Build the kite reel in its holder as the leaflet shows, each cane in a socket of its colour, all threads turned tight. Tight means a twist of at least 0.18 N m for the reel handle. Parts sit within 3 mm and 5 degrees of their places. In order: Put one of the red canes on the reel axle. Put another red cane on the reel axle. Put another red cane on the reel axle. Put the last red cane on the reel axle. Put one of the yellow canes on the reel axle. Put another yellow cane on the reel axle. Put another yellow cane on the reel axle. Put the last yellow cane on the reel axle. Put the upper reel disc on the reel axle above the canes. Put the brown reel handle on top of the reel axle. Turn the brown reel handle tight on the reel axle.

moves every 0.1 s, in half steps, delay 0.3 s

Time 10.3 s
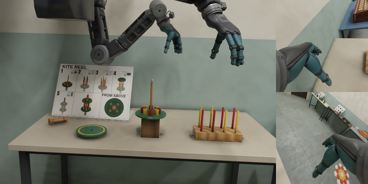C514 R568524458502600506544504410096t515488623i521606624m504606625r487607622e488469416 L543528582502600493429496429096t515512623i521394624m504394625r487393622e455536583

hold
Lm500502500
Li498500500m500519499r500511501
Li496500500m500544485r500542494
Li495500500m502555462r502563467
Lm502540457r503550448
Li498500500m502517470r502522456
Lr501502478
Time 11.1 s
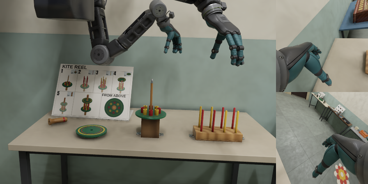C514 R568524458502600506544504410096t515488623i521606624m504606625r487607622e488469416 L543528582502600493429496429080t515512623i517394624m504440609r488438613e455536583

Lm500501494r500500492
Lm500500495
Rm500498500 Lr500500498
Ri498500500m500481499r500489501
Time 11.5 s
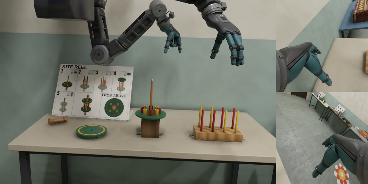C514 R568524458502600506544504410096t515488623i521606624m504606625r487607622e488469416 L543528582502600493429496429072t515512623i515395624m506457578r490460568e455536583

Ri496500500m500456485r500458494
Ri495500500m502445462r502437467
Rm502460457r503450448
Ri498500500m502483470r502479458
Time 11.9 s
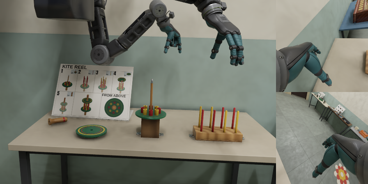C514 R568524458502600506544504410091t515488623i519605624m504583622r487589622e488469416 L543528582502600493429496429072t515512623i515394624m506456574r490460566e455536583

Rr501496480
Rm500499494r500499493
Rm500500495r500500495
Le504502510
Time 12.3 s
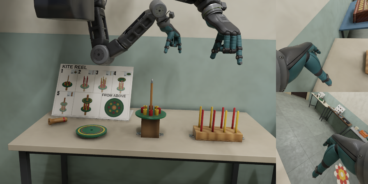C514 R568524458502600506544504410071t515488623i516605624m506544579r490540571e488469416 L543528582502600493429496429072t515512623i515394624m506456574r490460566e455536583

Rr500501498 Le510504526
hold
hold
hold
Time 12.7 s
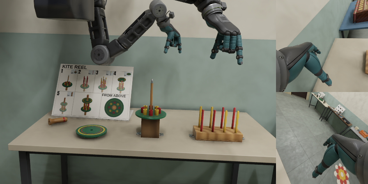C514 R568524458502600506544504410072t515488623i515606624m506544574r490540566e488470416 L543529582502600493429496429072t515512623i515394624m506456574r490460566e456536586

hold
hold
B500499501
B500497506
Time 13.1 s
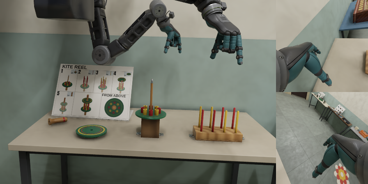C514 R568524458502600506544504410072t515488623i515606624m506544574r490540566e488470416 L543528582502600493429496429072t515512623i515394624m506456574r490460566e457536587

B500493514
B500488523
B500483532
B500478540
B499473548
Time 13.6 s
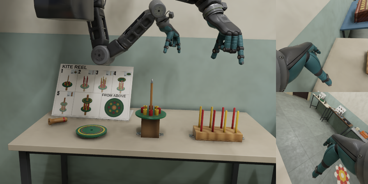C514 R571524460502600506547504412072t515488623i515606624m506544574r490540566e492470416 L541528584502600493432496427072t515512623i515394624m506456574r490460566e455536585

B497469555
B495464562
B494460568
B492457573
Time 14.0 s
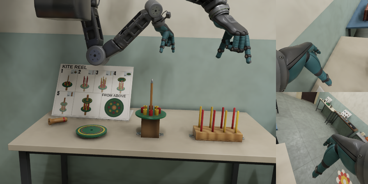C514 R579524469501600506558504419072t515488623i515606624m506544574r490540566e507470415 L534528588503600493442496419072t515512623i515394624m506456574r490460566e447536578

B488454577
B484452581
B481450585
B478449587
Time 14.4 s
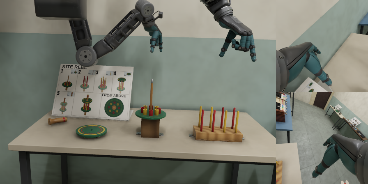C514 R587524484500600506573504432072t515488623i515606624m506544574r490540566e527470416 L518528590504600494460496409072t515512623i515394624m506456574r490460566e436536563

B474450588
B470452588
B468454587
B467457585
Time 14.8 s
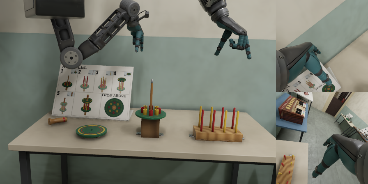C514 R587524501498600506588504452072t515488623i515606624m506544574r490540566e545470421 L494528588506600495483496402072t515512623i515394624m506456574r490460566e421536541

B465461583
B464466580
B465470576
B467473571
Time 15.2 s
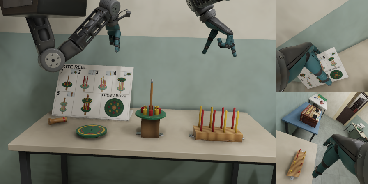C514 R577524517497600505597504475072t515488623i515606624m506544574r490540566e556470429 L466528579507600496508496400072t515512623i515394624m506456574r490460566e406536516

B468478565
B471482559
B474486552
B478489544
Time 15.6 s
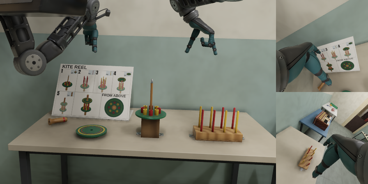C514 R562524529496600505600504495072t515488623i515606624m506544574r490540566e560470439 L441528567508600498528496404072t515512623i515394624m506456574r490460566e395536493

B482492536
B486494528
B490496519
B495498510
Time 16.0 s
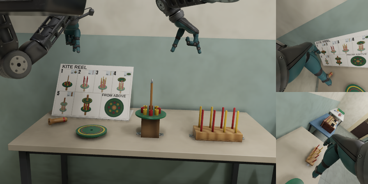C514 R549524536495600504600504508072t515488623i515606624m506544574r490540566e559470447 L424529557508600499540496409072t515512623i515394624m506456574r490460566e388536478

hold
hold
hold
hold
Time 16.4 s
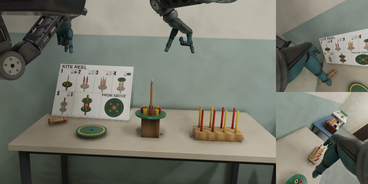C514 R545524538495600504599504512072t515488623i515606624m506544574r490540566e558470449 L419529555508600499544496410072t515512623i515394624m506456574r490460566e387536474

hold
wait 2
R497502500498496501500
R493508501498490504500
R490514501497484505500e501516492
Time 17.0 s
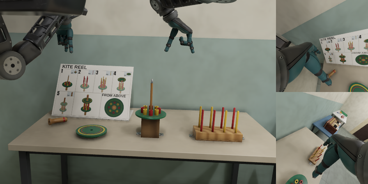C514 R545524538495600504599504512072t515488623i515606624m506544574r490540566e558470449 L419528555508600499544496410072t515512623i515394624m506456574r490460566e387536474

R484518500494478508500e499526490
R482522500494472511500e500530484
R482522500495464512500e500534479
R482524497495458512500e500536473
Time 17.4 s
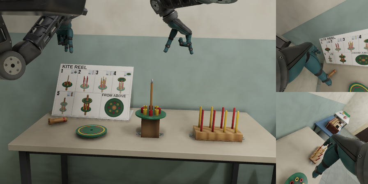C514 R543526538492600502598507520072t515488623i515606624m506544574r490540566e558472447 L419529555508600499544496410072t515512623i515394624m506456574r490460566e387536474

R482526495496454511500e499540472
R485526495498452510500e498542467
R492524494500448506500e497542463
R498522491503444503500e497540457
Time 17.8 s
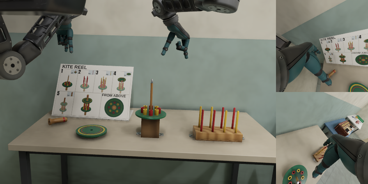C514 R539531537484599494588517544072t515488623i515606624m506544574r490540566e558479443 L419528555508600499544496410072t515512623i515394624m506456574r490460566e387536474

R504520489506444500500e496540453
R514518485507444496500e495540449
R522514483509444489500e495534446
R530512482512446484500e494530444
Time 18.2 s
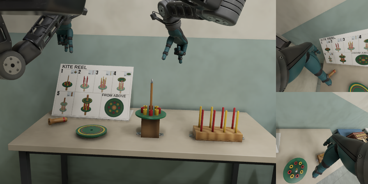C514 R537535536484598488565519574072t515488623i515606624m506544574r490540566e557488434 L419529555508600499544496410072t515512623i515394624m506456574r490460566e387536474

R537508481514448480500e493528443
R545506479513450475500e491524444
R550502478512454471500e491518444
R551498477512458468500e492512446
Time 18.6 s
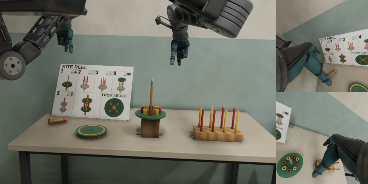C514 R543538532496600491533509594072t515488623i515606624m506544574r490540566e556494423 L419528555508600499544496410072t515512623i515394624m506456574r490460566e387536474

R551496477512460468500e493508450
R550494478511464467500e493506453
R548490479509468465500e493504458
R544490480506474468500e494502463
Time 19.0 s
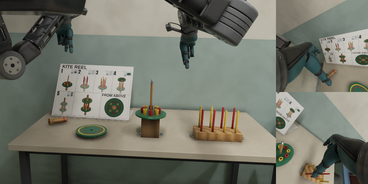C514 R554538528518598502502497600072t515488623i515606624m506544574r490540566e554497412 L419529555508600499544496410072t515512623i515394624m506456574r490460566e387536474

R540490481506478471500e495500467
R533488487505480475500e496498474
R526490488503484479500e496498480
R519492491502490485500e498498486
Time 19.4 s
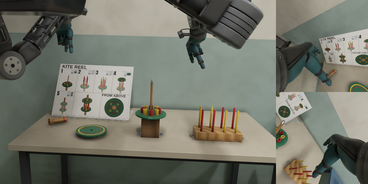C514 R564536525538592514479493598072t515488623i515606624m506544574r490540566e553498404 L419529555508600499544496410072t515512623i515394624m506456574r490460566e387536474

R512496495502494490500e499498490
R506498498e499500496
hold
hold
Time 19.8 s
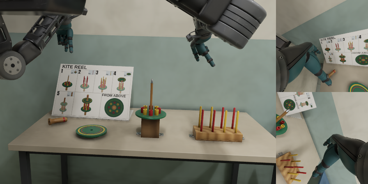C514 R569534523548585521468494595072t515488623i515606624m506544574r490540566e553497401 L419529555508600499544496410072t515512623i515394624m506456574r490460566e387536474

hold
R500522500t500508502i500493502
R500550500t500512501i500489501
R500582500t500512501i500487501
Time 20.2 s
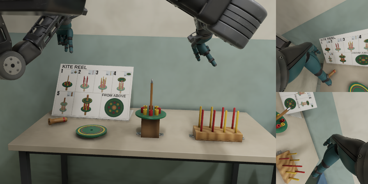C514 R570534523549585522468494594072t515488623i515606624m506544574r490540566e553497401 L419528555508600499544496410072t515512623i515394624m506456574r490460566e387536474

R498602501t500511500i500488500
R500614500499500498500t500511500i500488500
R500618500t500511500i500488500
R500614500t500511500i500488500
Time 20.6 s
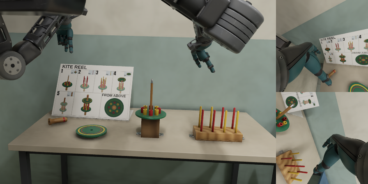C514 R570545523549585522468494594053t515500625i515592625m506544574r490540566e549503401 L419529555508600499544496410072t515512623i515394624m506456574r490460566e387536474

R498608501t500510500i500488500
R498586501t500509500i500488500
R500560500t500509500i500489500
R502532499t500510500i500495500
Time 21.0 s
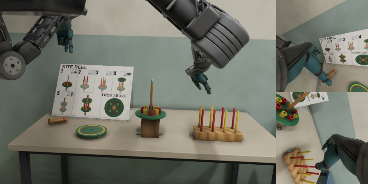C514 R570569523549585521468495595031t515514625i515577626m506544574r490540566e543511404 L419528555507600499544496410072t515512623i515394624m506456574r490460566e387536474

R502514499t500502499i500496499
Rt501512497i502486496m500500498r500500498
Rt500503499i500497499m501500500r501500500
Rt501514497i501489497m500500498r500500498
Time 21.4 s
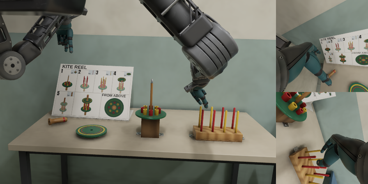C514 R570580523549584521468495594015t515525625i516566626m506543574r490540566e541514406 L419528555507600499544496410072t515512623i515394624m506456574r490460566e387536474

Rt499499501i498507502m500500501r500500501
Rt500504499i500497499m499500500r499500500
Rt499494502i499507502m500500502r500500501
Rt499497501i499505501m500500501r500500501
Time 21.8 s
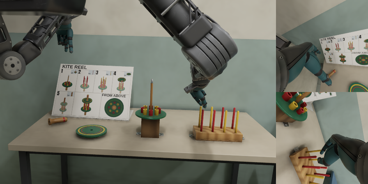C514 R570580523549585521468495594000t516534622i517556623m506544573r490540565e541514406 L419528555508600499544496410072t515512623i515394624m506456574r490460566e387536474

hold
Rt500499501
hold
hold
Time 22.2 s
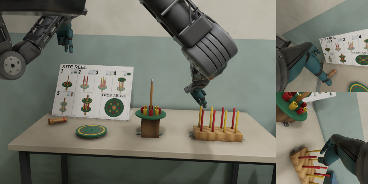C514 R570580523549585521468495594007t515531624i515562625m506544575r490540566e541514406 L419528555508600499544496410072t515512623i515394624m506456574r490460566e387536474

hold
R502514496
R503526495
R500532494
R502526499
R502516499
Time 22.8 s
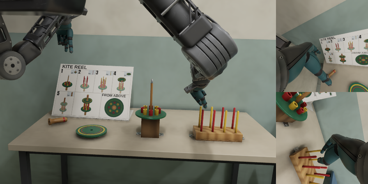C514 R570582522549585521468495595008t515530625i515563625m506544575r490540566e540515406 L419528555508600499544496410072t515512623i515394624m506456574r490460566e387536474

R501506502
R500502500
hold
hold
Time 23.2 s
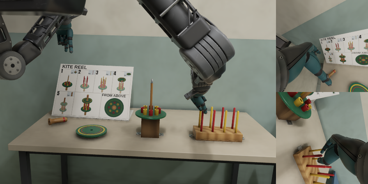C514 R570586522549585521468495594008t515530625i515563625m506544575r490540566e539516407 L419528555508600499544496410072t515512623i515394624m506456574r490460566e387536474

R500500500
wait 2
Rt500506500i500497501
hold
Rt500506500i501495500
Rt500506500i501493500
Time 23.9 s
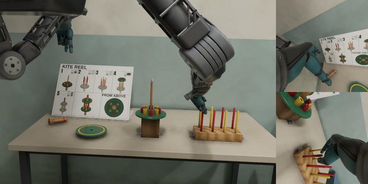C514 R570587522549585521468495595007t515531625i515563625m506544575r490540566e539516407 L419528555508600499544496410072t515512623i515394624m506456574r490460566e387536474

Rt500505500i501493500
Rt500502499i500498499
Rt501506497i501494497m500500499r500500499
Rt501509497i501492497m500500497r500500497
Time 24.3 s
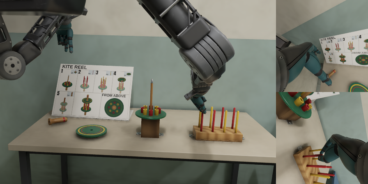C514 R570587522549585521468495594000t515537625i516558627m506544575r490540566e539516407 L419528555508600499544496410072t515512623i515394624m506456574r490460566e387536474

hold
Rm500500497r500500497
Rm500500497r500500497
Rm500500497
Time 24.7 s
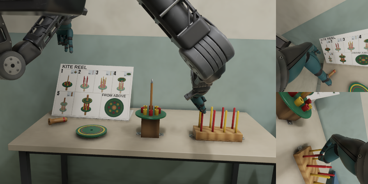C514 R570587522549585521468495595000t515538625i516557626m506544572r490540564e539516407 L419528555508600499544496410072t515512623i515394624m506456574r490460566e387536474

Rm500500497r500500497
R500488500
R500466500m500500497r500501498
R500442500500498500500
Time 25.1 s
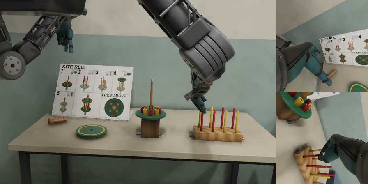C514 R570587522549585521468495595000t515538625i516557626m506544569r490540560e539516407 L419528555508600499544496410072t515512623i515394624m506456574r490460566e387536474

R500424500
R491412502m500501498r500501499
R476404503501496502500e517476480
R450410507501494502500e510486484
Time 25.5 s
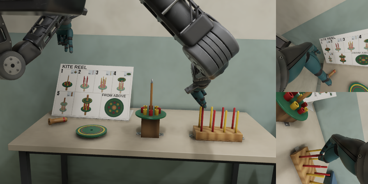C514 R570576522549585522467495594000t515538625i516557626m506544566r490541559e543512404 L419528555508600499544496410072t515512623i515394624m506456574r490460566e387536474

R424426510e496502493
R404440515500496500500
R394450513501496502500
R392464507500494500500
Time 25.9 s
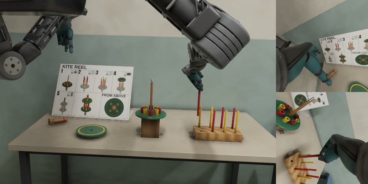C514 R561558523548585523464494593000t515538625i516557626m506545565r490542558e544509401 L419529555508600499544496410072t515512623i515394624m506456574r490460566e387536474

R387478501500494500500
R384490498500494500500
R383498494501496502500
R386502491501496502500
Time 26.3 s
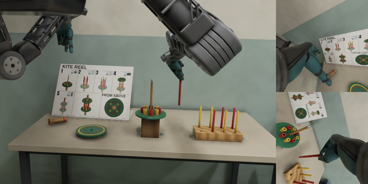C514 R539550525547585525461494592000t515538625i516557626m506545565r490542558e540514402 L419529555508600499544496410072t515512623i515394624m506456574r490460566e387536474

R384504489501494502500
R402508503
R432514525500496500500
R465518539
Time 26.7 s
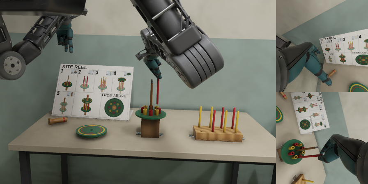C514 R515550523545585528458493590000t515538625i516557626m506545565r490542558e530522403 L419528555507600499544496410072t515512623i515394624m506456574r490460566e387536474

R489516539
R500512527
R502506514
hold
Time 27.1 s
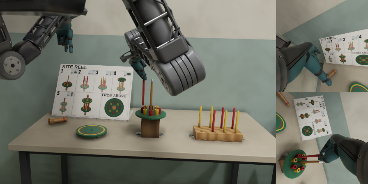C514 R505553529545585528456493590000t515538625i516557626m506545565r490542558e524528410 L419528555507600499544496410072t515512623i515394624m506456574r490460566e387536474

hold
R500500500
hold
hold
hold
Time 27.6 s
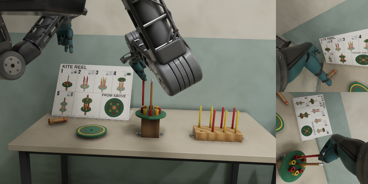C514 R505554531545585529456493590000t515538625i516557626m506545565r490542558e524528412 L419528555508600499544496410072t515512623i515394624m506456574r490460566e387536474

R501504502
R500510503
R500514503
R500516500
R502520499
R500526500
R500526500
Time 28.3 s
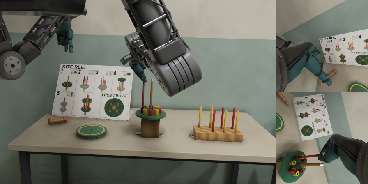C514 R505556531545585529456493590000t515538625i516557626m506545565r490542558e523528412 L419528555508600499544496410072t515512623i515394624m506456574r490460566e387536474

R500522500
R500514500
hold
hold
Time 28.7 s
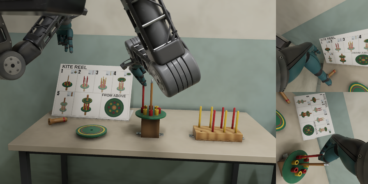C514 R506561531545585529456493590000t515538625i516557626m506545565r490542558e522529411 L419528555508600499544496410072t515512623i515394624m506456574r490460566e387536474

Rt502507497
hold
hold
hold
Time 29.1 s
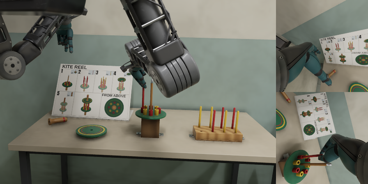C514 R506562531545585529456493590000t515538625i516557626m506545565r490542558e522529411 L419528555508600499544496410072t515512623i515394624m506456574r490460566e387536474

Rt501506499i501495498
Rt500502500i500498500
Rt500499500i500501500
Rt500497500i500503500
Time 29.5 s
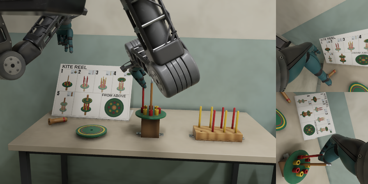C514 R506562531545585529456493590000t515537624i516557626m506545565r490542558e522529411 L419528555508600499544496410072t515512623i515394624m506456574r490460566e387536474

Rt500496499i499504499
Ri499503500
Rt500499500m500499503r500499503
Rt500499500i500501500m500499505r500499505
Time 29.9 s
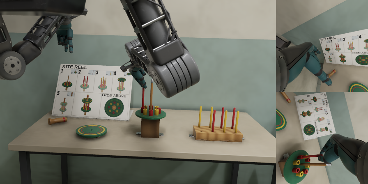C514 R506562531545585529456493590002t515535624i516559626m506545564r490542558e522529411 L419528555508600499544496410072t515512623i515394624m506456574r490460566e387536474

R500498500t500497501i500503500m500501504r500499505
R500478500t500497500m500500505r500499505
R503456500m500499504
R514432498500504500500t500499500m500499504
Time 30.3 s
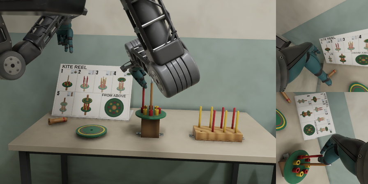C514 R506562531545585529456493590005t515533624i515562626m507544568r490541562e522529411 L419528555508600499544496410072t515512623i515394624m506456574r490460566e387536474

R533424495500510500500r500500501
R566444493500520500500
R594478489499530498500m500500501
R609504487497534500500e504498489
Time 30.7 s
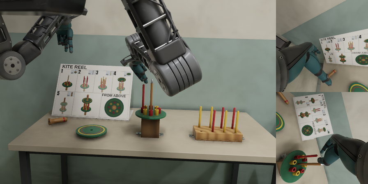C514 R507552531545585528458493590009t515530624i515564626m507544573r490540565e525527413 L419528555508600499544496410072t515512623i515394624m506456574r490460566e387536474

R611512488499534498500
R609522487499534498500
R607528489499534498500
R604538489500532500500
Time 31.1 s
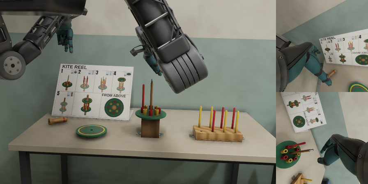C514 R526548529550585517477494597009t515530624i515564626m507544574r490540566e527526411 L419529555508600499544496410072t515512623i515394624m506456574r490460566e387536474

R601544488500532500500
R601548488499532498500
R600546490499530498500
R601546491499530498500
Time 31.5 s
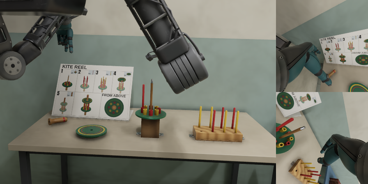C514 R549554526553585505500494600009t515530624i515564626m507544574r490540566e527526411 L419528555508600499544496410072t515512623i515394624m506456574r490460566e387536474

R600548490499530498500
R591558489499528498500
R578566493502524499500
R549578495502516499500
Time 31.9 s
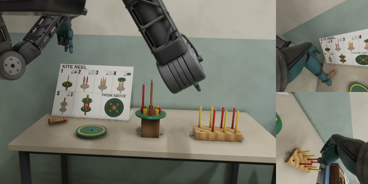C514 R569564523553585492522496597009t515530624i515564626m507544574r490540566e526527415 L419528555508600499544496410072t515512623i515394624m506456574r490460566e387536474

R517580498
R500566500
R498542501
R500520500
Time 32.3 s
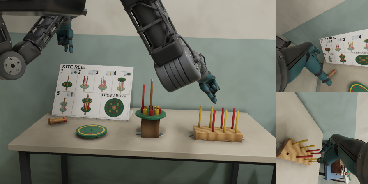C514 R583579521551584484536495593009t515530624i515564626m507544574r490540566e524528421 L419528555508600499544496410072t515512623i515394624m506456574r490460566e387536474

R500508500
R497504500
hold
hold
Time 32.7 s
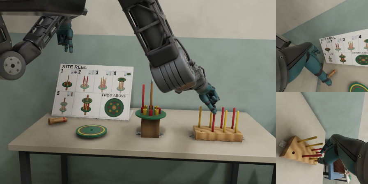C514 R583586522552584485536495593009t515530624i515564626m507544574r490540566e522529422 L419528555508600499544496410072t515512623i515394624m506456574r490460566e387536474

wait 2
Rt500505500i500493500
hold
Rt500505500i501492499
Rt500505500i501492499
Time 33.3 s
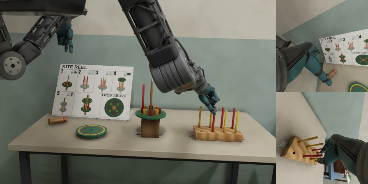C514 R583587522552584485536495593009t515530624i515564626m507544574r490540566e522529422 L419528555508600499544496410072t515512623i515394624m506456574r490460566e387536474

Rt500505500
Rt500503499i500497499
Rt501507497i501493497m500500497r500500498
Rr500500497
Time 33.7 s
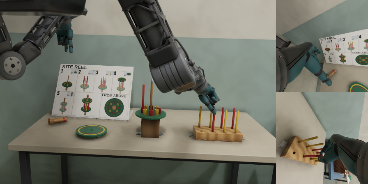C514 R583587522552584485536495593000t515535625i516556626m507544574r490540566e522529422 L419528555508600499544496410072t515512623i515394624m506456574r490460566e387536474

Rt501509497i501491497m500500497r500500497
Ri501492498m500500497r500500497
Rm500500497r500500497
Rt501508498m500500497r500500497
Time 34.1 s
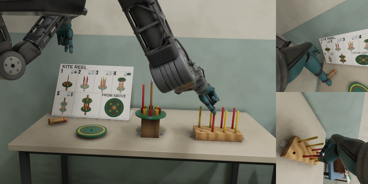C514 R583587522552584485536495593000t515536624i516555625m507544572r490540564e522529422 L419528555508600499544496410072t515512623i515394624m506456574r490460566e387536474

hold
R500488500m500500497r500501498
R500468500
R502444499
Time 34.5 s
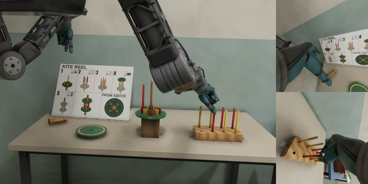C514 R583587522552584485536495593000t515536624i516555626m507544568r490540560e522529422 L419528555508600499544496410072t515512623i515394624m506456574r490460566e387536474

R502426499m500501498r500501499
R491412502
R476404505
R451410508
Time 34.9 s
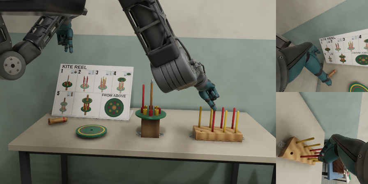C514 R583579521552584485536495593000t515536624i516555626m507544565r490541558e524528420 L419528555508600499544496410072t515512623i515394624m506456574r490460566e387536474

R425426512e494504505
R405442516e482510513
R398450520e474512522
R395460526
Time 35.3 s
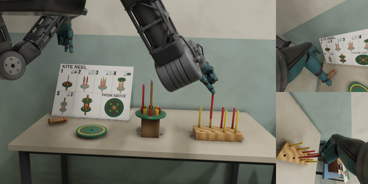C514 R576560523552584485536495593000t515536624i516555626m507545564r490542558e525528419 L419528555508600499544496410072t515512623i515394624m506456574r490460566e387536474

R394474534499500498500
R394488540
R394498542
R394502542
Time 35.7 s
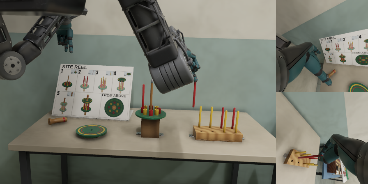C514 R555551527552584485536495593000t515536624i516555626m507545564r490542558e518531425 L419528555508600499544496410072t515512623i515394624m506456574r490460566e387536474

R394504542e455506552
R404508539e480496547
R420514527e488494535
R441518514e493496522
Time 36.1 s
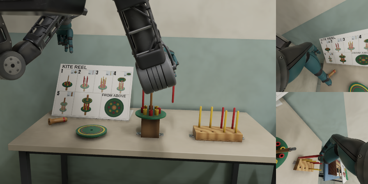C514 R533550535552584484536495593000t515536624i516555626m507545564r490542558e508533434 L419529555507600499544496410072t515512623i515394624m506456574r490460566e387536474

R454518508e502496517
R471512504e511494512
R489506502e508494506
R496502501
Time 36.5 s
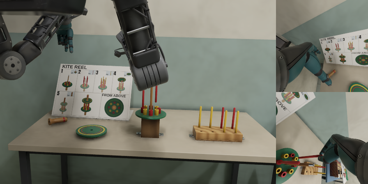C514 R518553540553584484536495593000t515536624i516555626m507545564r490542558e507532440 L419529555507600499544496410072t515512623i515394624m506456574r490460566e387536474

R497502500498500501500
hold
hold
hold
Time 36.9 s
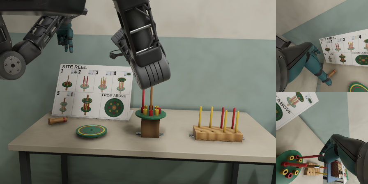C514 R515554541552584484536495593000t515536624i516555626m507545564r490542558e508531441 L419528555508600499544496410072t515512623i515394624m506456574r490460566e387536474

hold
R500502500503500500500
R502504499507500499500
R502506499507500499500
R502506499504500499500
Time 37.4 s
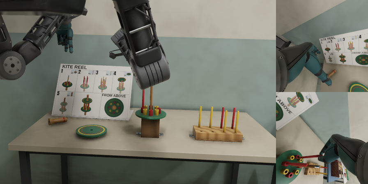C514 R515554541552584484536495593000t515536624i516555626m507545564r490542558e508531441 L419528555508600499544496410072t515512623i515394624m506456574r490460566e387536474

R502510499503500500500
R500514500
R500520500
R500524500
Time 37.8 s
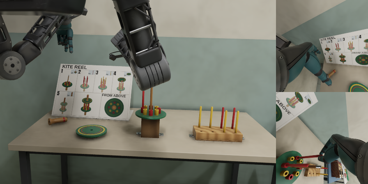C514 R515556541552584488536491593000t515536624i516555626m507545564r490542558e508532439 L419528555508600499544496410072t515512623i515394624m506456574r490460566e387536474

R500526500
R500522500
R500514500i501491497
hold
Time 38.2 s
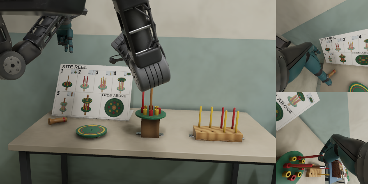C514 R515560541552584488536491593000t515536624i516555626m507545564r490542558e508532438 L419528555508600499544496410072t515512623i515394624m506456574r490460566e387536474

hold
R500500500
hold
hold
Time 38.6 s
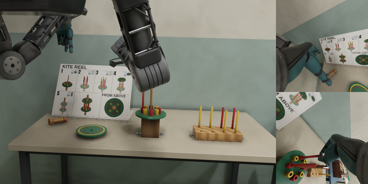C514 R515562541552584488536491593000t515536624i516555626m507545564r490542558e508532437 L419528555508600499544496410072t515512623i515394624m506456574r490460566e387536474

hold
Rt500504499i501496498
Rt501500500i500499500
Rt500498500i500502500
Rt500496500i499504500
Rt500496500i499504500
Ri499505500m500500501
Rt500501500m500498504r500499504
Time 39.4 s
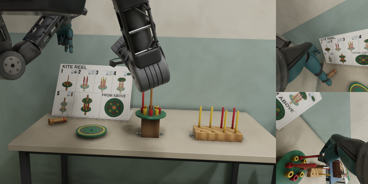C514 R515562541552584488536491593002t515534625i516556626m507545564r490542558e508532437 L419528555508600499544496410072t515512623i515394624m506456574r490460566e387536474

Rm500499503r500499505
R500488500t500499500i500503500m500498505r500499506
R500466500m500498504r500499504
R510442499500498500500m500499504r500499503
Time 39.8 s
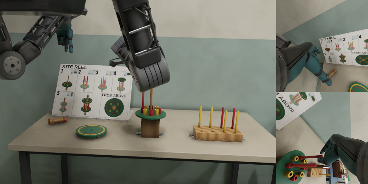C514 R515562541552584488536491593006t515532625i515561626m507544567r490541560e508532437 L419528555508600499544496410072t515512623i515394624m506456574r490460566e387536474

R524424497499494498500
R553434494499488498500m499501502r500500501
R586464492499480498500
R610494486499474498500m500501502e580476449
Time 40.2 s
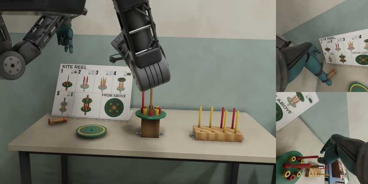C514 R516554541552584488535491593007t515530625i515564626m507542571r490540565e510531438 L419528555508600499544496410072t515512623i515394624m506456574r490460566e387536474

R616508484499472498500e582470442
R614516485499474498500m500501501e575466443
R611526488498474501500
R610536489498474501500
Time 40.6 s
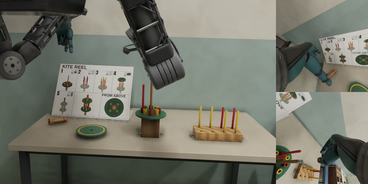C514 R534548539555584495520492598008t515530625i515564626m506543573r490540566e524527429 L419529555508600499544496410072t515512623i515394624m506456574r490460566e387536474

R609542487500476500500
R606546487499476498500
R604546489499474498500
R604544489499474498500
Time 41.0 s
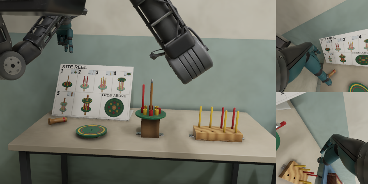C514 R557554537555584504502494600009t515530625i515564626m506544574r490540566e536519420 L419528555508600499544496410072t515512623i515394624m506456574r490460566e387536474

R606544487500476500500
R601550488500478500500
R594560489498478501500
R570570492500484500500
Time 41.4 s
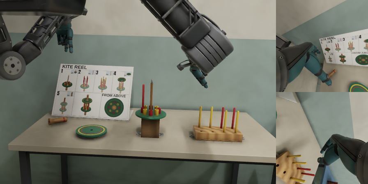C514 R578563535554583513485495599009t515530625i515564626m506544574r490540566e546510417 L419528555508600499544496410072t515512623i515394624m506456574r490460566e387536474

R539580496
R506578500
R496558501500498500500
R498532501
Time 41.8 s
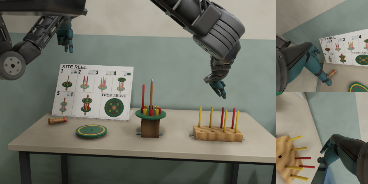C514 R596576533552583519472495596009t515530625i515564626m506544574r490540566e549505423 L419528555508600499544496410072t515512623i515394624m506456574r490460566e387536474

R500516500
hold
hold
hold
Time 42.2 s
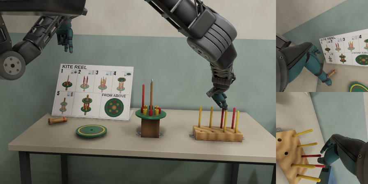C514 R596586533552583520471495596009t515530625i515564626m506544574r490540566e547508427 L419528555508600499544496410072t515512623i515394624m506456574r490460566e387536474

hold
hold
hold
R502500499498502501500
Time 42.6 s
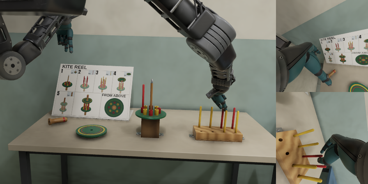C514 R596587533552583520471495596009t515530625i515564626m506544574r490540566e547508427 L419528555508600499544496410072t515512623i515394624m506456574r490460566e387536474

R503500497t500506500i500493500
hold
Ri501492500
Rt500505500i501492499
Rt500503500
Rt501505498i501494498
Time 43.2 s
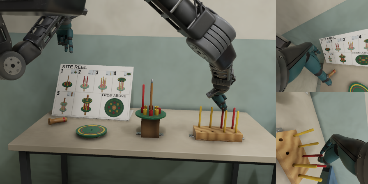C514 R596587533552583519472495596001t515535625i516558626m506544574r490540566e547508427 L419528555508600499544496410072t515512623i515394624m506456574r490460566e387536474

R500500500t501509497i501492497m500500497r500500497
hold
Rt501510497i502491497m500500497r500500497
Rm500500497r500500497
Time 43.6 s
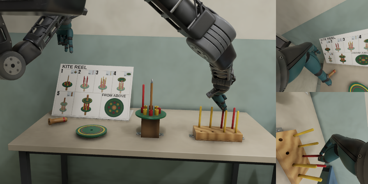C514 R596587533552583519472495596000t515535625i516555626m506544574r490540566e547508427 L419528555508600499544496410072t515512623i515394624m506456574r490460566e387536474

hold
R500496500i501491497m500500497r500500497
R500476500
R502454499m500500497r500501498
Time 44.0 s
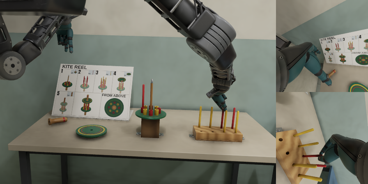C514 R596587533552583519472496596000t515536625i517555626m506544570r490540561e547508427 L419528555508600499544496410072t515512623i515394624m506456574r490460566e387536474

R502432499
R500418500
R498402501500498500500m500501498r500501499
R498388501500496500500
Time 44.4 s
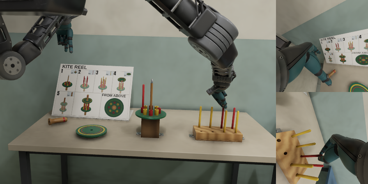C514 R596580533552583519472496596000t515536625i516555626m506544566r490541559e549505423 L419528555508600499544496410072t515512623i515394624m506456574r490460566e387536474

R496384501500496500500
R483392499500496500500
R448430498500496500500
R411472498498496501500
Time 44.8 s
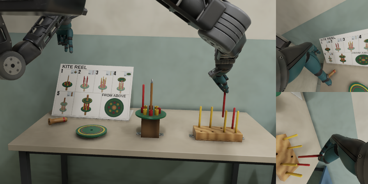C514 R596560533552583520471496595000t515536625i516555626m506545564r490542558e555497417 L419528555508600499544496410072t515512623i515394624m506456574r490460566e387536474

R388504497498496501500
R384512495501496502500
R386512488501496502500
R385510484
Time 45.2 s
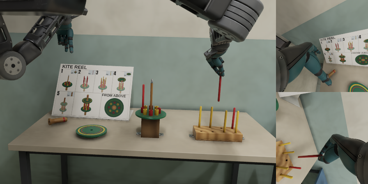C514 R583548532551583521468496595000t515536624i516555626m506545564r490542558e556495412 L419529555508600499544496410072t515512623i515394624m506456574r490460566e387536474

R385506481500496500500
R384506479
R387504477500496500500
R387504477498496501500
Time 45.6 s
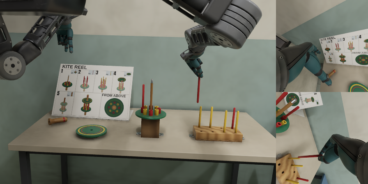C514 R560550530550583522466495594000t515536624i516555626m506545564r490542558e552500408 L419528555508600499544496410072t515512623i515394624m506456574r490460566e387536474

R387504477498496501500
R389506480
R405510485500498500500t502509497
R424516492
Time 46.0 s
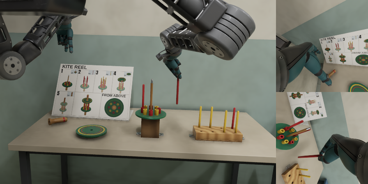C514 R536550525550584524463495593000t515536624i516555626m506545564r490542558e547507406 L419528555508600499544496410072t515512623i515394624m506456574r490460566e387536474

R446516496
R462516499
R479510500
R492506499
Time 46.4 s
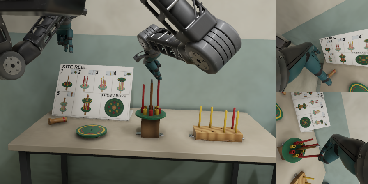C514 R518552522549584525462495592000t515536624i516555626m506545564r490542558e541515407 L419528555507600499544496410072t515512623i515394624m506456574r490460566e387536474

hold
R500500500
hold
hold
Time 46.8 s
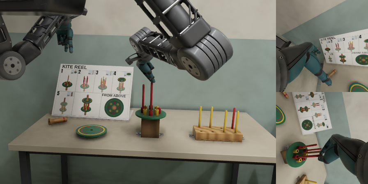C514 R514554522549584525462495592000t515536624i516555626m506545564r490542558e539516407 L419528555508600499544496410072t515512623i515394624m506456574r490460566e387536474

hold
R502506499503500500500
R502510496506500500500
R502514496504500502500
R502516499
R498520501
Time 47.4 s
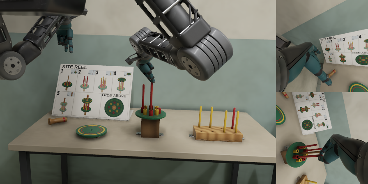C514 R514555522549583525462494592000t515536624i516555626m506545564r490542558e539516406 L419528555508600499544496410072t515512623i515394624m506456574r490460566e387536474

R498524501
R500524500
R500522500
R500514500
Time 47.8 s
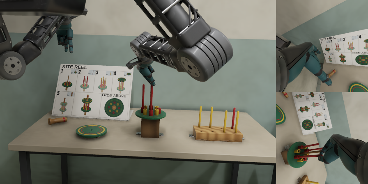C514 R514558522548583526462493592000t515536624i516555626m506545564r490542558e537517405 L419528555508600499544496410072t515512623i515394624m506456574r490460566e387536474

hold
hold
R500500500
hold
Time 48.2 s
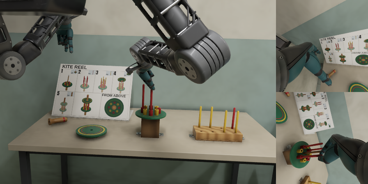C514 R514562522548583526462493592000t515536624i516555626m506545564r490542558e537518405 L419528555508600499544496410072t515512623i515394624m506456574r490460566e387536474

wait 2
Rt501505499i500496499
Rt500499500i500499500
Rt500498500i500502500
Rt500496500i500504500
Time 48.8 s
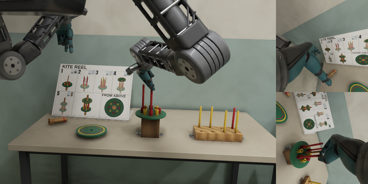C514 R514562522549583527462493592000t515536624i516556626m506545564r490542558e537518405 L419528555508600499544496410072t515512623i515394624m506456574r490460566e387536474

Rt500496500
Rt500497500i499505500m500500501
Rt500501500i499503499m500499505r500499504
Rt500501500m500500504r500499505
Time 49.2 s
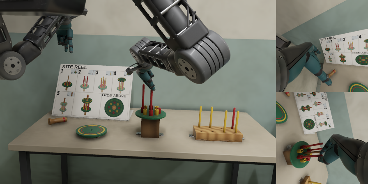C514 R514562522548583527462493592005t515532625i516559626m506545564r490542558e537518405 L419528555508600499544496410072t515512623i515394624m506456574r490460566e387536474

R500488500t500498500i499503500m500499506r500499506
R500466500i500503500m500499505r500499504
R510442502t500498500i500502500r500499503
R527424503500502500500m500500502r500500502
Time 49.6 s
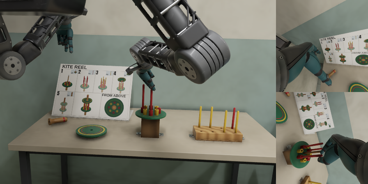C514 R514562522548583527462493592006t515532625i515562625m506544569r490541563e537518405 L419528555508600499544496410072t515512623i515394624m506456574r490460566e387536474

R555434505499506498500m500500502
R586464510499512498500
R607494513499514498500
R615506513500514500500
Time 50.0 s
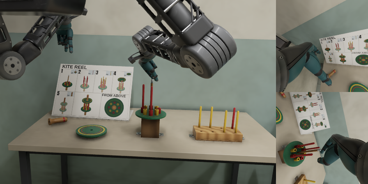C514 R520549523549583526464493593009t515530625i515564625m506543574r490540566e542513406 L419528555508600499544496410072t515512623i515394624m506456574r490460566e387536474

R615514513500512500500
R614520512499512498500
R611528512499512498500
R610534513499510498500
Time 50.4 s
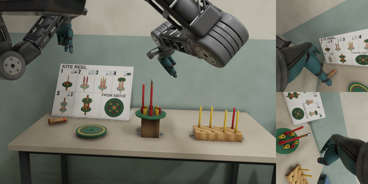C514 R542549525552583520473493596009t515530625i515564625m506543574r490540566e547507405 L419528555508600499544496410072t515512623i515394624m506456574r490460566e387536474

R610538513499510498500
R608538512500510500500
R608536512500510500500
R608536512499510498500
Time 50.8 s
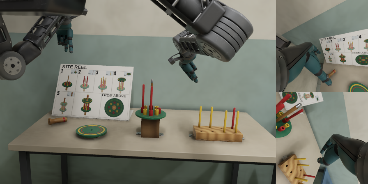C514 R565556528554583515480495598009t515530625i515564625m506543574r490540566e549505408 L419528555508600499544496410072t515512623i515394624m506456574r490460566e387536474

R608536512499510498500
R607538513499510498500
R604542513500510497500
R597552511502508499500
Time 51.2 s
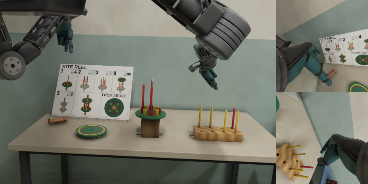C514 R588563530555583511487496599009t515530625i515564625m506543574r490540566e550505415 L419528555507600499544496410072t515512623i515394624m506456574r490460566e387536474

R573566508500506500500
R538580504
R508578503
R497560500
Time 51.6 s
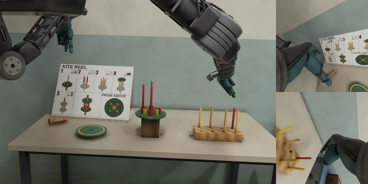C514 R608574532556583507493496600009t515530625i515564625m506543574r490540566e549505427 L419528555507600499544496410072t515512623i515394624m506456574r490460566e387536474

R500532500
R501514502
hold
hold
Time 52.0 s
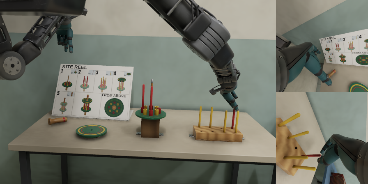C514 R609586532556583507494496600009t515530625i515564625m506543574r490540566e545508434 L419528555507600499544496410072t515512623i515394624m506456574r490460566e387536474

hold
hold
hold
hold
Rt500506500i500495500
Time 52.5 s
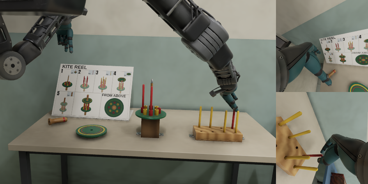C514 R609586532556583507493496600009t515530625i515564625m506543574r490540566e545508435 L419528555508600499544496410072t515512623i515394624m506456574r490460566e387536474

hold
Rt500506500i500494500
Rt500505500i501494500
Rt500505500i501494500
Rt500502499i500498499
Rt501506498i501494498m500500498r500500499
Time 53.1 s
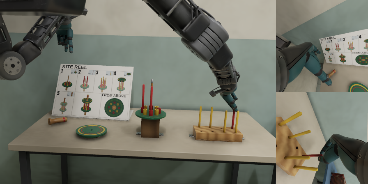C514 R609586532556583507493496600000t515536625i516558626m506543575r490540566e545508435 L419528555508600499544496410072t515512623i515394624m506456574r490460566e387536474

Rt501508497i501492497m500500497r500500497
Rm500500497
Rm500500497r500500497
Rm500500497r500500497
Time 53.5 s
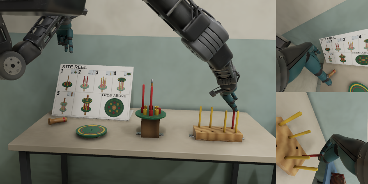C514 R609586532556583507493496600000t515537624i516557626m506543573r490540565e545508435 L419528555508600499544496410072t515512623i515394624m506456574r490460566e387536474

Ri501492497m500500497
Rm500500497r500500497
R500490500
R500470500m500500497r500501498
R502446499
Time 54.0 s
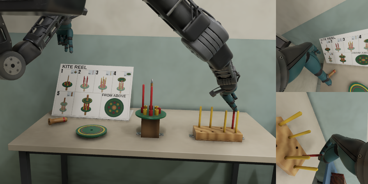C514 R609586532556583507493496600000t515537624i516556626m507544569r490540561e545508435 L419528555508600499544496410072t515512623i515394624m506456574r490460566e387536474

R502430499
R500416500m500501498r500501499
R500402500
R502392499
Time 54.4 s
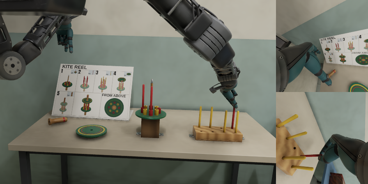C514 R609579532556582507493496600000t515537624i516556625m507544566r490541558e548506430 L419528555508600499544496410072t515512623i515394624m506456574r490460566e387536474

R502390499
R480406499
R445434501501500502500
R414470498
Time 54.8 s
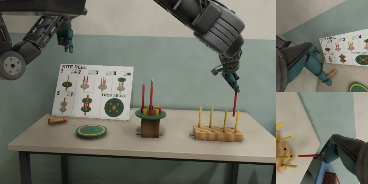C514 R609559532556582507493496600000t515537624i516556625m507545564r490542558e553499423 L419528555508600499544496410072t515512623i515394624m506456574r490460566e387536474

R397498497
R393510496
R390512495
R391510494
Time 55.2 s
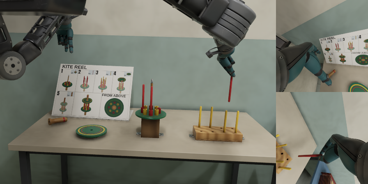C514 R596547532556583507493496600000t515537624i516556625m507545564r490542558e554499416 L419529555508600499544496410072t515512623i515394624m506456574r490460566e387536474

R391508491
R392504488
R392502488501500502500e482522492
R392504488e479526497
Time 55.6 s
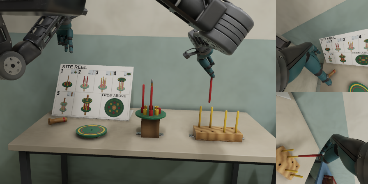C514 R574549531556583507493495600000t515537624i516556625m507545564r490542558e550504413 L419528555508600499544496410072t515512623i515394624m506456574r490460566e387536474

R392504488e476532503
R389504488500500500500e470538508
R391504491e467538513
R404508499
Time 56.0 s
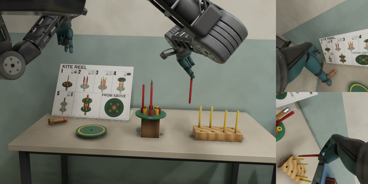C514 R552550528555583508493495600000t515537624i516556625m507545564r490542558e546509412 L419529555508600499544496410072t515512623i515394624m506456574r490460566e387536474

R424514510
R448516519
R465516520
R478512514
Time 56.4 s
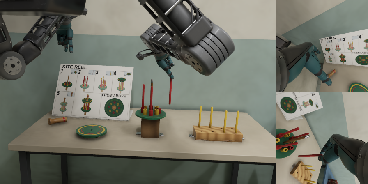C514 R531551527555583508494494600000t515537624i516556625m507545564r490542558e539517416 L419528555507600499544496410072t515512623i515394624m506456574r490460566e387536474

R488506508
hold
hold
hold
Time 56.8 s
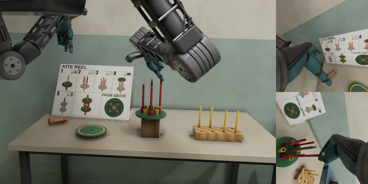C514 R524554530556583508493495600000t515537624i516556625m507545564r490542558e535521419 L419528555507600499544496410072t515512623i515394624m506456574r490460566e387536474

R500500500
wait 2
R500506500
R500512500
R500516500
R500516500
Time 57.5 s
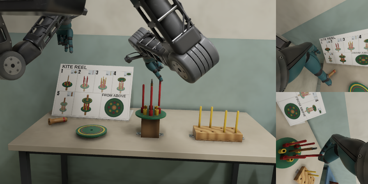C514 R524554531556583508493494600000t515537624i516556625m507545564r490542558e535521419 L419528555508600499544496410072t515512623i515394624m506456574r490460566e387536474

R500520500
R500524500
R500524500
R500522500
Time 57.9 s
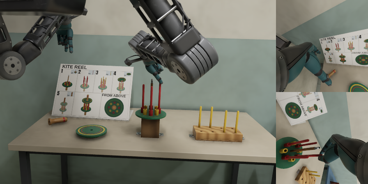C514 R524558531555583508493495600000t515537624i516556625m507545564r490542558e534521419 L419528555508600499544496410072t515512623i515394624m506456574r490460566e387536474

R500514500
hold
hold
R500500500
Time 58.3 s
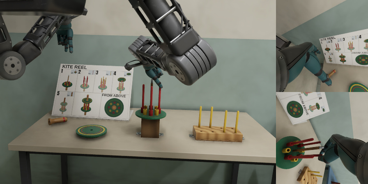C514 R524562530555583508493495600000t515537624i516556625m507545564r490542558e533522418 L419528555508600499544496410072t515512623i515394624m506456574r490460566e387536474

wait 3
Rt501504499i501497499
Rt500501500i500499500
Rt500498500i500502500
Rt500496500i499503500
hold
Rm500500501
Ri500501500m500498503r500499504
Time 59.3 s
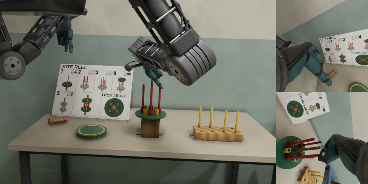C514 R524562531555583508493495600002t515535625i516558626m507545564r490542558e533522418 L419528555508600499544496410072t515512623i515394624m506456574r490460566e387536474

Ri500501500m500499504r500499505
R500490500t500497500i500504500m500498505r500498506
R500470500m500500507r500499505
R507444502
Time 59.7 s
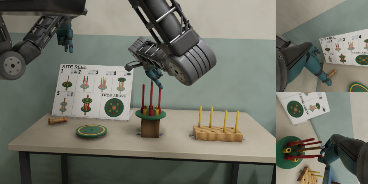C514 R524562531555583508493495600004t515533624i516560626m507543567r490541561e533522418 L419528555508600499544496410072t515512623i515394624m506456574r490460566e387536474

R520424501500498500500
R547432502500494500500
R581462504498490501500
R603494506498488501500
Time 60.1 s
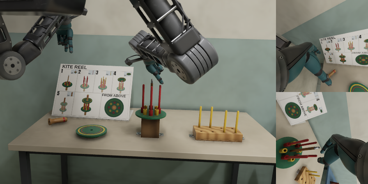C514 R525552531555583509493494600008t515530624i516564626m507543574r490540566e536520419 L419528555508600499544496410072t515512623i515394624m506456574r490460566e387536474

R610512507498486501500
R604528507500484500500e541450477
R599544507501482502500e534456484
R589562505500480503500
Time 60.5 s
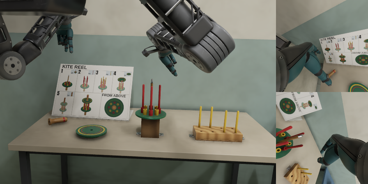C514 R544549532554583512485495599009t515530625i516564626m507543574r490540566e545511415 L419528555508600499544496410072t515512623i515394624m506456574r490460566e387536474

R578576504498478501500
R568584505498480501500
R558592502500482503500
R541592501501488502500
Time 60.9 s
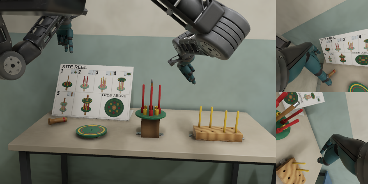C514 R562560534551584519471496596009t515530625i516564626m507543574r490540566e550504413 L419529555508600499544496410072t515512623i515394624m506456574r490460566e387536474

R520588501
R501574502500498500500
R497552500
R500528500
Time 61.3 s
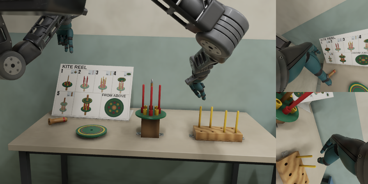C514 R571579534548584523463495593009t515530625i516564626m507543574r490540566e550505418 L419529555508600499544496410072t515512623i515394624m506456574r490460566e387536474

R502514499
hold
R500502500
hold
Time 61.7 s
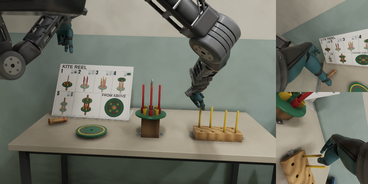C514 R571586534548584524463495593009t515530625i516564626m507543574r490540566e547508421 L419528555507600499544496410072t515512623i515394624m506456574r490460566e387536474

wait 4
R499498498t500506500i500494500
hold
Rt500506500i500494500
Rt500505500i501494500
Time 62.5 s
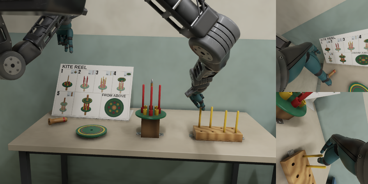C514 R571587534548584524463495593007t515531625i516563626m507543574r490540566e547508421 L419528555508600499544496410072t515512623i515394624m506456574r490460566e387536474

Rt500505500i501494500
Rt501503499i501496499
Rt501507497i501492496m500500498r500500498
Rt501508497m500500497r500500497
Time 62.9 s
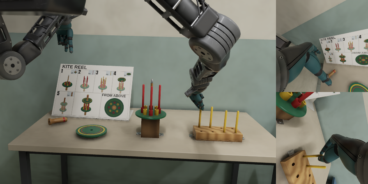C514 R571586534548584524463495593000t515536625i516557627m507543574r490540566e547508420 L419528555508600499544496410072t515512623i515394624m506456574r490460566e387536474

Rt501510497i501491497m500500497
Rm500500497r500500497
Rm500500497r500500497
hold
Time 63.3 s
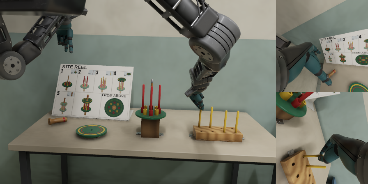C514 R571586534548584523463496593000t515537624i516556625m507543571r490540563e547508420 L419528555508600499544496410072t515512623i515394624m506456574r490460566e387536474

Rm500500497r500500497
R500496500
R500480500
R500458500m500501498r500501499
R500438500
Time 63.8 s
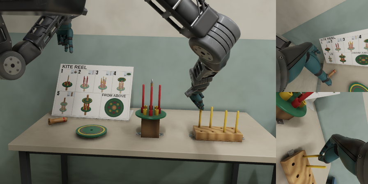C514 R571586534548584523463495593000t515537624i516556626m507544567r490540559e547508420 L419528555508600499544496410072t515512623i515394624m506456574r490460566e387536474

R498426501
R489414499r500501499
R475406498
R446418496
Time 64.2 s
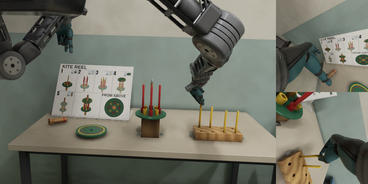C514 R571577534548584523463496593000t515537624i516556626m507545565r490541558e551504417 L419528555508600499544496410072t515512623i515394624m506456574r490460566e387536474

R421434498
R404448499
R402452506
R402462519
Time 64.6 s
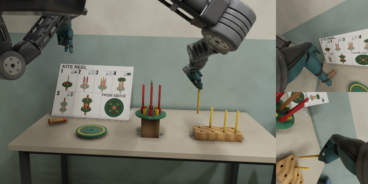C514 R563560534548584524463495593000t515537624i516556626m507545565r490542557e553500413 L419528555508600499544496410072t515512623i515394624m506456574r490460566e387536474

R403474535
R402486549501500502500
R404494557
R407500558
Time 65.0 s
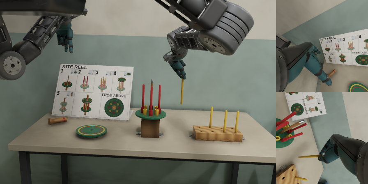C514 R543551536548584524463495593000t514537624i516556626m507545565r490542557e549505417 L419529555508600499544496410072t515512623i515394624m506456574r490460566e387536474

R406502550
R402506519
R406508487
R436516460502500499500
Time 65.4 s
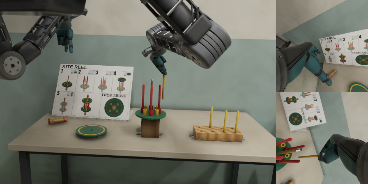C514 R524550547548584524463495593000t514537624i516556626m507545565r490542557e540515430 L419528555507600499544496410072t515512623i515394624m506456574r490460566e387536474

R472518453t503509498
R497518454
R505514466
R504510480
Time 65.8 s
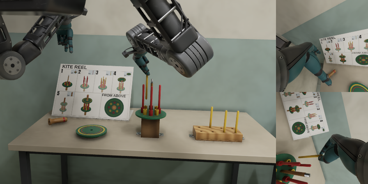C514 R508552544548584524463494593000t514537624i516556626m507545565r490542557e535520428 L419528555507600499544496410072t515512623i515394624m506456574r490460566e387536474

hold
hold
R500500500
hold
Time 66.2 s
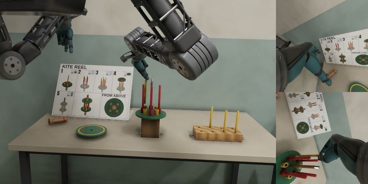C514 R508554538548584525463494593000t516537625i516556626m507545565r490542557e536519424 L419528555508600499544496410072t515512623i515394624m506456574r490460566e387536474

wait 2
R499504498497500500500
R499506498495500497500
R499506498495500497500
R500504500495500497500
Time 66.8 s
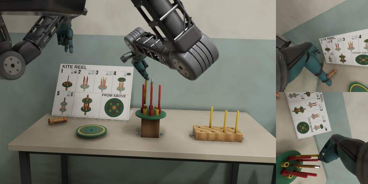C514 R508555538548584524463495593000t516537625i516556626m507545565r490542557e536519424 L419528555508600499544496410072t515512623i515394624m506456574r490460566e387536474

R500508500
R500512500
R500520500
R500526500
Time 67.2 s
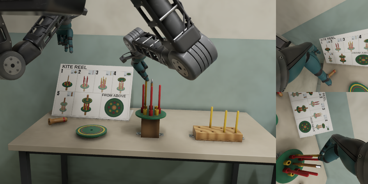C514 R508556537550584521463499593000t516537625i516556626m507545565r490542557e535520425 L419528555508600499544496410072t515512623i515394624m506456574r490460566e387536474

R500526500
R500522500t501509497
R500514500
hold
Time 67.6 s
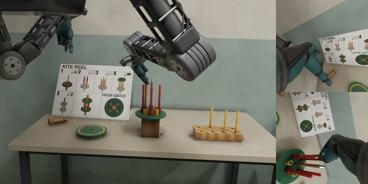C514 R508560537550584521463499593000t516537625i516556626m507545565r490542557e534521425 L419528555508600499544496410072t515512623i515394624m506456574r490460566e387536474

hold
hold
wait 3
Rt501505499i501496499
Rt499500500i500499500
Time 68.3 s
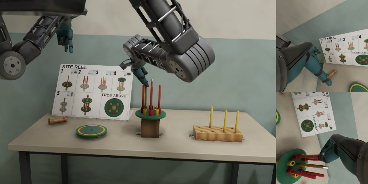C514 R508562537550584521463499593000t515537625i516556626m507545565r490542557e534521424 L419528555508600499544496410072t515512623i515394624m506456574r490460566e387536474

Rt500498500i500502500
Rt500496500i499504500
Rt500496500i499505500
Rt500497500m500500501r500500501
Ri500502499m500499505r500499505
Rt500500499i500500499m499500504r500498506
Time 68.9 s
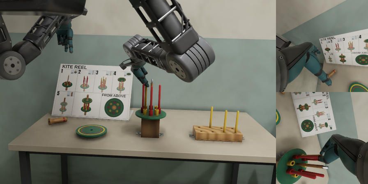C514 R508562537550584521463499593004t515533625i515560626m507545565r490542557e534521424 L419528555508600499544496410072t515512623i515394624m506456574r490460566e387536474

Rm499501504r500499506
Rm500500502r500499504
R500490500t500498500i499502500m500500502
R500470500m500500502r500500502
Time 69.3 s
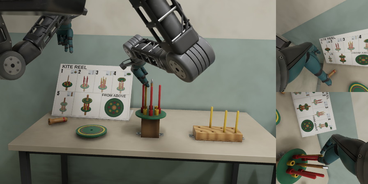C514 R508562537550584521463499593006t515532624i515561625m506544569r490540563e534521424 L419528555508600499544496410072t515512623i515394624m506456574r490460566e387536474

R508444501i500502500m500500502
R521424500m500500502
R548432498
R580462494500502500500m500499501
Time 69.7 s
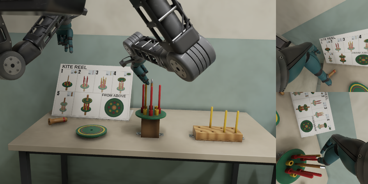C514 R509557537550584521463499593008t515530624i515563625m506544572r490540566e535520425 L419528555508600499544496410072t515512623i515394624m506456574r490460566e387536474

R603492493m500499501
R611506493503502500500
R611516493503502500500
R608526493
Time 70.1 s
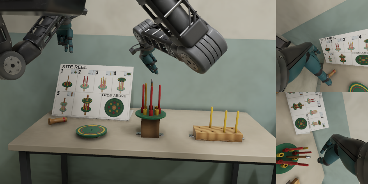C514 R523548536550584521464499593008t515530624i515564625m506544574r490540566e543513422 L419529555508600499544496410072t515512623i515394624m506456574r490460566e387536474

R604534494501502502500e526466478
R602540496
R601546494
R601548494502502499500
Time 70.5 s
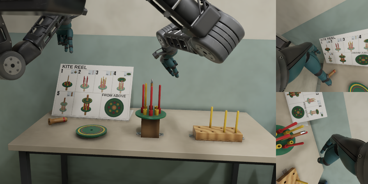C514 R545552535550584521465497594008t515530624i515564625m506543574r490540566e549505415 L419528555508600499544496410072t515512623i515394624m506456574r490460566e387536474

R598548494
R598548494503502500500
R594552495
R584564496
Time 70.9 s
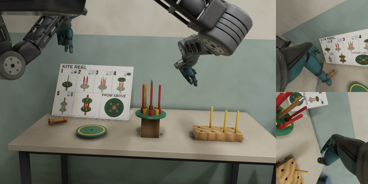C514 R566562534550584521466497594008t515530624i515564625m506543574r490540566e552502414 L419528555508600499544496410072t515512623i515394624m506456574r490460566e387536474

R558574497500502500500
R528580499
R506572500
R500552500
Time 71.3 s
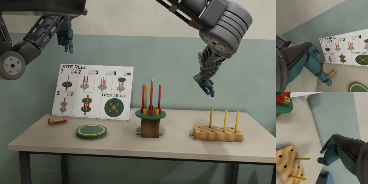C514 R583575533550584521467496594008t515530624i515564625m506543574r490540566e552502419 L419528555508600499544496410072t515512623i515394624m506456574r490460566e387536474

R500530500
R500514500
hold
R499502498
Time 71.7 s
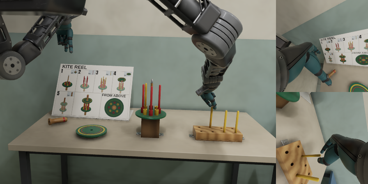C514 R584586533550584521467496594008t515530624i515564625m506543574r490540566e549505423 L419528555507600499544496410072t515512623i515394624m506456574r490460566e387536474

hold
hold
hold
hold
Rt500505500i500496500
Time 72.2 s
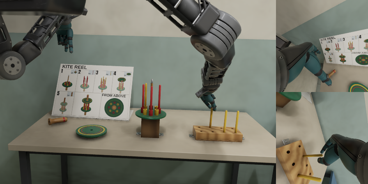C514 R584587533551584521467496594008t515530624i515564625m506543574r490540566e549506423 L419528555508600499544496410072t515512623i515394624m506456574r490460566e387536474

hold
Rt500505500i500496500
Rt500504500i500495500
Rt500504500
Rt500504500i500495500
Rt501503499i501497499
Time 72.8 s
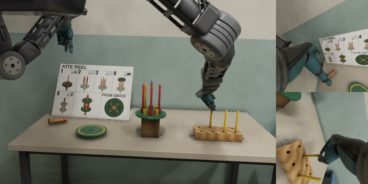C514 R584587533551584521467496594000t515536624i516559625m506543574r490540566e549506423 L419528555508600499544496410072t515512623i515394624m506456574r490460566e387536474

Rt501507497i501493497m500500497r500500497
hold
Rt501508498i501492498m500500497r500500497
Rm500500497r500500497
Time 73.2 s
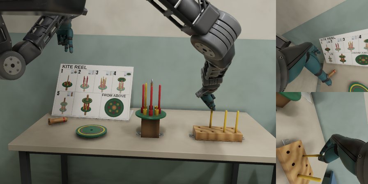C514 R584587533551584521467496594000t515537624i516557625m506543573r490540566e549506423 L419528555508600499544496410072t515512623i515394624m506456574r490460566e387536474

Rm500500497r500500497
Rm500500497r500500497
R500490500
R500468500m500500497r500501498
R501446502
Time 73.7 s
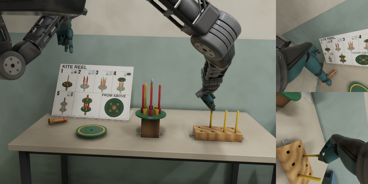C514 R584587533551584521467496594000t515537625i516556626m507544569r490540561e549506423 L419528555508600499544496410072t515512623i515394624m506456574r490460566e387536474

R500428500500498500500
R493416498500496500500m500501498r500501499
R482406497500492500500
R458412497500490500500
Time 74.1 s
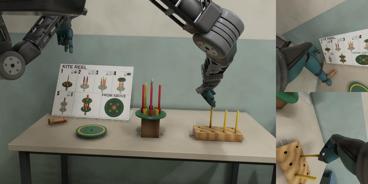C514 R584579533551584521467496594000t515537625i516556626m507544566r490541559e551502420 L419528555508600499544496410072t515512623i515394624m506456574r490460566e387536474

R431424497501488502500
R410442494500490503500
R400450489498490501500
R399458482500490500500
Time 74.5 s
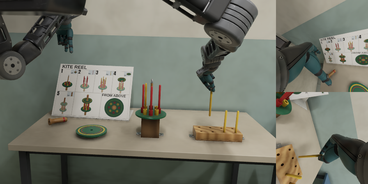C514 R578561533550583524462496592000t515537625i516556626m507545564r490542558e556495413 L419528555508600499544496410072t515512623i515394624m506456574r490460566e387536474

R400470471500488500500
R401484459501488502500
R401494451500490500500
R401500448500490500500
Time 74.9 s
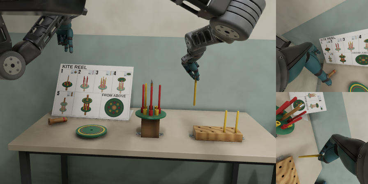C514 R557551530547584528455495589000t515537625i516556626m507545564r490542558e557492408 L419528555508600499544496410072t515512623i515394624m506456574r490460566e387536474

R403500447500490500500
R401502451500490503500
R398502456500490503500
R395504477500488500500
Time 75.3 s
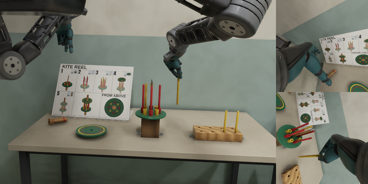C514 R537550520545583532448495586000t515537625i516556626m507545564r490542558e556491400 L419528555508600499544496410072t515512623i515394624m506456574r490460566e387536474

R398506504500488500500
R417510530
R453516546498496501500
R484518549
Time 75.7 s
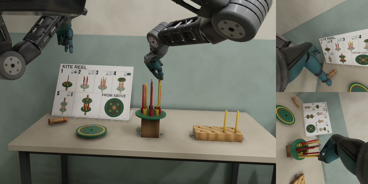C514 R516550513542584535442495581000t515537625i516556626m507545564r490542558e552498400 L419529555508600499544496410072t515512623i515394624m506456574r490460566e387536474

R503516540500498500500
R507512526
R505508512
R501502504
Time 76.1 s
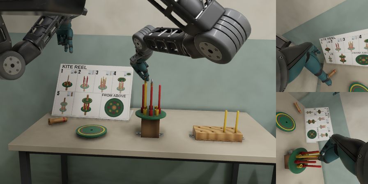C514 R507553522540584536440495580000t515537625i516556626m507545564r490542558e547508408 L419528555507600499544496410072t515512623i515394624m506456574r490460566e387536474

hold
hold
R501500502
hold
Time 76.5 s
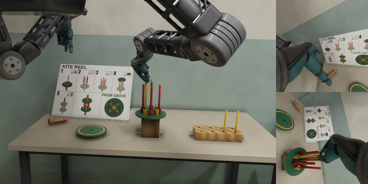C514 R508555525540584536439495579000t515537625i516556626m507545564r490542558e547508410 L419528555508600499544496410072t515512623i515394624m506456574r490460566e387536474

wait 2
R499502498
R497506500
R497512500
R498516501
R500520500
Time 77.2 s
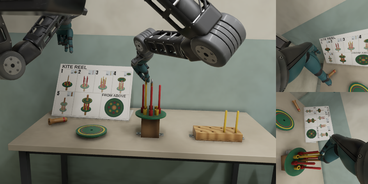C514 R508555525540584536439495579000t515537625i516556626m507545564r490542558e546509410 L419528555508600499544496410072t515512623i515394624m506456574r490460566e387536474

R500524500
R499524498
R500522500
R502514499
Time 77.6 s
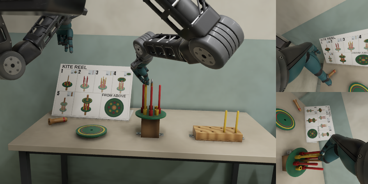C514 R508559525540584536440495579000t515537625i516556626m507545564r490542558e545510409 L419528555508600499544496410072t515512623i515394624m506456574r490460566e387536474

hold
R500502500
hold
hold
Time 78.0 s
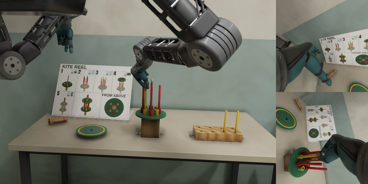C514 R508562525540584536439495579000t515537625i516556626m507545564r490542558e544511409 L419528555508600499544496410072t515512623i515394624m506456574r490460566e387536474

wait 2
Rt501504499i501496499
Rt500501500i500499500
Rt500498500i500502500
Rt500496500i499504500
Rt500496500i499504500
Rm500500501r500500501
Rm500501503r500499504
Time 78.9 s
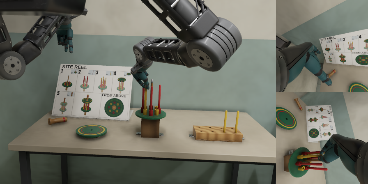C514 R508562525540584536439495579001t515535625i516558626m507545564r490542558e544511409 L419528555508600499544496410072t515512623i515394624m506456574r490460566e387536474

Ri500500499m500499507r500499505
Rm500499505r500499505
Rm499500503r500499504
R500488500t500498499i499503500m499500502r500499503
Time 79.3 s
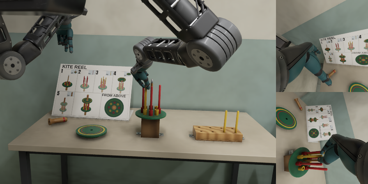C514 R508562525540584536439495579006t515532625i515561626m507545566r490541560e544511409 L419528555508600499544496410072t515512623i515394624m506456574r490460566e387536474

R500468500m500500502
R507444499i500502500m500500502
R523426499500504500500i500501500m500500502
R548434498500508500500
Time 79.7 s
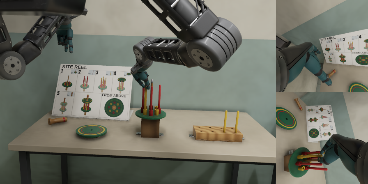C514 R508561525540584536440495579007t515531624i515562625m506544571r490540565e545510409 L419528555508600499544496410072t515512623i515394624m506456574r490460566e387536474

R580464497500512500500
R602492496500516500500
R611506496499518498500
R610514495499516498500
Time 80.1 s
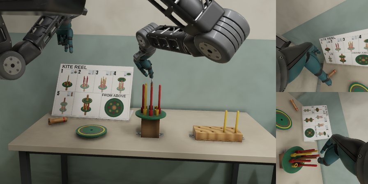C514 R514548524542584535442494582008t515530624i515564625m506544574r490540566e551502408 L419528555508600499544496410072t515512623i515394624m506456574r490460566e387536474

R608520496500516500500
R607528494500516500500
R605534496500514500500
R602538496500514500500
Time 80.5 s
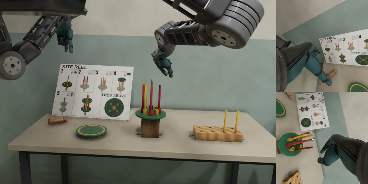C514 R537549523546584529452495588009t515530624i515564625m506544574r490540566e555495403 L419528555508600499544496410072t515512623i515394624m506456574r490460566e387536474

R602538496502514499500
R602538496500514497500
R602538496499514498500
R602538496500514500500
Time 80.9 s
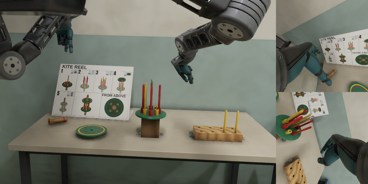C514 R558557522548584524462495592009t515530624i515564625m506544574r490540566e555493402 L419528555508600499544496410072t515512623i515394624m506456574r490460566e387536474

R602540496500514500500
R595546496500514500500
R585558497500512500500
R561570497499508498500
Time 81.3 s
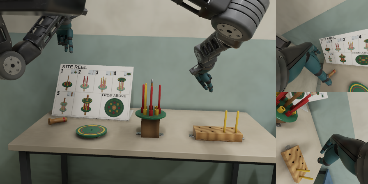C514 R580564521551584520471495596009t515530624i515564625m506544574r490540566e556494406 L419528555508600499544496410072t515512623i515394624m506456574r490460566e387536474

R531578499
R506570500
R497554500
R500530500
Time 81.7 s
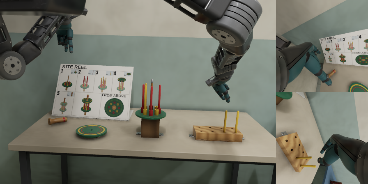C514 R595577520552584515478496597009t515530624i515564625m506544574r490540566e554499413 L419528555508600499544496410072t515512623i515394624m506456574r490460566e387536474

R503514500
hold
R500500500
hold
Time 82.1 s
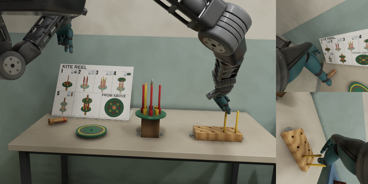C514 R595586520552584515478496597009t515530624i515564625m506544574r490540566e551502416 L419528555507600499544496410072t515512623i515394624m506456574r490460566e387536474

hold
R500500500
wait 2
Rt500504500i500496500
hold
Ri500495500
Rt500503500i500495500
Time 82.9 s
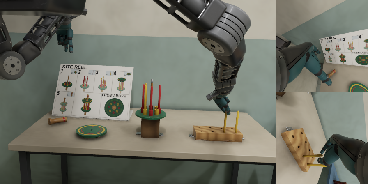C514 R595587520553584515478496597008t515531624i515563625m506544574r490540566e551502416 L419528555508600499544496410072t515512623i515394624m506456574r490460566e387536474

Rt500503500i500495500
Ri500495500
Rt500499500i500497500
Rt501504499i501495498m500499499r500500499
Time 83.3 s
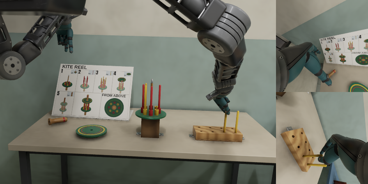C514 R595587520553584515478496597001t515535624i516557626m506544574r490540566e551502416 L419528555508600499544496410072t515512623i515394624m506456574r490460566e387536474

Rt501507498i501493497m500500497r500500497
Ri501495498
Rt501508498i501494498m500500497r500500497
Rm500500497r500500497
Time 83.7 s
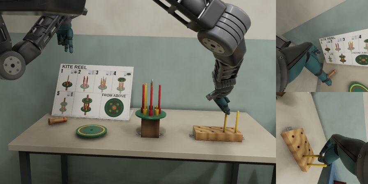C514 R595587520553584515478496597000t515535624i516555625m506544572r490540564e551502416 L419528555508600499544496410072t515512623i515394624m506456574r490460566e387536474

Ri501493498m500500497
Rm500500497r500500497
hold
R500490500m500500497r500501498
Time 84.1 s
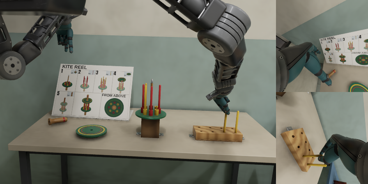C514 R595587520553584515478496597000t515536624i516555626m506544569r490540561e551502416 L419528555508600499544496410072t515512623i515394624m506456574r490460566e387536474

R500470500
R502448499
R502432499500498500500r500501499
R494418500500496500500
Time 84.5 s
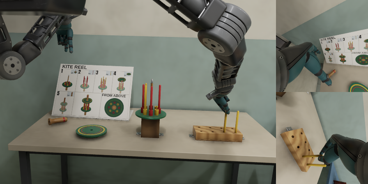C514 R595584521553584515478496597000t515536624i516555626m506544565r490541558e552501415 L419528555508600499544496410072t515512623i515394624m506456574r490460566e387536474

R483408502500492500500
R460412506500490500500
R433426508500490500500
R411442511500490500500
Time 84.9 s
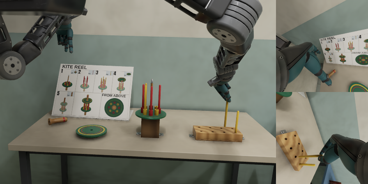C514 R594568521552584517475496597000t515536624i516555626m506544565r490542557e556493409 L419528555508600499544496410072t515512623i515394624m506456574r490460566e387536474

R403450513500488500500
R404458518500488500500
R401468523500490500500
R395482526500490500500
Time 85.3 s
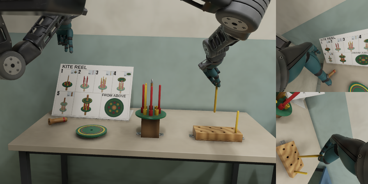C514 R578555523551583521468496595000t515536624i516555626m506544565r490542557e558488405 L419529555508600499544496410072t515512623i515394624m506456574r490460566e387536474

R395492528500490500500e490530522
R396500530500490500500
R397502531500490500500
R394504531498488501500
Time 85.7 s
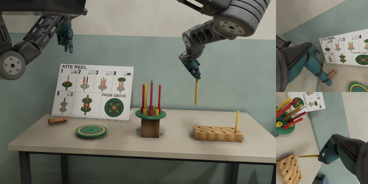C514 R557550528550583525461496592000t515536624i516555626m506544565r490542557e557492407 L419529555507600499544496410072t515512623i515394624m506456574r490460566e387536474

R396504530500490500500
R409508526500492500500
R425514518
R444516509
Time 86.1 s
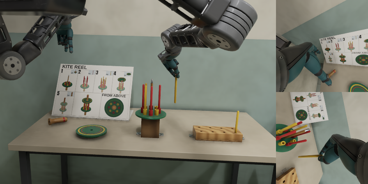C514 R536551534548583528454496589000t515536624i516555626m506544565r490542557e552502415 L419528555507600499544496410072t515512623i515394624m506456574r490460566e387536474

R460516506
R474512504
R487506503
R496502501
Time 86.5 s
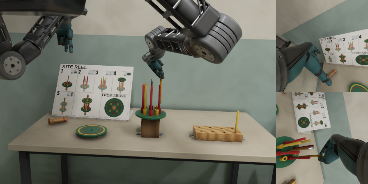C514 R523554537547583529453496588000t515536624i516555626m506544565r490542557e547509419 L419528555507600499544496410072t515512623i515394624m506456574r490460566e387536474

hold
hold
R500500500
hold
hold
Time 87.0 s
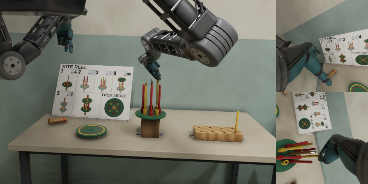C514 R521555537547583529453496588000t515536624i516555626m506544565r490542557e546510420 L419528555508600499544496410072t515512623i515394624m506456574r490460566e387536474

R499504498501500502500
R499508498503500503500
R502512499503500503500
R502516499
R500522500
R499526498
R500524500
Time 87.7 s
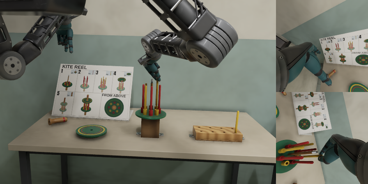C514 R521556537546584530453494588000t515536624i516555626m506544565r490542557e545510419 L419528555508600499544496410072t515512623i515394624m506456574r490460566e387536474

R500520500
R500514503
hold
hold
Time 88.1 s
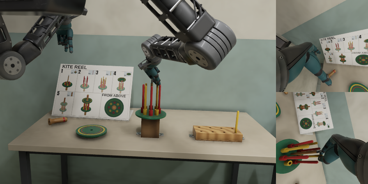C514 R521561537546584530453494588000t515536624i516555626m506544565r490542557e544512418 L419528555508600499544496410072t515512623i515394624m506456574r490460566e387536474

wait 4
Rt501504499i501497499
Rt499500500i500499500
Rt500498500i500502500
Rt500496500i499504500
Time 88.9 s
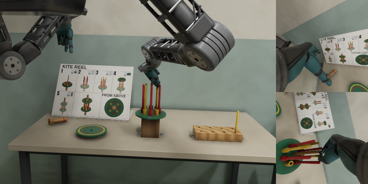C514 R521562537546584530453494588000t515536624i516556626m506544565r490542557e544512419 L419528555508600499544496410072t515512623i515394624m506456574r490460566e387536474

hold
Ri499504500m500500501r500500501
Rt500501500m500498503r500499504
Rt500501500m500498504r500499505
R500490500t500498500i499504500m500498504r500499506
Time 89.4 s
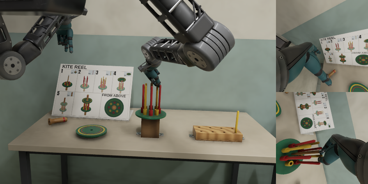C514 R521562537546584530453494588005t515532624i516559626m506544565r490542557e544512419 L419528555508600499544496410072t515512623i515394624m506456574r490460566e387536474

R499468498m500500502r500499505
R509444498m500500502
R521424497500502500500i500501500m500500502
R549434492500506500500m500500502
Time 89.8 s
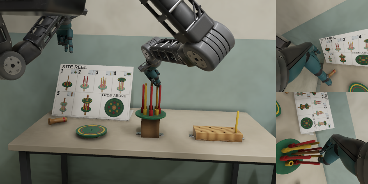C514 R521561537546584530453494588006t515531624i515562626m506542570r490541563e544512419 L419528555508600499544496410072t515512623i515394624m506456574r490460566e387536474

R579462484500510500500m500500502
R601492478500512500500m500501502
R608506477499512498500
R608512480499512498500
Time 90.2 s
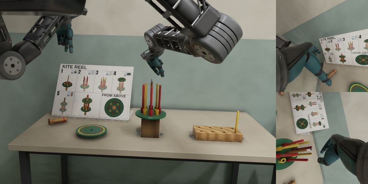C514 R528548536547584529455494589008t515530624i515564626m506542572r490540566e550504416 L419528555508600499544496410072t515512623i515394624m506456574r490460566e387536474

R608520480500512500500m500501501
R606528479500512500500
R603534479500510500500
R602538480500510500500
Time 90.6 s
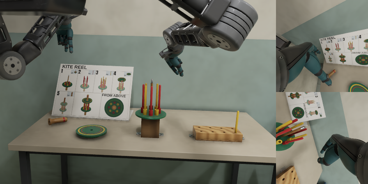C514 R550549531549584524463495593008t515530624i515564626m507543574r490540566e554497410 L419528555508600499544496410072t515512623i515394624m506456574r490460566e387536474

R602540480500510497500
R602540480500510497500
R599538480500510500500
R602538480500512500500
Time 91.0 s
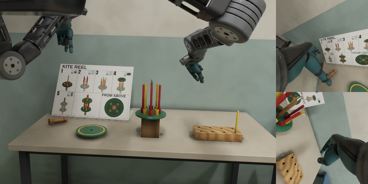C514 R571556527551584520470495595009t515530624i515564626m507544574r490540566e556494408 L419528555508600499544496410072t515512623i515394624m506456574r490460566e387536474

R602538480500512500500
R595546481499510498500
R586556483499508498500
R562570489500506500500
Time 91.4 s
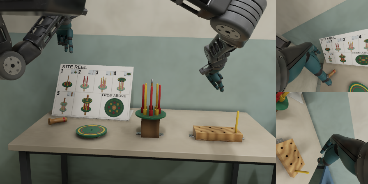C514 R592565523553583516478495597009t515530624i515564626m507544574r490540566e556493410 L419528555508600499544496410072t515512623i515394624m506456574r490460566e387536474

R533578495
R507572499
R500554500
R500530500
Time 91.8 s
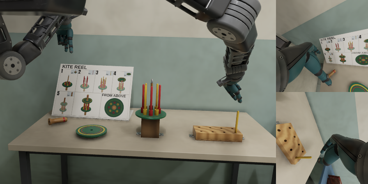C514 R608577520553583513483496598009t515530624i515564626m507544574r490540566e555497418 L419528555508600499544496410072t515512623i515394624m506456574r490460566e387536474

R500514500
hold
R500502500
hold
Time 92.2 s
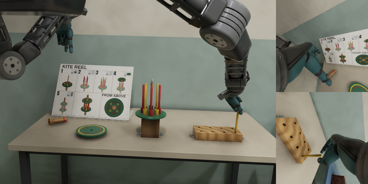C514 R608586520554583513483495598009t515530624i515564626m507544574r490540566e553499422 L419528555507600499544496410072t515512623i515394624m506456574r490460566e387536474

hold
hold
hold
Rt500504500i500494500
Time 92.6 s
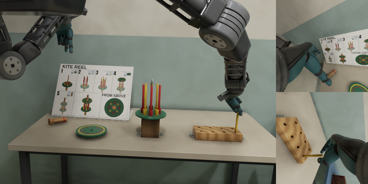C514 R608587520554583513483495598009t515530624i515564626m507544574r490540566e553500422 L419528555508600499544496410072t515512623i515394624m506456574r490460566e387536474

hold
Rt500504500i501493499
Rt500504500i501493499
Rt500504500i501494500
Rt501500500i500499500
Rt501504498i501496498m500500499r500500499
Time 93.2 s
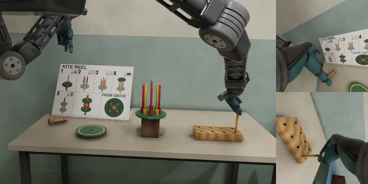C514 R608587520554583513483495598001t515534624i516556625m507544574r490540566e553500422 L419528555508600499544496410072t515512623i515394624m506456574r490460566e387536474

Rt501507498i501494497m500500497r500500497
hold
Rt501507498i501494498m500500497r500500497
Rm500500497r500500497
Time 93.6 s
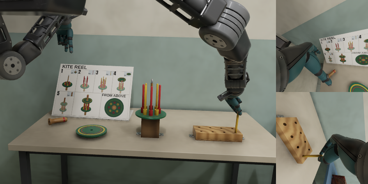C514 R608587520554583513483495598000t515535624i516555625m507544573r490540564e553500422 L419528555508600499544496410072t515512623i515394624m506456574r490460566e387536474

Rm500500497
Rt500507498m500500497r500500497
R500490500
R500470500i501493498m500500497r500501498
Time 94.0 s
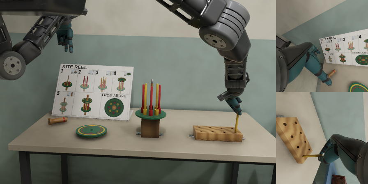C514 R608587520554583513483495598000t515536624i516555625m507544569r490540561e553500422 L419528555508600499544496410072t515512623i515394624m506456574r490460566e387536474

R502446499500498500500
R502430499500496500500
R494418500500488500500m500501498r500501499
R483408502500478500500
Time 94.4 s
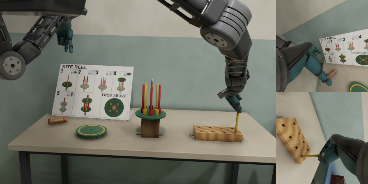C514 R608581520554583514482496598000t515536624i516555625m507544566r490541558e555498419 L419528555508600499544496410072t515512623i515394624m506456574r490460566e387536474

R462410502500470500500
R433424505500466500500
R412442508500466500500
R403450510500468500500
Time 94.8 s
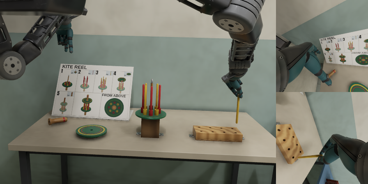C514 R605563520552583521469496595000t515536624i516555625m507545564r490542557e560486412 L419528555508600499544496410072t515512623i515394624m506456574r490460566e387536474

R400456507500468500500
R396468506498468501500
R394482503498468501500
R392494501500468503500e502488493
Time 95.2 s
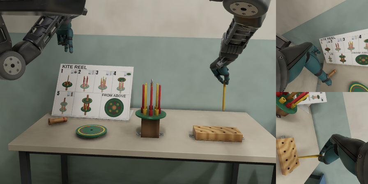C514 R586552522546583532448496586000t515536624i516555625m507545564r490542557e561479406 L419528555508600499544496410072t515512623i515394624m506456574r490460566e387536474

R392500501501468502500t502506499
R392500501500468500500
R391502500500468500500
R392502501500468500500
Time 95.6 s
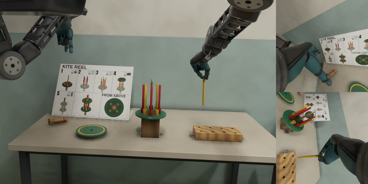C514 R564550523538583541431496572000t515536624i516555625m507545564r490542557e562476404 L419528555508600499544496410072t515512623i515394624m506456574r490460566e387536474

R392504501498470501500
R394504503498470501500
R406508502500476500500
R423512503500486500500
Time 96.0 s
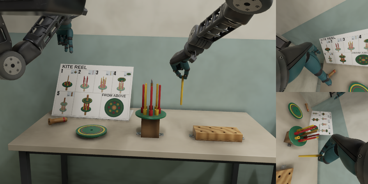C514 R541550523528583548416496555000t515535625i516555625m507545564r490542557e561479405 L419528555508600499544496410072t515512623i515394624m506456574r490460566e387536474

R443516505
R459516504
R474512504
R486506502
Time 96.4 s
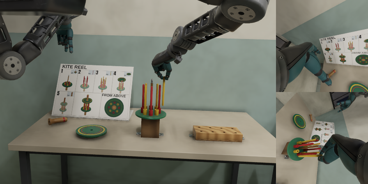C514 R525552524522583551411496545000t515535625i516555625m507545564r490542557e560484409 L419528555507600499544496410072t515512623i515394624m506456574r490460566e387536474

hold
R498500501500498500500
hold
hold
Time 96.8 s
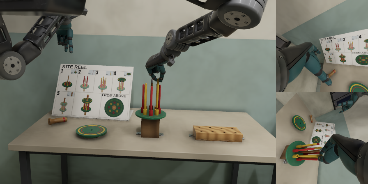C514 R521554524522583551411496545000t515535625i516555625m507545564r490542557e560486410 L419528555508600499544496410072t515512623i515394624m506456574r490460566e387536474

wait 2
R500504497
R502510496
R502516496
R502516499
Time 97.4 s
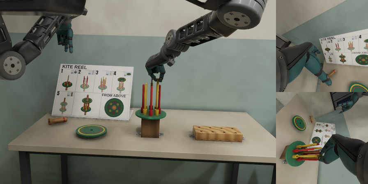C514 R521554524522583551410496544000t515535625i516555625m507545564r490542557e560486410 L419528555508600499544496410072t515512623i515394624m506456574r490460566e387536474

R500520500
R500524500
R500526500
R500522500
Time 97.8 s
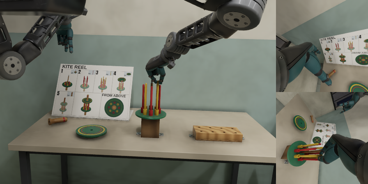C514 R521557524522583551410496544000t515535625i516555625m507545564r490542557e559487410 L419528555508600499544496410072t515512623i515394624m506456574r490460566e387536474

R500514500
hold
hold
hold
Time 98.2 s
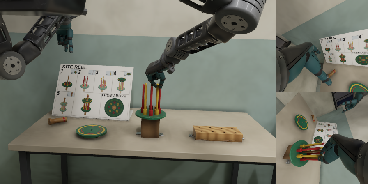C514 R521562524522583551410496544000t515535625i516555625m507545564r490542557e558489411 L419528555508600499544496410072t515512623i515394624m506456574r490460566e387536474

R500500500
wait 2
Rt500504499i500497499
Rt500501500i500499500
Rt500498500i500502500
Rt500496500i500504500
hold
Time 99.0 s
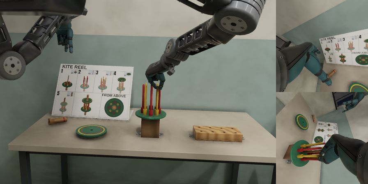C514 R521562524522583551410496544000t515535625i516555626m507545564r490542557e558489411 L419528555508600499544496410072t515512623i515394624m506456574r490460566e387536474

Ri499504500m500500501r500500501
Rt500501500m500501503r500499504
Rt500501500m500499507r500499505
R502488499t500498500i500503500m500499504r500499506 L502502499500504497500t500497501i500503501
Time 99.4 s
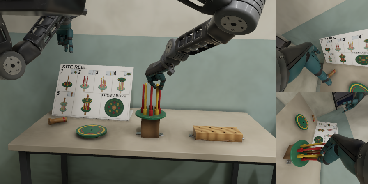C514 R521562524522583551410496544005t515532625i516559626m507545564r490542557e558489411 L419528555508600499544496410072t515512623i515394624m506456574r490460566e387536474

R502468499i500503500r500499505 L503506497499510496500t500486504i500514504m500500498r500500498e482504497
R497444500500504503500t500490500i500511500m499500502 L506512495499518493500t500495501i500505501m500500499r500500499e463506498
R490426501500508506500t500479500i499521500 L509518492499524487500t500501500i500499500m500500501r500500501e449508497
R480436499498514513500t500469500i499531500 L511522491500530484500m500500501e439510495
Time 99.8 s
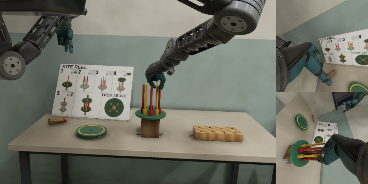C514 R521561524522583551410496544007t515531625i516562626m507544570r490540563e559488410 L419529555509600499542495409069t515511624i515396624m506456574r490460566e385536474

R472466495496522520500t501473500i500526500m500500502 L512524489498534483500r500500501e434508494
R465492496494528524500m500499503 L512524489498534483500e432504495
R462502496495530525500t500491499i500508499 L512524489498534483500e431500497
R464504495495530525500i500504499m500500501 L512524489498534483500e429498498
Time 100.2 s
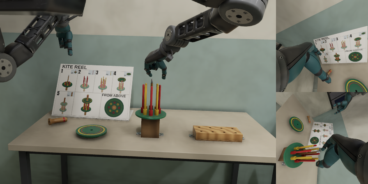C514 R518548523520585549414491551046t515505625i515590626m506544572r490540566e560485408 L422533553517599496524492403065t515509624i515400626m506456574r490460566e374538473

R465504496495530525500 L512524489498534483500e428494502
R465502496494530527500t500499500 L512524489498534483500e436494497
R465502496495530525500 L512524489500534482500e452494491
R466502495495530525500 L513524491499534480500
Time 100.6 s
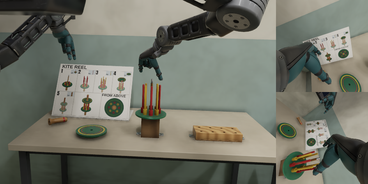C514 R511548522514590542429480568065t515492624i515602625m506543574r490540566e557490407 L425538550526596489499489401066t515509624i515399625m506456574r490460566e359538473

R464504495495530525500 L513524491498534483500
R464502495495530525500 L513524491498534483500
R465504496495530525500 L513526491498532483500
R465504493495530525500e460548487 L513528491498532483500
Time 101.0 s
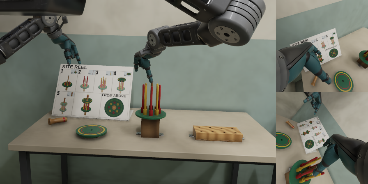C514 R503549521506593536450472582066t515491624i515602625m506544574r490540566e552499404 L428542548535592481474490404066t515509624i515399625m506456574r490460566e351537472

R465504493495530525500 L515530490498534483500
R465502496494530524500 L515544490498534483500
R465504496494530524500 L515566490498532483500
R464504495495530525500 L515588490499526487500
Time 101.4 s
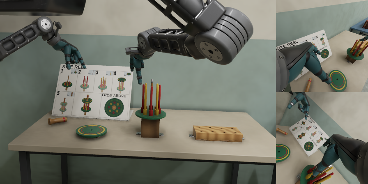C514 R495550520496595532474468591066t515491624i515602625m506544574r490540566e544509401 L431548546539587471451493413066t515509624i515399625m506456574r490460566e347535472

R465504493495530525500 L515602490499518490500
R465504493494530524500 L514608488500510494500
R465504493494530524500 L509610492e520506483
R465504493495530525500 L508610493
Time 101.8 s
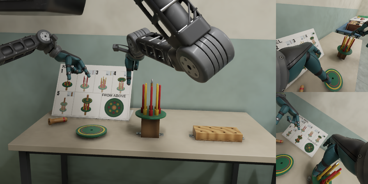C514 R488550519486594531500469595066t515491624i515602625m506544574r490540566e532520398 L434562543541583462433498426066t515509624i515399625m506456574r490460566e346535472

R465504493495530525500 L508610493
R465504493495530525500 L508606493
R464504495494530524500 L508604493
R465506493494530524500 L508590493
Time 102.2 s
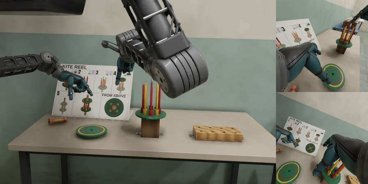C514 R480551517476592531525475594066t515491624i515602625m506544574r490540566e517528395 L436585541541582460431500428066t515509624i515399625m506456574r490460566e350536470

R465506493495530525500 L505570496500500500500
R462516493495530525500 L502542499e508500512
R461534495494528524500e422508486 Le498500507
R463562498496526522500e432502485 L500504500
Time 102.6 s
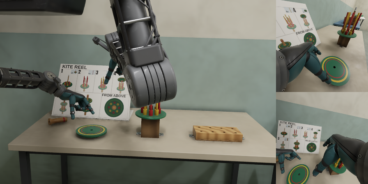C514 R473552516467588534548485586066t515491624i515602625m506544574r490540566e500533392 L437605540541582460431500427066t515509624i515399625m506456574r490460566e355537472

R469588501496520517500e462500490
R479606503498514510500e490500501 L502500499
R487612506500506506500e498502507
R490614506e508504515
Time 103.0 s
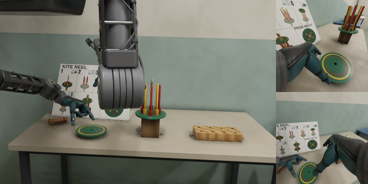C514 R465561515459583538566498575066t515491624i515602625m506544574r490540566e487534390 L437608540541582460431500428066t515509624i515399625m506456574r490460566e355537473

R492614507e510508523
R495612507e514510531
R494608508e510510536
R494594505e513508536
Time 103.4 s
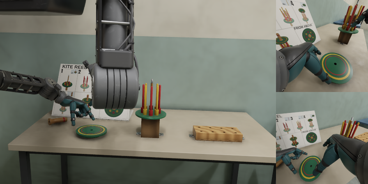C514 R462584516458582539569501573066t515491624i515602625m506544574r490540566e488535393 L437608540541582460431500428066t515509624i515399625m506456574r490460566e355537473

R495570504e508506530
R498542501e500504518
R498520501e495502510
Re497502503
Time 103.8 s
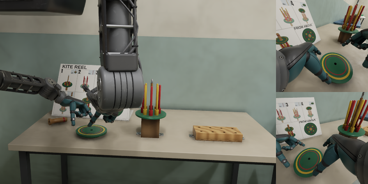C514 R460604518458582539569501573066t515491624i515602625m506544574r490540566e490536400 L437608540541582460431500428066t515509624i515399625m506456574r490460566e355537473

hold
R500500500
hold
hold
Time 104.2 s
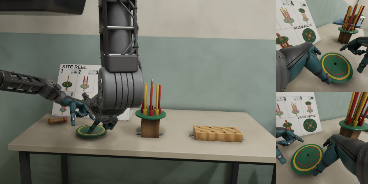C514 R460609518458582539569501573066t515491624i515602625m506544574r490540566e489537401 L437608540541582460431500428066t515509624i515399625m506456574r490460566e355537473

hold
hold
R500514500 L498516501
R497528500 L500530503
R497534500 L500536503e506498519
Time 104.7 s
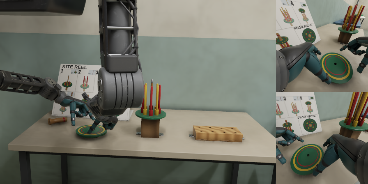C514 R460609518458582539569501573066t515491624i515602625m506544574r490540566e489537401 L437608540541582460431500428066t515509624i515399625m506456574r490460566e355537473

R498528501 L501532502e497496524
R501518502 L497522500e493496517
R500506500
hold
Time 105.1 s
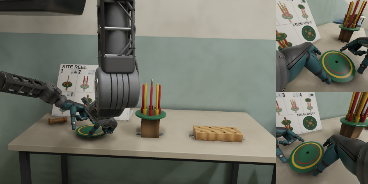C514 R460615518458582539569501573066t515491624i515602625m506544574r490540566e486537402 L437615540541582460431500428066t515509624i515399625m506456574r490460566e356537476

Rt500506500i500493500 Lt500493500i500504500
Rt500512500i500486500 Lt500487500i500510500
Ri500487500 Lt500488500
Ri500501500 Lt500497500i500505498
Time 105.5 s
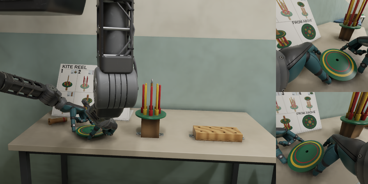C514 R460615518458582539569501573064t515492624i515600625m506544574r490540566e486537403 L437616540541582460431500428063t515507624i515401626m506456574r490460566e355537477

Rt501495500i501497501 Lt501498501i500496500r500500499
Rt501495501i501494501m500500497r500501498 Lt502496501i500498501m500500497r500500497
Rt501499501i501490501r500500497 Lt501493500i500500501
Rt500504500m500500497r500500497 Lt501492500i500505500m500500497r500500497
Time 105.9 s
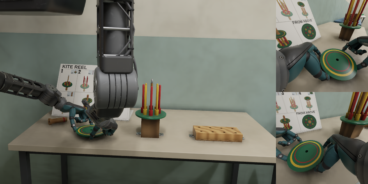C514 R460615518458582539569501573053t514501625i515593625m506544574r490540566e486537402 L437616540541582460431500428053t514500624i515407625m506456574r490460566e355537477

Rm500500497r500500497 Lm500500497r500500497
Ri501495500m500500497 Lm500500497
Rm500500497r500501498 Lm500500497r500499498
R497496500t501501500 L503496500
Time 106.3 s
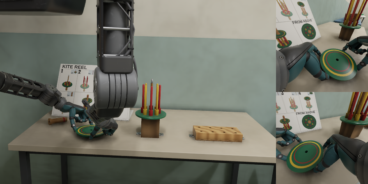C514 R460615518458582539569501572051t515500625i515588626m506544570r490540562e486537402 L437616540541582460431500428050t513497624i515408626m506456570r490460562e355537477

R500482500501502502500 L507482502500500500500
R504462499 L514462501500502500500t503494501
R510436499500504500500e526494478 L520436501500506500500t503494500i500503500
R514416498500506500500e530492474 L525416502500508500500
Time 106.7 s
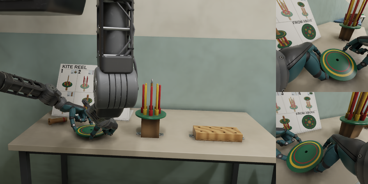C514 R461614518459582539569501572050t515500625i514587626m506544567r490541560e486537402 L437614540541582460431499428049t512496624i515408626m506456567r490459560e355537477

R514404498500508500500e526492472 L530402503500508500500t503494500
R516398497500508500500e520492474 L531398505499508498500t503493500i501504500
R516396497500508500500e517492477 L532394504499510498500
R517394498501508502500t500502500i501495500e512492484 L532392504499510498500i501504500
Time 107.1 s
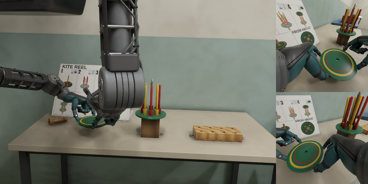C514 R464599517460582541573501569050t515500625i514587626m506544567r490541560e491536397 L441599541539582459428499431047t512495624i514409626m506456567r490459560e351536477

R518394500501510502500e509494486 L532394504500510500500t503493501i500505501
R519396497500510500500e506496492 L534394502500510500500t503492501
R521396497500508500500t500502500i501495500 L537396502499510498500
R527398498500508500500t500503500 L542396503499510498500t504493500
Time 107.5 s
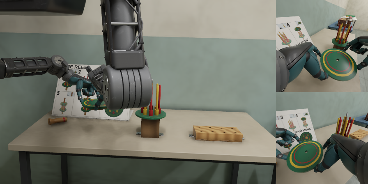C514 R468578517463582544577501563049t515501625i514586625m506544567r490541560e494534393 L447578542536582456423500436046t512494624i515410625m506456567r490459560e351535482

R541406499500510500500i501495500 L558404502499512498500
R554416498500512500500t501503500i502494500 L575414504500514500500
R571432499500514500500t501503500e521500508 L592432505500516500500
R582450500500514500500e529498506 L605450504500516500500e580476568
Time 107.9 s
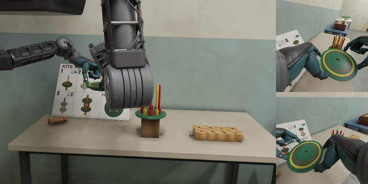C514 R474558516466582546582501558048t514501625i514585625m506544567r490541560e494534393 L455558543533582454419500442044t511493624i514411626m506456567r490459560e355533491

R591472500500514500500t501504500i502494500e533496501 L615468503499516498500e571462579
R594486501501514502500e531494496 L617484504499516498500e565448587
R595494502503514500500i501493500e533492495 L619494502499514498500e570440583
R596496501502514499500t501504500e531492496 L618498501500514500500e584440562
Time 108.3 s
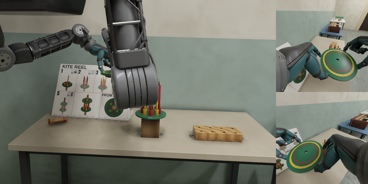C514 R491547516471582549587501549048t514502625i514585625m506544567r490541560e499533393 L475548544527582450413499451044t511493624i514411626m506456567r490459560e370528505

R592500499500512500500e530492498 L612500500500512500500e597448538
R584504501500512500500e527492500 L601502500500510500500
R564510503 L577510499500508500500
R542512503502504499500i502498501 L551514498
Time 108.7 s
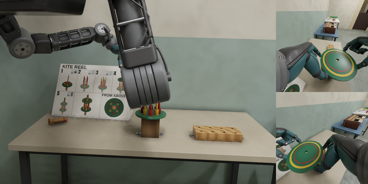C514 R510547516476582552592501540047t514502624i513585625m506544567r490541560e505532392 L497547546522582447408499460044t511493624i514411626m506456567r490459560e386516518

R521512503i502499501m500500501 L527512495
R507506502t502502500i502500500m500500502r500500501 L513504494
Rt502504501i502497500 L506500498
Ri501496500
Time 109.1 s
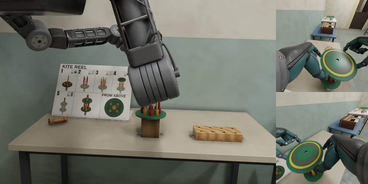C514 R520549516479582553593501536046t513503624i514585626m506544567r490541560e508531392 L508549546520582446407499463044t511493624i514411626m506456567r490459560e399511519

Ri501495500m500500499
Rr500500499 L503500495
hold
hold
hold
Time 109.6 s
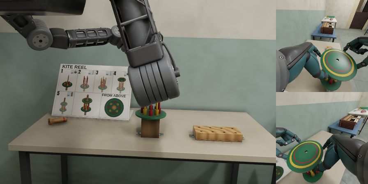C514 R520549516479582553593501536045t513504625i514585625m506544568r490541561e508530392 L508550546520582447407499463044t511492624i514411626m506456567r490459560e399511519

R501506504 L507506496
R504514505 L509514498e504496502
R504522505 L509520498e504494505
R501524504 L506524498e501494504
R501526504 L505526496499500498500e501496502
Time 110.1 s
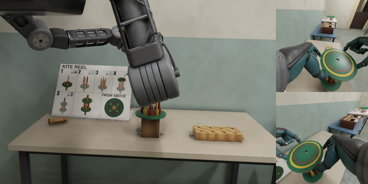C514 R521551516479582553593501536045t513504625i514585625m506544568r490541560e508531392 L509551547520582447407499463044t511492624i514411626m506456567r490459560e400510519

R500524503 L503524495e501496502
R498516504 L503514495e500496503
L502506496e498496504
hold
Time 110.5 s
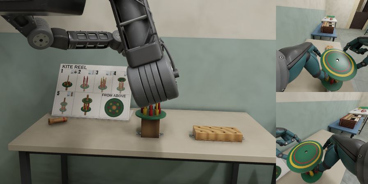C514 R521556516479582553593501536045t513504625i514585625m506544568r490541560e508531391 L509556547521582447407499463044t511492624i514410626m506456567r490459560e400509520

hold
L503500495
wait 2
R498502501 L503504495
R498506501 L503506495
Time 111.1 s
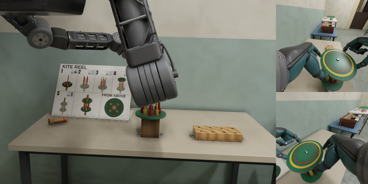C514 R521557516479582553593501536045t513504625i514585625m506544568r490541560e507531391 L509557547521582447407499463044t511492624i514410626m506456567r490459560e399509520

R498508501 L503508495
R497510503 L503508495
R497510503 L503510495
R497510503 L503510495
L503508495
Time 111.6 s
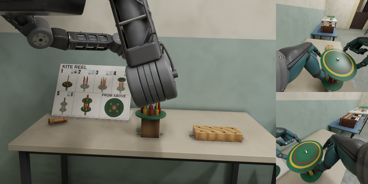C514 R521558516479582553593501536045t513504625i514585625m506544568r490541560e507531391 L509558547521582447407499463044t511492624i514410626m506456567r490459560e400509520

R498502504
hold
R497502503
hold
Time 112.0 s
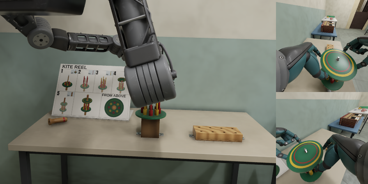C514 R521560516479582553593500536045t513504625i514585625m506544568r490541560e506531390 L509560547521582447407499463044t511492624i514410626m506456567r490459560e400509519

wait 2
R502498493i502497501 L498498507t504496501i501503500
R507494481t502499500i501503501m500500502r500500502 L494494521t504502501i501499500m500500503r500501502
R515484466t501493500i501510501m500500505r500499505 L489480542t503509501i501493500m500500506r500501505
R523472453t500491499i500512499m500500506r500499505 L482468555t501513500i500491500m500500506r500501505
R525450446i500508499r500499504e529464448 L482464558i500494499m500500504r500500504
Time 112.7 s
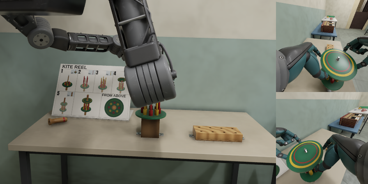C514 R522559515479582553593501536043t514506625i515584626m506544568r490541560e507530389 L509560548520582446407499463041t513490624i515413626m506456567r490459560e401508520

R522432449 L484472546t500504499
R515418466 L493482525
R507414486
R502426499e527494513
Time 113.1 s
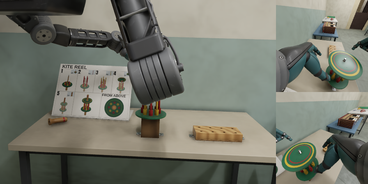C514 R526552506479582553593500537058t515497624i515596625m506544574r490540566e511523379 L506554558521582446407499463058t515503625i515404626m506457574r490460566e402503524

R500448500
R500474500
hold
hold
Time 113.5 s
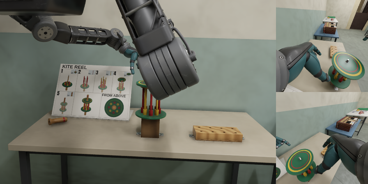C514 R527536503479582553593500537058t515497624i515597625m506544574r490540566e516522380 L505552560521582446407499463059t515503624i515403625m506457574r490460566e402502524

hold
hold
R497500503500498500500
R491500505500496500500
R485498510497490500500
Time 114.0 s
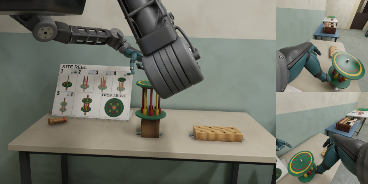C514 R527534503479582553593500537058t515497624i515597625m506544574r490540566e517522380 L505552560521582446407499463059t515503624i515403625m506457574r490460566e402502524

R476496515497486500500e506506516
R467494520497480497500e504510523
R456494525497474497500e505512527
R448492529496468495500e512512535
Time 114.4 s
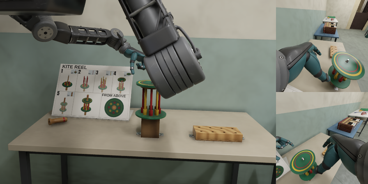C514 R524534505476583551591501542058t515497624i515597625m506544574r490540566e518522382 L505552560521582446407499463059t515503624i515403625m506457574r490460566e402502524

R443488532496464495500e514510541
R433484532496458493500e517510546
R424482532498452491500e519508549
R420480530498446489500e522508555
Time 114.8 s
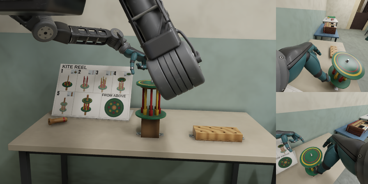C514 R514532510468585543580499560058t515497624i515597625m506544574r490540566e520525389 L505552560521582446407499463059t515503624i515403625m506457574r490460566e402502524

R416476528500440484500e521504561
R412474524500436482500e524502567
R407472518503432479500e525496568
R406472511506428476500e528492571
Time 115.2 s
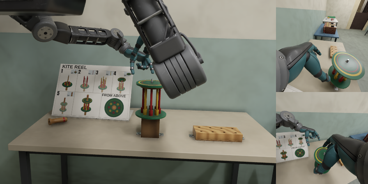C514 R497528515463588528552495585058t515497624i515597625m506544574r490540566e524526401 L505553560521582446407499463059t515503624i515403625m506457574r490460566e402502524

R406470502506424473500e528488574
R411472495509420471500e529482578
R414474490512416468500
R420478482512416465500
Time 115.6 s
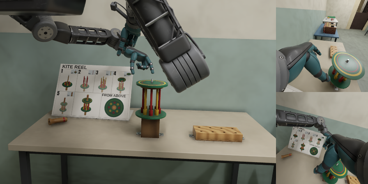C514 R478523517469594513503487599058t515497624i515597625m506544574r490540566e529525415 L505553560521582446407499463059t515503624i515403625m506457574r490460566e402502524

R428480475514414464500e527464580 L500500500
R438484472514412464500e529456576
R450490467514412464500e529450573
R458492465515412466500e526446570
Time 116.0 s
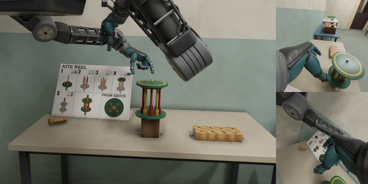C514 R463518513487599508443486581058t515497624i515597625m506544574r490540566e535519432 L505553560521582446407499463059t515503624i515403625m506457574r490460566e402502524

R467496462515410466500e527440567
R478498463512412465500e524434564
R488502465511414467500e522432558
R497504466508416469500e520430554
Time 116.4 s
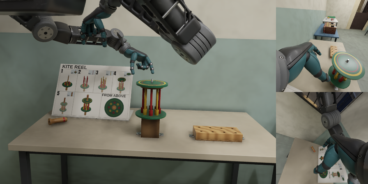C514 R455517507505598517405500531058t515497624i515597625m506544574r490540566e540508446 L505553560521582446407499463059t515503624i515403625m506457574r490460566e402502524

R505504466506420473500e520428547
R512502468503424476500e517426541
R518502471499428477500e515426535
R523502475497432479500e511426530
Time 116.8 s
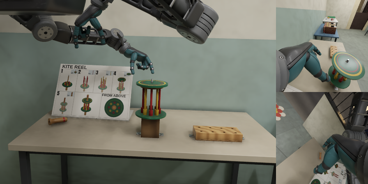C514 R454517500513595530406521473058t515497624i515597625m506544574r490540566e544494457 L505553560521582446407499463059t515503624i515403625m506457574r490460566e402502524

R526502478495436483500e511426525
R528500478492440485500e506430522
R530498479491446487500e506434516
R530496482489452488500e502440514
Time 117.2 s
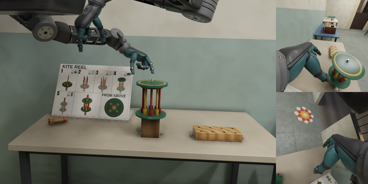C514 R458518495511593535434533432058t515497624i515597625m506544574r490540566e547479464 L505553560521582446407499463059t515503624i515403625m506457574r490460566e402502524

R528494483489458491500e505438509
R527492485489462494500e502444506
R525492489488468495500e501452504
R522494489489472496500e500458503
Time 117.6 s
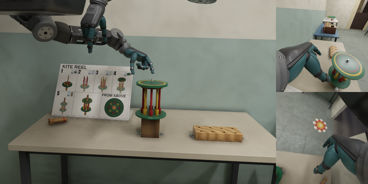C514 R464517491506595532465532412058t515497624i515597625m506544574r490540566e548466466 L505553560521582446407499463059t515503624i515403625m506457574r490460566e402502524

R521494490490476498500e499464498
R518494490492480497500e500468500
R513494494493486498500e500472500
R509496495494490500500e496478501
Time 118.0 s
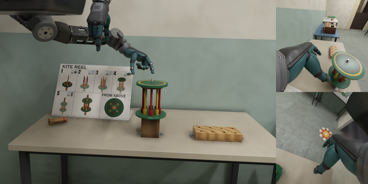C514 R469516488502597526485526405058t515497624i515597625m506544574r490540566e549457466 L505553560521582446407499463059t515503624i515403625m506457574r490460566e402502524

R507496496496494501500e500486497
R503500497497496500500
R500498500
hold
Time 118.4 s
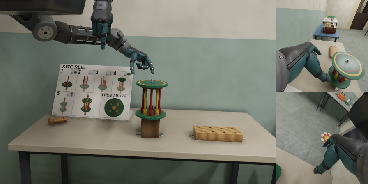C514 R471515487501598522493522403058t515497624i515597625m506544574r490540566e549452466 L505553560521582446407499463059t515503624i515403625m506457574r490460566e402503524

hold
Rt500504500i500497500 L487500501502494506500t500497500i500504500
Rt500514500i500487500 L472500501504488510500t500487500i500513500
L450500501505480517500t500487500i500513500
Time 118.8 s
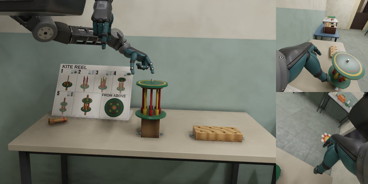C514 R471515487501598521494521403058t515497624i515597625m506544574r490540566e549452466 L505553560521582446407499463059t515503624i515403625m506457574r490460566e402502524

Rt500513500i500488500 L439498500504476520500t500488500i500513500
Rt500512500i500488500 L433498500506472522500t500488500i500511500
Rt501504500i501496500m500500499r500500499 L431500500507472523500i500505500e424506513
Rt500502500i500497500m501500500r500501500 L431500500505472524500t500497500i500505500
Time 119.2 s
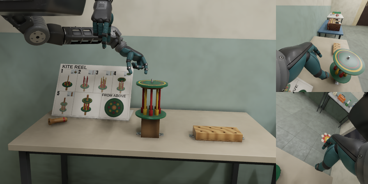C514 R471515487501598521494521403038t515511624i515584625m506544574r490540566e549452466 L496552561518586452413491452038t515490624i515417625m506457574r490460566e390507526

Rt500502500i500497500m501500500 L429500501505472524500t500498500
Rm500500501 L431500500505470524500t500501500i500502500
Rt500502500m499500500 L431498500507470526500t500496500i500505500m500500498r500500498
Rt501505499i501495499m500500497r500500498 L432500501507472526500t500498500i500502500m501500500r500500499
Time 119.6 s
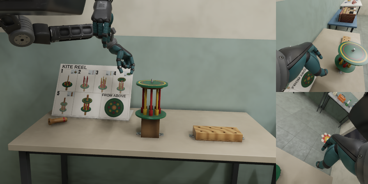C514 R471515487501598522494522403029t515517624i515577625m507544574r490541566e549452466 L482553561512590459427480435027t515483624i515425625m506457574r490460566e375508528

Rt500502500i500497500m500500499r500499500 L432500501505472524500t500495499i500505499m500500498r500500498
Rt500500501i500501500m500500501 L432500501505472524500t500501500i500498500m500500501r500500501
Rt500498501 L433502500505472524500t500501500
Rt500499500 L435506501507472526500
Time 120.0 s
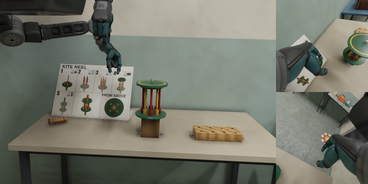C514 R471515487501598521494521403022t515521624i516572625m506544572r490541565e549452466 L467553561504594465446473420022t515480624i515429625m507457573r490460565e366508529

L435512501507472526500
L438516501507472526500
L439524500505472524500e486496502
L442530500505472524500
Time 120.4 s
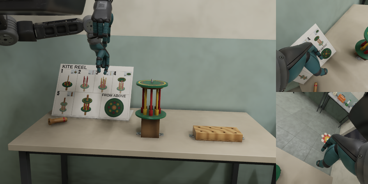C514 R471515487501598521494521403025t515519624i515574625m506544574r490540566e549452466 L453554561495595469469469410024t515480624i515426625m506457574r490460566e360508528

L442536500507470526500
L445540501507470526500
L446544499507472526500
L445546501505472524500
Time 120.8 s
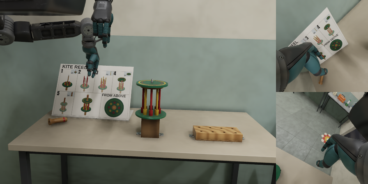C514 R471515487501598521494521403025t515519624i515574625m506544574r490540566e549452466 L440559561484594471494470405024t515481624i515426625m506457574r490460566e358508528

L445546501505472524500
L446546502508472525500
L448546501508472525500
L448546501507472526500
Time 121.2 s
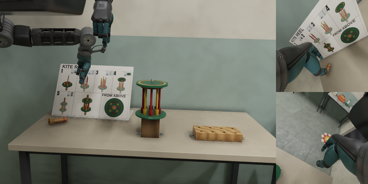C514 R471515487501598521494521403025t515519624i515574625m506544574r490540566e549452466 L428568561474592471518475405024t515481624i515426625m506457574r490460566e358510526

L446546502505470524500
L446546502505470524500
L445550501507472523500
L448562501507474523500e523512490
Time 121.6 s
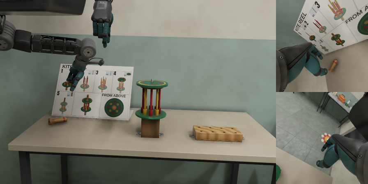C514 R471515487501598521494521403025t515519624i515574625m506544574r490540566e549452466 L417578562464588469541485410024t515481624i515426625m506457574r490460566e361513524

L453578501506476522500e535514488
L470592502505484514500
L484596500504492507500
L494580500
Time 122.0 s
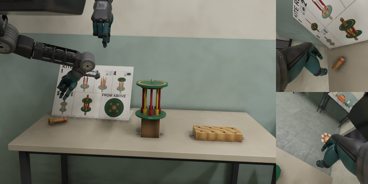C514 R471515487501598521494522403025t515519624i515574625m506544574r490540566e549452466 L406590561456583465559497419024t515481624i515426625m506457574r490460566e365516521

L499556498
L501530502
L501512502
L501504502500500500500
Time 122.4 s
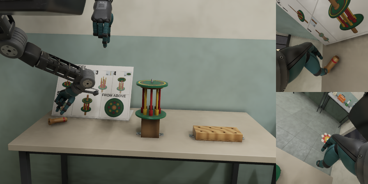C514 R471515487501598521494521403025t515519624i515574625m506544574r490540566e549452466 L404606561454581464562500422024t515481624i515426625m506457574r490460566e375519517

hold
L500500500
hold
hold
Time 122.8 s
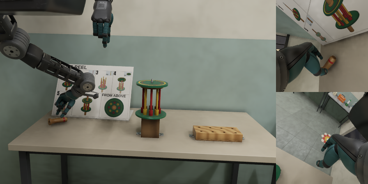C514 R471515487501598521494521403025t515519624i515574625m506544574r490540566e549452466 L404608562454581464562500422024t515481624i515426625m506457574r490460566e377520517

hold
hold
L497514500
L496530501500498500500
L497536500
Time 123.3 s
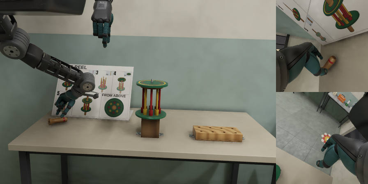C514 R471515487501598521494521403025t515519624i515574625m506544574r490540566e549452466 L404608562454582464562500421024t515481624i515426625m506457574r490460566e376520517

L500532500
L500518500
hold
hold
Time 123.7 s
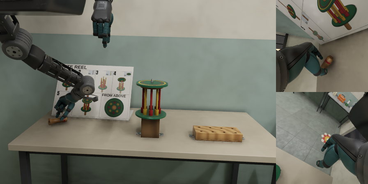C514 R471515487501598521494521403025t515519624i515574625m506544574r490540566e549452466 L403613562455581464563500422024t515481624i515426625m506457574r490460566e382520515

Lt500495500i500505500
hold
Lt500495500
Lt500496500i500505500
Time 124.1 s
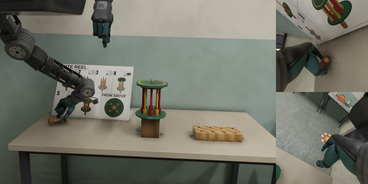C514 R471515487501598521494521403025t515519624i515574625m506544574r490540566e549452466 L403615562455582464563500422024t515480624i515426625m506457574r490460566e383520515

Lt500497500
Lt500496500i500505500
Lt500496500i500505500
Lt500496500i500505500
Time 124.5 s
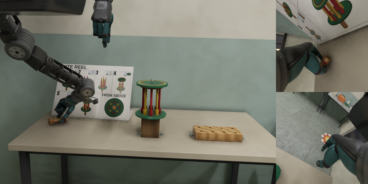C514 R471515487501598521494521403025t515519624i515574625m506544574r490540566e549452466 L403615562455582464563500422015t515474624i515432625m506457574r490460566e382520515

Lt500497499i500504499
Lt501492498i501509497m500500498r500500498
Lt501486496i502513495m500500497r500500497
Lm500500497
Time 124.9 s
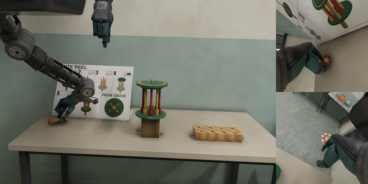C514 R471515487501598521494521403025t515519624i515574625m506544574r490540566e549452466 L403615562455582464563500422011t515472625i515435626m506457574r490460566e382520515

Lt501484496i502513496m500500497r500500497
Lt501485496m500500497r500500497
Lm500500497
Lm500500497r500500497
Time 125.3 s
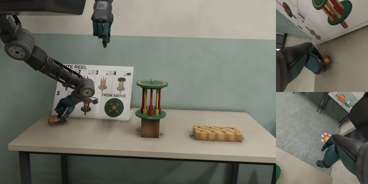C514 R471515487501598521494521403025t515519624i515574625m506544574r490540566e549452466 L403615562455582464563500422010t515472624i515437625m506456571r490460563e382520515

hold
L500490500502502499500m500500497r500499497
L500468500502502496500
L500452500501506489500m500500497r500499498
L502446499500512479500e401490517
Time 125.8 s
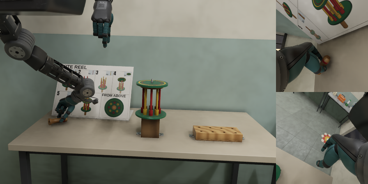C514 R471515487501598521494521403025t515519624i515574625m506544574r490540566e549452466 L403615561455582464563500422010t515471624i515437625m507456567r490459559e381520515

L510438494501518470500e395484517
L528426489499520466500m500499499r500499499
L543416486499520466500
L552414484499520466500
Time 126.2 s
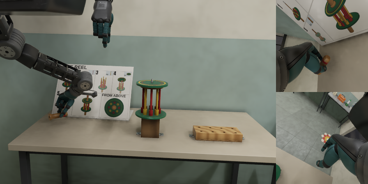C514 R471515487501598521494522403025t515519624i515574625m506544574r490540566e549452466 L404606561462587468557495418010t515471624i515436625m507456564r490458556e363519518

L552412484501520465500
L552412484501520465500
L552412484499520466500e463476509
L552414484499520466500
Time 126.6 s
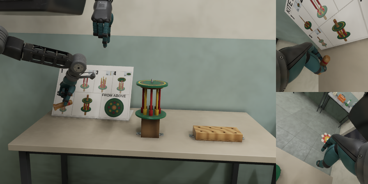C514 R471515487501598521494522403025t515519624i515574625m506544574r490540566e549452466 L413589559479594473542483411010t515471624i515436625m507455563r490457556e349515519

L552412486499520466500
R500500500 L551412485499520466500
L552414484502520466500
L552416484502520466500
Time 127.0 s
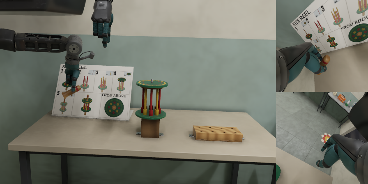C514 R471515487501598522494522403025t515519624i515574625m506544574r490540566e549452466 L425571556499597475523476406010t515471624i515436625m507455563r490457556e342511520

L555420484501520465500e488486508
L561424484501520465500e494488508
L569434482501520465500
L578444480499520466500
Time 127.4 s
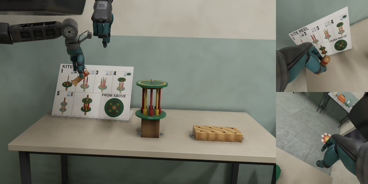C514 R471515487501598521494521403025t515519624i515574625m506544574r490540566e549452466 L436553552519595475503474404010t515471624i515436625m507455563r490457556e339508521

L587456475498520464500
L597466474500520463500
L603480471501518465500
L605490472501516467500e554528495
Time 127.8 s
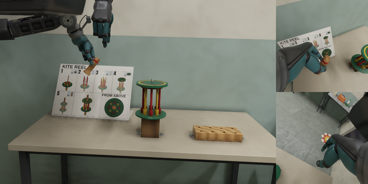C514 R471515487501598521494521403025t515519624i515574625m506544574r490540566e549452466 L452540548537588471483476404010t515471624i515436625m507455563r490457556e342509522

L607496470499516469500e560526493
L608498472499516469500e563526490
L610502471499516469500e568526486
L610504471501516467500e569522485
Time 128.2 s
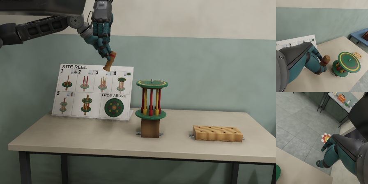C514 R471515487501598521494521403025t515519624i515574625m506544574r490540566e549452466 L474536543553577465466482408010t515471624i515436625m507455563r490457556e353515521

L608502472502514469500e572518485
L607504473501514470500e573512486
L589510478500512476500e563508490
L559520486501508483500e542504490
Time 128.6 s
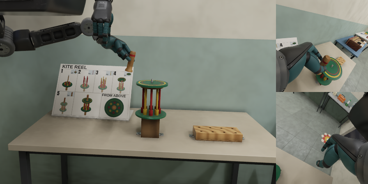C514 R471515487501598521494521403025t515519624i515574625m506544574r490540566e549452466 L497535537564564458452491413010t515471624i515436625m507455563r490457556e367519518

L529524493501504492500
L510518496
L503508500499500498500
hold
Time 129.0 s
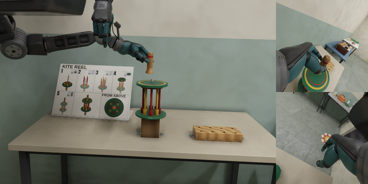C514 R471514487501598521494521403025t515519624i515574625m506544574r490540566e549452466 L513537532570554453445499416010t515471624i515436625m507455563r490457556e377520516

hold
L500500500
hold
hold
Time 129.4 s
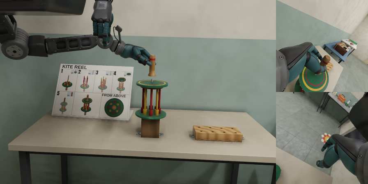C514 R471515487501598521494521403025t515519624i515574625m506544574r490540566e549452466 L513539532570553453445499417010t515471624i515436625m507455563r490457556e377520516

L501510502
L504520502
L504524502498500501500
L503520500
L500518500
L499518498
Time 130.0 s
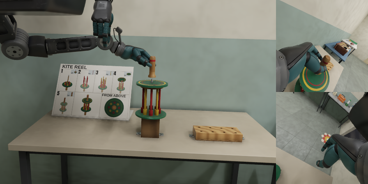C514 R471515487501598521494521403025t515519624i515574625m506544574r490540566e549452466 L514542532570553453445499417010t515471624i515436625m507455563r490457556e378520516

L500512500
hold
hold
hold
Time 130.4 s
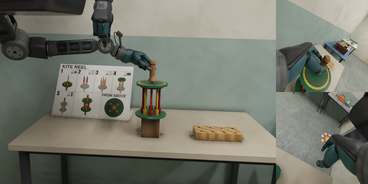C514 R471515487501598521494521403025t515519624i515574625m506544574r490540566e549452466 L514545532570553452445498417010t515471624i515436625m507455563r490457556e378521515

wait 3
L500502500t500493498i501507498
Lt500499500i500501500
Lt500502500i500498500
Lt500504500i500496500
Lt500506500i500493500m500500502r500501502
Lt500506500i500493500m500501506r500501505
Lt500503500i500496500r500501505
Lm500500506r500501506
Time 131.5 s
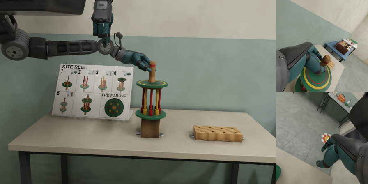C514 R471515487501598521494521403025t515519624i515574625m506544574r490540566e549452466 L514546532570553452445498417015t515475624i515433625m507455563r490457556e378521515

R508502506t500499500i500501500 L493494504t500502500i500498500m499500506r500501505
R521504521 L482484513r500501504
R541508541 L463484527t500494500i500504500m500500503r500500503
R558510558 L444492539t500494500i500508500
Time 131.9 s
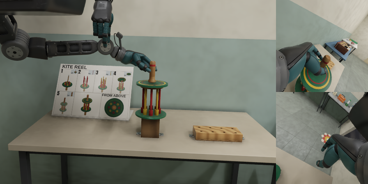C514 R471515487501598521494521403025t515519624i515574625m506544574r490540566e549452466 L514546532570553452445498417022t515479624i515428625m507456570r490459562e378521515

R569512570e513500481 L427506548499500498500i500504500m500500501r500500501
R574514573 L420518551t500496500i500504500e428470531
R577512576 L430542548497500503500t500498500
R577512576 L454566535496502511500t501494499i501507499m500500498r500500498
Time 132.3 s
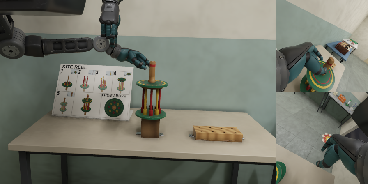C514 R480516496501598521494521402026t515518624i515575625m506544574r490540566e551453463 L505543538570553453445498417016t515475624i515432625m506456574r490459566e368519519

R577516576 L479594516495502518500t500498500i500502500m500499500r500500499
R579514575 L498600501496502522500t500493499i500506499m500500499r500500499
R576514575 L509604495494502524500t500499500i500501500m500500501r500500501
R574516576 L514602495495502525500t500502500i500499500
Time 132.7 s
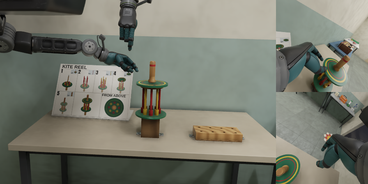C514 R496519511501598521493521402026t515518624i515575625m506544574r490540566e552454462 L493554547568555451445494417009t515470624i516436625m506457573r490460565e362514523

R562526562e486506520 L522598489497502521500
R541544541 L537588478498500515500i499498501e571510483
R520556520 L543574470498500510500
R505558506 L540554473
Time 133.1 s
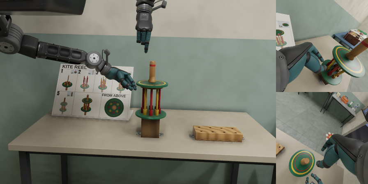C514 R512523527501598521493521402026t515518624i515575625m506544574r490540566e549456466 L494575546557563448445482418008t515470624i516437625m506456574r490460566e373516521

R500548503 L525540483
R497538500 L511530491
R498524501 L503520497
R500512500
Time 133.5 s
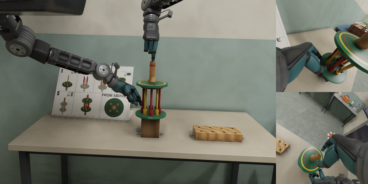C514 R516533531501598521494521402026t515518624i515575625m506544574r490540566e548461468 L502589541553566447446478419010t515471624i515435626m506456574r490460566e385518517

R499504498
L496510495i499495500
Li499494500
Li498493501
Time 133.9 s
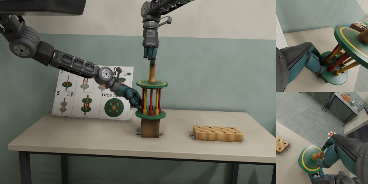C514 R516538531501598522494522403026t515518624i515575625m506544574r490540566e547462468 L503591541554566447446479418008t515471624i516440625m506456574r490460566e387518516

hold
Li497492502
hold
Li497491502
hold
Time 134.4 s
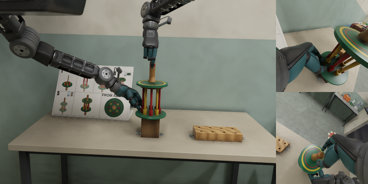C514 R515538531501598522494522403026t515518624i515575625m506544574r490540566e547462468 L503591541554566447446479418008t515471624i516439624m506456574r490460566e387518516

R502502499t500502500i500499500 Li497490502
R500504497t500507499i500494499m500500498r500501499 L495506497i497489503
R500506497t500505500i500496500m500499500r500501500
Rt500504500i500496500m500500501 Li497489502
Rt500502501i500497501m500500501 Li497488502
Rt500503500i500496500
Rt500504500i500496500
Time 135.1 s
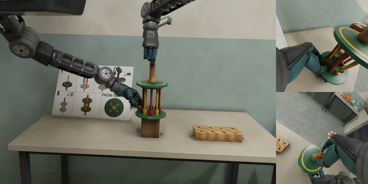C514 R515539531501598522494522403019t515524624i515571625m506543574r490541566e547463468 L503591540554566447446479418009t515471624i515438625m506456574r490460566e386518516

Rt500505500i500495500 Li497487502
hold
Rt500499500i500495500 Li497486501
Rt500504499i500496499
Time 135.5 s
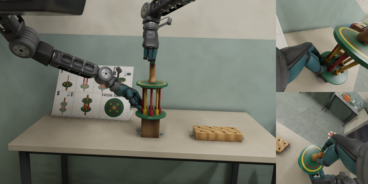C514 R515539531501598522494522403013t515527624i516567625m506543574r490541566e547463468 L503591540554566447446479418009t515471624i515438625m506456574r490460566e386518516

Rt501510497i501491497m500500497r500500498 Li497486501
Rt502516496i502487496r500500497 Li497486502
Rt501516496m500500497 Li497486502
R498498501500524500500i502487496m500500497r500500497 Li497485502
R497500500500568500500m500500497r500500497e509504486
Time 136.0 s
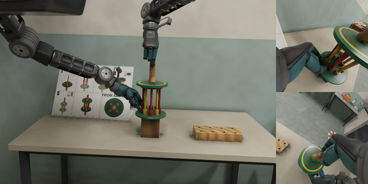C514 R515539531501598522494522403011t515528624i516564625m506543572r490541564e547463468 L503591540554566447446479418009t515471624i515437625m506456574r490460566e386518516

R496500501500604500500m500500497
R497500503501616502500m500500497r500500497e524508466
R497500503501618502500
R497500503501618502500t503515496m500500497r500501497e530502452 Li496484502
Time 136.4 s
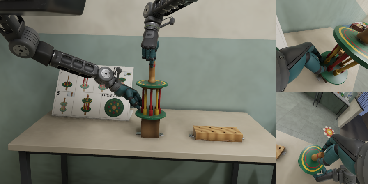C514 R515539531510598519456522413010t514529624i516564625m506544569r490541561e549464466 L503591540554566447446479419009t515471624i515437625m506456574r490460566e386518516

R498500504500618500500
R501500504500616500500m500500497r499501498e529492448
R501500504501616502500
R503500503501614502500
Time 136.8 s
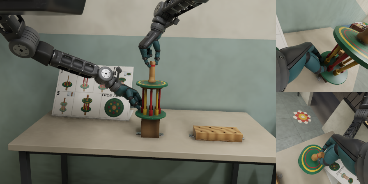C514 R515539531521598506406522475010t514529624i516564625m506544565r490542557e554464457 L503591540554566447446479419010t515471624i515436625m506456574r490460566e386518516

R503500503501610502500m500501499r500501499e520480456
R503500503500602500500
R504500502500596500500
R504500502500594500500
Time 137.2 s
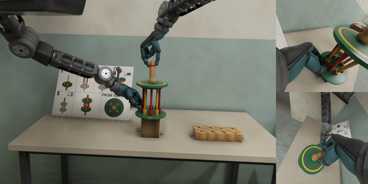C514 R515539531519598489416522550010t514529624i516564625m507544563r489542556e559462447 L503591540554566447446479419010t515471624i515436625m506456574r490460566e386518516

R504500502500594500500
R503500500500596500500t504514496
R504500499500598500500
R504500499500600500500
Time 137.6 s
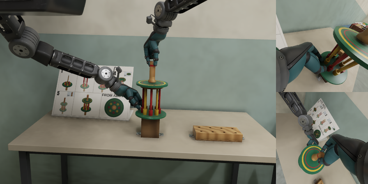C514 R515539531508597479465522591010t514529624i516565625m506545563r490543556e561459443 L503591540554566447446479419010t515471624i515436625m506456574r490460566e386518516

R503500497500606500500
R503500497500612500500
R503500497500616500500e481508546
R503500497500618500500
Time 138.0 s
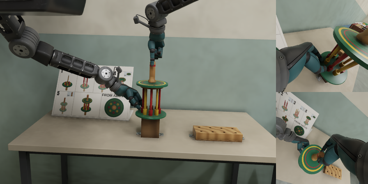C514 R516539531493597479533522592010t516529624i516565625m506545563r490543556e560461445 L503591540554566447446479419010t515471624i515435625m506456574r490460566e386518516

R502500496500618500500
R500500494500618500500e471520552
R500500494500618500500
R499500496500602500500t501511497i501490497e473514542
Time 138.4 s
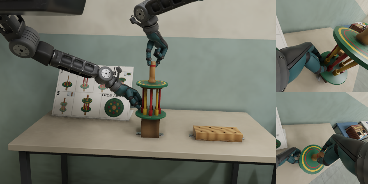C514 R516539531480598492590522538010t516529624i516565625m506545563r490543556e556464454 L503591540554566447446479419010t515471624i515435626m506456574r490460566e386518516

R500500500500526500500t500504499i500496499
R500500503499442498500t500499500i500501500
R500500503499392498500t500497500i500503500
R500500503500382500500t500496500i501504500e529478451
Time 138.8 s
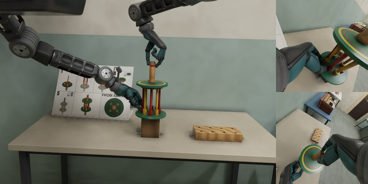C514 R516539531479598505596522481011t516529624i516565625m506545563r490543556e552466461 L503591540554566447446479419010t515471624i515435626m506456574r490460566e386518516

R498500504500382500500 Li497486501
R497500503500382500500t500497500m500499503r500499502
R496500501500382500500t499498500i499501500m500499506r500498506e523486448 Li497487501
R496500501500384500500t499499500m500500507r500497507 Li497487502
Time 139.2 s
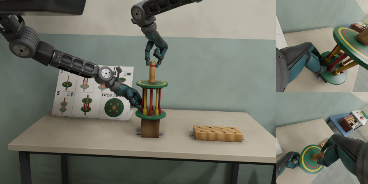C514 R516539531482598488581522554017t516525624i516569625m507545563r490543556e557463452 L503591540554566447446479418010t515471624i515435626m506456574r490460566e386518516

R496500501501390502500m500500506r500498506e512480471
R496500501501398502500m500500505r500500504 Li497488502
R497498500501404502500m500500502r500500503
R496500498500406500500m500500502
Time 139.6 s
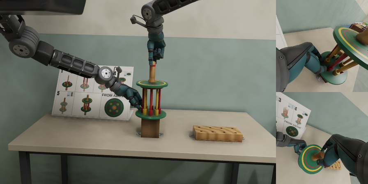C514 R515539531497598478516522596019t515523624i515570625m507544570r490540563e561460444 L503591540554566447446479418010t515471624i515435626m506456574r490460566e386518516

R496500498500408500500m500500502e498498507
R497500497500408500500 Li497487501
R499500498500406500500
R497502497500400500500
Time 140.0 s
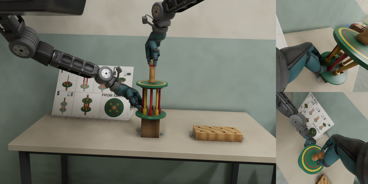C514 R515539531511598481453522586018t515523624i515570625m507543573r490540566e561459443 L503591540554566447446479418010t515471624i515435626m506456574r490460566e386518516

R496502495500392500500
R498502494499386498500
R499500496499382498500 Li496488500
R500500494500382500500e472508553
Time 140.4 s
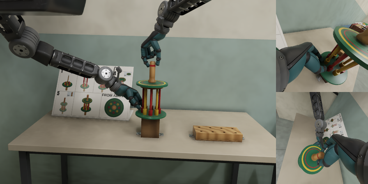C514 R515539531520598493409522535019t515523624i515570625m507543574r490540566e559463449 L503591540554566447446479418010t515471624i515435626m506456574r490460566e386518516

R500500494500382500500
R503500497499382498500t500505500i500495500
R503500497499382498500e470494548 Li497489502
R503500497500382497500t500505500i500495500
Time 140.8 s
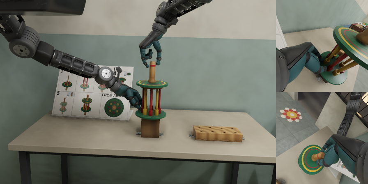C514 R515539531519598510412521457019t515523624i515570625m507543574r490540566e554465459 L503591540554566447446479418011t515471624i515435625m506456574r490460566e386518516

R506500498500382497500t499500500i500495500e478486533 Li497490502
R503502497500408497500i500495500
R503500500500452497500t500505499i501496499
Rt501512497i501493497m500500498r500501498
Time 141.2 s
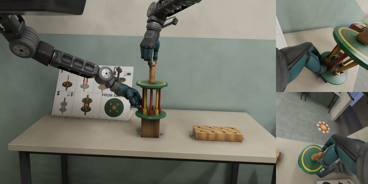C514 R515539531505598521473522406013t516527625i515565626m507543574r490540566e548464467 L503591540554566447446479418010t515471624i515435625m506456574r490460566e386518516

R500502500500498500500t501517496i502488496m500500497r500500497
Rt501515496i502487496m500500497
Ri502486496m500500497r500500497
R499500498500526500500m500500497r500500497 Li497490501
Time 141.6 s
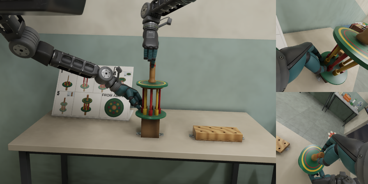C514 R515539531501598522494522403011t516528624i515564625m507544572r490540564e547463468 L503591540554566447446479418010t515471624i515435625m506456574r490460566e386518516

R497500500500570500500i502487496m500500497e508504491 L493506498
R496500501500602500500t501515496m500500497r500501497
R497500503500616500500 L494506500i497491501
R497500503500618500500t503515496m500500497r500501497e527504461 Li497493501
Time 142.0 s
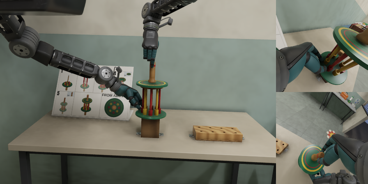C514 R515539531505598521473522406010t515528624i515564625m507544569r490540560e548464467 L503590540554566447446479419011t515471624i515434625m506456574r490460566e386518516

R497500503501618502500
R498500504501616502500m500500497r500501498
R500502503501618502500e531496444 Li498494501
R501500504501616502500
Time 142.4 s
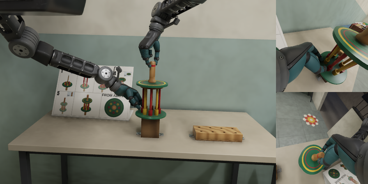C514 R515539531520598510413522455010t514529624i516564625m507544565r490541557e553465460 L503590540554566447446479419011t515471624i515434626m506456574r490460566e386519516

R503500503503614500500t504515496m500501499r500501500 Li498495501
R503502503502610499500e520480456
R503500503500602500500 Li498495501
R501500502501596502500 Li498496501
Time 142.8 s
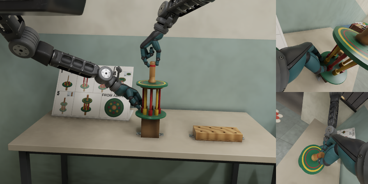C514 R515539531521598492408522533010t514529624i516564625m507544563r490542556e558464449 L503590540554566447446479419011t515471624i515434626m506456574r490460566e386518516

R503500500503594500500
R503502500502594499500
R503502500500594500500 Li498496500
R504500499500596500500
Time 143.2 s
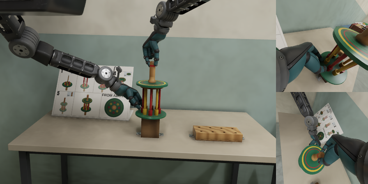C514 R515539531511598481451522585010t515529624i516565625m507545563r490543556e561460443 L503590540554566447446479419011t515471624i515434626m506456574r490460566e386518516

R503500497500600500500
R502502499500606500500 Li498497500
R503502497500612500500e486508536
R503500497500616500500
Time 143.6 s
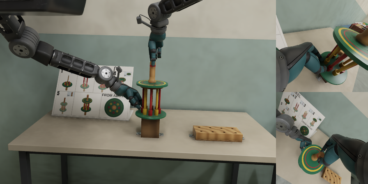C514 R516539531497598478515522596010t515529624i516565625m507545563r490543556e561461443 L503590540554566447446479419011t515471624i515435626m506456574r490460566e386518516

R502500496500618500500
R502502496500618500500e474516552 Li498498500
R502502496500618500500
R499500496500618500500e470518550
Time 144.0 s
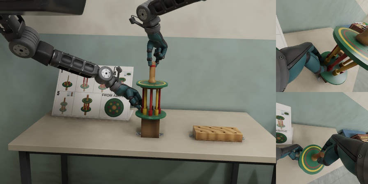C514 R516539531482598488580522556010t516529624i516565625m507545563r490543556e557464451 L503590540554566447446479418011t515471624i515435626m506456574r490460566e386518516

R499502496498604501500t502511497i501490497 L496506498
R499500498499526498500t501504499i500497499
R500500503499440498500t500499500i500501500e514488480
R500500503500392500500t500497500i500503500
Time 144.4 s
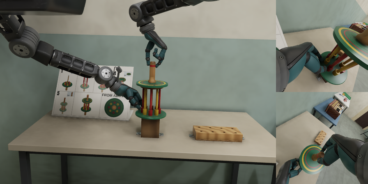C514 R516539531478598505596522481011t515529624i515564625m507545563r490543556e552468461 L503591540554566447446479418010t515471624i515435625m506456574r490460566e386518516

R500500503500382500500t500495500i501504500e530476450 Li499498500
R497502503500382500500t500497500
R495500504500382500500t500497500i500502500m500499502r500499502e526480448
R494500502500382500500t499499500m500499506r500499505
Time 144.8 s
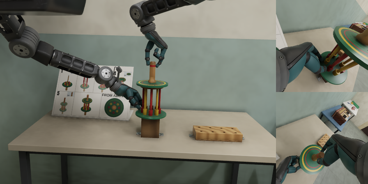C514 R516539531480598492591522536016t516526624i515568625m507545563r490543556e556465455 L503591540554566447446479418010t515471624i515435625m506456574r490460566e386518516

R496500501500382500500m500498507r500499505
R496500501501390502500m499499507r500499505e514482467
R496500501501398502500m499500505r500499505 Li499499501
R496498501501402502500m500500502r500499504
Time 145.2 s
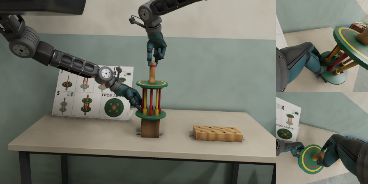C514 R516539531493597479534522591018t515523624i515570625m507543568r490542560e560462445 L503591540554566447446479418010t515471624i515435625m506456574r490460566e386518516

R496502498500404500500m500501502e502492499
R496500498500406500500
R496500498500406500500m500501502
R496500495498406501500
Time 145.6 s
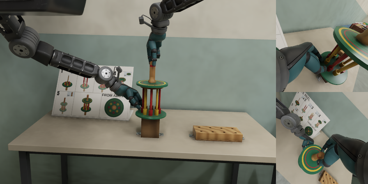C514 R515539531508598479467522592018t515523624i515570625m506543572r490541565e561460443 L503591540554566447446479418010t515471624i515436626m506456574r490460566e386518516

R498502494500402500500
R499500496500394500500
R496502495500388500500e478512548 Li499498500
R497500497500384500500
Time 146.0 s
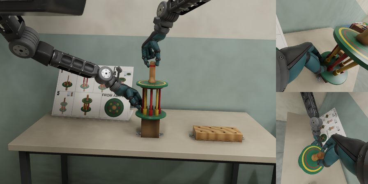C514 R515539531519598489417522552019t515523624i515570625m506544574r490541566e560462447 L503591540554566447446479418010t515471624i515436626m506456574r490460566e386519516

R499500496500382500500
R500502494499382498500e469504553
R502502493499382498500t500505500i500496500
R505500496500382497500e471490546
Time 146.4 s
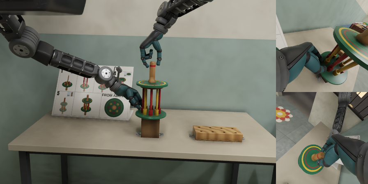C514 R515539531521598506405521476019t515523624i515570625m506544574r490541566e555465456 L503591540554566447446479418010t515471624i515436625m506456574r490460566e386518516

R505502496500382497500t500505500i500496500 Li499498500
R504500499500382497500t499500500i500496500e478486533
R503500497499408498500t500499500i500496500
R502500499499452498500t500502500i499500500
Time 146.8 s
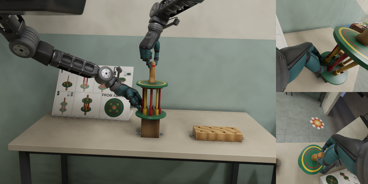C514 R515539531510598520454522414013t515527625i515567625m506544574r490541566e549464465 L503591540554566447446479418010t515471624i515436625m506456574r490460566e386518516

Rt500508498i500495498m500500499
R500500500502498499500t501514497i502490497m500500497r500500497
Rt501516496i502487496
R500500500m500500497r500500497
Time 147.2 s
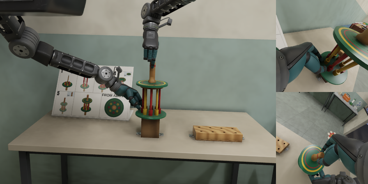C514 R516539530501598521494521402012t515527625i515565625m506544574r490541566e547462468 L503591540554566447446479418010t515471624i515436625m506456574r490460566e386519516

R500500500500526500500i502487496m500500497r500500497
R497502500500570500500m500500497e509504486
R496502501500604500500m500500497r500501497
R496500501501616502500m500500497r500501497
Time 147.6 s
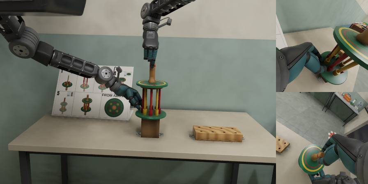C514 R515539531503598522488522403010t515529624i515564625m507544570r490541562e548463468 L503591540554566447446479418010t515471624i515436625m506456574r490460566e386519516

R497500503501616502500e527508461
R497502503501616502500t503514496m500500497r500501497
R498500504501618502500e529496454
R500500503501618502500t504514496m500500497r500501498
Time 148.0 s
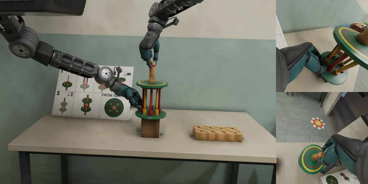C514 R515539531517598514424522439010t513529624i516564625m507544567r490542558e552465462 L503591540554566447446479418010t515471624i515436625m506456574r490460566e386519516

R501500504501616502500
R501502504501614502500e523486453
R503502503501610502500
R503500503500602500500
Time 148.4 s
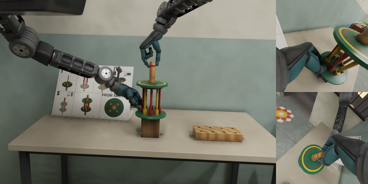C514 R515539531522598497404522514010t514529624i516564625m507544563r490543556e557464452 L503591540554566447446479418010t515471624i515436625m506456574r490460566e386518516

R501500502500596500500
R501500502500592500500 Li499497501
R503500500501592502500
R503500500501592502500
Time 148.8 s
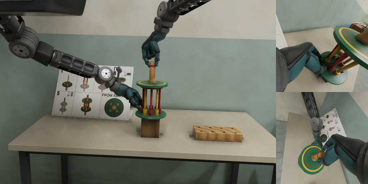C514 R515539531514597483438522575010t515529624i516564625m507544563r490543556e560460445 L503591540554566447446479418010t515471624i515436625m506456574r490460566e386519516

R503500500500594500500 Li498497501
R503502500500598500500
R503502497500606500500
R503500497500614500500e486506536
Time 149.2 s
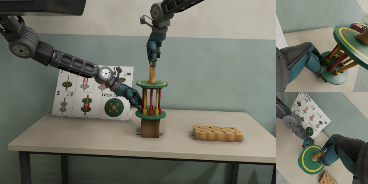C514 R516539531501598478496522597010t515529624i516564625m507544563r490543556e561460443 L503591540554566447446479418010t515471624i515436625m506456574r490460566e386519516

R503500497500618500500
R503500497500618500500 Li498496500
R502502496500618500500e474516552
R500502494498618501500
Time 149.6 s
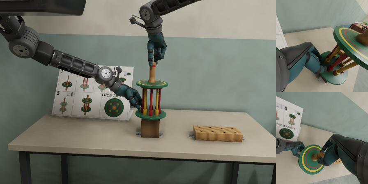C514 R516539531485598484566522572010t515529624i516564625m507544563r490543556e559462449 L503591540554566447446479418010t515471624i515436626m506456574r490460566e386518516

R499500496498618501500e471516549
R499502496498608501500t503512497i501490497m500501500
R499500498499534498500t501504499i500496499
R498500501499448498500t500499500i500501500m500499500e511486485
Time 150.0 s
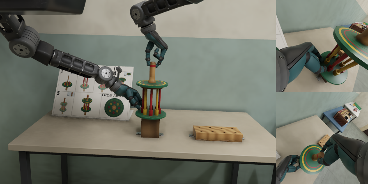C514 R516539531478598500598522500010t515529624i516564625m507544563r490543556e553466459 L503591540554566447446479418010t515471624i515436625m506456574r490460566e386518516

R500500503500396500500t500497500i501503500m500499500
R498502504500384500500t499496500i501503500
R498502504500382500500e528482449 Li498496500
R497500503500382500500t500497500m500500502r500499502
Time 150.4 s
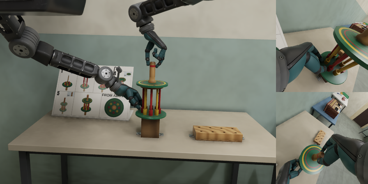C514 R516539531479598497597522515013t515527624i516566625m507544563r490543556e554465458 L503591540554566447446479418010t515471624i515436625m506456574r490460566e386518516

R497498503500382500500i499501500m500500506r500499505 Li498496501
R496500501500382500500t500499500i499501500m500500508r500499505e517486459
R494500500500388500500i499501500r500499505
R497498500501396502500m500500505r500499505e508480479
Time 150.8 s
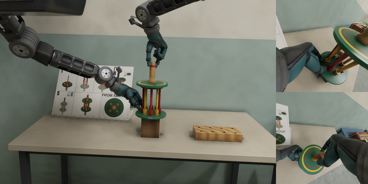C514 R516539531489598481554522581018t515523624i516569625m507544565r490542558e559462448 L503591540554566447446479418010t515471624i515436625m506456574r490460566e386519516

R496500498500404503500i500501500m500500502r500499505
R497498500501408502500m499500502
R496500498500410500500
R496500498500408500500m500500501
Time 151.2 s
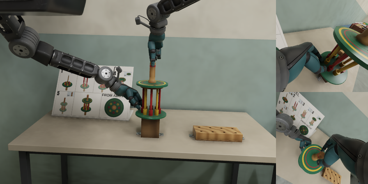C514 R516539531504598478484522596018t515523624i515570625m507543573r490541565e561459443 L503591540554566447446479418010t515471624i515436626m506456574r490460566e386518516

R496502498500406500500m500500501e491510524
R497502497500400500500
R499500496500392500500
R499500496500386500500
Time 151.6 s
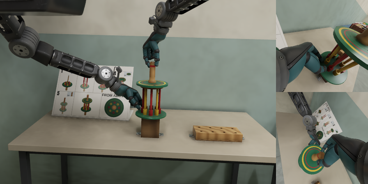C514 R515539531516598485429522567019t515523624i515571625m506543574r490540566e560460445 L503591540554566447446479418010t515471624i515436626m506456574r490460566e386518516

R499500496500382500500 Li499495500
R499500496499382498500
R499502496499382498500e469502553
R502500496500382500500t500505500i499497500 Li498495501
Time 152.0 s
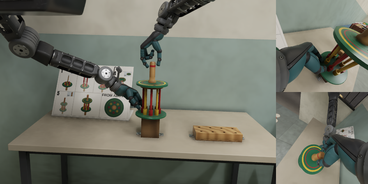C514 R515539531522598501402522498019t515523624i515571625m506543574r490540566e556464453 L503591540554566447446479418010t515471624i515436625m506456574r490460566e386518516

R505500496502382499500e473490545
R506502498500382497500t500505500i500496500 Li498496501
R504500499500382497500t500500499i500496500
R502500499499404498500t500499500i500496500e483490523
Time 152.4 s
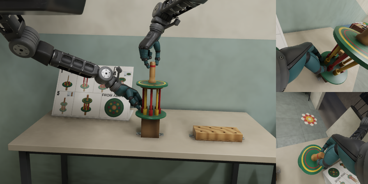C514 R515539531513598517436521426015t515526624i515569625m506543574r490540566e551465463 L503591540554566447446479418010t515471624i515435625m506456574r490460566e386518516

R502500499499448498500i500496500
R503500500500484497500i500495500
Rt500502500i500498500
Rt500508498i501494498m500500499r500500499
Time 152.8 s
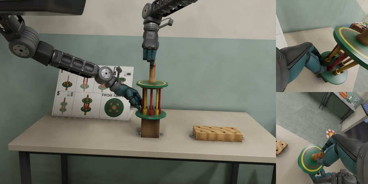C514 R515539530501598521493521403014t515526624i515565625m506543574r490540566e547463468 L503591540554566447446479419010t515471624i515435625m506456574r490460566e387518516

R500502500500500500500t501513497i502489497m500500497r500500497
Rt501514496i502486495
R497500500500520500500m500500497r500500497
R497500500500564500500t501514497i502486496m500500497r500500497 Li499496501
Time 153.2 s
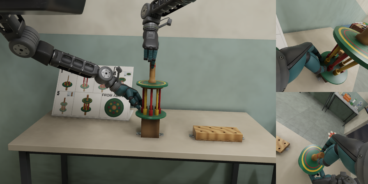C514 R516539531501598522494522403011t515527624i515564625m506543573r490540565e547463468 L503591540554566447446479418010t515471624i515435625m506456574r490460566e386518516

R496500501501600502500m500500497e517508477
R497500503501616502500t503514496m500500497r500501497
R497500503500618500500 Li498496501
R497500503500618500500m500500497r500501497e529504454
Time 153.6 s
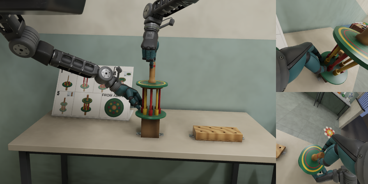C514 R515539531509598520458522412011t514528624i515563625m506544569r490540561e549464466 L503591540554566447446479418010t515471624i515436625m506456574r490460566e386518516

R498500504501618502500
R501500504501618502500m500500497r500501498e531490447
R501500504501616502500
R503500503501614502500
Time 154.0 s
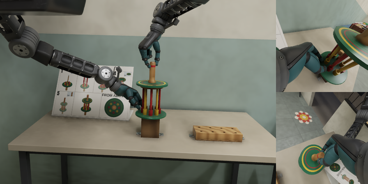C514 R515539531521598506406522472011t514528624i515564625m506544566r490542558e554465457 L503591540554566447446479418010t515471624i515436626m506456574r490460566e386518516

R503500503503610500500t503514497m500501499r500501499e520484456
R503500503502602499500
R504500502500596500500
R503500500500594500500
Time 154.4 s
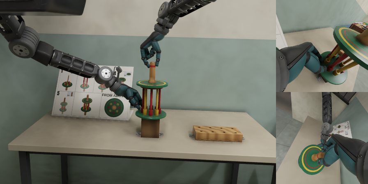C514 R515539531519598489415522549011t514528624i515564625m506544564r490543556e559463447 L503591540554566447446479418010t515471624i515436626m506456574r490460566e386518516

R503500500500594500500
R503502500500596500500
R504502499500598500500
R503500497500598500500
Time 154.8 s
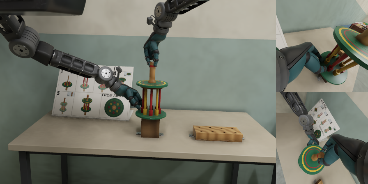C514 R515539531508598479464522591011t515528624i515564625m506545563r490543556e561460443 L503591540554566447446479418010t515471624i515436626m506456574r490460566e386518516

R503502497500604500500
R503502497500612500500e486506536
R502502496500618500500
R502500496500618500500
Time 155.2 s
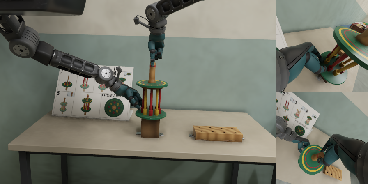C514 R516539531493598479531522593011t515528624i515564625m506545563r490543556e560462445 L503591540554566447446479418010t515471624i515436626m506456574r490460566e386518516

R500502494500618500500e474518552 Li499496500
R499502496498618501500
R499502496498618501500e470520550
R499502496497608500500t503511497i502488496
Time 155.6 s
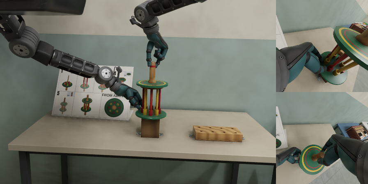C514 R516540531480598492589522540011t515528624i515564625m506545563r490543556e556465454 L503591540554566447446479418010t515471624i515436626m506456574r490460566e386518516

R499500498497536500500t501504499i500496499
R497502503498448501500t500499500i500501500e511488485
R498500504500396500500t500497500i500503500
R497500503500384500500t499495500i500504500e527478455 Li498497501
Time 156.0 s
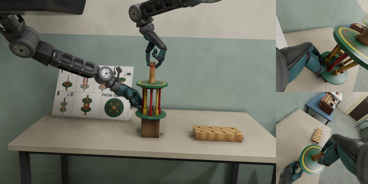C514 R516540531479598504596522480012t515528624i515564625m506545563r490543556e552468461 L503591540554566447446479418010t515471624i515435625m506456574r490460566e386518516

R497500503500382500500t500495500i500505500m500499504r500498504
R497500503500382500500t500498500m500500506r500499505e526482448
R496502501500382500500m500500506r500499505
R496500501500384500500t500501500m500500503r500499505
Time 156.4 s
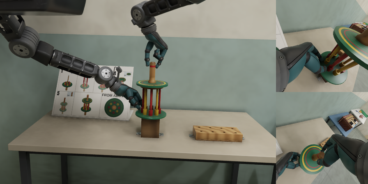C514 R516540531482598488582522553018t515523624i515569625m506544564r490543557e557464453 L503591540554566447446479418010t515471624i515435625m506456574r490460566e386518516

R496500501501390502500i500499500m500500502r500499505e514482467
R496500501501398502500i500499500m500500502r500499504
R497498500500404500500m500500502e503486492
R496500498500406500500m500500502
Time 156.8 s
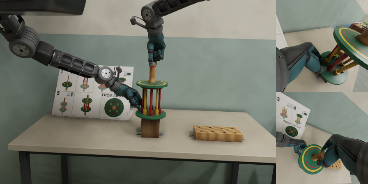C514 R515540531497598478518522596019t515523624i515571626m506544570r490541564e561461444 L503591540554566447446479418010t515471624i515436626m506456574r490460566e386518516

R497500500501408502500m500500502
R497502497498408501500m500500502
R497500497500408500500e493508519
R496500495500402500500m500500501 Li499497500
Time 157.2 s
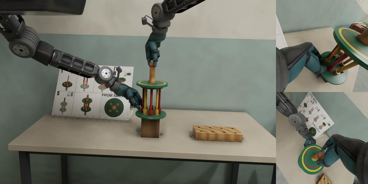C514 R515540531511598481455522586019t515523624i515571626m507544572r490540566e561460443 L503591540554566447446479418010t515471624i515436626m506456574r490460566e386518516

R497500497500396500500
R497500497500388500500e480514544
R499502496500384500500
R500500494499384498500
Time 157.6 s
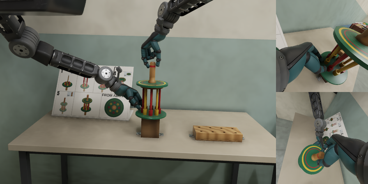C514 R515540531520598492410522538019t515523624i515571626m507544574r490540566e559463448 L503591540554566447446479418010t515471624i515436625m506456574r490460566e386518516

R500502494499382498500e469502556 Li499498501
R502500496500382497500t500505500i500494500
R503500497502382499500
R503502497499382498500t500505500i500494500e472494541
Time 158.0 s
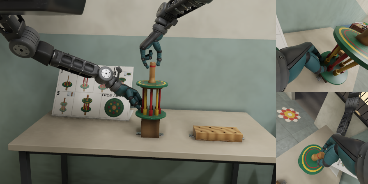C514 R515540531519598509411521460019t515523624i515570626m507544574r490540566e554465459 L503591540554566447446479418010t515471624i515435625m506456574r490460566e386518516

R503502497499382498500t500505500i500499500
R504500499499400498500t500504499i501495499e484484522
R503500497500444497500t501509498i502489497m500500498r500500498
R500500500500480497500t500514496i502484495m500500497r500500497
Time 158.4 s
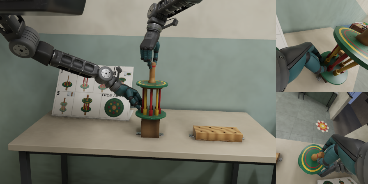C514 R515540531506598521469522407012t515528625i515566626m507544574r490540566e548464467 L503591540554566447446479418010t515471624i515436626m506456574r490460566e386518516

R497500500500498500500t499510497i501489497m500500497
Rt499505498i501494498m500500497r500500497
R500500500m500500497r500500497 Li498497500
Rm500500497
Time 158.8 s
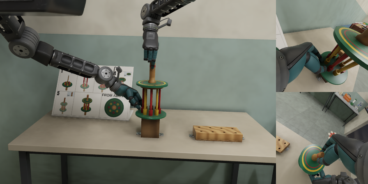C514 R515540531501598521494521402010t516529625i515564625m507544571r490541563e547462468 L503591540554566447446479418010t515471624i515436626m506456574r490460566e386519516

Rm500500497r500501497
R497498500500516500500
R497500500500560500500
R496500501500598500500e514508480
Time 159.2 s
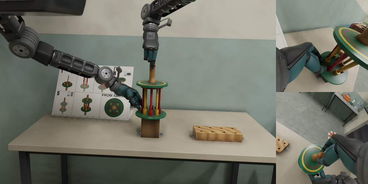C514 R516540531501598521493521403011t516528624i515565625m507544567r490541560e547463468 L503591540554566447446479418010t515471624i515436625m506456574r490460566e386519516

R497500503500614500500
R497500503501616502500
R497500503501618502500t502507499m500501499r500501499e532500451
R497500503501618502500t502508499i500493499m500501498
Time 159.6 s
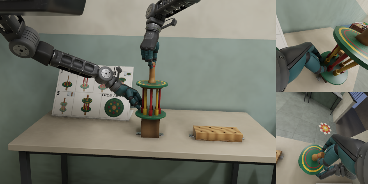C514 R515540531513598517442522422011t514528624i516564625m507544566r490542558e550464465 L503591540554566447446479418010t515471624i515435625m506456574r490460566e386518516

R498500504500618500500t503510498i501492498r500501499
R500500503500616500500t503511497i501490497m500500498r500501499e528492447
R501500504501614502500t503512497i502488497
R503500503501610502500t502514496i501487496r500500499e521478455 Li499497501
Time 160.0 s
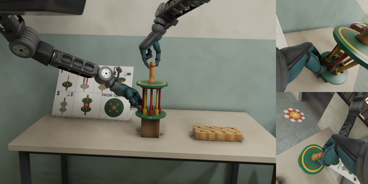C514 R515540531522598502403522490012t514528624i515564625m507545565r490543558e556464455 L503591540554566447446479418010t515471624i515436625m506456574r490460566e386518516

R503500503501604502500i502486496
R503500503500598500500r500500499
R503500500500594500500m500500499
R503500500500592500500
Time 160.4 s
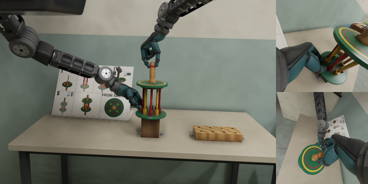C514 R515540531517598486424522561011t515529624i515564625m507545563r490543556e560461446 L503591540554566447446479418010t515471624i515436625m506456574r490460566e386518516

R503500500501592502500
R503500500500594500500
R504500499500598500500
R504500499500604500500
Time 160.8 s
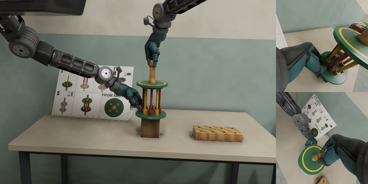C514 R515540531505598479477522595011t514529624i516564625m507545563r490543556e561459443 L503591540554566447446479418010t515471624i515436626m506456574r490460566e386518516

R503500497500612500500 Li498497500
R503500497500616500500e483512541
R503500497500618500500
R502500496498618501500t503513496e474508555
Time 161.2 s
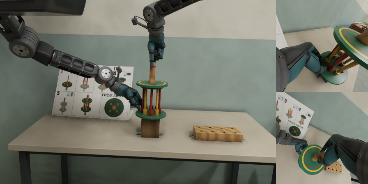C514 R516540531490598481546522586011t514529624i516564625m507545562r490543556e560462446 L503591540554566447446479418010t515471624i515436625m506456574r490460566e386518516

R500500494498618501500
R500500494500618500500
R499500496500614500500t503513497i501488497e472522543
R499500498500552500500t501506499i500495499
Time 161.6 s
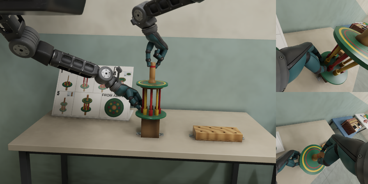C514 R516540531479598495594522524011t515528624i516564625m507545562r490543556e555464456 L503591540554566447446479418010t515471624i515436625m506456574r490460566e386518516

R498500501498464501500t500499500i500501500
R500500503498404501500t500497500i501502500
R500500503499386498500t499496500i501504500e525476459 Li498496501
R498500504502384499500
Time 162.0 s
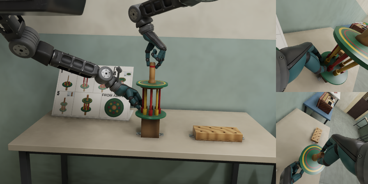C514 R516540531478598502597522491012t516528624i515565626m507545562r490543556e552466460 L503591540554566447446479418010t515471624i515436625m506456574r490460566e386518516

R497500503500384500500m500500501r500499501
R496500501500384500500t500499500m500499506r500498505e523486451
R496500501500386500500t500503500i499498500m499499512r500497510
R496500501501390502500t500505500i499495500
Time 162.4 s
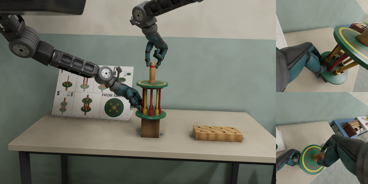C514 R516540531484598485574522564018t515524624i516569626m507545563r490543556e558463451 L503591540554566447446479418010t515471624i515436625m506456574r490460566e386518516

R497500500501396502500t500505500e510480475
R497500500500400500500t500504500i500494500
R497500500500404500500t500502500i500496499
R496500498498410501500t500507498i501491497m500500498r500500499
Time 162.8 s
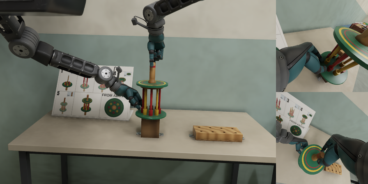C514 R515540531499598478507522597012t515528624i515567626m506543574r490540566e561460444 L503591540554566447446479418010t515471624i515436625m506456574r490460566e386518516

R496500498501440502500t500513496i502486495m500500497r500500497
R499500498501474502500t500514496i502485496m500500497
Rt500514496m500500497r500500497
R500500500m500500497r500500497
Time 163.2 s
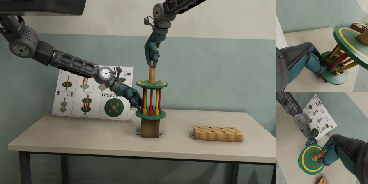C514 R515540531511598481452522585011t516528624i515564625m506544573r490540565e561459444 L503591540554566447446479418010t515471624i515436625m506456574r490460566e386518516

Rm500500497
Rt500514496m500500497r500501497
hold
R500500500499504498500m500500497r500501497
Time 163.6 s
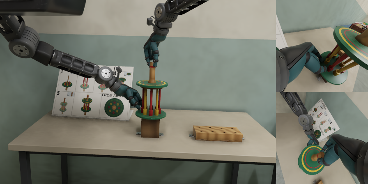C514 R515540531511598482450521584010t516529624i515564626m506544569r490540561e561460444 L503591540554566447446479418010t515471624i515436625m506456574r490460566e386518516

R502500499499532498500
R502500499500566500500t500513496i502487496m500500497r500501498e500510494 Li498495500
R504500499500588500500
R504500499500596500500
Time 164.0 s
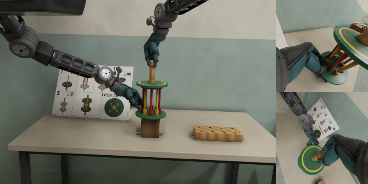C514 R515540531510598481457522588010t515529624i515564626m506544566r490541557e561459444 L503591540554566447446479418010t515471624i515436625m506456574r490460566e386518516

R504500499500600500500t502513497m500501498r500501499
R503500500500600500500e490506528 Li498496501
R503500497500600500500
R503500497500600500500
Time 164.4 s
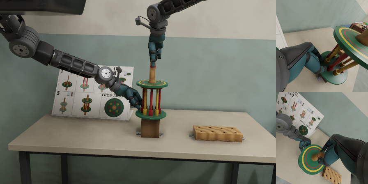C514 R516540531496598479519522596010t514529624i515564626m506544563r490542556e561462444 L503591540554566447446479418010t515471624i515435625m506456574r490460566e386518516

R502500496501600502500e480508544
R502500496500600500500
R502500496498600501500
R499502496498598501500t505512497i502489497e474508546
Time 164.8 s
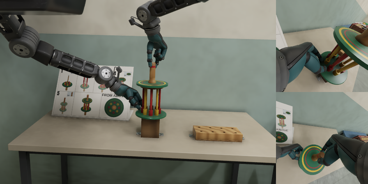C514 R516540531483598487576521561011t513529624i515564625m506545562r490543556e558464451 L503591540554566447446479418010t515471624i515435625m506456574r490460566e386518516

R499502498500572500500t503505499i500495499
R499500498t502500500i500501500
R500500497498508501500t502498500i499503500
Rt502496500i500505500
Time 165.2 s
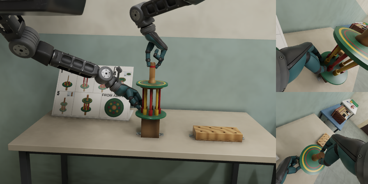C514 R516540531479598500598521503011t510528624i516564625m506545562r490543556e553465459 L503591540554566447446479418010t515471624i515436625m506456574r490460566e386518516

Rt503493500i500508500m500499504r500499503
Ri500506500m500499506r500499505
Rt502497500i500503500m500500507r500499505
Rt501498500i499501500m500500506r500499506 Li499497501
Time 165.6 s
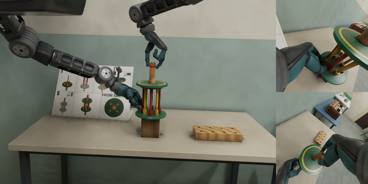C514 R516540531478598500598522500018t512524624i515570626m506545563r490543556e553466459 L503591540554566447446479418010t515471624i515435625m506456574r490460566e386518516

R497488500t501496500i500504500m500500505r500499505
R497470500i500504500m500499504r500499504
R500446500m500500502
R502430499m500500501e505468496
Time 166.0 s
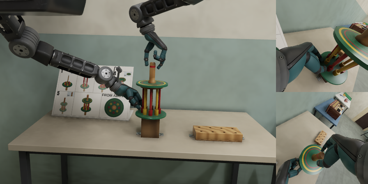C514 R516539531478598500598522500024t514520624i515574626m506544572r490541564e553465459 L503591540554566447446479418010t515471624i515436626m506456574r490460566e386518516

R502432499m500500501e505464496
R500446500
R499468498
Li498496501
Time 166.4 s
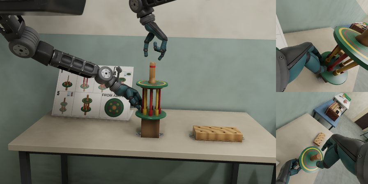C514 R516527531478598500598522500028t515517624i515577626m506544574r490540566e554460458 L503591540554566447446479418010t515471624i515436626m506456574r490460566e386518516

hold
hold
hold
hold
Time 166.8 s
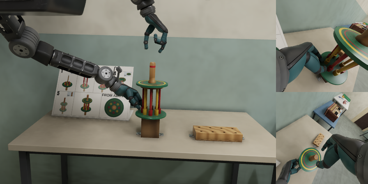C514 R516523531478598500598522500028t515517624i515577626m506543574r490540566e554458458 L503590540554566447446479418010t515471624i515436626m506456574r490460566e386518516

Rt501500500i500502500 Li499496500
Rt521511500i500511500m499501510r500499503
Rt545532490i503534494m498517538r500502523
Rt551553474i508554480m497564549r496534551
Rt529564459i510551473m499598522r493587540
Rt501557458i508526483m500590487r493596508
Rt486536473i504509492r497565483 Li498496500
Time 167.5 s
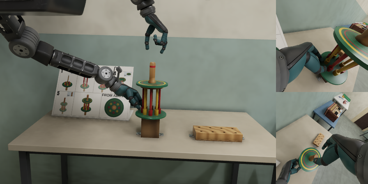C514 R516523531478598500598522500024t549536621i517601623m505550602r490539581e554458458 L503591540554566447446479418010t515471624i515436625m506456574r490460566e386518516

Rt490513491i502504496m501511491r500524484
Rt496502500i500493505m500494505r500508493
Rt501498502i498468513m500472515r501491506
Rt502496503i497450508m500451511r503464513
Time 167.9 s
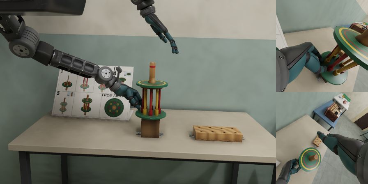C514 R516523531478598500598522500029t562601574i526639601m504651605r482638604e554458458 L503591540554566447446479418010t515471624i515435625m506456574r490460566e386518516

Rt502496504i498457499m500448500r504445507
Rt503496503i499473492m500464491r503454496
Rr501476493 Li499497501
Rr500492497
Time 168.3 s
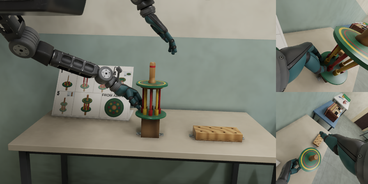C514 R516523531478598500598522500000t562599577i524598612m504609620r485616614e554458458 L503591540554566447446479418010t515471624i515435625m506456574r490460566e386518516

Rr500496498
R500500500
R500500503r500499499 Li498497501
R501502507504500502500
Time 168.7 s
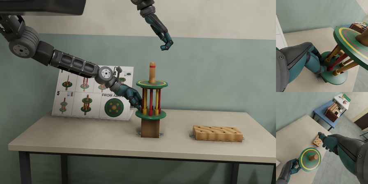C514 R516523531478598500598522500000t564596580i523580605m504585611r487580607e554458458 L503591540554566447446479418010t515471624i515435625m506456574r490460566e386518516

R501506513510498505500
R501510520514498507500
R500510527517498507500e503498495
R501508534521496508500e506492489
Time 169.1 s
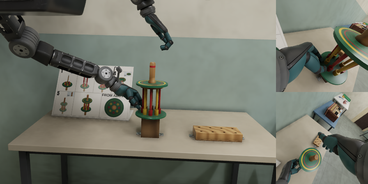C514 R516523532477597501597523500000t565596580i523580605m504584611r487578606e555458458 L503591540554566447446479418010t515471624i515436626m506456574r490460566e386518516

R503508540525494510500e508496485
R504508544529494512500e510504481
R502506548532492515500e510504481
R501502550534490515500e511504477
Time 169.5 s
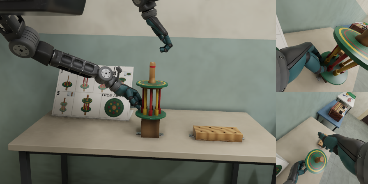C514 R516525539472595513596528506000t565596580i523580605m504584611r487578606e556458456 L503591540554566447446479418010t515471624i515436626m506456574r490460566e386518516

R502498551537490515500e511502477
R499492551540488518500e512504474
R500486548543484518500e512500474
R498482544543482518500e512502471
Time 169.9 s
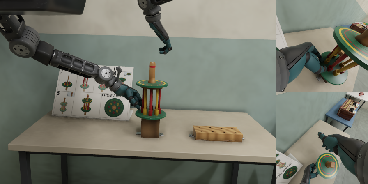C514 R516525549461587531592534519000t565596580i523580605m504584611r487578606e557459452 L503591540554566447446479418010t515471624i515436626m506456574r490460566e386518516

R496476538543480518500e510506472
R492472531543478518500e510504472 Li499497500
R490468519541476517500e511502470
R487466509540472518500e511502470
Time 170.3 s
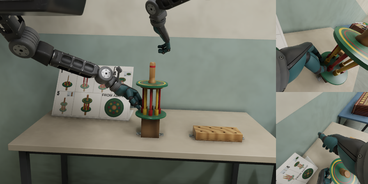C514 R515522560446569549584537540000t565596580i523580605m504584611r487578606e560459447 L503591540554566447446479418010t515471624i515436626m506456574r490460566e386518516

R487464498537470518500e509506468
R484466488537468518500e509506468
R483466478534468518500e508504472
R481470466530466516500
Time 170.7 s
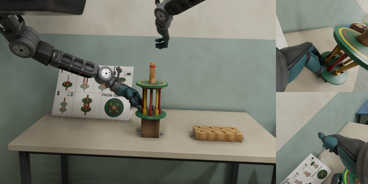C514 R512514564429546554570533564000t565596580i523580605m504584611r487578606e562460441 L503591540554566447446479418010t515471624i515436625m506456574r490460566e386518516

R482470458529466515500e506502471
R483474451526466515500e505510472
R483480444523466514500e505508475
R486480441520466514500e505500475
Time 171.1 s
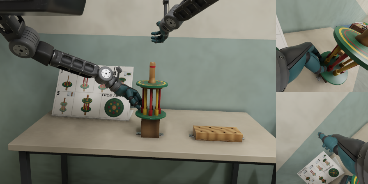C514 R508507558414526544549522584000t565596580i523580605m504584611r487578606e563460435 L503591540554566447446479418010t515471624i515436625m506456574r490460566e386519516

R490486440517468514500
R490488440515470511500
R493490443514472509500
R494492447511476509500
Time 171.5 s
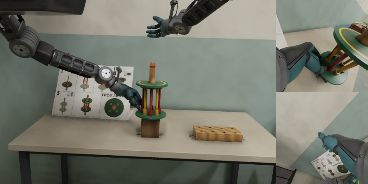C514 R505502546404511525526511596000t565596580i523580605m504584611r487578606e564461430 L503591540554566447446479418010t515471624i515436625m506456574r490460566e386518516

R496494453508478506500
R497496457505482506500
R499496466504486505500
R499498474504488505500
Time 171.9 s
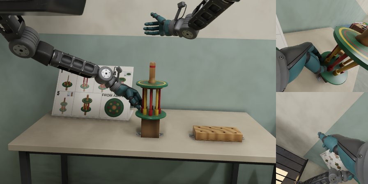C514 R503499534400503508508504600000t565596580i523580605m504584611r487578606e565461426 L503591540554566447446479418010t515471624i515436625m506456574r490460566e386518516

R498498486
hold
Li498497501
hold
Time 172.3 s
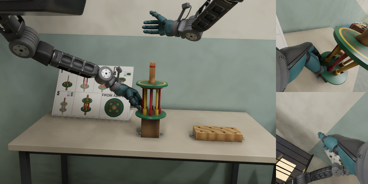C514 R503498527400500498498500600000t565596580i523580605m504584611r487578606e565462425 L503591540554566447446479418010t515471624i515436625m506456574r490460566e386518516

hold
R499524498 L496508498
R499550498 L496510498
R499582498
R500594500500496500500 L495510497
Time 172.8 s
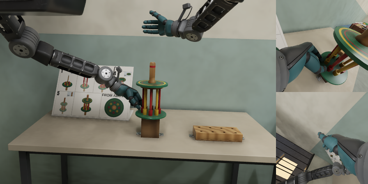C514 R503499527400500498498500600000t565596580i523580605m504584611r487578606e565462425 L503591540554566447446479418010t515471624i515436626m506456574r490460566e386518516

R503578497500484500500
R508544493500470500500 Li498495501
R509518489500462500500
R508506491499460498500 Li498494501
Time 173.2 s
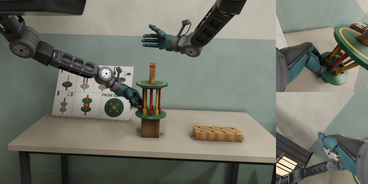C514 R503516527400500493493500600000t565596580i523580605m504584611r487578606e563469432 L503591541554566447446479418009t515471624i515437625m506456574r490460566e386518516

R506502489499460498500
R506500489500460500500e477498562 Li498493501
R506500489500460500500
R506504492500462500500i500494495m500494495r500494495
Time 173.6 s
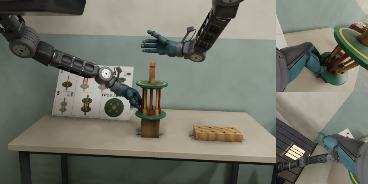C514 R505518524406500467467501594000t565596580i523580605m504584611r487578606e560470444 L503591541554566447446479418009t515471624i515437625m506456574r490460566e386518516

R505532493500470500500m500493495 Li498493501
R500560494500480500500t499501500i500495496r500494496
R499576496t497501500i500496498m500495498r500496498 Li498492501
R497578497t500499500i500496500m500495500r501496500
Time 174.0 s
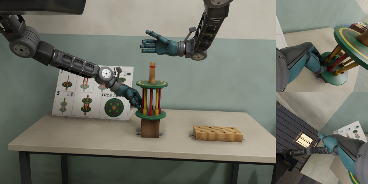C514 R507520521417500444444500583000t565596580i523575601m504579607r487574602e554472456 L503591541554566447446479418009t515471624i515437625m506456574r490460566e387518516

R499576498t501499500 Li498492501
R493568498i499489491m501487491r501488491
R485546498i499490491
R478522496i500491491m500490490r500490490
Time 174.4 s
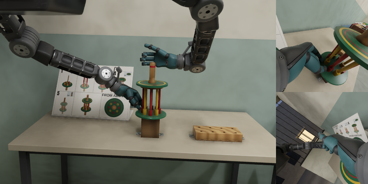C514 R507536521419500441441500581000t564596580i523571600m504574606r488569601e546483462 L503591541554566447446479418010t515471624i515437625m506456574r490460566e387518516

R485506498i500499499m500499499r500499499 Li497492501
Rt499501500i500499499m500499498r500499499
Ri500499498m500499498r500499498
R496500498i500498498m500498498r500499498 Li497491502
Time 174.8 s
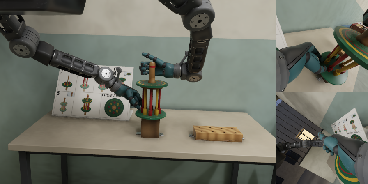C514 R504542520419500441441500581000t565595580i522560590m505561595r488557590e544487464 L503591541554566447446479418010t515471624i515437625m506456574r490460566e387518516

Rt499500500i500498498m500498498r500498498 L495510497
Rt500499500i500498498m500498498r500499498
Rt501500500m500498498r500498498 Li497490501
Rt501500500i500498497m500498497r500498497
Rt497502500i500498497m500498496r500498497
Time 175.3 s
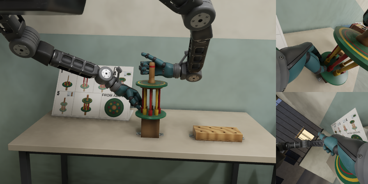C514 R504542520419500441441500581000t564595580i522558587m505559592r488555587e544487463 L503591541554566447446479418009t515471624i515437625m506456574r490460566e387518516

Rt498501500i500498496m500497496r500498497 Li497489502
Rt499500500i500498497m500498496r500498497
Ri500498497m500498497r500498497
Ri500498497m500498497
Ri500499497m500498497r500499497
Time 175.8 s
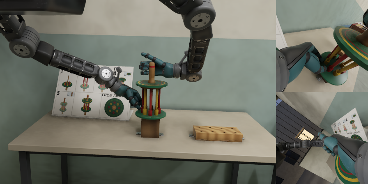C514 R504542520419500441441500581000t564596580i522555583m505556588r488553584e544487463 L503591541554566447446479418010t515471624i515437625m506456574r490460566e387518516

Ri500499497m500498497r500499497 Li497488501
Ri500499497m500499497r500499497
Ri500499497m500499497r500499497
Ri500499497m500499497r500499497 Li497488502
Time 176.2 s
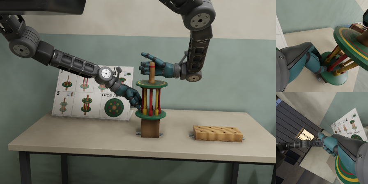C514 R504542520419500441441500581000t564595580i522553579m505554584r488551580e544487463 L503591541554566447446479418010t515471624i515437625m506456574r490460566e387518516

R497502500500502500500i500499497m500499497r500499497
R495502504498516501500
R491502508498530501500m500499498
R491500511500538500500r500500499
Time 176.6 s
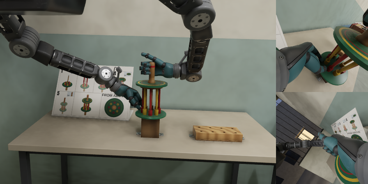C514 R504542520419500441441500581000t564595580i522552576m505552580r488550576e544487463 L503591540554566447446479418010t515471624i515436625m506456574r490460566e387518516

R489500512500540500500i500500498m500500498r500500498e537482449 Li497487502
R492500512500542500500m500500498e535486448
R493502514500542500500i500500498m500500498e529492448
R495502512500542500500i500500498m500500498r500500498
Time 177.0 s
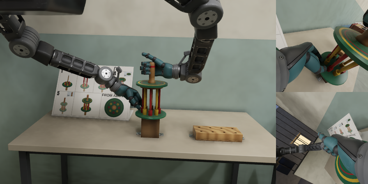C514 R502542523409500459459500591000t565595580i522551575m505551577r488549575e551485454 L503591540554566447446479418010t515471624i515436625m506456574r490460566e386518516

R493500514500542500500i500499497m500499497r500499497
R496502514500542500500 Li497487501
R496502514501542502500i500499497m500500497
R499502514500542500500m500500497r500500497
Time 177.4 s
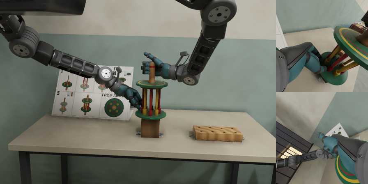C514 R500542527401500486486500599000t565595580i522550574m505551575r488548574e556483444 L503591540554566447446479418010t515471624i515436626m506456574r490460566e386518516

R501502513500542500500i500500497m500500497r500500497
R502502514500544500500i500500497m500500497r500500497
R502502514501544502500m500500497r500500497
R503502513501544502500i500500497m500500497r500500497
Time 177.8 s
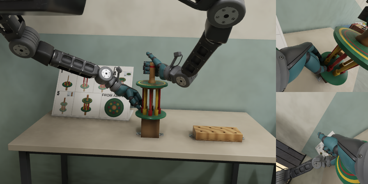C514 R500542532401500514514501599000t565595580i522548572m505549573r488547572e558486434 L503591540554566447446479418010t515471624i515435625m506456574r490460566e386518516

R505502514500544500500m500500497r500500497e491532463
R506502513500544500500i501500497m500500497r500500497 Li497490501
R506502513502544499500i501500496m500500496r500500497
R508502512503544500500r500500497
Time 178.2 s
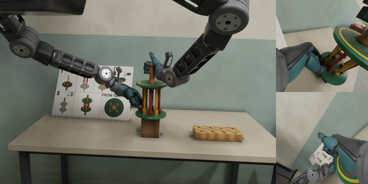C514 R501542536409499542542501591000t565595580i522546571m505548572r488545570e557492426 L503591540554565447446479419011t515471624i515434626m506456574r490460566e386518516

R508502512501544502500r500500497 Li497492501
R511502512500546500500i500501496m500501496r500500497
R512502511500546497500i500501496m500501496r500500497
R512502511502546499500i500501496m500501496e477534507 Li497493501
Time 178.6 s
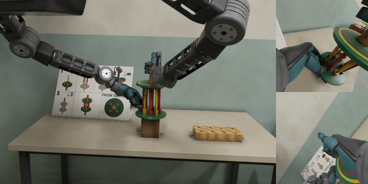C514 R502542540424499565565501576000t565595580i522544570m505546571r488543568e554499421 L504590540554565447446479419011t515471624i515433626m506456574r490460566e386518516

R514502509500546500500i500501496m500501496r500500497 Li497494501
R515502508499544498500m500501496
R515502508499544498500i500501496m500501496r500500497 Li497495501
R514502507502544499500m500501496
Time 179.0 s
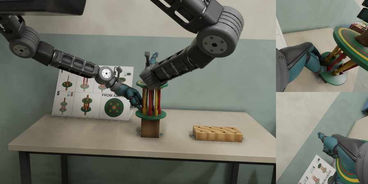C514 R505542543447499585585501553000t565595580i522542568m505544569r488541566e549506421 L504590540554565447446479418011t515471624i515433626m506456574r490460566e386518516

R515502505502544499500i500501496m500502496r500500497 Li497496500
R515502502500542500500m500502496
R515502502499540498500i500502496m500502496r500501497 Li497497500
R510502499499526498500i501502496m500502496r500501497 Li497498500
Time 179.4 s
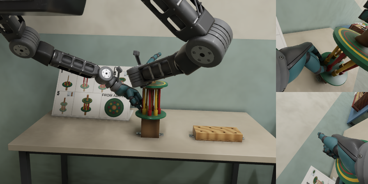C514 R509542545474499596596501526000t565595580i522540566m505542567r488540564e542514425 L504590541554565448446480418011t515471624i515433626m506456574r490460566e387518516

Rm500502496
R500502497500504500500i500502496m500503495r500501497 Li497499500
Rm500503495
Ri500502496m500503495r500501497 Li498499500
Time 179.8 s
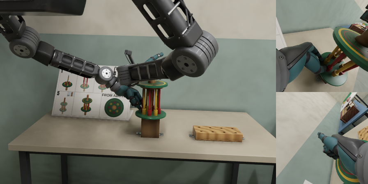C514 R513542546495500600600501505000t565595580i522539563m505540564r488539562e537518427 L504590541554565448446480418011t515471624i515433626m506456574r490460566e387518516

Ri500502497m500502497r500501498 Li498500500
Ri500504506m500504506r500500504
Ri500513523m500513522r500511520 Li498500500
Ri500523530m500522532r499522531
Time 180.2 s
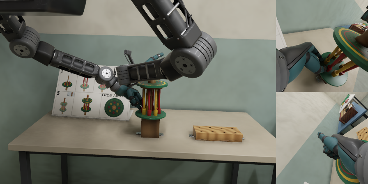C514 R513542547496500600600501504000t565595580i522538562m505539563r488538561e536519428 L504590541554565448446480418011t515471624i515434626m506456574r490460566e387518516

R499502498i501522523m500526529r499520525 Li498501499
Rt499501500i500513511m500516515r499511512
Ri500507504m500508505r500506505
hold
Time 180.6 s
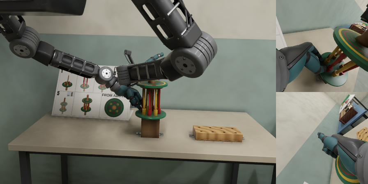C514 R513542546496500600600501504000t565595580i522554589m505554590r488552587e536519427 L504590541554566448446480418011t515471624i515434626m506456574r490460566e387518516

R496500498i501514509m500515510r499516510 L492508497t500507500i497491500
R492496488t498501500i501513508m500515509e504494499 L486494499t500519501i497477500
R487486479i501512505m500513506r499513506 L475478508t500523500i496467498
R490452485i500507503m500507503r500507503 L453470531i497468497
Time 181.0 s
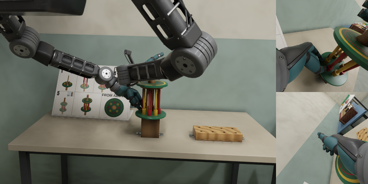C514 R513542546496500600600501504000t565595580i522565596m505567600r488561596e536519427 L503591541554566448446479418010t515471624i515436625m506456574r490460566e386518516

R496420495502500499500t501500500 L433470548i500483498
R500396500t501500500e528474499 L421476558t500503500i503503501
R498392494e528472499 L420478557i503510502
R492406467e528474483 L434482547i502509502
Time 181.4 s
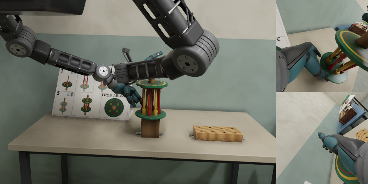C514 R511536543496500600600501504000t564596580i523580604m505583610r487577605e539516426 L497587544553566447446478418050t515494624i511402623m506456574r490460566e377517520

R486432435e525476462 L452486534i501504501
R481458408e523478448 L476496515
R478472402e519478443
R480484419
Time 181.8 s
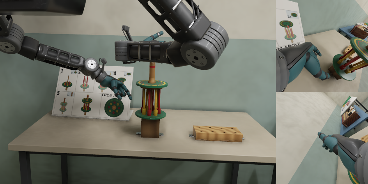C514 R510516539496500600600500504000t565596580i523581605m505584611r487578606e545511422 L482582555554566447447478418048t515496624i515409625m506456574r490460566e366514523

R487488442
R493494471 L500500500
hold
hold
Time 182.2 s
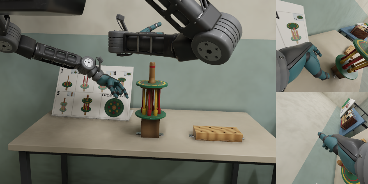C514 R506510521496500600600500504000t565596580i523581605m505584611r487578606e548507413 L480582556553566447446478419047t515496624i515410625m506456574r490460566e365514523

hold
hold
R499500498
hold
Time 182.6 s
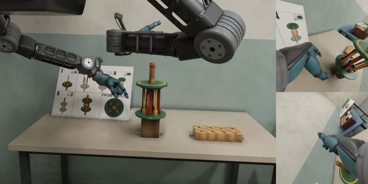C514 R506509519496500600600500504000t565596580i523581605m505584611r487578606e548507412 L480582556553566447446478419047t515496624i515410625m506456574r490460566e365514523

hold
hold
hold
hold
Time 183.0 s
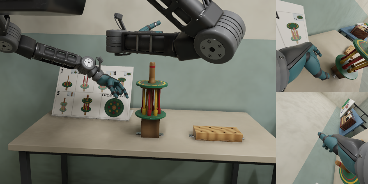C514 R506509519496500600600500504000t565596580i523581605m505584611r487578606e548507412 L480582556553566447446478419047t515496624i515410625m506456574r490460566e365514523

hold
hold
hold
hold
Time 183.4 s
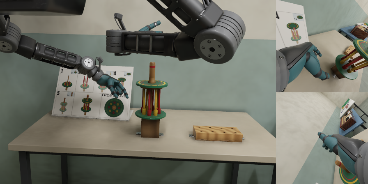C514 R506509519496500600600500504000t565596580i523581605m505584611r487578606e548507412 L480582556553566447446478419047t515496624i515410625m506456574r490460566e365514523

done
